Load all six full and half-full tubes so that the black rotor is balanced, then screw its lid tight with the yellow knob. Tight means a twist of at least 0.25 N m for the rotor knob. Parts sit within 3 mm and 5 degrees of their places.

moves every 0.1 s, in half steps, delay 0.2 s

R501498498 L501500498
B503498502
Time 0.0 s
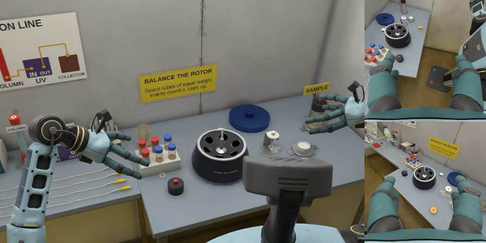C537 R600661474425542550553494585112t519434631i519566631m481566631r481434631e670683392 L467660428576559528543487411112t519566631i519434631m481434631r481566631e418683360

B510494508
B521489516
B531483524
R504506509 B540478531
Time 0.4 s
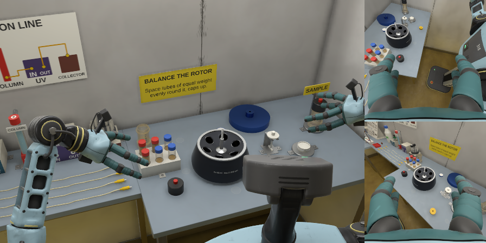C537 R599660477424542549552494585112t519434631i519566631m481566631r481434631e671683395 L466660428575559529544487411112t519566631i519434631m481434631r481566631e419683361

L503500507 B548474537
B553472540
B556471543
B557471544
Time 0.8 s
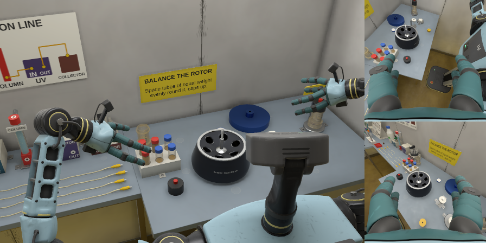C537 R593661502419542541543494590112t519434631i519566631m481566631r481434631e672683424 L466660441572559536553487416112t519566631i519434631m481434631r481566631e425683367

B556471543
B553472541
B549474537
B542477532
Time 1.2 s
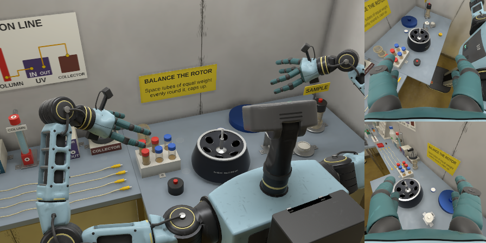C537 R580661534415542530531494595112t519434631i519566631m481566631r481434631e669683466 L463660456567559545564486424112t519566631i519434631m481434631r481566631e431683378

B533482526
B524487519
B514492511
hold
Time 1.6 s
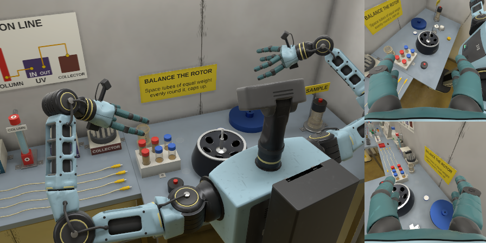C537 R569662555412542522522495597112t519434631i519566631m481566631r481434631e664683498 L460660467562559551570486430112t519566631i519434631m481434631r481566631e436683386

hold
hold
hold
hold
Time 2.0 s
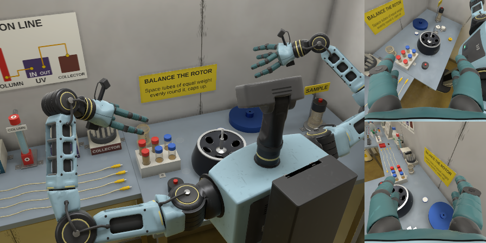C537 R568661556412542521521494598112t519434631i519566631m481566631r481434631e662683504 L459660467562559552571487431112t519566631i519434631m481434631r481566631e437683387

hold
hold
hold
hold
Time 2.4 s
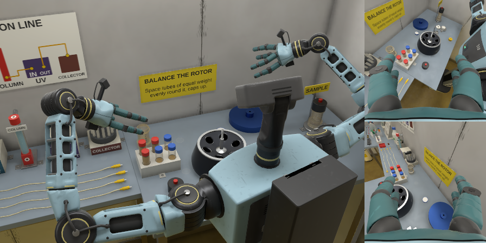C537 R568661557412542521520494598112t519434631i519566631m481566631r481434631e662683504 L459660468562559552571486431112t519566631i519434631m481434631r481566631e437683388

hold
hold
R503502502501502498500t500509500i500491500m500491500r500509500 L504508517496490500500t500490500i500510500m500510500r500490500
R505506503500504496500t500512500i500488500m500488500r500512500 L508518533489480498500t500488500i500512500m500512500r500488500
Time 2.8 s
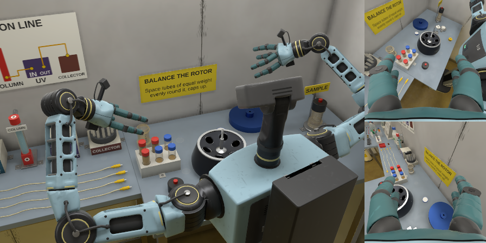C537 R568661557412542521521494598112t519434631i519566631m481566631r481434631e662683504 L459660467562559552571486431112t519566631i519434631m481434631r481566631e437683388

R510514511498506492500t500511500i500489500m500489500r500511500 L510530549483470497500t500489500i500512500m500512500r500488500
R511522516499508487500t500511499i500490499m500490499r500510499 L510536559480464494500t500489500i500511500m500511500r500489500
R515526521500510486500t500511500i500489500m500489500r500511500 L508538562480460494500t500489500i500511500m500511500r500489500
R518526521501512484500t500511500i500489500m500489500r500511500 L508540562480460494500t500489500i500511500m500511500r500489500
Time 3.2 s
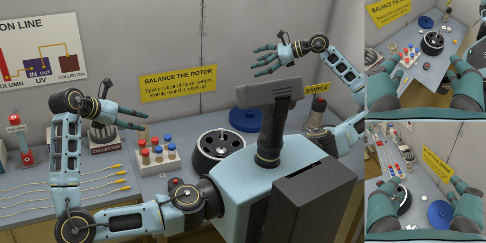C537 R569663558414545523523494597092t519446631i519555632m481555632r481445632e662683504 L460664474556562555579481442092t519554631i519446631m481446631r481554631e436683389

R519526519499512483500t500512500i500488500m500488500r500512500 L509540557480458494500t500489500i500511500m500511500r500489500
R519524519499512483500t500512500i500489500m500489500r500511500 L510540556479458496500t500489500i500511500m500511500r500489500
R521522520499512483500t500512500i500489500m500489500r500511500 L509540553479458496500t500489500i500511500m500511500r500489500
R522520521499512483500t500512500i500488500m500488500r500512500 L509538550479458496500t500488500i500511500m500511500r500489500
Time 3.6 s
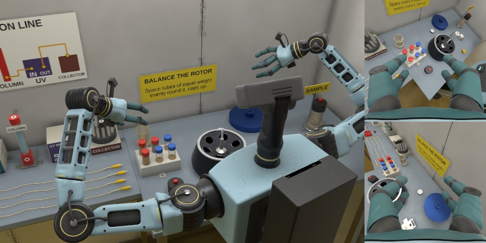C537 R572668563420553528529492595066t519460631i519542631m481542631r481458631e661684506 L461671485544568558589471466066t519540631i519458631m481458631r481542631e435683394

R522518521499512483500t500505500i500488500m500488500r500512500 L509538546478458493500t500488500i500512500m500512500r500488500
R522518518498512485500t500505500i500495500m500495500r500505500 L509538541478458493500t500487500i500512500m500512500r500488500
R523516517498512485500t500504500i500494500m500494500r500506500 L510538540479458496500t500494500i500513500m500513500r500487500
R523514517499512483500t500505499i500494499m500494499r500506499 L510538537479460496500t500494499i500506499m500506499r500494499
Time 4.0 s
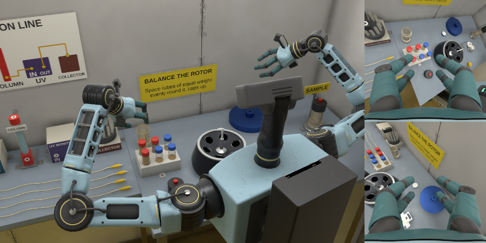C537 R575672567428561533534489593041t519472631i519529632m481529632r481471632e659686509 L462678494532575558594465494039t519526632i519471632m481471632r481529632e434682401

R525512516499512483500t500511497i500483495m500483495r500517495 L512536534479460496500i500506499m500506499r500494499
R525510516499514483500t500501500i500498500m500498500r500502500 L513536532480458494500t500493498i500508497m500508497r500492497
R525508516501514484500t500498501 L514534530479458496500t500499500i500503500m500503500r500497500e503486547
R526508514501512484500 L516534527479458496500t500495499i500508498m500508498r500492498
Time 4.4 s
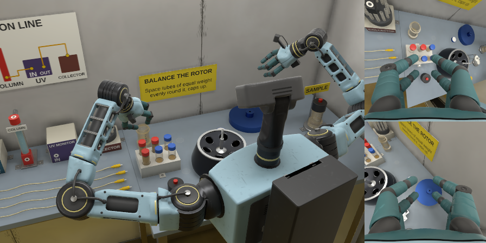C537 R580675570437568537540487591023t519480630i519519630m481519630r481481630e657688511 L463685501520582554591463522022t519518631i519480631m481480631r481520631e433682409

R526508514499512483500 L518534523477460495500t500502501i500498501m500498501r500502501
R526508514499512483500t500499500i500502500m500502500r500498500 L519534522478460493500i500498501m500498501r500502501
R528508513499512483500 L521534520480460494500
R528510513499512483500 L522534518479460496500
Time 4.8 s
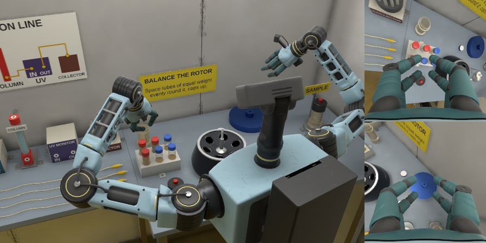C537 R585676574448574542545483588031t519476631i519524631m481524631r481476631e655688514 L466692506510588546580466548015t519516630i519485630m481485630r481515630e434679418

R529510511499512483500 L524532515479458496500
R530512512499512483500 L526532514477458495500
R530514512499512483500 L530534512478458493500
R531516510499512483500 L533534511478460493500
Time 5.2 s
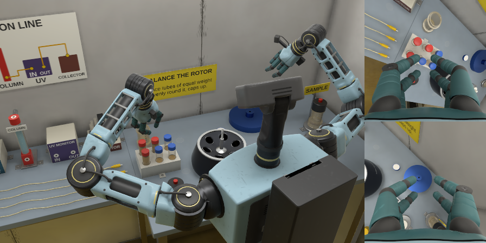C537 R590679577459580544549479584033t519476631i519525631m481525631r481475631e653689516 L470698510503594535564472571019t519518631i519482631m481482631r481518631e436678427

R530518509501512484500 L536534511480460494500
R531522508499512483500 L537536509479460496500
R529528506499512483500 L540538508479460496500
R529532506498512485500 L542540508477460495500
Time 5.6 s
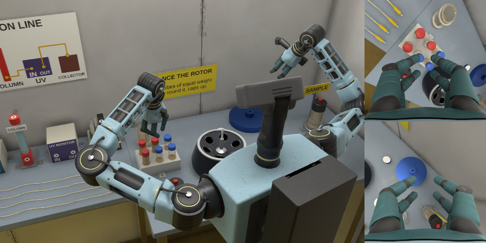C537 R596682579470583547553474581033t519476631i519525631m481525631r481475631e653688516 L476705512499598522543480588019t519518631i519482631m481482631r481518631e440677436

R526532504499510487500 L544542509478460493500
R521528504500508488500 L545542507480460494500
R516520501501506491500 L541538507482466495500
R510514499 L531530503486476496500
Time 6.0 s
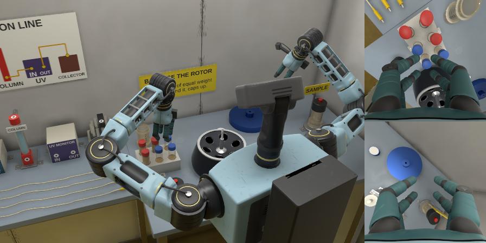C537 R601688581481586547556470577033t519476631i519525631m481525631r481475631e654688514 L483712514499600508519493598019t519518631i519482631m481482631r481518631e444677445

R504506498499502497500 L519518500492486497500
hold
hold
hold
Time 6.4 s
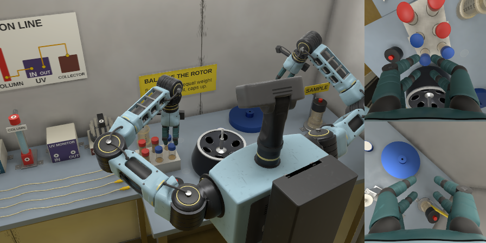C537 R603690581485587548557468576033t519476631i519525631m481525631r481475631e656688513 L489717515500600500505500600019t519518631i519482631m481482631r481518631e448678451

hold
hold
R500498496
R499496494 L499498494
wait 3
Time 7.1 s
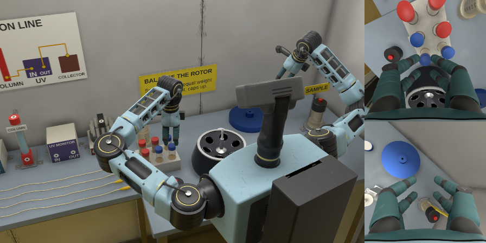C537 R603690581485587547557468576033t519476631i519525631m481525631r481475631e656688513 L489717514500600500505500600019t519518631i519482631m481482631r481518631e448679451

hold
L499516497
L499532497t500495500i500505500m500505500r500495500
L499540497
L499536497t500495500i500505500m500505500r500495500
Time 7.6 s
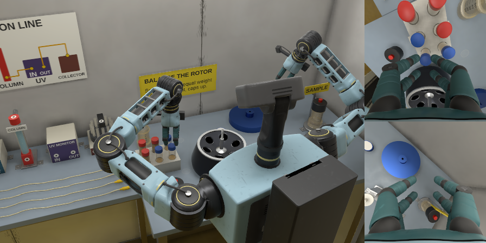C537 R603690581485587547557468576033t519476631i519525631m481525631r481475631e656688513 L489718514500600500505500600019t519518631i519482631m481482631r481518631e448679451

L499522497t500495500i500505500m500505500r500495500
L499512497503500499500t500495500i500505500m500505500r500495500
Lt500495500i500505500m500505500r500495500
L499500497t500499500i500501500m500501500r500499500
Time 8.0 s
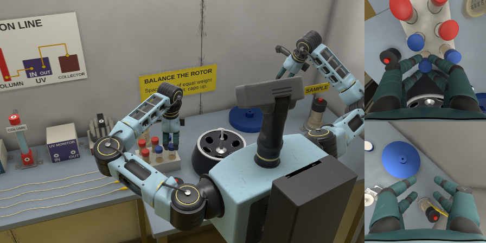C537 R603690581485587547557468576033t519476631i519525631m481525631r481475631e656688513 L489724514500600500505500600008t519512631i519488631m481488631r481512631e448682451

Lt500494497i500509496m500509496r500491496
L499496497t500489494i500518491m500518491r500482491
L499470497t500484491i500524486m500525486r500476486
L499438497t500486493i500522488m500522488r500478488e510464506
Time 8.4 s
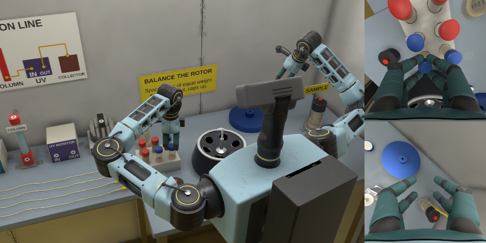C537 R603690581485587547557468576033t519476631i519525631m481525631r481475631e656688513 L489724514500600501505499600003t519509631i519490631m481490631r481510631e447682451

L499406497500500500500e516440505
R500498496 L504386498e521424501
L517380499507504500500e525414497
L536384499514506497500e527422495
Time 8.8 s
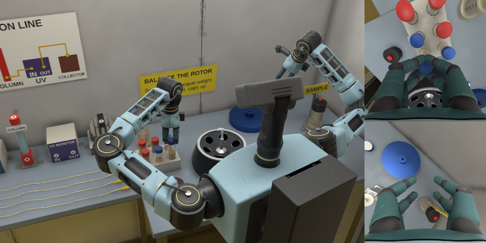C537 R603690581485587547557468576033t519476631i519525631m481525631r481475631e656688513 L489716514500600500505500600000t520505629i519494630m481494630r481507630e448677451

L567406502521510497500
L593430506525512497500
L612460509528514496500
L621482510528512496500
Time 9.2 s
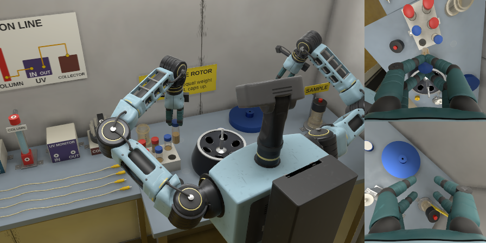C537 R603690581485587547557468576033t519476631i519525631m481525631r481475631e656688513 L494696515501600507508493599000t520505629i519494630m481494630r481507630e453663450

L624496509528512494500
L624504509528512494500
L620520509524512496500
L608538509519510496500
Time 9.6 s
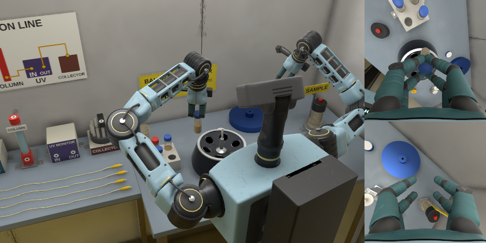C537 R603690581485587547557468576033t519476631i519525631m481525631r481475631e656688513 L515691518504597523515476596000t520505629i519494630m481494630r481507630e459659455

L574550506
L537552502
L511538497
L500520496
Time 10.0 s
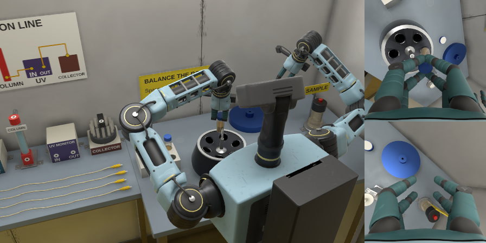C537 R603690581485587547557468576033t519476631i519525631m481525631r481475631e656688513 L534696520507594534520465591000t520505629i519494630m481494630r481507630e467659461

hold
hold
hold
L499508497506500499500
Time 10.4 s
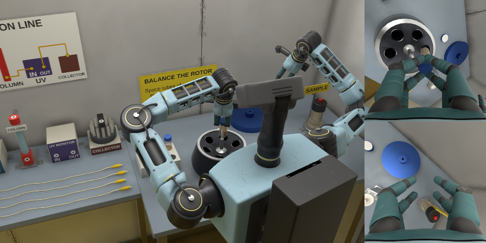C537 R603690581485587547557468576033t519476631i519525631m481525631r481475631e656688513 L536701520508593535520464591000t520505629i519494630m481494630r481507630e467661462

L499516497508500498500
L500526500508500498500
L500534507
L504548517
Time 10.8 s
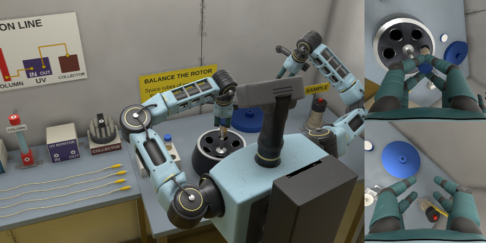C537 R603690581485587547557468576033t519476631i519525631m481525631r481475631e656688513 L536702520508593537520462590000t520505629i519494630m481494630r481507630e466662461

L507560523
L506570528
L505572527i500520489m500519489
L504558519t499493497i500514493m500513493r500486493
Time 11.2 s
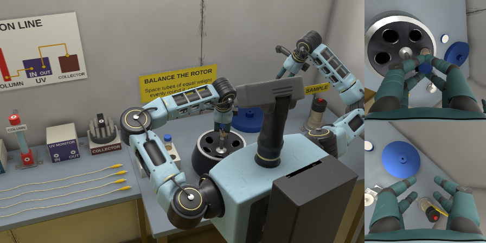C537 R603690581485587547557468576033t519476631i519525631m481525631r481475631e656688513 L537710523509592539520460590000t520505629i519494630m481494630r481507630e466665463

L503538511t499502500i500502498m500501498r500498498
L501518506t499508502i500493501m500492501r500507501
L500506500t499509502i500492501m500491501r500508501
Lt499509502i500491502m500491502r500508501
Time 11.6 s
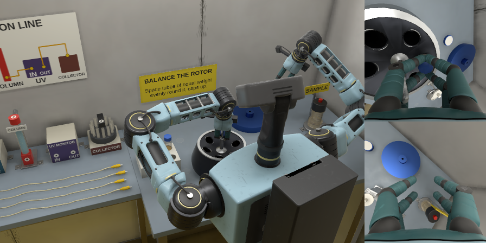C537 R603690581485587547557468576033t519476631i519525631m481525631r481475631e656688513 L538721528509592539520461590000t520506629i519493630m481494630r481507630e468670466

Lt499507501i500493501r500506501
Lt500502501i500497501m500498501r500502501
L499494494t500499500i500500501m500501500r500499500
L497472486i500501500m500501500
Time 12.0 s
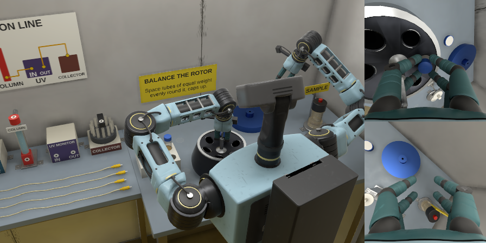C537 R603690581485587547557468576033t519476631i519525631m481525631r481475631e656688513 L538722528509592539520460590015t519516631i519485631m481485631r481515631e468670466

L494444475
L491416461
L486402455t500503500i500497500m500497500r500503500e485456472
L462412459497500501500e475462465
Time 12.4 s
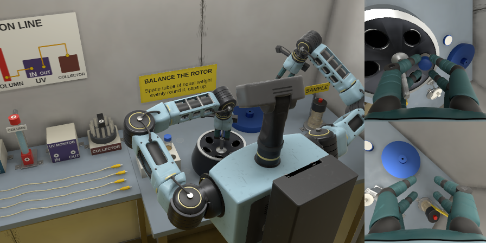C537 R603690581485587547557468576033t519476631i519525631m481525631r481475631e656688513 L537718526509592539520460590014t519515631i519485631m481485631r481515631e467669465

L433434472493498500500
L404466487485494502500
L377492503481490504500
L373512507476490504500
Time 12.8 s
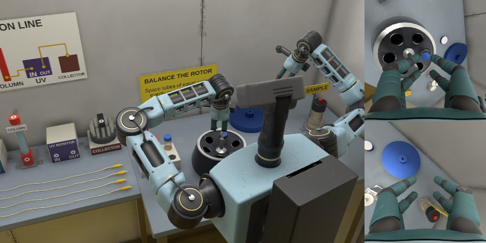C537 R603690581485587547557468576033t519476631i519525631m481525631r481475631e656688513 L533703520509592538520461590019t519518631i519482631m481483631r481517631e462662459

L373520510473490505500
L378520510473488505500
L379522509473488505500
L376524509475488506500
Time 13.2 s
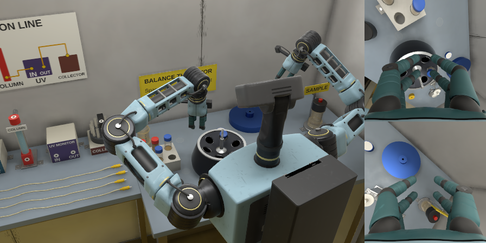C537 R602690581485587547556468576033t519476631i519525631m481525631r481475631e656688513 L511703521506596526515474595020t519518631i519482631m481482631r481518631e454665453

L373528510475490506500
L378534510476490504500
L386540509479490503500
L416546506486492503500
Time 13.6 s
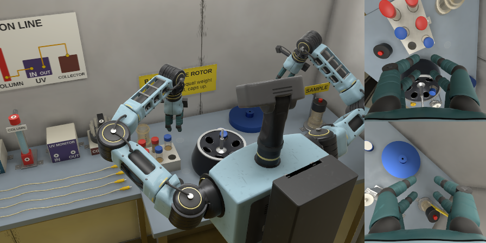C537 R603690581485587547557468576033t519476631i519525631m481525631r481475631e656688513 L489707523502599511509489599020t519518631i519482631m481482631r481518631e451669451

L450546501
L477532500
L492516497499500502500
hold
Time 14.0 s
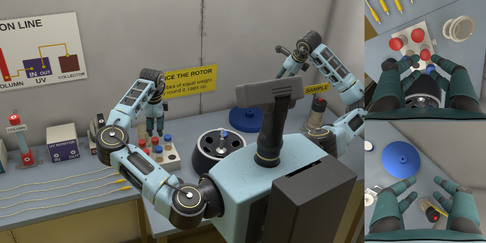C537 R603690581485587547557468576033t519476631i519525631m481525631r481475631e656688513 L474715524501600501505499600020t519518631i519482631m481482631r481518631e450672451

L499500497
hold
L499502497
L499516497
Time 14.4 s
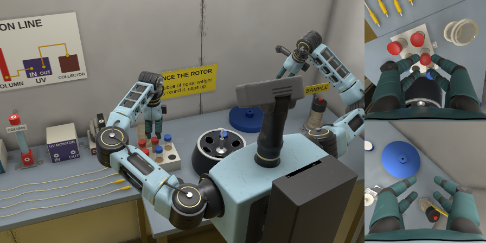C537 R603690581485587547557468576033t519476631i519525631m481525631r481475631e656688513 L473717524500600500505500600020t519518631i519482631m481482631r481518631e450673451

L499532497t500494500i500506500m500506500r500495500
L499540497
L499538497t500494500i500506500r500495500
L499524497t500494500i500506500m500506500r500495500
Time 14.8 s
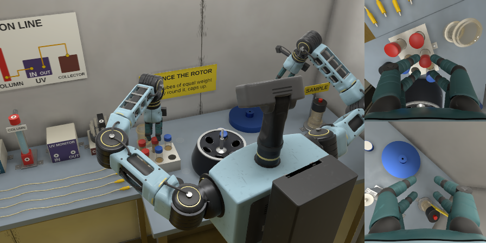C537 R603690581485587547557468576033t519476631i519525631m481525631r481475631e656688513 L473721524500600500505500600015t519515631i519484631m481484631r481516631e449674451

Lt500494500i500506500m500506500r500495500
Lt500494500i500506500m500503500r500495500
Lt500497498i500505498m500505498r500496498
Lt500492495i500513493m500513493r500488494
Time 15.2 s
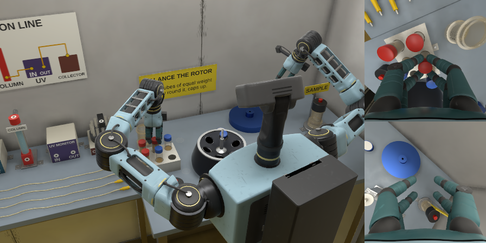C537 R603690581485587547557468576033t519476631i519525631m481525631r481475631e656688513 L473725524500600500505500600003t519509632i519490632m481490632r481511631e449676451

L497496498t500487492i500521488m500522488r500480489
L498468496t500484492i500524486m500525486r500476487
L499434497m500522488r500478488
L500402496
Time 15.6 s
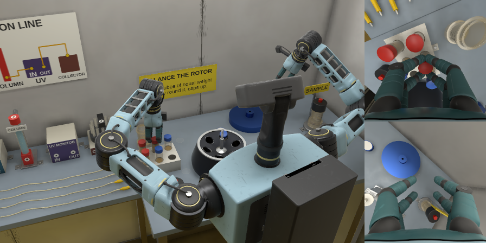C537 R603690581485587547557468576033t519476631i519525631m481525631r481475631e656688513 L472724524500600500505500600000t519506629i519494630m481493630r481508630e449676451

L505380496499500502500i500522488
L520376494494502501500e542438519
L544382490489506503500e559424523
L576408484483508504500e573420527
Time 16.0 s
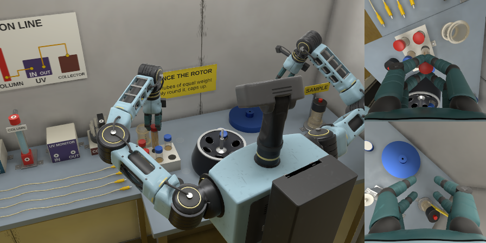C537 R603690581485587547557468576033t519476631i519525631m481525631r481475631e656688513 L473707524500600500504500600000t520505629i519494630m481495629r481507630e451671452

L602436481479510503500e585424527
L618464477477510502500e588438529
L626484476477510502500e589458532
L629494475477510502500e592472534
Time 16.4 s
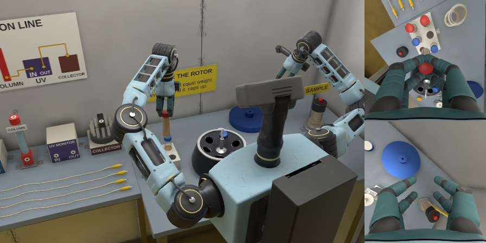C537 R603690581485587547557468576033t519476631i519525631m481525631r481475631e656688513 L487692522498599489510511599000t520505629i519494630m481495629r481507630e462657456

L629500475477510502500e594486535
L629502475477512502500
L629506475477510502500
L625520474483510501500
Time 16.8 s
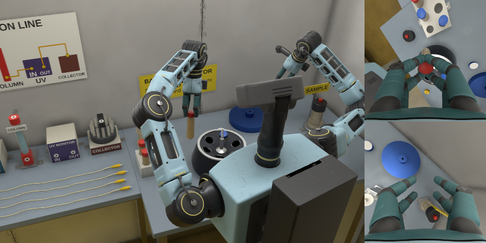C537 R603690581485587547557468576033t519476631i519525631m481525631r481475631e656688513 L510691518495597476515525596000t520505629i519494630m481495629r481507630e478650461

L614536477486506500500
L578550481
L540554490
L511540493
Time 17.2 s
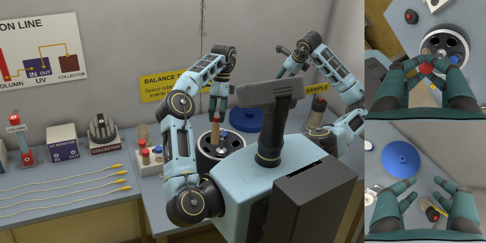C537 R603690581485587547557468576033t519476631i519525631m481525631r481475631e656688513 L531695514492594466520535591000t520505629i519494630m481495629r481507630e494653467

L500520496501500498500
hold
hold
hold
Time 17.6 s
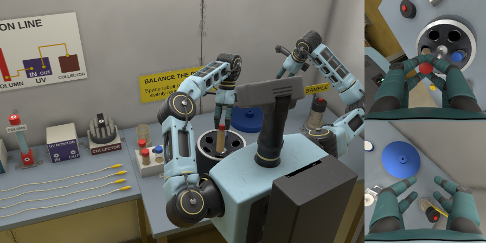C537 R603690581485587547557468576033t519476631i519525631m481525631r481475631e656688513 L534701513492593465520536591000t520505629i519494630m481495629r481507630e495656469

L499506497494500501500
L499514494491500504500
L498524492
L497532486
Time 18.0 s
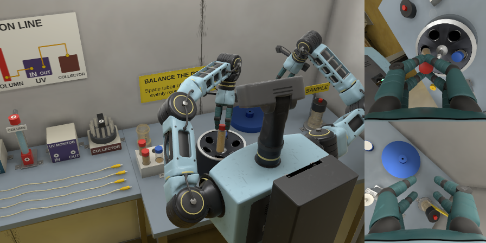C537 R603690581485587547557468576033t519476631i519525631m481525631r481475631e656688513 L534702513492593463520537591000t520505629i519494630m481495629r481507630e495656469

L493548477
L492562471500500500500
L491572466
L492570467e471510501
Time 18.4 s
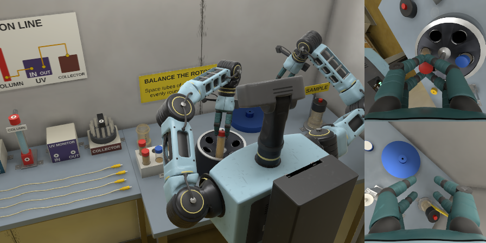C537 R603690581485587547557468576033t519476631i519525631m481525631r481475631e656688513 L534709511490592461520540590000t520505629i519494630m481495629r481507630e494658470

L494556472t499492496i500515492m500513493r500486493
L496538481t499502500i500502498m500501499r500498499
L497518489t499509501i500493500m500492501r500506501
Lt499509502i500492501m500490502r500508502
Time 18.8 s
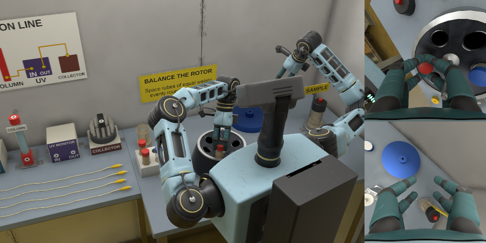C537 R603690581485587547557468576033t519476631i519525631m481525631r481475631e656688513 L533720506490592461520540589000t520505630i519493630m481495629r481507630e488660470

Lt499509502i500491501m500490502r500508501
Lt499507501r500507501
Lt499503500i500498500m500498500r500503500
L499494497t500499500r500499500
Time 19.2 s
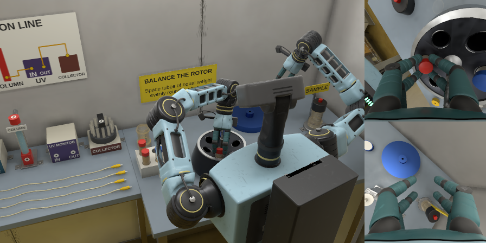C537 R603690581485587547557468576033t519476631i519525631m481525631r481475631e656688513 L533722505491592461520540589013t519515631i519486631m481486631r481515631e487660470

L502470508i500501500m500501500
L506442520m500501500
L509412534
L507398542500502500500t500503500i500497500m500497500r500503500
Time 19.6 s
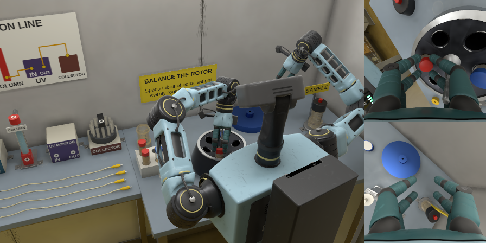C537 R603690581485587547557468576033t519476631i519525631m481525631r481475631e656688513 L533719506491592461520540589014t519515631i519485631m481485631r481515631e487660470

L481412542502510497500
L452442538506522494500
L434474529510532492500
L427494522512538489500
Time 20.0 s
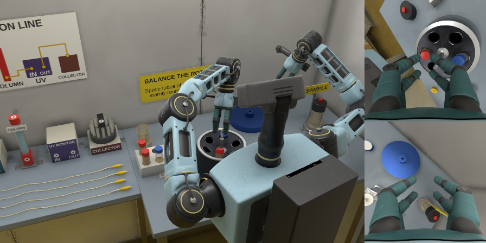C537 R603690581485587547557468576033t519476631i519525631m481525631r481475631e656688513 L532703514490592462523539589018t519517631i519483631m481483631r481517631e495658470

L431506516513542487500
L433510512515542488500
L435512513514542490500
L433512512514542490500
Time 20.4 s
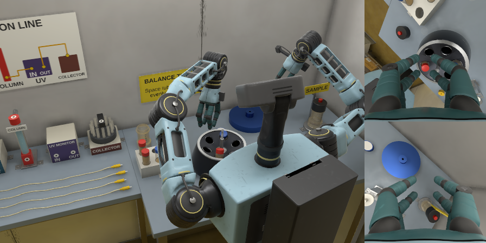C537 R603690581485587547556468576033t519476631i519525631m481525631r481475631e656688513 L520702519489595471546531583020t519518631i519482631m481482631r481518631e489657469

L433514512514542490500
L433514512515542488500
L433514512513544487500e447506476
L433516512513544487500
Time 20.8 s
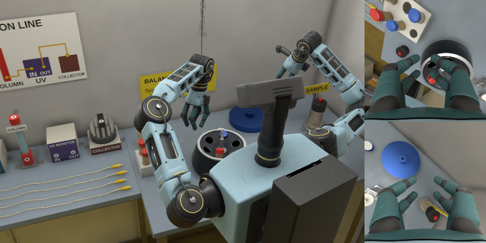C537 R603690581485587547557468576033t519476631i519525631m481525631r481475631e656688513 L508705522490598482567520571020t519518631i519482631m481482631r481518631e478657465

L434516511513542487500
L433518512515542488500
L433524512515542488500
L432530514514540490500
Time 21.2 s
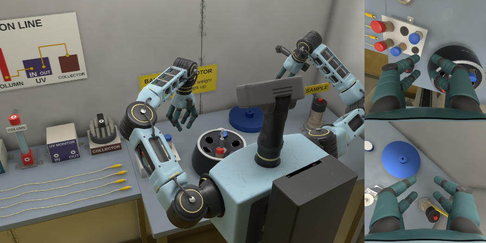C537 R603690581485587547557468576033t519476631i519525631m481525631r481475631e656688513 L497708525494599491585509552020t519518631i519482631m481482631r481518631e468658461

L445540508510530492500
L464542505506518494500
L480532502
hold
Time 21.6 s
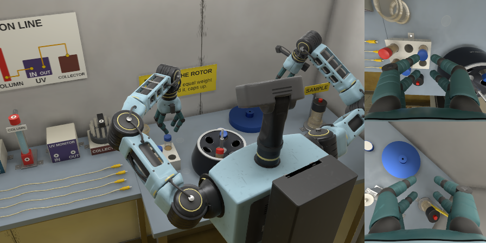C537 R603690581485587547557468576033t519476631i519525631m481525631r481475631e656688513 L486714527500600499595501532020t519518631i519482631m481482631r481518631e459663457

hold
L499500497
hold
L499502497
L499516497
L500532496t500494500i500505500m500505500r500495500
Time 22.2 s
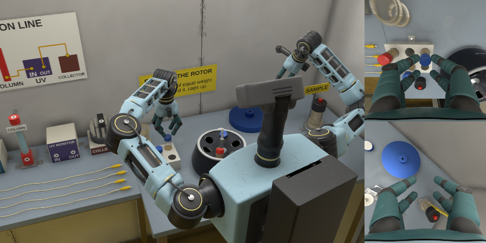C537 R603690581485587547557468576033t519476631i519525631m481525631r481475631e656688513 L484717528500600500595500530020t519518631i519482631m481482631r481518631e457665456

L500538496
L499536497t500494500i500505500m500505500r500495500
L499524497t500494500i500505500m500506500r500495500
Lt500494500i500505500m500505500r500495500
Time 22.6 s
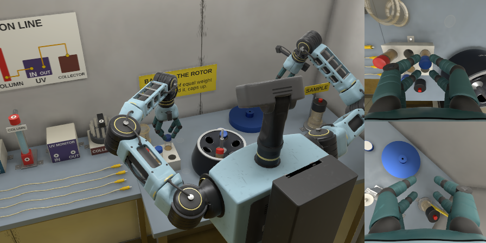C537 R603690581485587547557468576033t519476631i519525631m481525631r481475631e656688513 L484722528500600500595500530013t519514632i519485631m481485631r481515631e456667456

Lt500494500i500505500m500506500r500495500
Lt500495500i500505500m500506500r500494500
Lt500496499i500506499m500507499r500494499
L499494497i500503499m500504499r500497499
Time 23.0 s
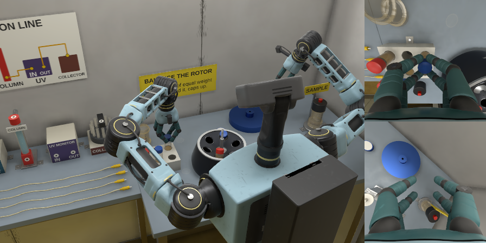C537 R603690581485587547557468576033t519476631i519525631m481525631r481475631e656688513 L485725528500600500595500530003t519508632i519489631m481489632r481510632e456668456

L499470497t499491496i500511495m500512494r500489495
L499438497t499485492i500520489m500520488r500480489
L499406497t499482490i500525486m500525485r500475485
L505386496501502503500m500524486
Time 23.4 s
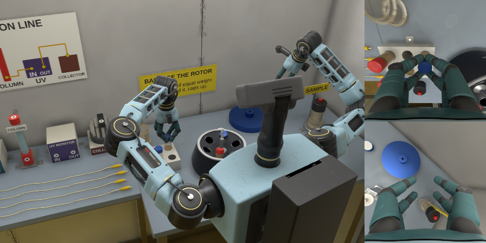C537 R603690581485587547557468576033t519476631i519525631m481525631r481475631e656688513 L484723528500600500595500530000t519507632i519490632m481491632r481509632e456668456

L520378491497502508500r500478487e543444506
L539384487496500514500
L569406480494500520500
L595434473492500524500
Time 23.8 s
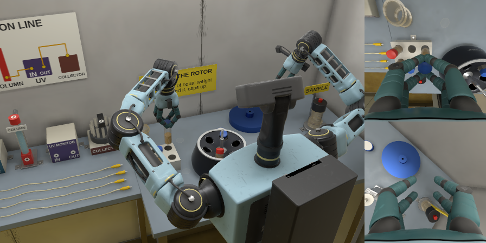C537 R603690581485587547557468576033t519476631i519525631m481525631r481475631e656688513 L485705528499600500596501530000t519504630i519492631m481494630r481506630e460661456

L615462468490500527500
L624482465490500527500e599460522
L624496465492500528500e606466519
L624504465493500526500e609478519
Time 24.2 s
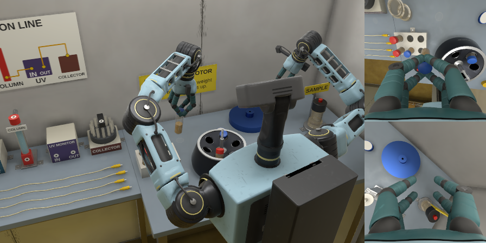C537 R603690581485587547557468576033t519476631i519525631m481525631r481475631e656688513 L500692524485599496594515529000t519504630i519492631m481494630r481506630e473652460

L618522466493500522500
L607538468495500516500
L572550476
L537552486
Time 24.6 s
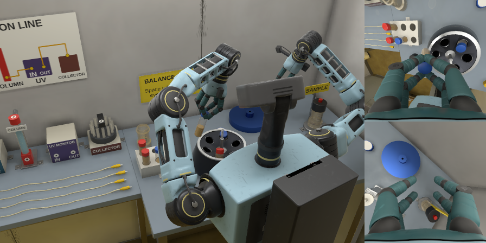C537 R603690581485587547557468576033t519476631i519525631m481525631r481475631e656688513 L522692518469595491590532528000t519504630i519492631m481494630r481506630e491647463

L510538492
hold
hold
hold
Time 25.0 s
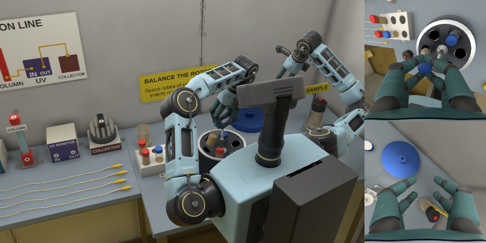C537 R603690581485587547557468576033t519476631i519525631m481525631r481475631e656688513 L532701516465593490589536528000t519504630i519492631m481494630r481506630e497650466

hold
L501508498498500506500
L499516497500500512500
L496526495500500512500
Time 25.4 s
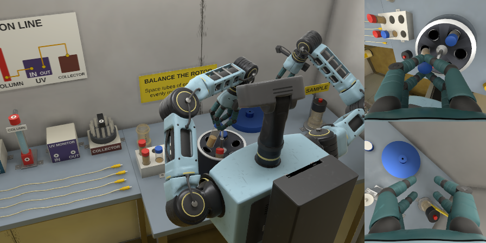C537 R603690581485587547557468576033t519476631i519525631m481525631r481475631e656688513 L532701515466593490589536528000t519504630i519492631m481494630r481506630e497650466

L490532494
L480548490
L473562490
L468570487
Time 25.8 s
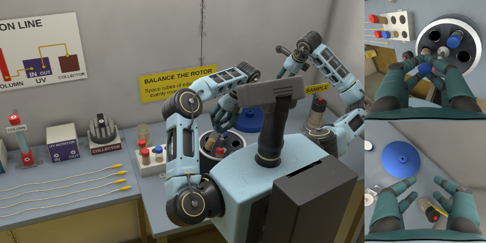C537 R603690581485587547557468576033t519476631i519525631m481525631r481475631e656688513 L531705515460591489587541527000t519504630i519492631m481494630r481506630e498651467

L470570488t499485492m500522487
L476556490t499491495i500516492m500515492r500485492
L484538492t499502499i500504498m500502498r500498498
L492518495t499510500i500494500m500493500r500508500
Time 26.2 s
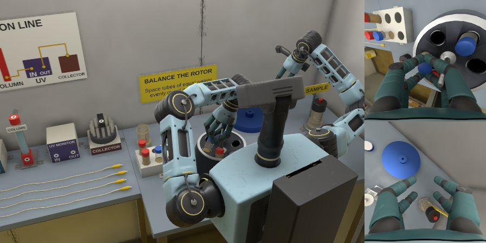C537 R603690581485587547557468576033t519476631i519525631m481525631r481475631e656688513 L526717514460591489587541527000t519504630i519492631m481494630r481506630e493654468

L496506495t499510501i500493501m500491501r500509501
Lt499510501i500492501m500491501r500509501
Lt499507500i500494500m500492501r500507501
Lt500502500i500498500m500498500r500505501
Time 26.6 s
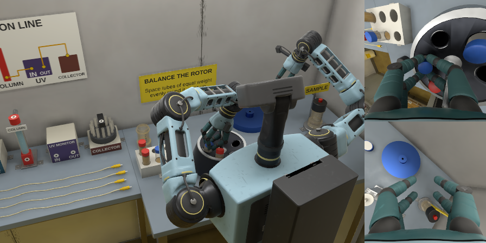C537 R603690581485587547557468576033t519476631i519525631m481525631r481475631e656688513 L524722513460591489587541527006t519511631i519489631m481490630r481510630e491655468

L502494497t500499500r500502500
L512472500t500497500i500501500m500502500r500499500e518490497
L524442503t500498500r500498500e532482494
L538412507
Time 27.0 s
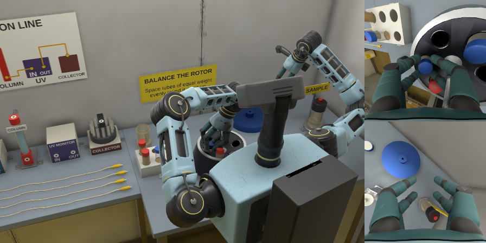C537 R603690581485587547557468576033t519476631i519525631m481525631r481475631e656688513 L524722513460591489587541527016t518517631i519484631m481484631r481517631e490655468

L540398508t500503500i500497500m500497500r500502500
L501412503500500496500
L451440495501500491500
L401474488504500486500
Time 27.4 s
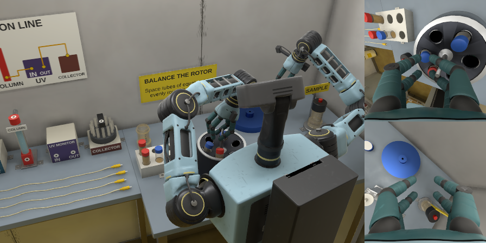C537 R603690581485587547557468576033t519476631i519525631m481525631r481475631e656688513 L530709515460591489587541528014t518515631i519485631m481485631r481516631e497651467

L379498483506500480500
L369512479507500478500
L369516479506500475500e373510439
L369518479506500475500e382518433
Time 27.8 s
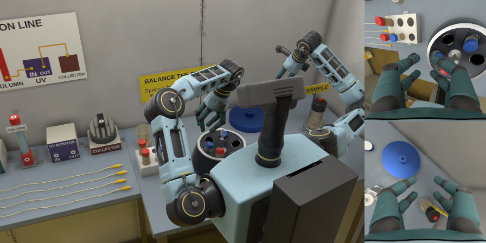C537 R603690581485587547557468576033t519476631i519525631m481525631r481475631e655688513 L517702514468594491590533528020t518518631i519482631m481482631r481518631e483648462

L369520479506500475500
L369522479506500475500
L369524479505500477500
L371530480507498478500
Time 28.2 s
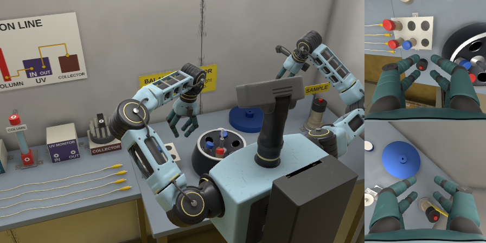C537 R603690581485587547557468576033t519476631i519525631m481525631r481475631e656688513 L494706511483598495594518529020t518518631i519482631m481482631r481518631e461651450

L380536481506498480500
L410544486
L445546489502500494500e477524476
L477532495
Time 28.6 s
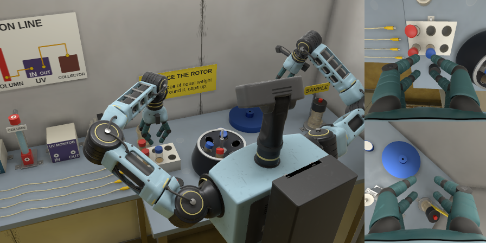C537 R603690581485587547557468576033t519476631i519525631m481525631r481475631e656688513 L472711508497600499595503530020t518518631i519482631m481482631r481518631e446659437

L492516497
hold
hold
hold
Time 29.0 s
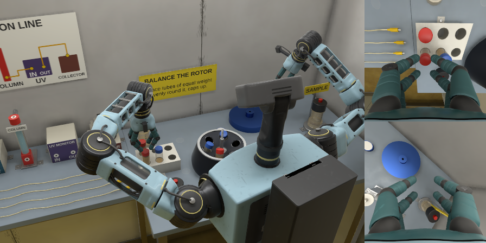C537 R603690581485587547557468576033t519476631i519525631m481525631r481475631e656688513 L465717507500600500595500530020t518518631i519482631m481482631r481518631e443663433

L501516498
L501532498t500495500i500505500m500505500r500495500
L501540498
L499536497t500495500i500505500m500505500r500495500
L499522497t500495500i500505500m500505500r500495500
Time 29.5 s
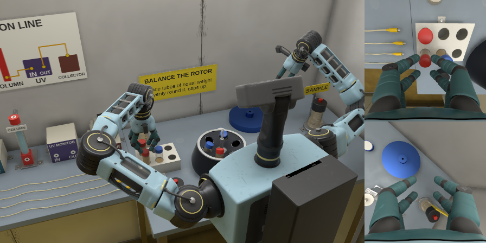C537 R603690581485587547557468576033t519476631i519525631m481525631r481475631e656688513 L465720507500600500595500530018t518517631i519483631m481483631r481517631e442663434

Lt500495500i500505500m500505500r500495500
L499502497t500495500i500505500m500505500r500495500
Lt500495500i500505500m500505500r500495500
L499500497t500494500i500506500m500506500r500494500
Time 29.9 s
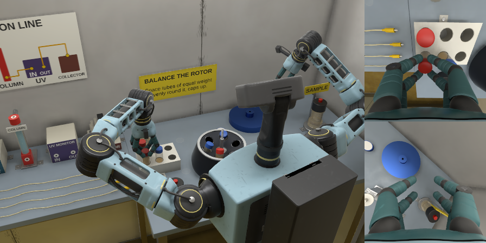C537 R603690581485587547557468576033t519476631i519525631m481525631r481475631e656688513 L465725507500600500595500530006t518511631i519489631m481489631r481511631e442665434

L499494497t500498499i500503499m500503499r500497499
L499468497t500491496i500513494m500513494r500487494
L499434497t500485492i500522488m500523488r500478488
L499398497t500482491i500527485m500527485r500473485
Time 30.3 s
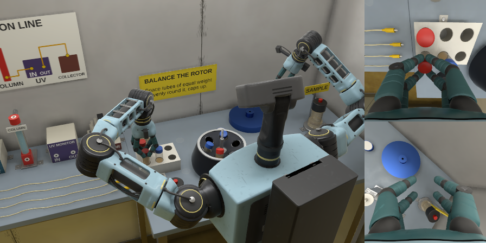C537 R603690581485587547557468576033t519476631i519525631m481525631r481475631e656688513 L465724507500600500595500530001t519508632i519490632m481490633r481509632e442665434

L502376497r500475486e522456499
L507366497e528450504
L518370497501500498500
L553398495503500495500
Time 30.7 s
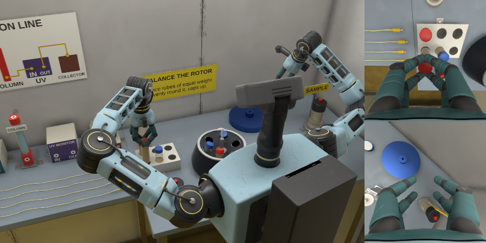C537 R603690581485587547557468576033t519476631i519525631m481525631r481475631e656688513 L465709507500600500595500530000t520504630i519493631m481494631r481506631e444660433

L592432492504500490500
L620466490503500488500
L631488490503500483500
L636500491505500482500e522486521
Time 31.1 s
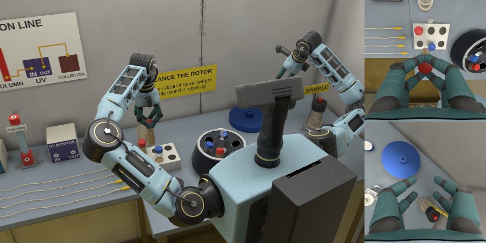C537 R603690581485587547557468576033t519476631i519525631m481525631r481475631e656688513 L473690507503600502595497530000t520504630i519493631m481494631r481506631e449653435

L636506491506500480500e522486521
L636506491506500480500
L637506489507500478500
L638506490507500478500
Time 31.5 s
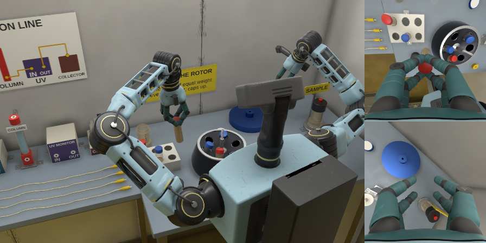C537 R603690581485587547557468576033t519476631i519525631m481525631r481475631e656688513 L497689506512599504595488530000t520504630i519493631m481494631r481506631e453650438

L637508492507500478500
L636510494506500480500e542490538
L630516504506500480500e544494542
L597534530506500483500e540508549
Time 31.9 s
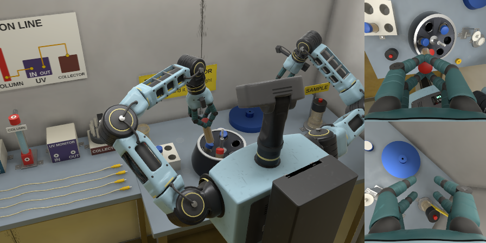C537 R603690581485587547557468576033t519476631i519525631m481525631r481475631e656688513 L521690505523597508593476529000t520504630i519493631m481494631r481506631e458648444

L556550557504500486500e531526552
L515554566
L492548558
L488530535502500497500
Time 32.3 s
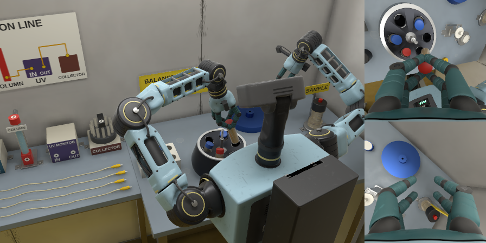C537 R603690581485587548557468576033t519476631i519525631m481525631r481475631e656688513 L540695509532594510590467528000t520504630i519493631m481494631r481506631e466649452

hold
hold
L498500499
hold
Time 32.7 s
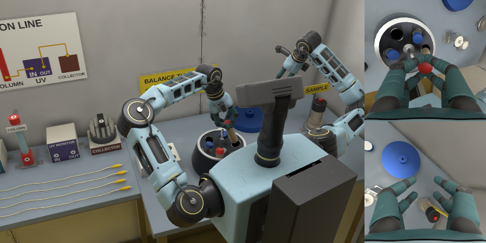C537 R603690581485587547557468576033t519476631i519525631m481525631r481475631e656688513 L539701518534593510589465528000t520504630i519493631m481494631r481506631e467653457

hold
L499506497502500497500
L499514497504500493500
L504524498
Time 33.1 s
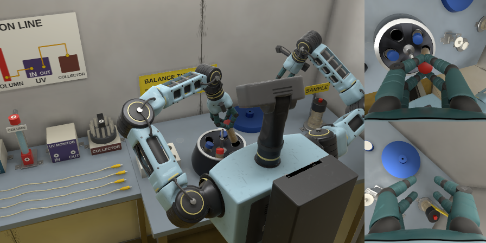C537 R603690581485587547557468576033t519476631i519525631m481525631r481475631e656688513 L539701518534593511589464528000t520504630i519493631m481494631r481506631e467653457

L509532501
L517548503
L525562506
L529572506
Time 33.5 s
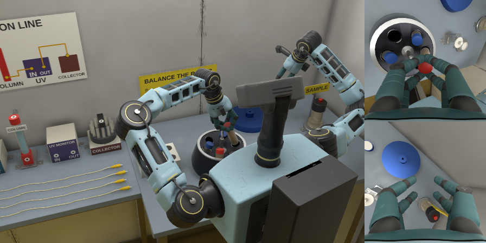C537 R603690581485587547557468576033t519476631i519525631m481525631r481475631e656688513 L539705518537592512588461527000t520504630i519493631m481494631r481506631e465655457

L529572506t499486492i500524486r500477486
L521556504t499491495i500517491m500516491r500483491
L513536501t499502499i500503497m500502497r500497497
L506518499t499509501i500494500m500492500r500507500
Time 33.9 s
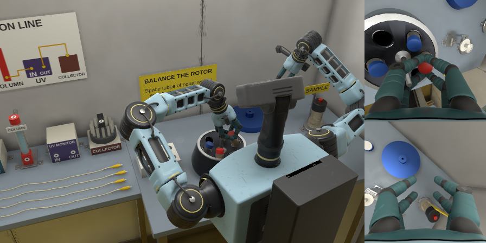C537 R603690581485587547557468576033t519476631i519525631m481525631r481475631e656688513 L544717520537592512588461527000t520504630i519493631m481494631r481506631e468659461

Lt499510501i500492500m500491500r500508500
Lt499510502i500491501m500491501r500509501
Lt499507501i500493501m500493501r500507501
Lt500501500i500495500m500498500r500503500
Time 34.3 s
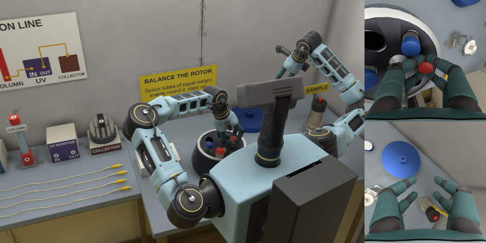C537 R603690581485587547557468576033t519476631i519525631m481525631r481475631e656688513 L546722520537592512588461527005t519511631i519490631m481489630r481511631e469661463

L498494496r500499500
L488470493m500502500e497484489
L476440490t500499500i500501500
L465408485i500503500m500501500
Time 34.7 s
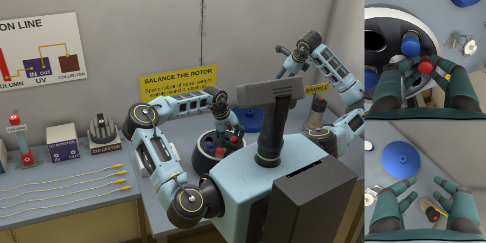C537 R603690581485587547557468576033t519476631i519525631m481525631r481475631e656688513 L546722520537592512588461527017t519516631i519483631m481484631r481516631e469661463

L452394482t500503500i500499500m500497500r500503500
L433410482501510503500
L416440483502522508500i500498500
L412472485503532511500
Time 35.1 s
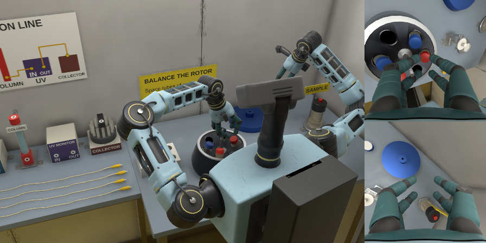C537 R603690581485587547557468576033t519476631i519525631m481525631r481475631e656688513 L541709518537592513588461527015t519516631i519484631m481485631r481515631e466656458

L418494488503540514500
L424506490502544515500
L428512490504544517500e484510492
L430512491504544517500
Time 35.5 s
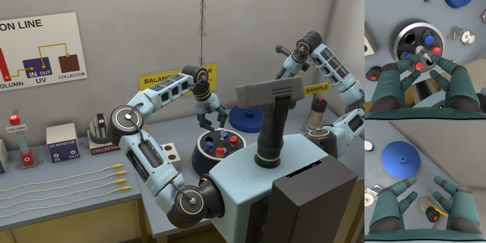C537 R603690581485587547557468576033t519476631i519525631m481525631r481475631e656688513 L526701516534594509593465511020t519518631i519482631m481482631r481518631e459656452

L430512491504544517500
L428512490504544517500
L429514489504544517500
L429514489504544517500
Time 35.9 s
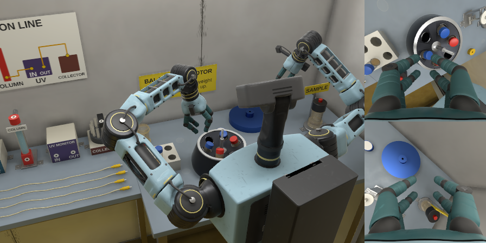C537 R603690581485587547557468576033t519476631i519525631m481525631r481475631e656688513 L514703515526596503596475485020t519518631i519482631m481482631r481518631e456658451

L431512490504544517500
L431512490505544515500
L431514490505544515500
L431516490505544515500
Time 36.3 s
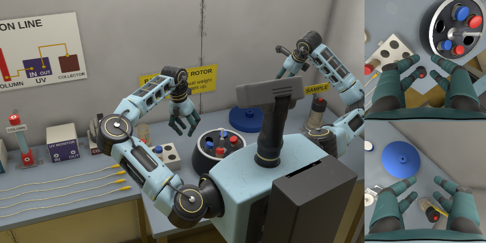C537 R603690581485587547557468576033t519476631i519525631m481525631r481475631e656688513 L501706513517599499590484459020t519518631i519482631m481482631r481518631e452661448

L431518490504544517500e485506483
L428522490504544517500e484506480
L426528489505542515500
L440540490504532512500
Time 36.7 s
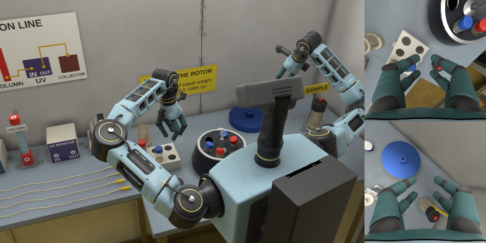C537 R603690581485587547557468576033t519476631i519525631m481525631r481475631e656688513 L489709512508600499576493436020t519518631i519482631m481482631r481518631e449663445

L460544492503520507500
L480534494
hold
hold
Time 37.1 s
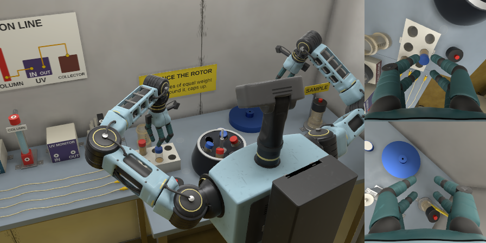C537 R603690581485587547557468576033t519476631i519525631m481525631r481475631e656688513 L478715511501600500561500421020t519518631i519482631m481482631r481518631e445666441

hold
hold
L499516497
L499532497t500495500i500505500m500505500r500495500
L499540497
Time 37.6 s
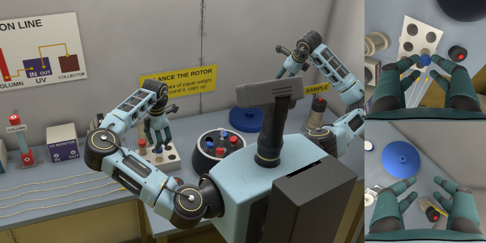C537 R603690581485587547557468576033t519476631i519525631m481525631r481475631e656688513 L477717511500600500561500420020t519518631i519482631m481482631r481518631e445667441

L499536497t500495500i500505500r500495500
L499522497t500495500i500505500m500505500r500495500
Lt500495500i500505500m500505500r500495500
Lt500495500i500505500m500505500r500495500
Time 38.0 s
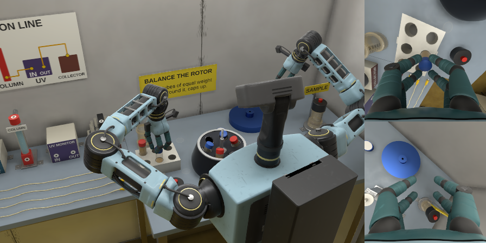C537 R603690581485587547557468576033t519476631i519525631m481525631r481475631e656688513 L477723511500600500561500421011t519514631i519486631m481486631r481514631e444669441

Lt500494500i500500499m500505500r500499500
Lt500494500i500499500m500506500
L498496496
L498468496t500493496i500512496m500510495r500488495
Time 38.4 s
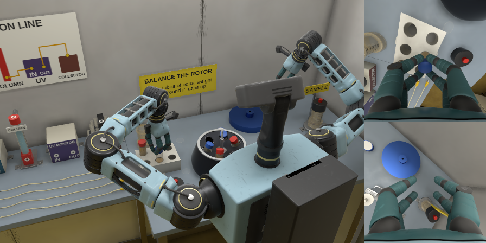C537 R603690581485587547557468576033t519476631i519525631m481525631r481475631e656688513 L477724511500600500561500421003t519509632i519489631m481490632r481510632e444670441

L499436497t499488493i500521491m500518490r500480490
L501402498t499484490i500526486m500524485r500474486e517460503
L506380499497500501500i500524487e525450506
L524376496495498497500t499486492m500522487
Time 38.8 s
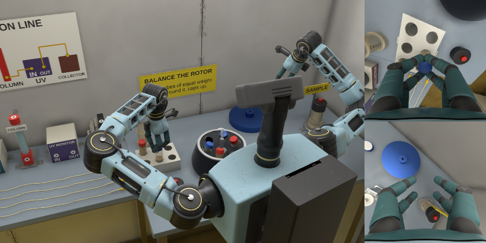C537 R603690581485587547557468576033t519476631i519525631m481525631r481475631e656688513 L477720511500600500561500421000t520505631i519491631m481494631r481507630e444668441

L547382497491494492500
L579410495488492490500
L603438494485490486500
L623468492484490485500
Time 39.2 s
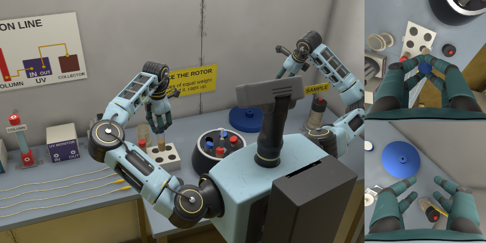C537 R603690581485587548557468576033t519476631i519525631m481525631r481475631e656688513 L480699511502600498562497421000t520504630i519492630m481494630r481506630e449659443

L630486492484488485500e555486548
L631496490482490484500e557490548
L631500490483490482500
L632502493483488482500
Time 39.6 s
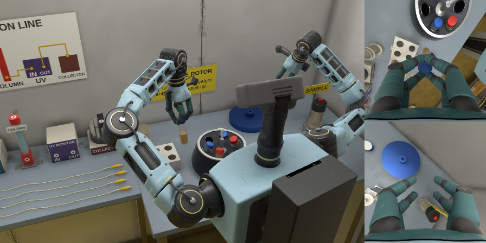C537 R603690581485587547557468576033t519476631i519525631m481525631r481475631e656688513 L501691510511599489566485426000t520504630i519492630m481494630r481506630e458656451

L631508495485488483500
L622524506487490487500
L605542517490492489500
L567552525
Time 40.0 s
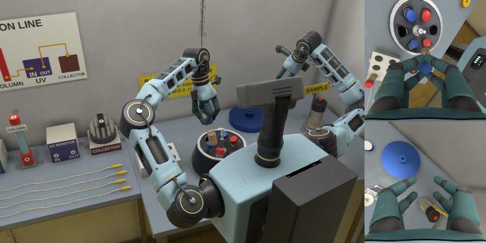C537 R603690581485587547557468576033t519476631i519525631m481525631r481475631e656688513 L524691509521596479568471433000t520504630i519492630m481494630r481506630e469655459

L528552527
L503538518
L496520507501500498500
hold
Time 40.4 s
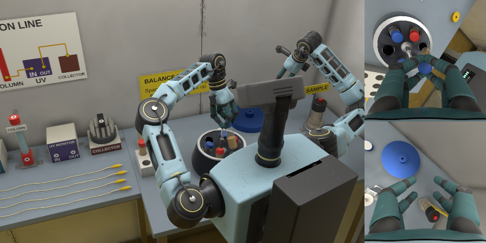C537 R603690581485587547557468576033t519476631i519525631m481525631r481475631e656688513 L538699513525594475569465437000t520504630i519492630m481494630r481506630e477660467

hold
hold
L499506497499500497500
L499514497e499504502
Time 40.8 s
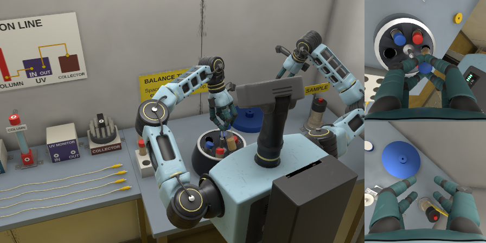C537 R603690581485587547557468576033t519476631i519525631m481525631r481475631e656688513 L538701514526593476569464437000t520504630i519492630m481494630r481506630e477661467

L502524494e498506503
L506532490498500499500e496508502
L513548482
L518560478
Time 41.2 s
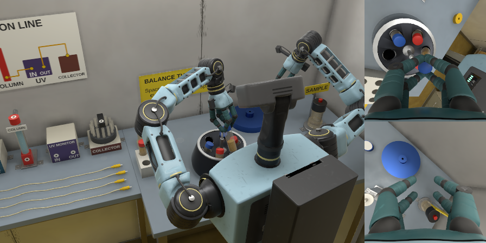C537 R603690581485587547557468576033t519476631i519525631m481525631r481475631e656688513 L538704514527593475568463437000t520504630i519492630m481494630r481506630e476662467

L520570475
L522572476r500478488
L517556480t499492495i500516491m500515491r500485492
L511538486t499502499i500503497m500502497r500498498
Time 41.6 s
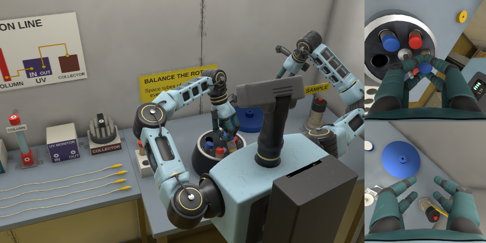C537 R603690581485587547557468576033t519476631i519525631m481525631r481475631e656688513 L541714511527593474568463437000t520504630i519492630m481494630r481506630e475665468

L505518492t499510501i500494500m500492500r500508501
Lt499510501i500493501m500491501r500509501
Lt499510502i500492502m500491502r500509502
Lt499507501i500494501m500493501r500507501
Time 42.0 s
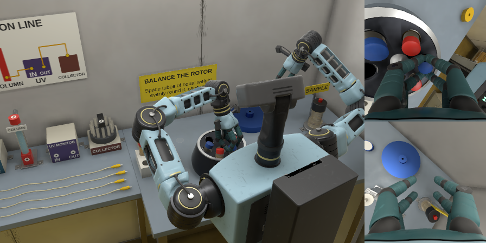C537 R603690581485587547557468576033t519476631i519525631m481525631r481475631e656688513 L544722509527593474568463437000t520507630i519492630m481493630r481507630e474668469

Lt500501500i500497500m500497500r500502500
Li500500501m500500499
L494484501t500498500i500501500m500502500r500499500
L487458509r500499500
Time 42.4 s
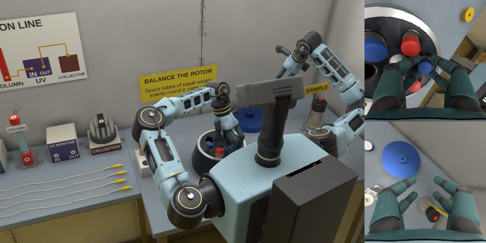C537 R603690581485587547557468576033t519476631i519525631m481525631r481475631e656688513 L544722509527593474568463437017t519517631i519484631m481484631r481516631e474668469

L478428517t500499500
L471404524
L455402523502500501500t500503500i500497500m500497500r500503500e510462488
L430420522502502504500
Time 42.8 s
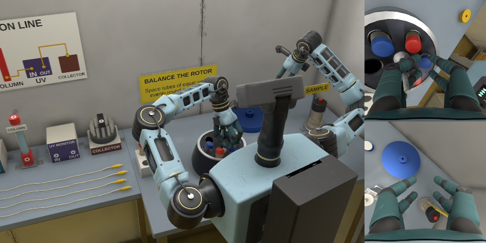C537 R603690581485587547557468576033t519476631i519525631m481525631r481475631e656688513 L542716511527593475568463437014t519515631i519485631m481485631r481515631e474666468

L407450517506504506500m500497500
L388480512509506508500m500498500
L377502508511508512500
L372514505515508514500
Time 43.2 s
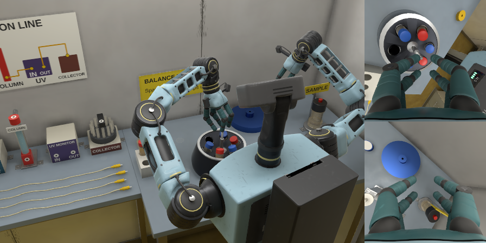C537 R603690581485587547557468576033t519476631i519525631m481525631r481475631e656688513 L531702515526594476568465436019t519518631i519482631m481483631r481518631e474661465

L372518505516510515500
L372518505516510515500
L375518504514510516500e455502462
L375520504514508516500e458502462
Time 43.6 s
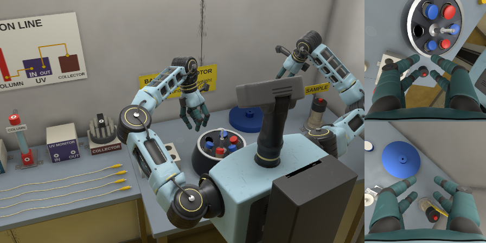C537 R603690581485587547557468576033t519476631i519525631m481525631r481475631e656688513 L509703517518597483567475430020t519518631i519482631m481482631r481518631e463661459

L374520506514508516500
L372522505516510515500
L375526504515510514500
L377534503515508514500
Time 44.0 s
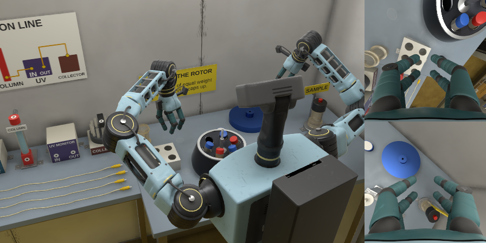C537 R603690581485587547557468576033t519476631i519525631m481525631r481475631e656688513 L487706519509599491565487425020t519518631i519482631m481482631r481518631e455662452

L396542503511506512500
L431546501
L465540499
L487524499
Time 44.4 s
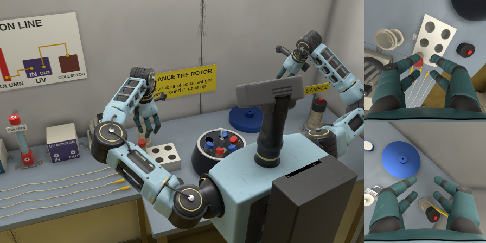C537 R603690581485587547557468576033t519476631i519525631m481525631r481475631e656688513 L465712520502600499561498421020t519518631i519482631m481482631r481518631e448665446

hold
hold
hold
L499518497
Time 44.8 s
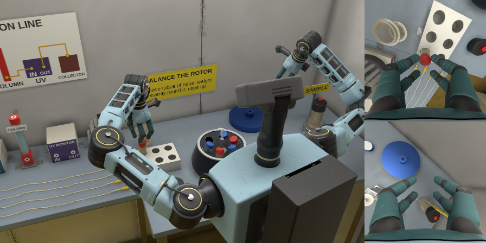C537 R603690581485587547557468576033t519476631i519525631m481525631r481475631e656688513 L461717520500600500561500421020t519518631i519482631m481482631r481518631e447668445

L499534497t500495500i500505500m500505500r500495500
L499542497
L499536497t500495500i500505500m500505500r500495500
L499522497t500495500i500505500m500505500r500495500
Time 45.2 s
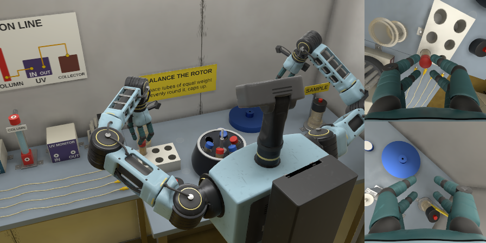C537 R603690581485587547557468576033t519476631i519525631m481525631r481475631e656688513 L461721520500600500561500421016t519516631i519484631m481484631r481516631e446669445

Lt500495500i500505500m500505500r500495500
Lt500495500i500505500m500505500r500495500
Lt500494500i500506500m500505500r500499500
L499500497t500494500i500506500m500506500
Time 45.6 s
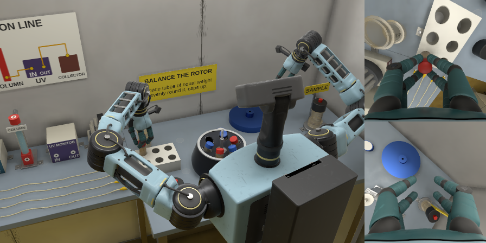C537 R603690581485587547557468576033t519476631i519525631m481525631r481475631e656688513 L461725520500600500561500421005t519510631i519489631m481489631r481511631e446671445

L499496497t500496498i500506498m500506498r500494498
L499470497t500490495i500515493m500515493r500483493e508482503
L499440497t500484491i500524486m500523487r500474487
L501404498t499482491i500526485m500526485r500474486
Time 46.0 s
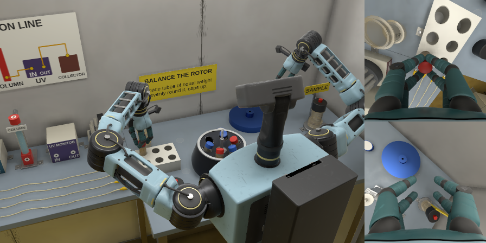C537 R603690581485587547557468576033t519476631i519525631m481525631r481475631e656688513 L461724520500600500561500421000t519507632i519492632m481491632r481510632e446671445

L507384497t499484492m500524486
L519378496503498502500t499485492
L541384495506496506500
L571406495510494511500
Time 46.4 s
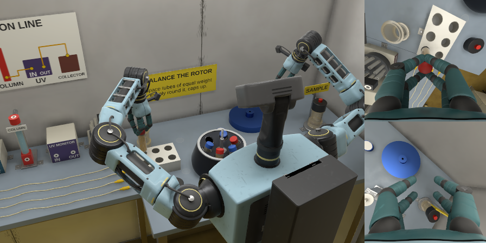C537 R603690581485587547557468576033t519476631i519525631m481525631r481475631e656688513 L461708521500600500561500421000t520504630i519493631m481494631r481506631e448665445

L599432494513492513500
L616462492513492513500e535458508
L625482493514492511500
L627494493514490511500
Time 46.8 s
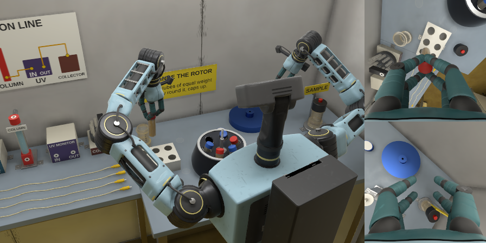C537 R603690581485587547557468576033t519476631i519525631m481525631r481475631e656688513 L474692520493600507564509423000t520504630i519493631m481494631r481506631e453657446

L629498494516490512500
L630500492516490512500
L632500493516492512500
L630502492514492511500
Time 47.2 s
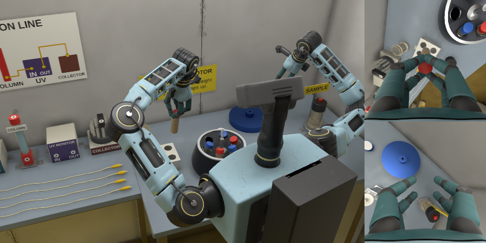C537 R603690581485587547557468576033t519476631i519525631m481525631r481475631e656688513 L497691520484598515567521429000t520504630i519493631m481494631r481506631e461650449

L629506494514492511500e590472533
L622522494512494507500
L610536494508496505500
L574550495505498503500
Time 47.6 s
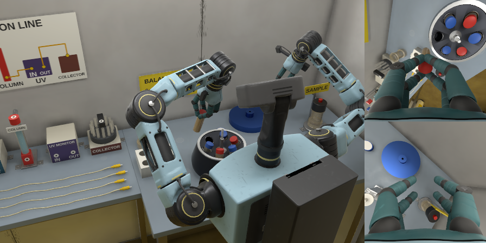C537 R603690581485587547557468576033t519476631i519525631m481525631r481475631e656688513 L520691520476594522568533435000t520504630i519493631m481494631r481506631e474645455

L537552497
L511538497
hold
hold
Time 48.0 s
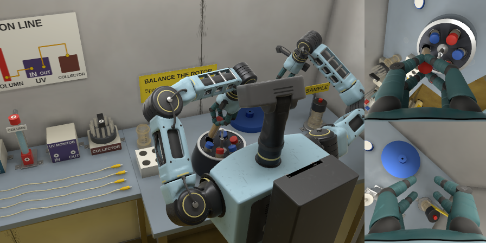C537 R603690581485587547557468576033t519476631i519525631m481525631r481475631e656688513 L532700519473593524568536437000t520504630i519493631m481494631r481506631e485645460

hold
hold
L498506496505500503500
L498514496509500508500
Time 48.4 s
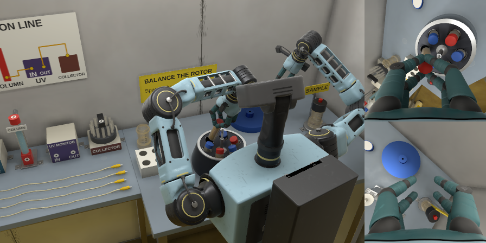C537 R603690581485587547557468576033t519476631i519525631m481525631r481475631e656688513 L532701519473593524568536436000t520504630i519493631m481494631r481506631e485646461

L494524498
L492532502504500505500
L485548509
L480562516
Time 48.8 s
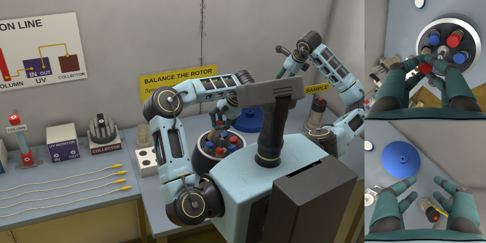C537 R603690581485587547557468576033t519476631i519525631m481525631r481475631e656688513 L532704519470591528567541438000t520504630i519493631m481494631r481506631e486645460

L477570518
L477572518i500524486m500522487
L481556512t499491495i500517490m500515491r500484491
L487538506t499502499i500503497m500502498r500497498e502512508
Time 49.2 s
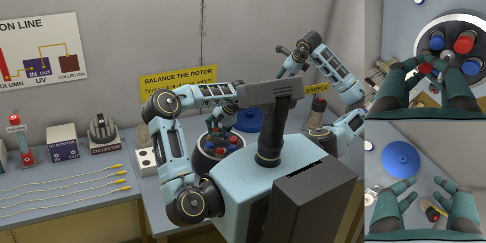C537 R603690581485587547557468576033t519476631i519525631m481525631r481475631e656688513 L528715523469591528567541438000t520504630i519493631m481495631r481506631e484649463

L494518501t499509501i500494500m500492500r500507500
Lt499510501i500492500m500491500r500508500
L498500499t499510502i500491501m500491501r500509501
Lt499508501i500493501m500493501r500507501
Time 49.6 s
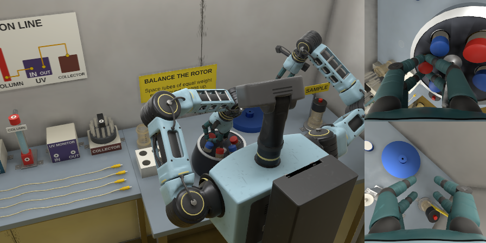C537 R603690581485587547557468576033t519476631i519525631m481525631r481475631e656688513 L527722524469591528567541438001t520508630i519491631m481491630r481509630e484652465

Lt499503500i500498500m500498500r500505500
R497500498 L500494496t500499500r500504500
R480510502498496499500 L509472486i500502500m500502500r500502500
R462522507496490495500 L518442478r500500501
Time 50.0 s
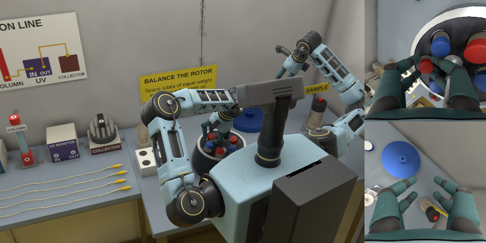C537 R603690581485587547557468576033t519476631i519525631m481525631r481475631e656688513 L526722525470591528567541438017t518517631i519484631m481484631r481516631e484652465

R449530510489482491500 L528414470i500501500m500501500r500497500
R445534513486476489500 L527398468
R442536513482472487500 L495404471501500498500
R443538511482470487500 L453420480504500498500t500505500i500494500m500494500r500504500
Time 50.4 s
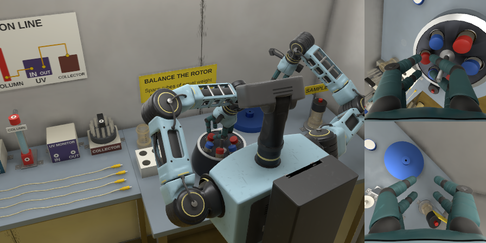C537 R596694583485589543550470581033t519476631i519525631m481525631r481475631e652690517 L530711521470591528567541438013t519515631i519485631m481485631r481517631e484649463

R443538511482470484500e443506538 L411444491508500495500t500513500i500487500m500487500r500512500
R446540511482470484500e445496534 L385466499509502494500
R450542511484470485500e451492528 L373478503510502492500
R453544511482470487500e453488525 L370484503513502491500
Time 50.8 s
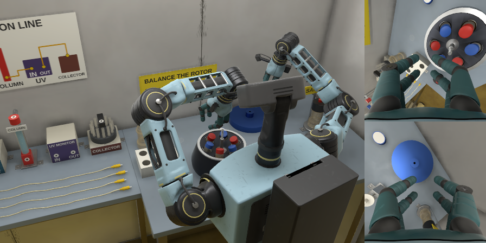C537 R587702585486595529532476592033t519476631i519525631m481525631r481475631e641693525 L521698519472591531567542439028t519523632i519478631m481478631r481522631e478644456

R458548511482468487500e456488522 L370484503513502491500
R461550509482468487500e453486522 L370486503513504491500
R467554508482470487500 L369486505511504493500
R470558507482470487500 L369486505511502493500
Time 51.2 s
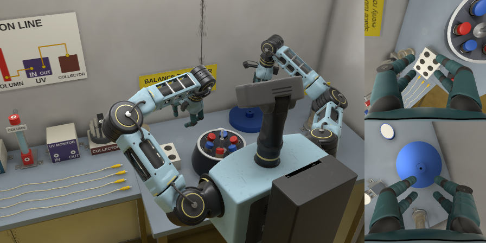C537 R579710587491598516512486598033t519476631i519525631m481525631r481475631e633691530 L499695520478590538569542441039t519528631i519473631m481473631r481527631e460647445

R476568504482472487500 L369486505511502493500e443536436
R485574502486474489500 L375486504511502493500e455534441
R493568500491484492500 L395488502
R498554499496492495500 L422490500506500499500
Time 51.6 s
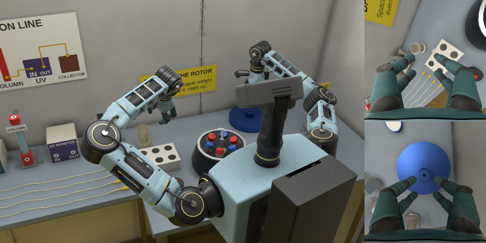C537 R574721589497600503493497600033t519476631i519525631m481525631r481475631e625691533 L475693522483588545570543442039t519528631i519473631m481473631r481527631e447653433

R501530498 L455494500503500499500
R502514497
hold
hold
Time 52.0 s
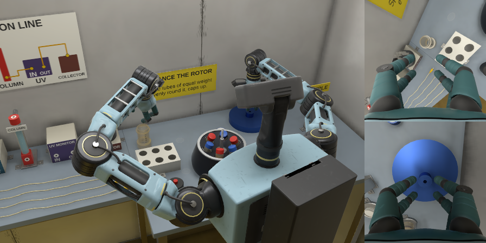C537 R573730589500600500487500599033t519476631i519525631m481525631r481475631e622694533 L462692522485587548570543443039t519528631i519473631m481473631r481527631e443657426

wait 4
L501498498
hold
hold
R501516498
R501532498
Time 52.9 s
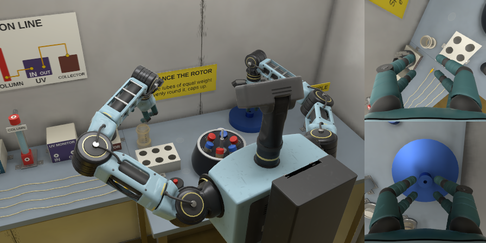C537 R573731589500600500487500599033t519476631i519525631m481525631r481475631e623695533 L462691523485587548570543443039t519528631i519473631m481473631r481527631e443658426

R501544498
R501542498t500505500i500495500m500495500r500505500
R501534498
R499522497t500505500i500495500m500495500r500505500
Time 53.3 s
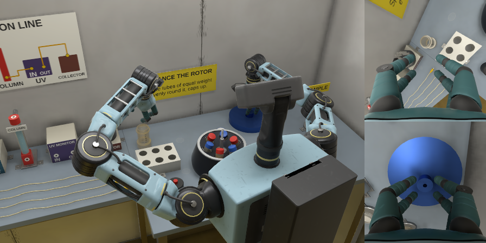C537 R573736589500600500487500599033t519476631i519525631m481525631r481475631e623696533 L462691523485587548570543443039t519528631i519473631m481473631r481527631e443658426

R500512496t500505500i500495500m500495500r500505500
Rt500505500i500495500m500495500r500505500
Rt500501500i500499500m500499500r500501500
Rt500504499i500493498m500493498r500507498
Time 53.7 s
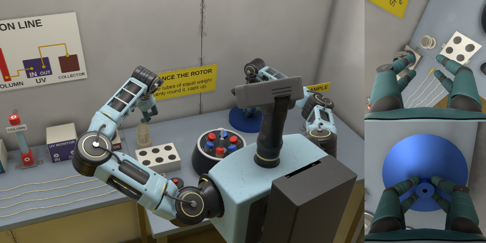C537 R573740589500600500487500599020t519482631i519518631m481518631r481482631e624698532 L462691523485587548570543443039t519528631i519473631m481473631r481527631e443658426

Rt500508497i500487495m500486495r500513495 L501500498
R501494498t500511495i500484493m500483493r500516493
R499464497m500486494r500513495
R499428497502498501500m500487494r500513494
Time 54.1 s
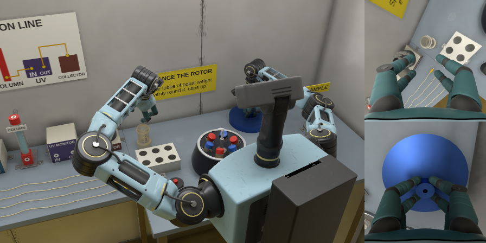C537 R573740589500600500487500599013t519485631i519514630m481515630r481486630e624698532 L462692523485587548570543443039t519528631i519473631m481473631r481527631e443658426

R499390497502492501500t499509496i500485493m500485493r500515493
R499368494500482500500t499511495i500482491m500482491r500518491e479438511
R496358488500470500500t499512495i500481491m500481491r500519491e476418508
R491358480500460500500e480410502
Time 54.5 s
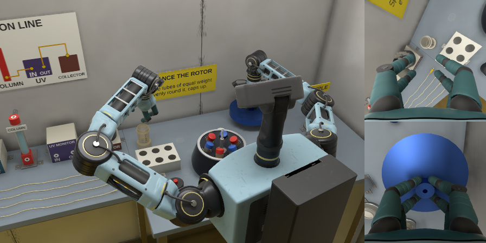C537 R574728589500600500484499599010t519487629i519513630m481513630r481487630e623695533 L463692523485587548570543443039t519528631i519473631m481473631r481527631e443658426

R481364462500454500500e484410495
R472376442501452498500e490416489
R460398421501452498500e497426486
R451422401500452500500e502436485
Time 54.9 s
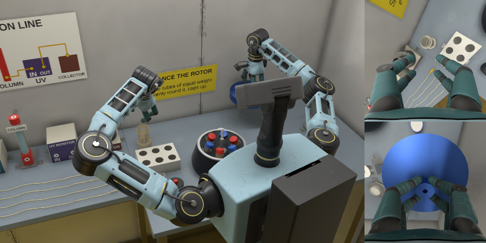C537 R571704585499600500461499592009t519487629i519513629m481513630r481487629e621680533 L463692523485587548570543443039t519528631i519473631m481473631r481527631e443657426

R444450387498452499500e509448482
R439474379498452499500e503464488
R437490375498452499500e497480493
R435496374497452501500e487488499
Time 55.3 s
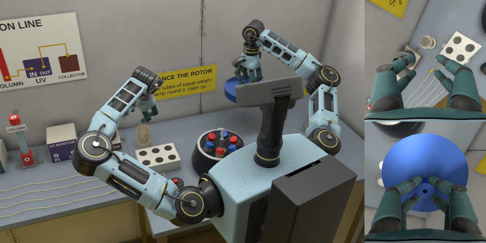C537 R563692568500600501436499577009t519487629i519513629m481513630r481487629e622668530 L463692523485587548570543443039t519528631i519473631m481473631r481527631e443657426

R434498376497452501500e477490502
R434498376497452501500e469490504
R435498374497452501500e459488505
R435500374497452501500e450488504
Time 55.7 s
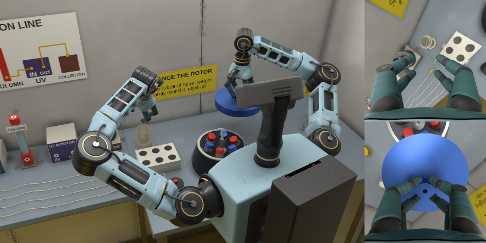C537 R551691547500600501416500555009t519488629i519513629m481513630r481487629e621665530 L462692523485587548570543443039t519528631i519473631m481473631r481527631e443657426

R437510375497458501500e446488504
R440522382499464502500e444492503
R456538413499476502500e456504506
R474548448e477514507
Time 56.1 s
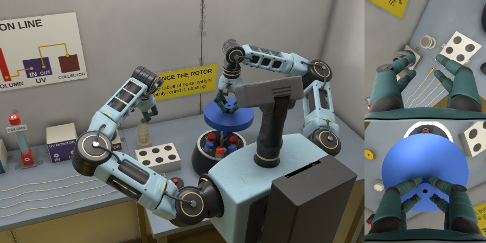C537 R540692526500600501405500530009t519488629i519513629m481513630r481487629e613662530 L462692523485587548570543443039t519528631i519473631m481473631r481527631e443657426

R491538478497496501500
hold
hold
hold
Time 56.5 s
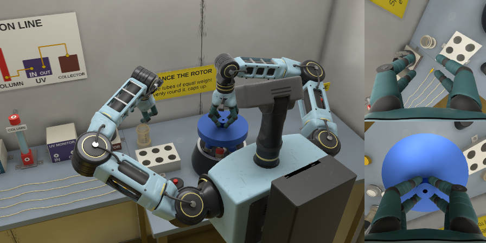C537 R535700517500600501402500522009t519488629i519513629m481513630r481487629e608663531 L462692523485587548570543443039t519528631i519473631m481473631r481527631e443658426

hold
R501502498
R501508498
R501518498
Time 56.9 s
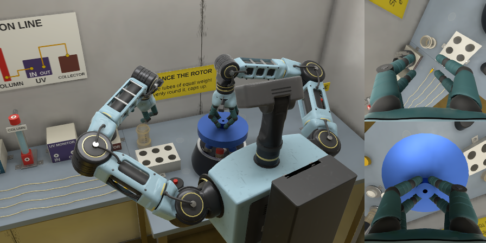C537 R535700517500600500402500522009t519488629i519513629m481513630r481487629e608664531 L462692523485587548570543443039t519528631i519473631m481473631r481527631e443658426

R501528498
R501544498
R501560498t499511495
R502556497t499506498i500488495m500488495r500512495
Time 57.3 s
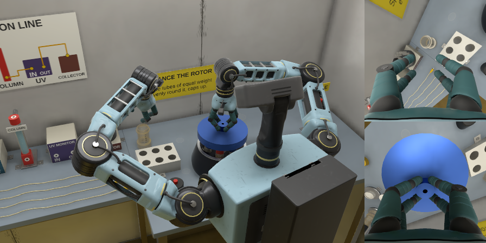C537 R535704517500600500402500522009t519488629i519513629m481513630r481487629e608665532 L462692523485587548570543443039t519528631i519473631m481473631r481527631e443658426

R502542497t499497500i500500499m500500499r500500499
R502522497t499491501i500509501m500509501r500491501
Rt499491502i500510502m500510502r500490502
Rt500491502i500510502m500510502r500490502 L502498497
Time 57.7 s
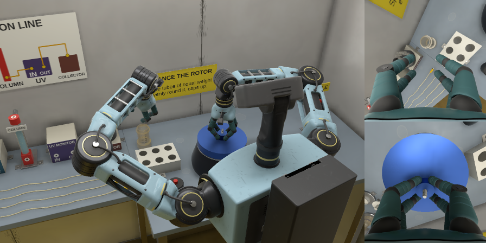C537 R535714517500600500402500522013t519485630i519514630m481514630r481486630e609670533 L462692523485587548570543443039t519528631i519473631m481473631r481527631e443658426

Rt500496501i500506501r500494501
Ri500503500m500503500r500498500
R502496501i500501500
R502468501r500501500
R504438500502502501500t500495500i500504500m500505500r500496500e501470491
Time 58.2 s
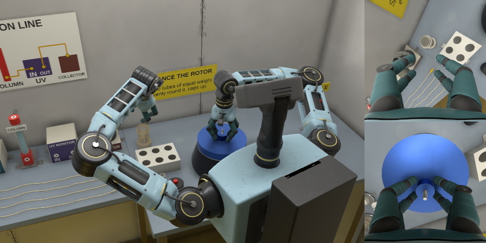C537 R535714516500600500402500522031t519477631i519524631m481523631r481476631e609670533 L462692522485587548570543443039t519528631i519473631m481473631r481527631e443658426

R527420505502510501500t500496500m500504500
R553422514503522502500
R583450526503534502500
R604480534503542502500
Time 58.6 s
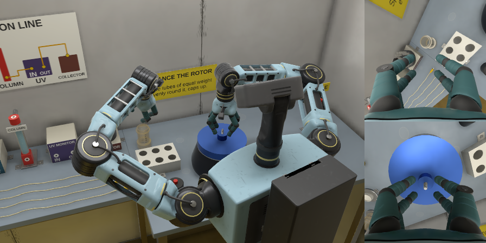C537 R536706517500600501403500524037t519473631i519526631m481526631r481474631e610666532 L462692523485587548570543443039t519528631i519473631m481473631r481527631e443657426

R616506537503546502500
R619518537503548502500e618534466
R619524537505548503500e615540456
R619524537506548502500e608542448
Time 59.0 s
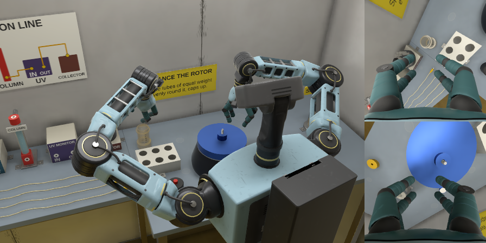C537 R552700523498600503411497545039t519472631i519528631m481528631r481473631e626668529 L462692522485587548570543443039t519528631i519473631m481473631r481527631e443657426

R618526539504548500500
R614524536504544500500
R598522531503534499500
R578518523503520499500
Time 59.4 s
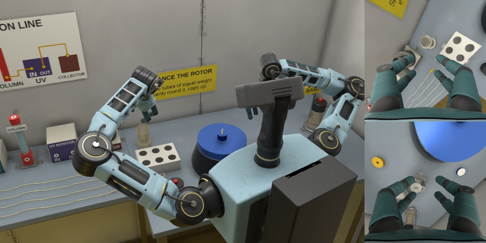C537 R573704530497600507428493569039t519472631i519528631m481528631r481473631e646675520 L463692522485587548570543443039t519528631i519473631m481473631r481527631e443658426

R546510513
R523504505501504498500
hold
hold
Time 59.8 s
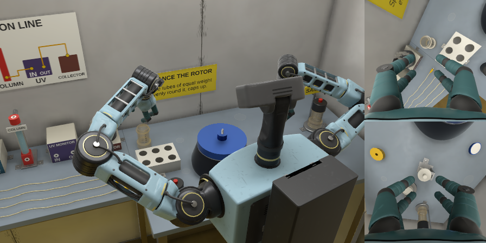C537 R587708535497600508439492579039t519472631i519528631m481528631r481473631e657682511 L463691523485587548570543443039t519528631i519473631m481473631r481527631e443658426

hold
B499500500
B492502500
B478505500
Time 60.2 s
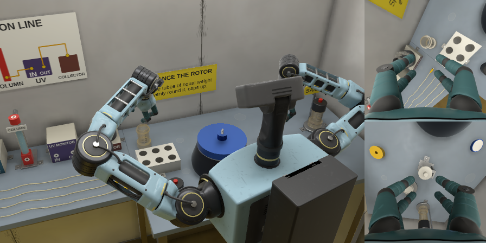C537 R588708535498600508440492579039t519472631i519528631m481528631r481473631e657682511 L463692523485587548570543443039t519528631i519473631m481473631r481527631e443658426

B463508500
B452510500
B447511500
B448512500
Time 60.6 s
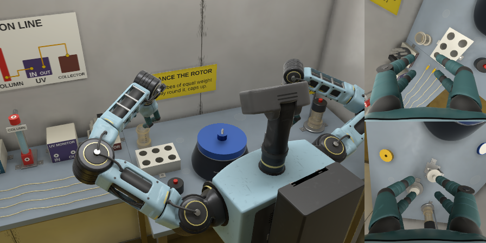C537 R592708525498600508440492579039t519472631i519528631m481528631r481473631e660682502 L466692512485587547570543443039t519528631i519473631m481473631r481527631e445657417

B454510500
B464508500
R497502505 B479504500
hold
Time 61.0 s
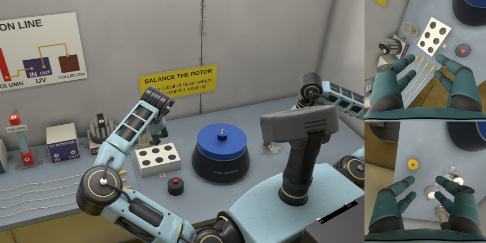C537 R598708502498600509440492579039t519472631i519528631m481528631r481473631e667682480 L473691489485586548570543443039t519528631i519473631m481473631r481527631e452658396

hold
hold
hold
hold
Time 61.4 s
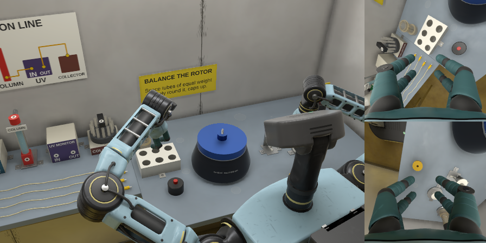C537 R599708500498600508440492579039t519472631i519528631m481528631r481473631e668682475 L473692488485587548570543443039t519528631i519473631m481473631r481527631e454658391

hold
hold
hold
R502522489498496499500
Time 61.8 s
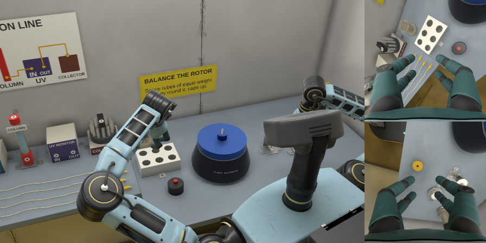C537 R599708499498600509440492579039t519472631i519528631m481528631r481473631e668682475 L474691487485587548570543443039t519528631i519473631m481473631r481527631e454657391

R507546478497492498500
R510574473494486498500
R509592475490480496500
R506604483489478498500
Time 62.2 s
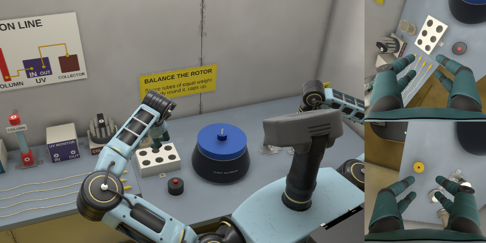C537 R600713498499600507437493578039t519472631i519528631m481528631r481473631e669683474 L473692487485587548570543443039t519528631i519473631m481473631r481527631e454658391

R504604490489478498500
R502586494494486498500
R500560496
R500532496500498500500
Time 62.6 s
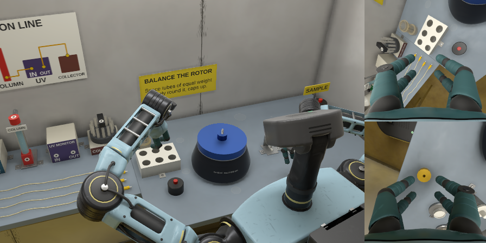C537 R601731495500600501428499569039t519472631i519528631m481528631r481472631e672687470 L474692487485587548570543443039t519528631i519473631m481473631r481527631e454658391

hold
hold
hold
R499516497
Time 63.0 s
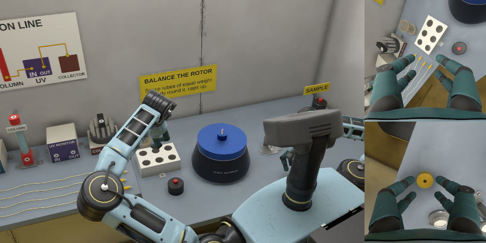C537 R601737495500600500427500568039t519472631i519528631m481528631r481472631e673688470 L474691487485587548570543443039t519528631i519473631m481473631r481527631e454658391

R499534494
R499544494
R500544496t500505500i500494500m500495500r500505500
R501534498i500490500
R501524498t500505500i500495500m500495500r500505500
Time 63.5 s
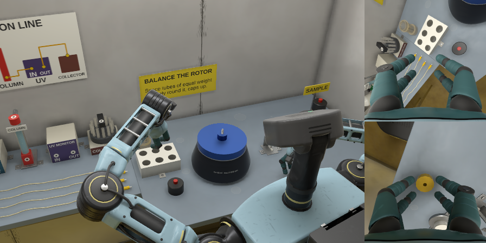C537 R601742495500600500427500568039t519472631i519528631m481528631r481472631e673689469 L474692487485587548570543443039t519528631i519473631m481473631r481527631e454658391

Rt500505500i500495500m500495500r500505500
R499504497t500505500i500497500m500495500r500505500
Rt500501500i500498500m500499500r500502500
Rt500503499i500493498m500494498r500507498
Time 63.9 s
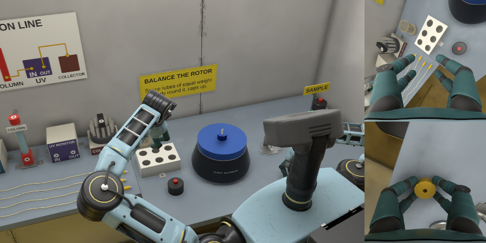C537 R601747495500600500427500568027t519478631i519521631m481522631r481478631e673689469 L474692487485587548570543443039t519528631i519473631m481473631r481527631e454658391

Rt500507497i500486495m500487495r500513495
Rt500511496i500482493m500483493r500518493
hold
R501482498i500485494m500486495r500516494
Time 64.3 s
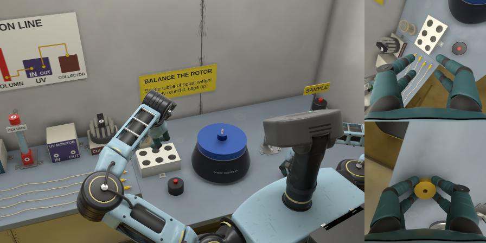C537 R601747495500600500427500568021t519481631i519518631m481519630r481480631e673689469 L474692487485587548570543443039t519528631i519473631m481473631r481527631e454658391

R501450498
R497416498
R490390501
R475378506
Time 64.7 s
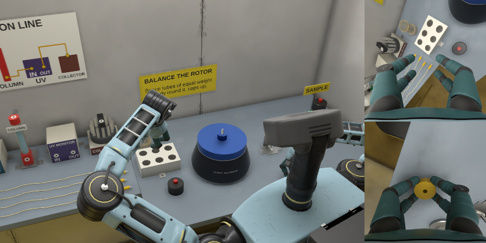C537 R601744495500600500427500568019t519482630i519517630m481518630r481481630e673689469 L474692487485587548570543443039t519528631i519473631m481473631r481527631e454658391

R454378513
R430390522e429452576
R412404527
R398418530
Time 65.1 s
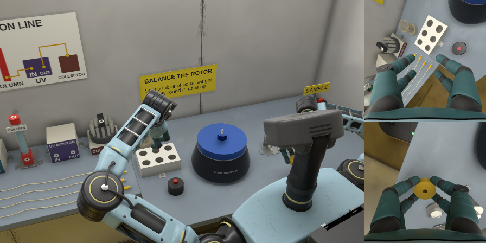C537 R597724496500600500427499568019t519482630i519517630m481518630r481481630e669685475 L474691487485587548570543443039t519528631i519473631m481473631r481527631e454658391

R389430534
R383438535 L500498496
R382444537
R381446536
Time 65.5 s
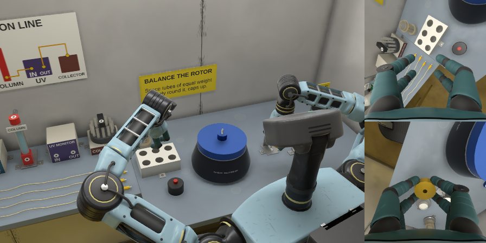C537 R580709502500600500427500568019t519482630i519517630m481518630r481481630e652676488 L474692487485587548570543443039t519528631i519473631m481473631r481527631e454658391

R379446538e375456523
R379446538
R379448538
R392452533
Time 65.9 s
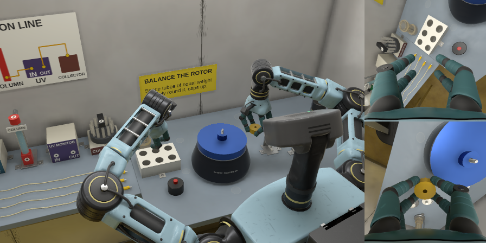C537 R560699509501600499427501568019t519482630i519517630m481518630r481481630e631668495 L474691487485587548570543443039t519528631i519473631m481473631r481527631e454658391

R412462527
R438472520
R462482512
R482490505
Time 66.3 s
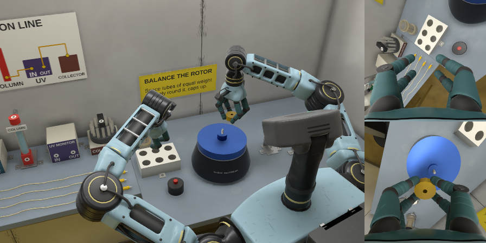C537 R540691515501600499427501568019t519482630i519517630m481518630r481481630e609662495 L473692487485587548570543443039t519528631i519473631m481473631r481527631e454658391

R494496501
R500498500
hold
hold
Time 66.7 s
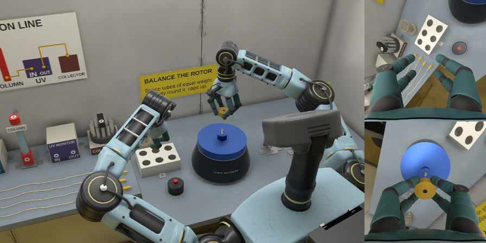C537 R535689517500600500427500568019t519482630i519517630m481518630r481481630e603661493 L473691487485587548570543443039t519528631i519473631m481473631r481527631e454658390

hold
hold
R503500499
R504500500
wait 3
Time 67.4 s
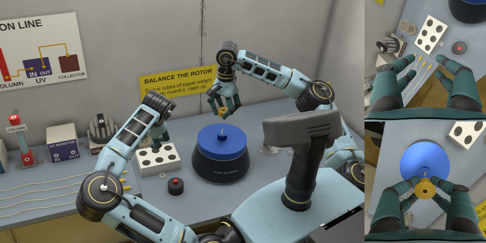C537 R535689517500600500427500568019t519482630i519517630m481518630r481481630e603661493 L473691487485587548570543443039t519528631i519473631m481473631r481527631e454658390

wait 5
R502532497
R503562495
R502578497
R504570498
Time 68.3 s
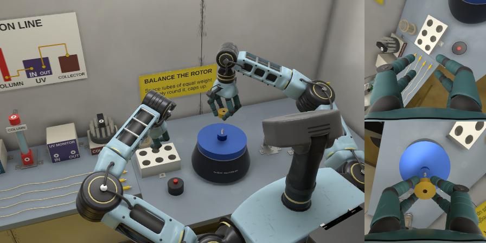C537 R535692517500600500427500568019t519482630i519517630m481518630r481481630e603662493 L473691487485587548570543443039t519528631i519473631m481473631r481527631e454658390

R503552499
R502538497
R502532497
R502528497
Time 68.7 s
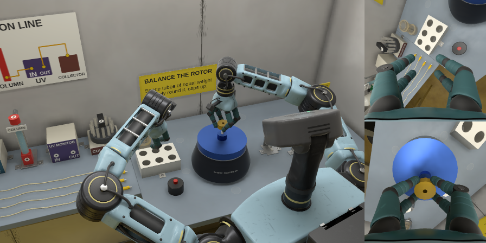C537 R535703517500600500427500568019t519482630i519517630m481518630r481481630e607667496 L473692487485587548570543443039t519528631i519473631m481473631r481527631e454658390

R503520499
hold
Ri501484494m501487496r501515495
hold
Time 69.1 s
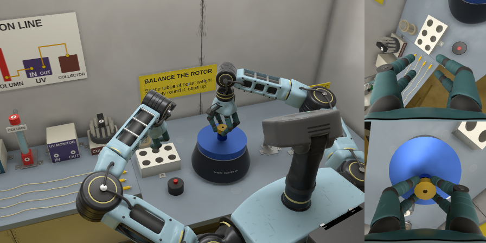C537 R535707517500600500427500568019t519483630i519518630m481518630r481482630e608669497 L473691487485587548570543443039t519528631i519473631m481473631r481527631e454658390

hold
R503506499500544500500t499510496i501480492m501483494r501518493e498494499
R503506499500588500500t499511496i501479491m501482493r501519492
R503506499500618500500i501479491m501482493r501519492
R503506499498626499500i501480491m501482493r501519492
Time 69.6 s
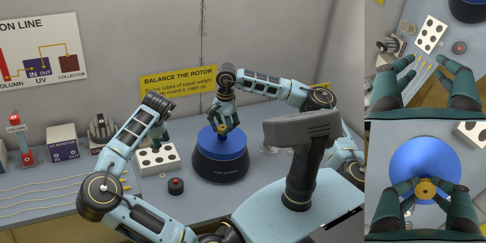C537 R535707517500600500431500572019t519483630i519518630m481518630r481482630e608669497 L473691487485587548570543443039t519528631i519473631m481473631r481527631e454658391

R503504499498628499500i501480491m501482493r501518492
R503504499500630500500
R503504499500630500500e500488496
R503504499500630500500
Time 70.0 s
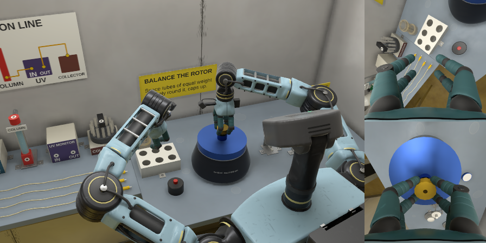C537 R535707517500600500497500600018t519483630i519517630m481518630r481482630e608668497 L473692487485587548570543443039t519528631i519473631m481473631r481527631e454657391

R503504499500630500500
R503504499500630500500
R503504499500628500500
R503504499500628500500
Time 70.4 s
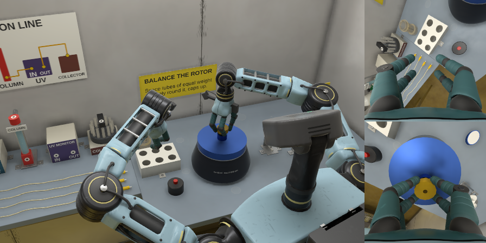C537 R535707517500600500568500573018t519483630i519517630m481518630r481482630e608665496 L473691487485587548570543443039t519528631i519473631m481473631r481527631e454658391

R503504499500630500500e497484493
R503504499500630500500
R503504499500630500500
R501504498500628500500
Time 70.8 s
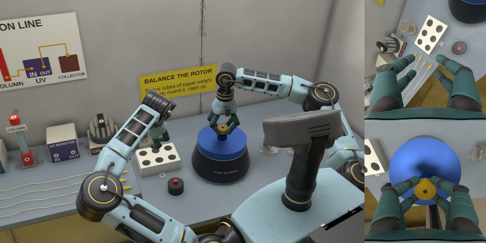C537 R535707517500600500600500504018t519483630i519517630m481518630r481482630e608664495 L473691487485587548570543443039t519528631i519473631m481473631r481527631e454658391

R501504498500628500500
R503504499500630500500
R503504499500630500500
R503504499500630500500e495482492
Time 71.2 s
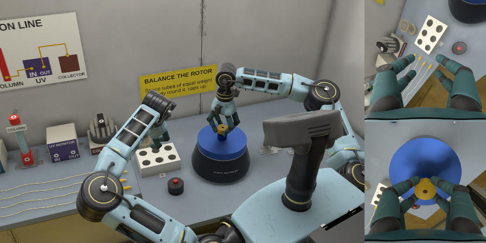C537 R535707517500600500574500433018t519483630i519517630m481518630r481482630e608661494 L473691487485587548570543443039t519528631i519473631m481473631r481527631e454658391

R503504499500630500500i501480491m501482493r501519492
R503504499500630500500
R503504499500630500500
R503504499500628500500
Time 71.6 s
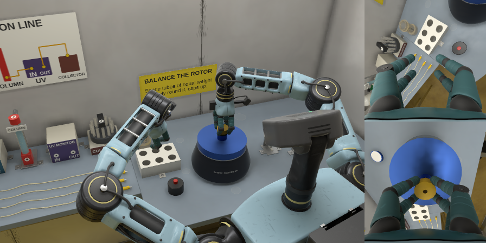C537 R535708517500600500504500400018t519483630i519517630m481518630r481482630e608658493 L473691487485587548570543443039t519528631i519473631m481473631r481527631e454657391

R503504499500628500500i501480491m501482493r501519492
R503504499500630500500t500508497i501485494m501486495r501514495
R503504499500630500500t500503499i500495498m500495498r500505498e491480487
R503504499500622500500t500499500i500501500m500501500r500499500
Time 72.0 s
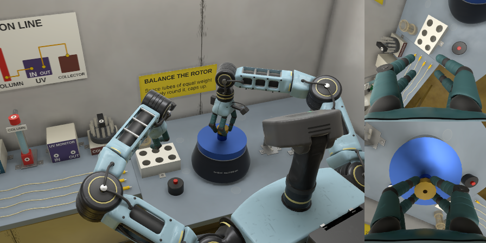C537 R535708517500600500433500426018t519483630i519517630m481518630r481482630e608655491 L473691487485587548570543443039t519528631i519473631m481473631r481527631e454658391

R503504499500586500500t500497500i500503500m500503500r500497500
Rt500495500i500504500m500505500r500495500
R503502499500516500500t500492501i500508501m500508501r500492501
Rt499492501i500509501m500507501r500491501
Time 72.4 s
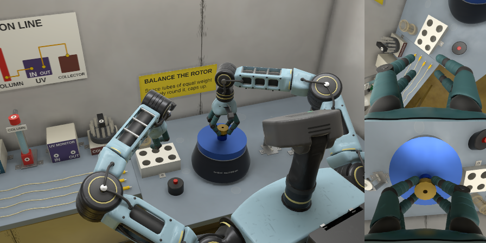C537 R535708517500600500401500487022t519481630i519519630m481520630r481480630e607652489 L473691487485587548570543443039t519528631i519473631m481473631r481527631e454658391

Rt500495501i500508501m500504501r500495501
R501498498500492500500i500503500
R501498498500454500500
R501498498500410500500i500499500r500501500
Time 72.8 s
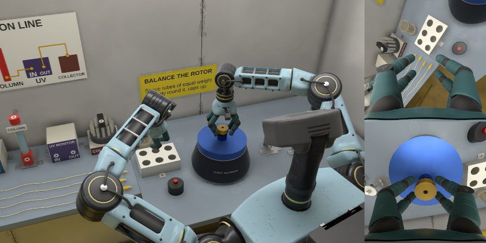C537 R535708517500600500400500494039t519473631i519528631m481527631r481472631e607652489 L473691487485587548570543443039t519528631i519473631m481473631r481527631e454658391

R503500499500380500500
R502500497500368500500
R502500497500364500500
R501498498500364500500
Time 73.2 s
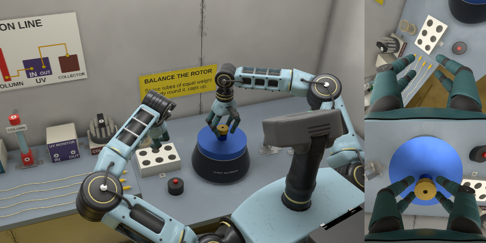C537 R535708517500600500412500452040t519472631i519528631m481527631r481472631e607654490 L473691487485587548570543443039t519528631i519473631m481473631r481527631e454657390

R501500498500364500500
R501498498500364500500e497514508
R503500499500364500500
R503498499500364500500
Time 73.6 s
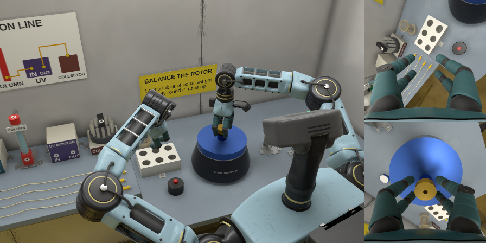C537 R535708517500600500476500403040t519472631i519528631m481527631r481473631e608658493 L473691487485587548570543443039t519528631i519473631m481473631r481527631e454657390

R501500498500364500500
R502500497500364500500
R502500497500364500500
R501498498500364500500
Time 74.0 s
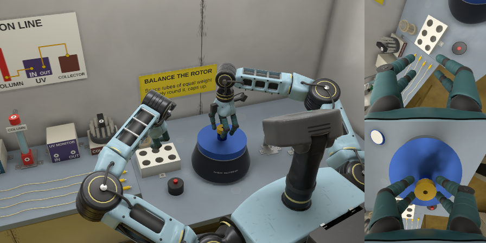C537 R535708517500600500556500417040t519472631i519528631m481527631r481473631e608660494 L473691487485587548570543443039t519528631i519473631m481473631r481527631e454657390

R501500498500364500500e495510504
R501500498500364500500
R501500498500364500500
R502498497500364500500
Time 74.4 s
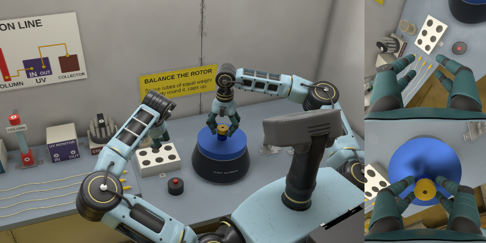C537 R535708517500600500599500485040t519472631i519528631m481527631r481473631e608663495 L473691487485587548570543443039t519528631i519473631m481473631r481527631e454657390

R503498499500364500500
R503500499500364500500
R501500498500364500500
R501498498500364500500e494506501
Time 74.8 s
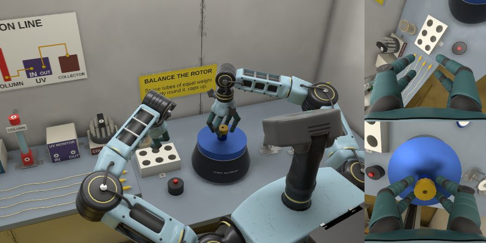C537 R535708517500600500578500563040t519472631i519528631m481527631r481473631e608665496 L473691487485587548570543443039t519528631i519473631m481473631r481527631e454657390

R502500497498364499500
R502498497500364500500
R501500498500364500500
R503498499500364500500t500506500i500494500m500495500r500505500
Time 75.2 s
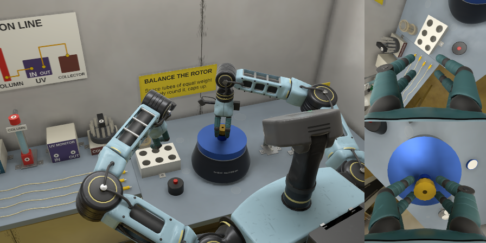C537 R535708517500600500505500600040t519472631i519528631m481527631r481473631e608667496 L473692487485587548570543443039t519528631i519473631m481473631r481527631e454657390

R503500499498364499500t500510500i500490500
R503500499498372499500t500505500i500495500m500495500r500505500
R501500498500410500500t500505500i500495500m500495500r500505500
R501498498500454500500t499500500i500499500m500495500r500505500
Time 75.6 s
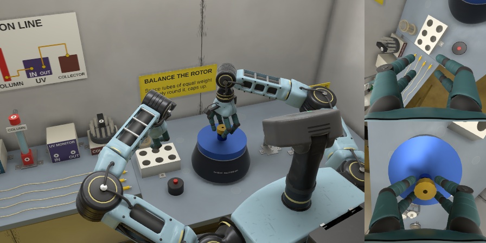C537 R535708517500600500430500571031t519477631i519524631m481524631r481476631e608669497 L473691487485587548570543443039t519528631i519473631m481473631r481527631e454657390

Rt499501500m500499500r500501500
Rt500504499i500492498m500494498r500506498
Rt500509497i500486495m500488496r500512496
R503500499500508500500t500511496i500483494m500485495r500515495
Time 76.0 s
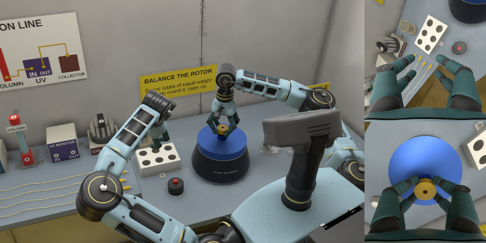C537 R535708517500600500408500538025t519480631i519521631m481520631r481479631e607670497 L473691487485587548570543443039t519528631i519473631m481473631r481527631e454657390

R504498498500546500500i500485494
R504498498500590500500m500487495r500513495e499488497
R501498498502622501500i500485494
R501498498502632501500t500511496i500483493m500484494r500515494
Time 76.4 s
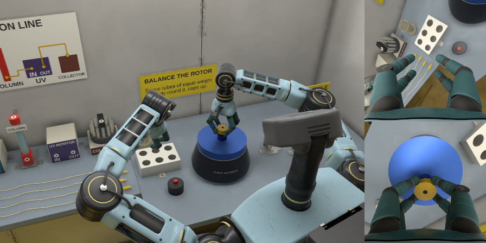C537 R535708517500600500415500552021t519482630i519518631m481518630r481482630e607670497 L473691487485587548570543443039t519528631i519473631m481473631r481527631e454657390

R501498498502636501500t500513495i500481492m500482492r500517493
R503498499500636500500i500480492m500481492r500518492
R501498498500636500500
R501498498500636500500e499486494
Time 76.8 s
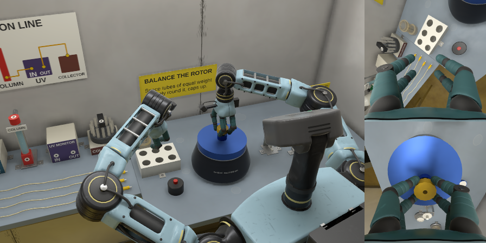C537 R535708517500600500478500597020t519482630i519518630m481517630r481482630e608668497 L473691487485587548570543443039t519528631i519473631m481473631r481527631e454657390

R501498498502636501500
R501496498502636501500
R503496499502636501500
R503498499500636500500
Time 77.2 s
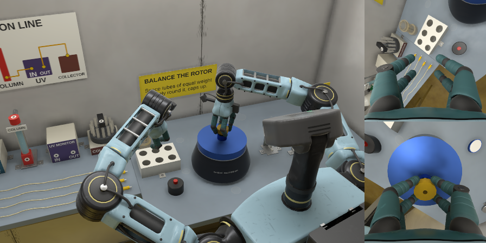C537 R535708517500600500557500582019t519482630i519518630m481517630r481483630e608666496 L473691487485587548570543443039t519528631i519473631m481473631r481527631e454657390

R503498499500638500500
R503496499500638500500e497484493
R503496499503636499500
R503496499503636499500
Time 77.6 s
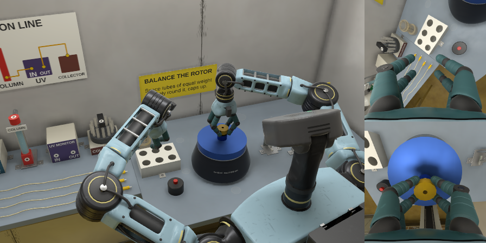C537 R535708517500600500599500513019t519482630i519518630m481517630r481482630e608665496 L473691487485587548570543443039t519528631i519473631m481473631r481527631e454657390

R503496499502636501500
R503496499500636500500
R503496499500636500500e494482491
R503496499500636500500
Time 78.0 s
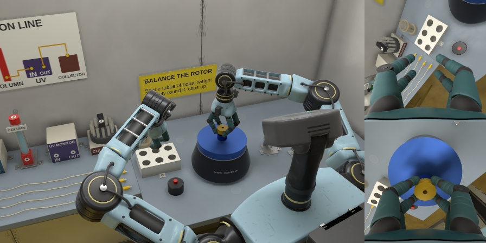C537 R535708517500600500576500436019t519482630i519518630m481517630r481483630e608662494 L473691487485587548570543443039t519528631i519473631m481473631r481527631e454657390

R503496499500636500500
R503496499500636500500
R503496499500636500500
R503496499500636500500
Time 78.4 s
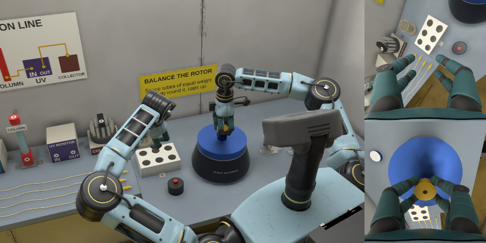C537 R535708517500600500504500400020t519482630i519518630m481517630r481483630e608659493 L473692487485587548570543443039t519528631i519473631m481473631r481527631e454657390

R503496499501638498500e494480487
R504496498501638498500t499509497i500484494m500486495r500513495
R504496498501636498500t500503499i500495498m500495498r500505498
R504496498502628501500t500499500i500501500m500501500r500499500
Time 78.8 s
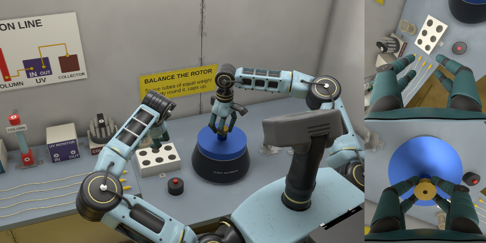C537 R535708517500600500429500430020t519482630i519518630m481517630r481483630e608656492 L473692487485587548570543443039t519528631i519473631m481473631r481527631e454657390

R504496498502590501500t500497500i500503500m500503500r500497500
R503496499500546500500t500495500i500505500m500505500r500495500
Rt500492500i500507500m500508500r500492500
Ri500508500m500508500r500491501
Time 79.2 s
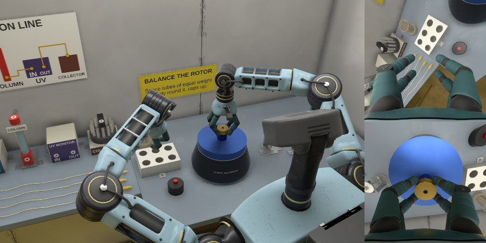C537 R535708517500600500400500490025t519480630i519521631m481521631r481480630e607653490 L473691487485587548570543443039t519528631i519473631m481473631r481527631e454657390

R501500498t499496501i500505501m500505501r500495501
R502500497500492500500i500502500m500502500
R502500497500454500500
R502500497500410500500i500499500
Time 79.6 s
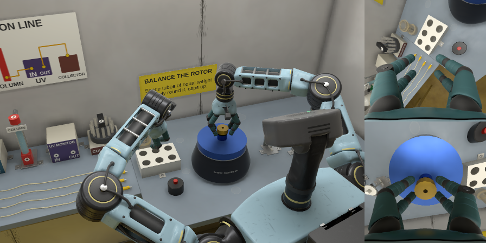C537 R535708517500600500400500493040t519473631i519528631m481528631r481472631e607653490 L473692487485587548570543443039t519528631i519473631m481473631r481527631e454658390

R503500499500378500500
R503498499500368500500e501516510
R501498498500366500500
R501498498500364500500
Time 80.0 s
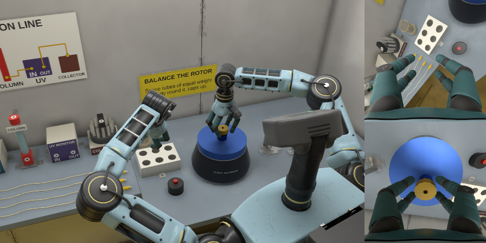C537 R535708517500600500418500443039t518472631i519528631m481528631r481472631e607655491 L473691487485587548570543443039t519528631i519473631m481473631r481527631e454658390

R501500498500364500500
R501500498499364502500
R502500497500364500500
R503498499500364500500e497514505
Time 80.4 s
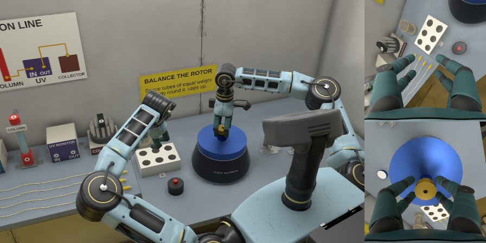C537 R535708517500600500486500401039t518473631i519528631m481528631r481472631e608658493 L473691487485587548570543443039t519528631i519473631m481473631r481527631e454657390

R503498499500364500500
R501498498500364500500
R502500497500364500500
R502500497500364500500
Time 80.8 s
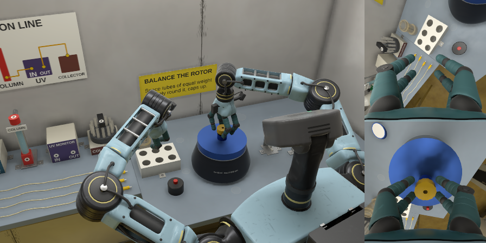C537 R535708517500600500564500423039t518473631i519528631m481528631r481472631e608661494 L473692487485587548570543443039t519528631i519473631m481473631r481527631e454658390

R503500499500364500500
R501500498500364500500e498510503
R501498498500364500500
R502498497500364500500
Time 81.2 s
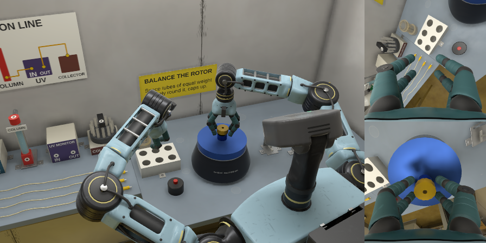C537 R535708517500600500600500496039t518473631i519528631m481528631r481472631e608664495 L473691487485587548570543443039t519528631i519473631m481473631r481527631e454658390

R501498498500364500500
R501500498500364500500
R501500498500364500500
R503500499500364500500
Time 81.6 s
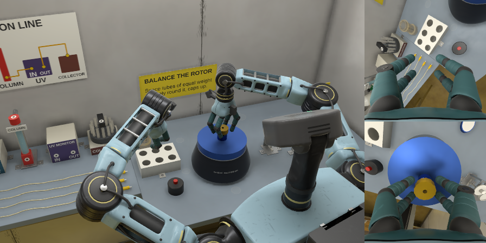C537 R535708517500600500570500571039t518473631i519528631m481528631r481472631e608665496 L473691487485587548570543443039t519528631i519473631m481473631r481527631e454657390

R503498499498364499500e496510502
R501498498498364499500
R502498497500364500500
R502500497500364500500t500506500i500495500m500495501r500506500
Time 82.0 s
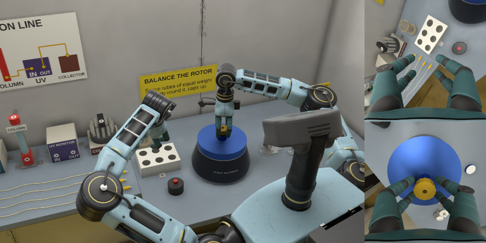C537 R535708517500600500495500600039t518473631i519528631m481528631r481472631e608668497 L473691487485587548570543443039t519528631i519473631m481473631r481527631e454657390

R501500498500364500500m500490501r500510500
R501500498498372499500t500506500i500495500m500490500r500505500e496504500
R501498498498410499500t500506500i500495500m500494500r500505500
R501498498500454500500i500495500m500499500r500504500
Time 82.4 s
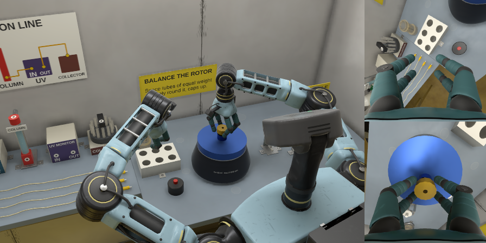C537 R535708517500600500423500563030t518477631i519524631m481522631r481478631e608670497 L473691487485587548570543443039t519528631i519473631m481473631r481527631e454657390

R501498498t500503499i500496499m500495499r500504499
Rt500506497i500490496m500487495r500511496
Rt500509496i500487495m500484494r500514495
R501498498500508500500t500508497i500489496m500486495r500512496
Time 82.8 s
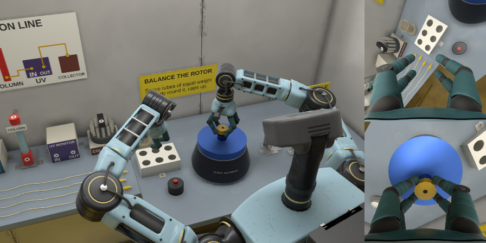C537 R535708517500600500408500538024t518481631i519521631m481519631r481480631e607670497 L473691487485587548570543443039t519528631i519473631m481473631r481527631e454657390

R504498498500546500500t500509497i500488496m500485494r500513495
R502498497500590500500r500514495
R502498497500622500500i500487496m500484494
R501496498500632500500t499510496i500485495m500482493r500516494
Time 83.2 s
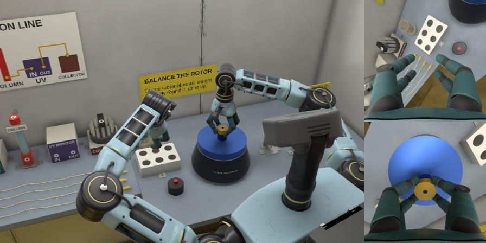C537 R535708517500600500414500552021t519482630i519519630m481518631r481482630e607670497 L473692487485587548570543443039t519528631i519473631m481473631r481527631e454657390

R501496498502636501500t499512496i500483494m500480492r500518493
R501498498502636501500t499513495i500481492m500478490r500520491
R502498497502636501500e500486496
R501496498500636500500
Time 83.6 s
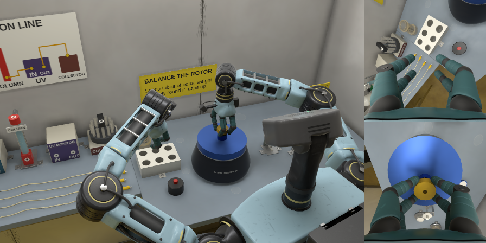C537 R535708517500600500477500597020t519482630i519518630m481517631r481482630e607669497 L473691487485587548570543443039t519528631i519473631m481473631r481527631e454657390

R501496498500636500500
R501496498502636501500
R501496498502636501500
R501496498502638501500
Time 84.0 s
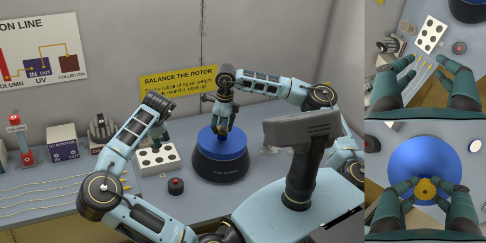C537 R535708517500600500557500582020t519482630i519518630m481517631r481483630e608667496 L473691487485587548570543443039t519528631i519473631m481473631r481527631e454658390

R503496499500638500500e497482493
R503496499500636500500
R503496499500636500500
R503496499502636501500
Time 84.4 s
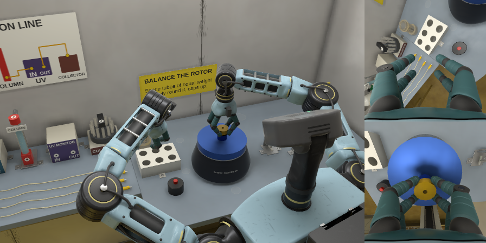C537 R535708517500600500599500513020t519482630i519518630m481517631r481483630e608665496 L473691487485587548570543443039t519528631i519473631m481473631r481527631e454658390

R503496499502636501500
R503496499500636500500
R503496499500636500500
R503496499501638498500e492480490
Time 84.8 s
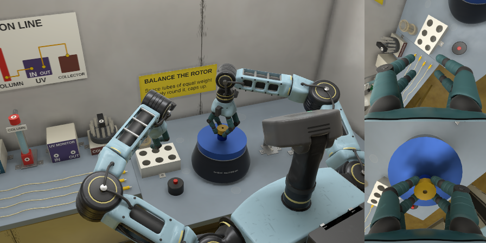C537 R535709517500600500577500436020t519482630i519518630m481517631r481483630e608662495 L473692487485587548570543443039t519528631i519473631m481473631r481527631e454658390

R503496499501638498500
R503496499500636500500
R503496499500636500500
R503496499500636500500
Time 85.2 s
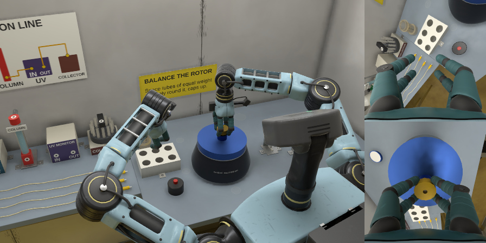C537 R535709517500600500504500400020t519482630i519518630m481517631r481483630e608659493 L473692487485587548570543443039t519528631i519473631m481473631r481527631e454657390

R503496499500636500500
R504496498500636500500t500510497i500486495m500484494r500515495e494478487
R504496498500636500500t500503499i500495498m500494498r500505498
R504496498501630498500t500499500i500501500m500501500r500499500
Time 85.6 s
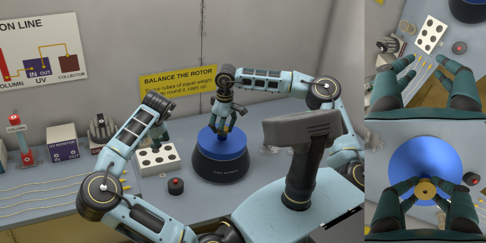C537 R535709517500600500429500430020t519482630i519518630m481517631r481483630e608657492 L473692487485587548570543443039t519528631i519473631m481473631r481527631e454657390

R504496498501590498500t500497500i500503500m500503500r500497500
R503496499500546500500t500495500i500504500m500505500r500495500
Rt500492500i500508500m500509500r500492500
Ri500508500m500508499r500491500
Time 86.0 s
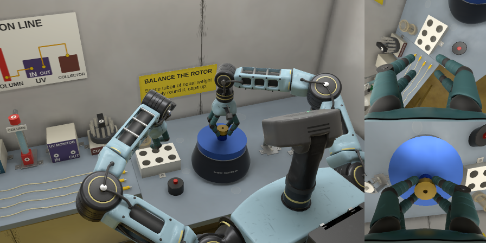C537 R535708517501600500400501490025t519479630i519521631m481520631r481480630e607653490 L473692487485587548570543443039t519528631i519473631m481473631r481527631e454657390

Ri500505500m500505500r500494500
R501500498500492500500r500498500
R502498497500454500500
R502498497500410500500i500499500
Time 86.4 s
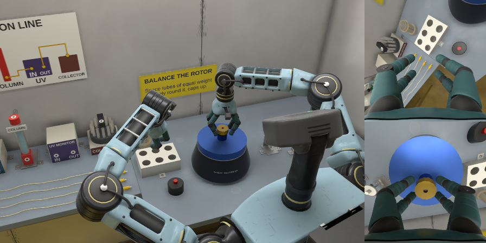C537 R535708517500600500400500493040t519472631i519528631m481528631r481472631e607653489 L473692487485587548570543443039t519528631i519473631m481473631r481527631e454658390

R502500497500378500500
R503500499500368500500
R501500498500364500500
R501498498500364500500
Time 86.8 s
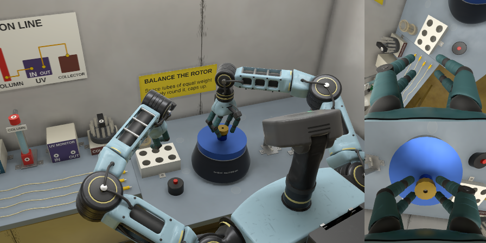C537 R535708517500600500418500443039t519472631i519528631m481528631r481472631e607655491 L473691487485587548570543443039t519528631i519473631m481473631r481527631e454658390

R501498498500364500500
R503500499500364500500e498514506
R503500499500364500500
R502500497500364500500
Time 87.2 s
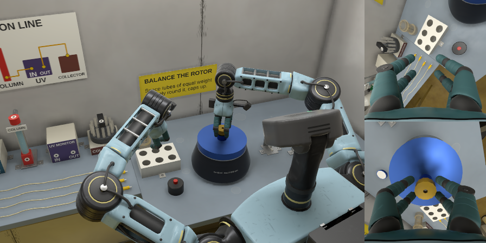C537 R535708517500600500487500401039t519472631i519527631m481528631r481472631e608658493 L473692487485587548570543443039t519528631i519473631m481473631r481527631e454658390

R502498497500364500500
R501498498500364500500
R501500498500364500500
R503500499500364500500
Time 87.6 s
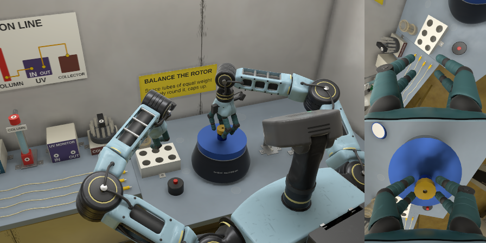C537 R535708517500600500564500423039t519472631i519527631m481528631r481472631e608661494 L473691487485587548570543443039t519528631i519473631m481473631r481527631e454658390

R502500497500364500500e500510504
R501498498500364500500
R502498497500364500500
R501498498500364500500
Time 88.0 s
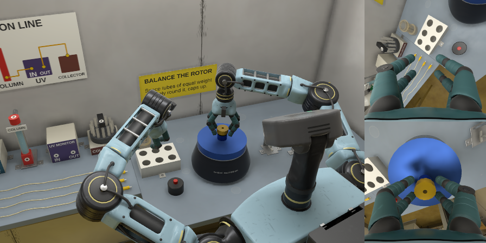C537 R535708517500600500600500496039t519472631i519527631m481528631r481472631e608664495 L473691487485587548570543443039t519528631i519473631m481473631r481527631e454658390

R503498499500364500500
R501500498497364501500
R501500498498364499500
R501500498500364500500e496508502
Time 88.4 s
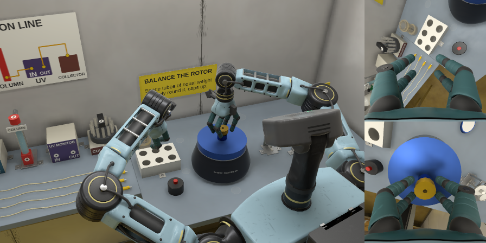C537 R535708517500600500570500571039t519472631i519527631m481528631r481472631e608666496 L473692487485587548570543443039t519528631i519473631m481473631r481527631e454657390

R501500498500364500500
R504498498500364500500
R504498498500364500500
R501498498500364500500t500505500i500495500m500494500r500505500
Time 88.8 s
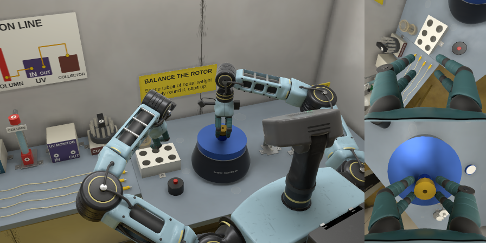C537 R535708517500600500494500600039t519472631i519527631m481528631r481472631e608668497 L473691487485587548570543443039t519528631i519473631m481473631r481527631e454657390

R501500498498364499500t500501500i500499500m500498500r500501500
R501500498498372499500t500505499i500491498m500491498r500509498
R501500498500410500500t500504500i500496500m500495500r500504500
R501500498500454500500
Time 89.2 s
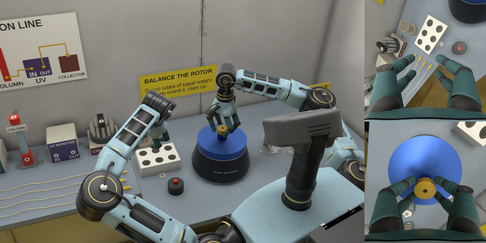C537 R535708517500600500423500563034t519475630i519525631m481525631r481475630e607670497 L473691487485587548570543443039t519528631i519473631m481473631r481527631e454657390

Rt500503501i500502501m500497501r500502501
Rt500503501m500497501r500503501
Rt500504500m500497500
R501498498500508500500t500502499i500495499m500496498r500503499
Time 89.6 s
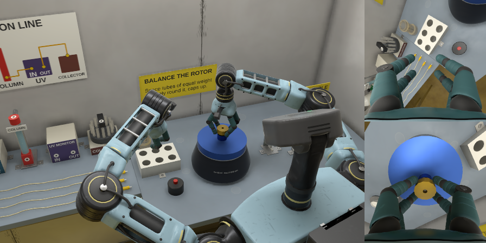C537 R535708517500600500407500538027t519479631i519523631m481520631r481479631e607671497 L473691487485587548570543443039t519528631i519473631m481473631r481527631e454657390

R501498498500546500500t499505498i500489497m500489496r500509497e498490496
R501498498500590500500t499509497i500483495m500484494r500515495
R502498497502622501500t500509497i500486496r500514495
R504498498502634501500t500510496i500486495m500484494r500515494
R502498497502636501500t500512495i500484494m500482492r500517493
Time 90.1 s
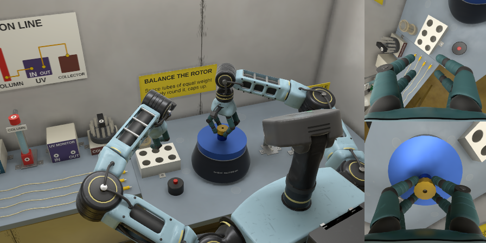C537 R535708517501600500419501559022t519481631i519519630m481518630r481482630e607670497 L473692487485587548570543443039t519528631i519473631m481473631r481527631e454658390

R502498497500636500500t500513495i500482493m500480491r500519492
R501498498500636500500
R501496498500636500500t499512496m500480491e499486494
R501496498502636501500
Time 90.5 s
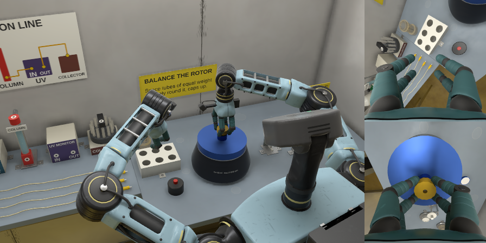C537 R535708517500600500488500599021t519482630i519519630m481517630r481483630e608668497 L473691487485587548570543443039t519528631i519473631m481473631r481527631e454658390

R501496498502636501500
R501496498502638501500
R501496498500638500500
R501496498500636500500
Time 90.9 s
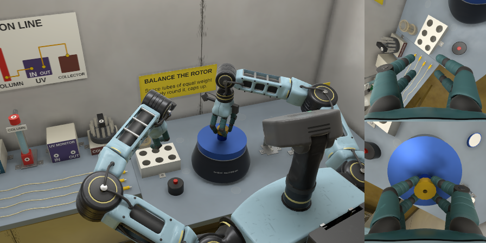C537 R535708517500600500565500576020t519482630i519518630m481517630r481483630e608666496 L473691487485587548570543443039t519528631i519473631m481473631r481527631e454658390

R503496499500636500500e497482493
R503496499502636501500
R503496499503636499500
R503496499500636500500
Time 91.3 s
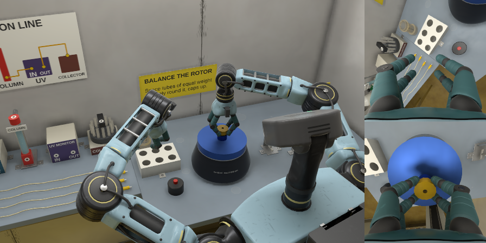C537 R535708517500600500600500503020t519482630i519518630m481517630r481483630e608664495 L473691487485587548570543443039t519528631i519473631m481473631r481527631e454658390

R503496499500636500500
R503496499500636500500
R503496499500638500500
R503496499500638500500e495480490
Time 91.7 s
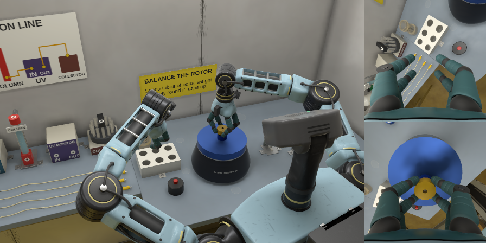C537 R535708517500600500570500428020t519482630i519518630m481517630r481483630e608662494 L473692487485587548570543443039t519528631i519473631m481473631r481527631e454657390

R503496499500636500500
R503496499501636498500
R503496499501636498500
R503496499500636500500
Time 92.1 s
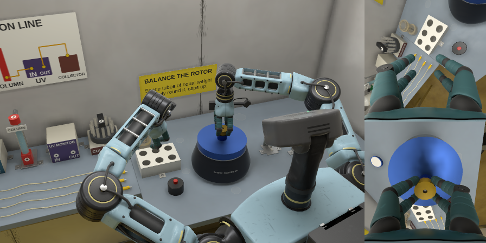C537 R535709517500600500493500400020t519482630i519518630m481517630r481483630e608659493 L473692487485587548570543443039t519528631i519473631m481473631r481527631e454658390

R504496498502636501500t500509497i500486495m500485494r500514494
R504496498502636501500t500503499i500495498m500495498r500505498
R504496498500630500500t500499500i500501500m500501500r500499500e491478487
R504496498500590500500t500497500i500503500m500503500r500497500
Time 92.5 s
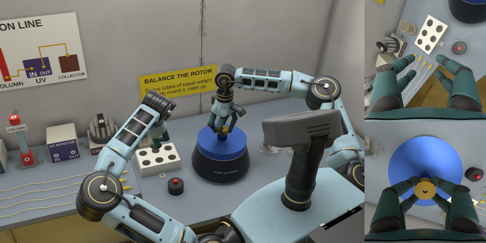C537 R535709517500600500422500438020t519482630i519518630m481517630r481483630e608656491 L473692487485587548570543443039t519528631i519473631m481473631r481527631e454658390

R504496498500546500500t500495500i500505500m500505500r500495500
Rt500492500i500507500m500508500r500492500
Ri500508500m500508500r500491500
Rt500497501i500504501m500505501r500495501
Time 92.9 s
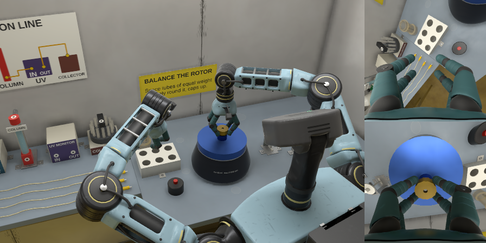C537 R535708517500600500400500492027t519479630i519522630m481521631r481480630e607653490 L473691487485587548570543443039t519528631i519473631m481473631r481527631e454657390

R501500498500492500500
R501500498500454500500
R501500498500410500500t499500500
R503498499500378500500
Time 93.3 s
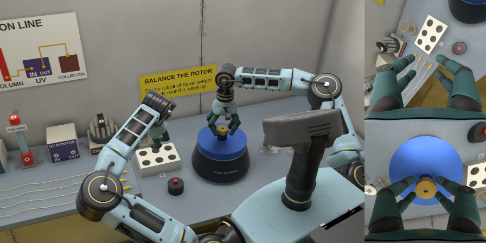C537 R535708517500600500400500492039t519473631i519528631m481528631r481472631e607653490 L473692487485587548570543443039t519528631i519473631m481473631r481527631e454657391

R503498499500368500500
R501498498500364500500
R502500497500364500500
R501500498500364500500
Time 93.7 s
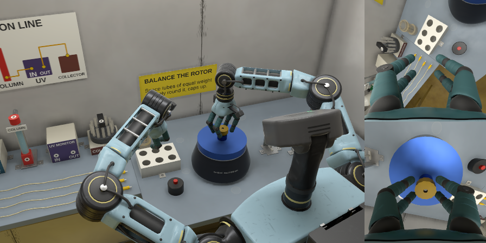C537 R535708517500600500424500435039t518473631i519528631m481528632r481472631e608656491 L473692487485587548570543443039t519528631i519473631m481473631r481527631e454657390

R501500498500364500500
R501498498500364500500e497514505
R502500497500364500500
R504498498500364500500
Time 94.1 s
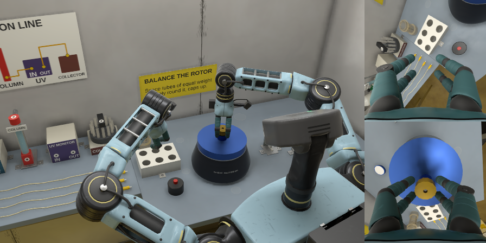C537 R535708517500600500497500400039t518473631i519528631m481528632r481472631e608659493 L473691487485587548570543443039t519528631i519473631m481473631r481527631e454657390

R503498499500364500500
R501500498500364500500
R501500498500364500500
R501500498500364500500e498510503
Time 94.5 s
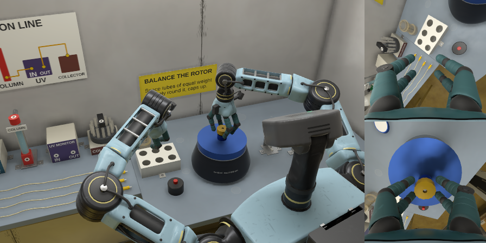C537 R535708517500600500572500431039t518473631i519528631m481528632r481472631e608662494 L473691487485587548570543443039t519528631i519473631m481473631r481527631e454658390

R501498498500364500500
R502498497500364500500
R502500497500364500500
R503500499500364500500
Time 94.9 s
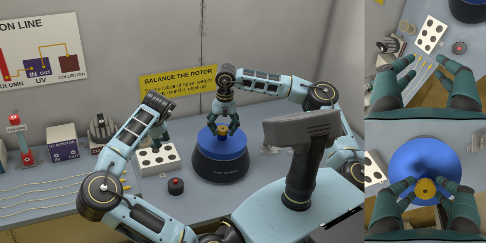C537 R535708517500600500600500507039t518473631i519528631m481528632r481472631e608664495 L473691487485587548570543443039t519528631i519473631m481473631r481527631e454658390

R503500499500364500500
R503498499500364500500
R501498498500362500500t500505500i500494500m500494500r500505500e496508502
R501498498500362500500
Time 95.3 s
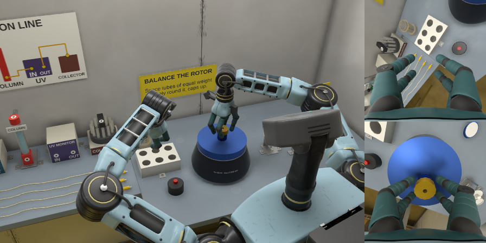C537 R535708517500600500562500578039t518473631i519528631m481528632r481472631e608667496 L473692487485587548570543443039t519528631i519473631m481473631r481527631e454658390

R501500498500370500500t500505500m500494500r500505500
R502500497498410499500t500505500i500494500m500494500r500505500
Rt500505500i500495500m500495500r500505500
R501498498500486500500t500501500i500497499m500497499r500503499
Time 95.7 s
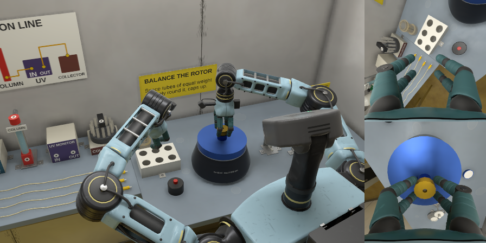C537 R535708517500600501484499599029t518477631i519523631m481523632r481477631e608668497 L473691487485587548570543443039t519528631i519473631m481473631r481527631e454657390

Rt500504498i500491497m500491497r500508497
Rt500508496i500486494m500485494r500513495
R503498499500508500500t500512495i500481492m500480492r500519493
R504498498500546500500t500517493i500475488m500474487r500526488
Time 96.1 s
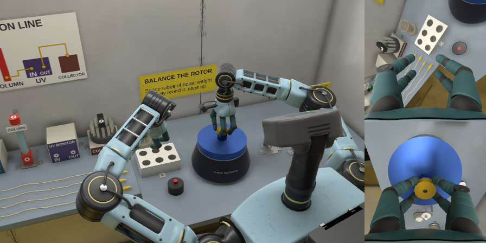C537 R535708517500600500465500594024t518480631i519520631m481520631r481480631e608669497 L473692487485587548570543443039t519528631i519473631m481473631r481527631e454657390

R504498498500588500500t500514495i500480491m500479491r500521491
R504496498500618500500i500479491r500521491e500488496
R501496498500630500500t500515494i500476489m500476489r500524489
R501496498502634501500t499517493i500474487m500473487r500527487
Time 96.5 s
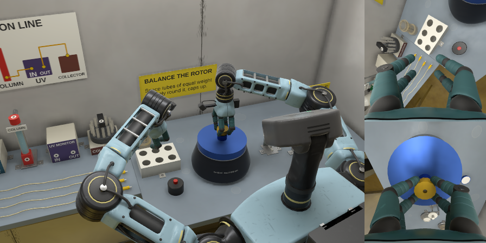C537 R535708517500600500488500599019t519482630i519517630m481517630r481482630e608669497 L473692487485587548570543443039t519528631i519473631m481473631r481527631e454657390

R501496498502634501500t499518492i500471485m500471485r500529485
R501496498502634501500i500472486m500472485
R501496498500632500500t499517493i500473486m500473486r500528486
R501496498502632501500e499484494
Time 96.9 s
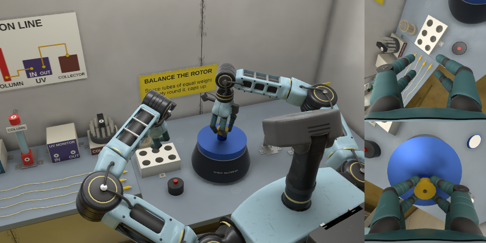C537 R535708517500600500563500578018t519483629i519517630m481517630r481482630e608667496 L473691487485587548570543443039t519528631i519473631m481473631r481527631e454657390

R501496498502634501500t499516493i500474487m500474486r500527486
R501496498502634501500
R501496498500634500500t499515494m500474487r500526487
R501496498500634500500
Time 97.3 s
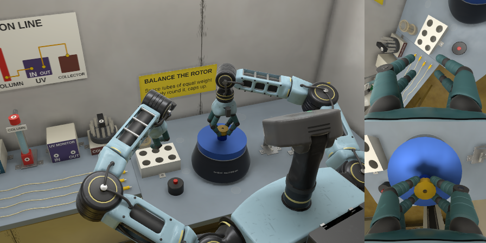C537 R535708517500600500600500508018t519483629i519517630m481517630r481482630e608664495 L473691487485587548570543443039t519528631i519473631m481473631r481527631e454657390

R503496499500634500500e495482492
R503496499501634498500
R503496499501634498500
R503496499501634498500
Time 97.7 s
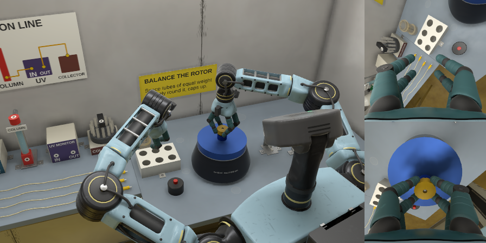C537 R535708517500600500574500433018t519483629i519517630m481517630r481482630e608662495 L473692487485587548570543443039t519528631i519473631m481473631r481527631e454657390

R503496499502634501500
R503496499502634501500i501475488m501474487
R503496499500626500500
R503496499500588500500
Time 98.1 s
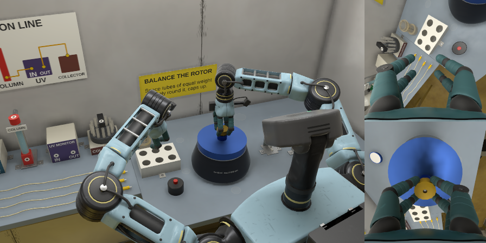C537 R535709517500600500502500400018t519483629i519517630m481517630r481483630e608659493 L473692487485587548570543443039t519528631i519473631m481473631r481527631e454657390

R503496499500548500500
Ri501476488m501474487r501524488
hold
hold
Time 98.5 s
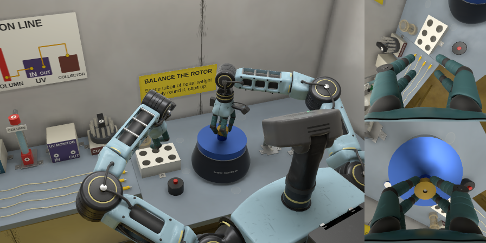C537 R535709517500600500448500415018t519482630i519516630m481517630r481483630e608658493 L473692487485587548570543443039t519528631i519473631m481473631r481527631e454657390

Rt500512496i501481492m501480491r501518492
R503494499t500504499i500493498m500493498r500506498
Rt500499500i500501500m500501500r500499500
Rt500497500i500503500m500503500r500497500
Rt500495500i500505500m500504500r500495500
Rt500487501i500513500m500512500r500487501
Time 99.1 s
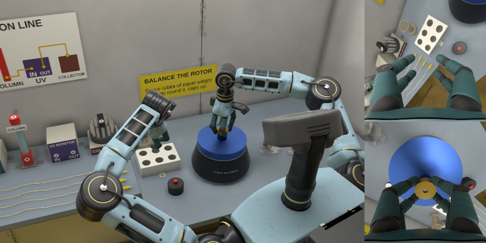C537 R535708517500600500446500416021t519481630i519519631m481520631r481482630e608658493 L473691487485587548570543443039t519528631i519473631m481473631r481527631e454657390

Rt500489501i500515500m500514500r500485501
Ri500511500m500510500r500490501
Ri500504500m500504500r500496500
hold
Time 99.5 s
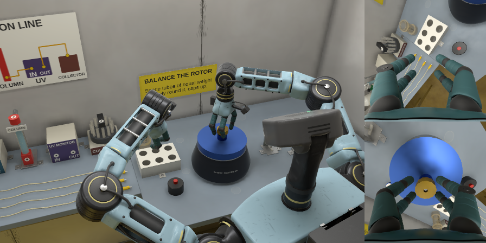C537 R535708517500600500445500416045t519470631i519531631m481531631r481470631e608658492 L473692487485587548570543443039t519528631i519473631m481473631r481527631e454657390

R502494497m500499500
R502468497
R504438500503500499500
R522414518511500505500e512466481
R543410537522500509500
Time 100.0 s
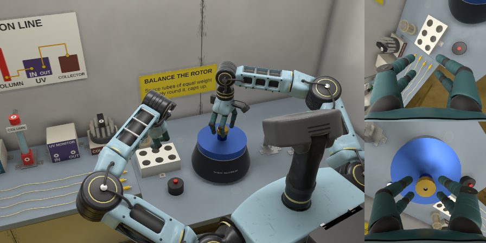C537 R535705517500600500445500416048t519469631i519533631m481532631r481468631e608657492 L473692487485587548570543443039t519528631i519473631m481473631r481527631e454657390

R569430560532500513500
R585454575536500513500
R595476586539500513500
R597488590541500514500
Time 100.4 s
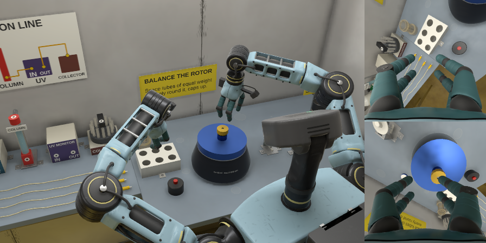C537 R543691525494599514445508417048t519469631i519533631m481532631r481468631e614651489 L473691487485587548570543443039t519528631i519473631m481473631r481527631e454658390

R596492588540500516500
R593492585538500515500
R578492571529500511500
R560494552518500505500e543518492
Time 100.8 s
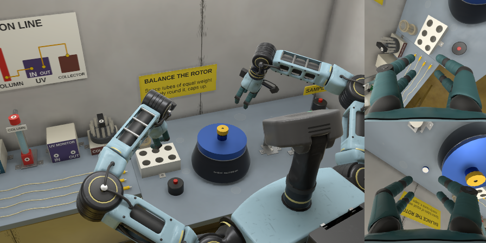C537 R560689541485592537444523421048t519468631i519533631m481532631r481468631e633654488 L473692487485587548570543443039t519528631i519473631m481473631r481527631e454658390

R533496530e519506496
R514498511e507500497
hold
hold
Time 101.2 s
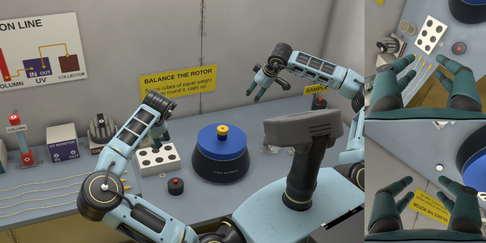C537 R569688551482587546443529423048t519468631i519533631m481532631r481468631e643658487 L474691487485587548570543443039t519528631i519473631m481473631r481527631e454658391

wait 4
R497498498
hold
hold
hold
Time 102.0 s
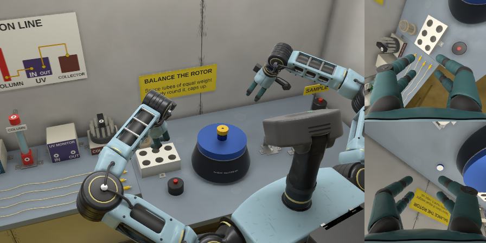C537 R569688551482587546443529423048t519468631i519533631m481532631r481468631e643658487 L474691487485587548570543443039t519528631i519473631m481473631r481527631e454657391

hold
hold
hold
hold
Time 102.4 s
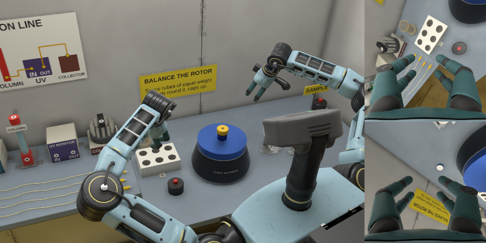C537 R569688551483587546443529423048t519468631i519533631m481532631r481468631e643658487 L474691487485587548570543443039t519528631i519473631m481473631r481527631e454657391

hold
hold
hold
hold
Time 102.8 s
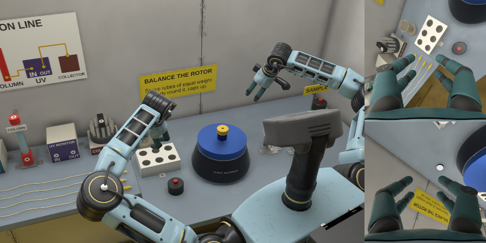C537 R569688551483587546443529423048t519468631i519533631m481532631r481468631e643658487 L474691487485587548570543443039t519528631i519473631m481473631r481527631e454657391

done
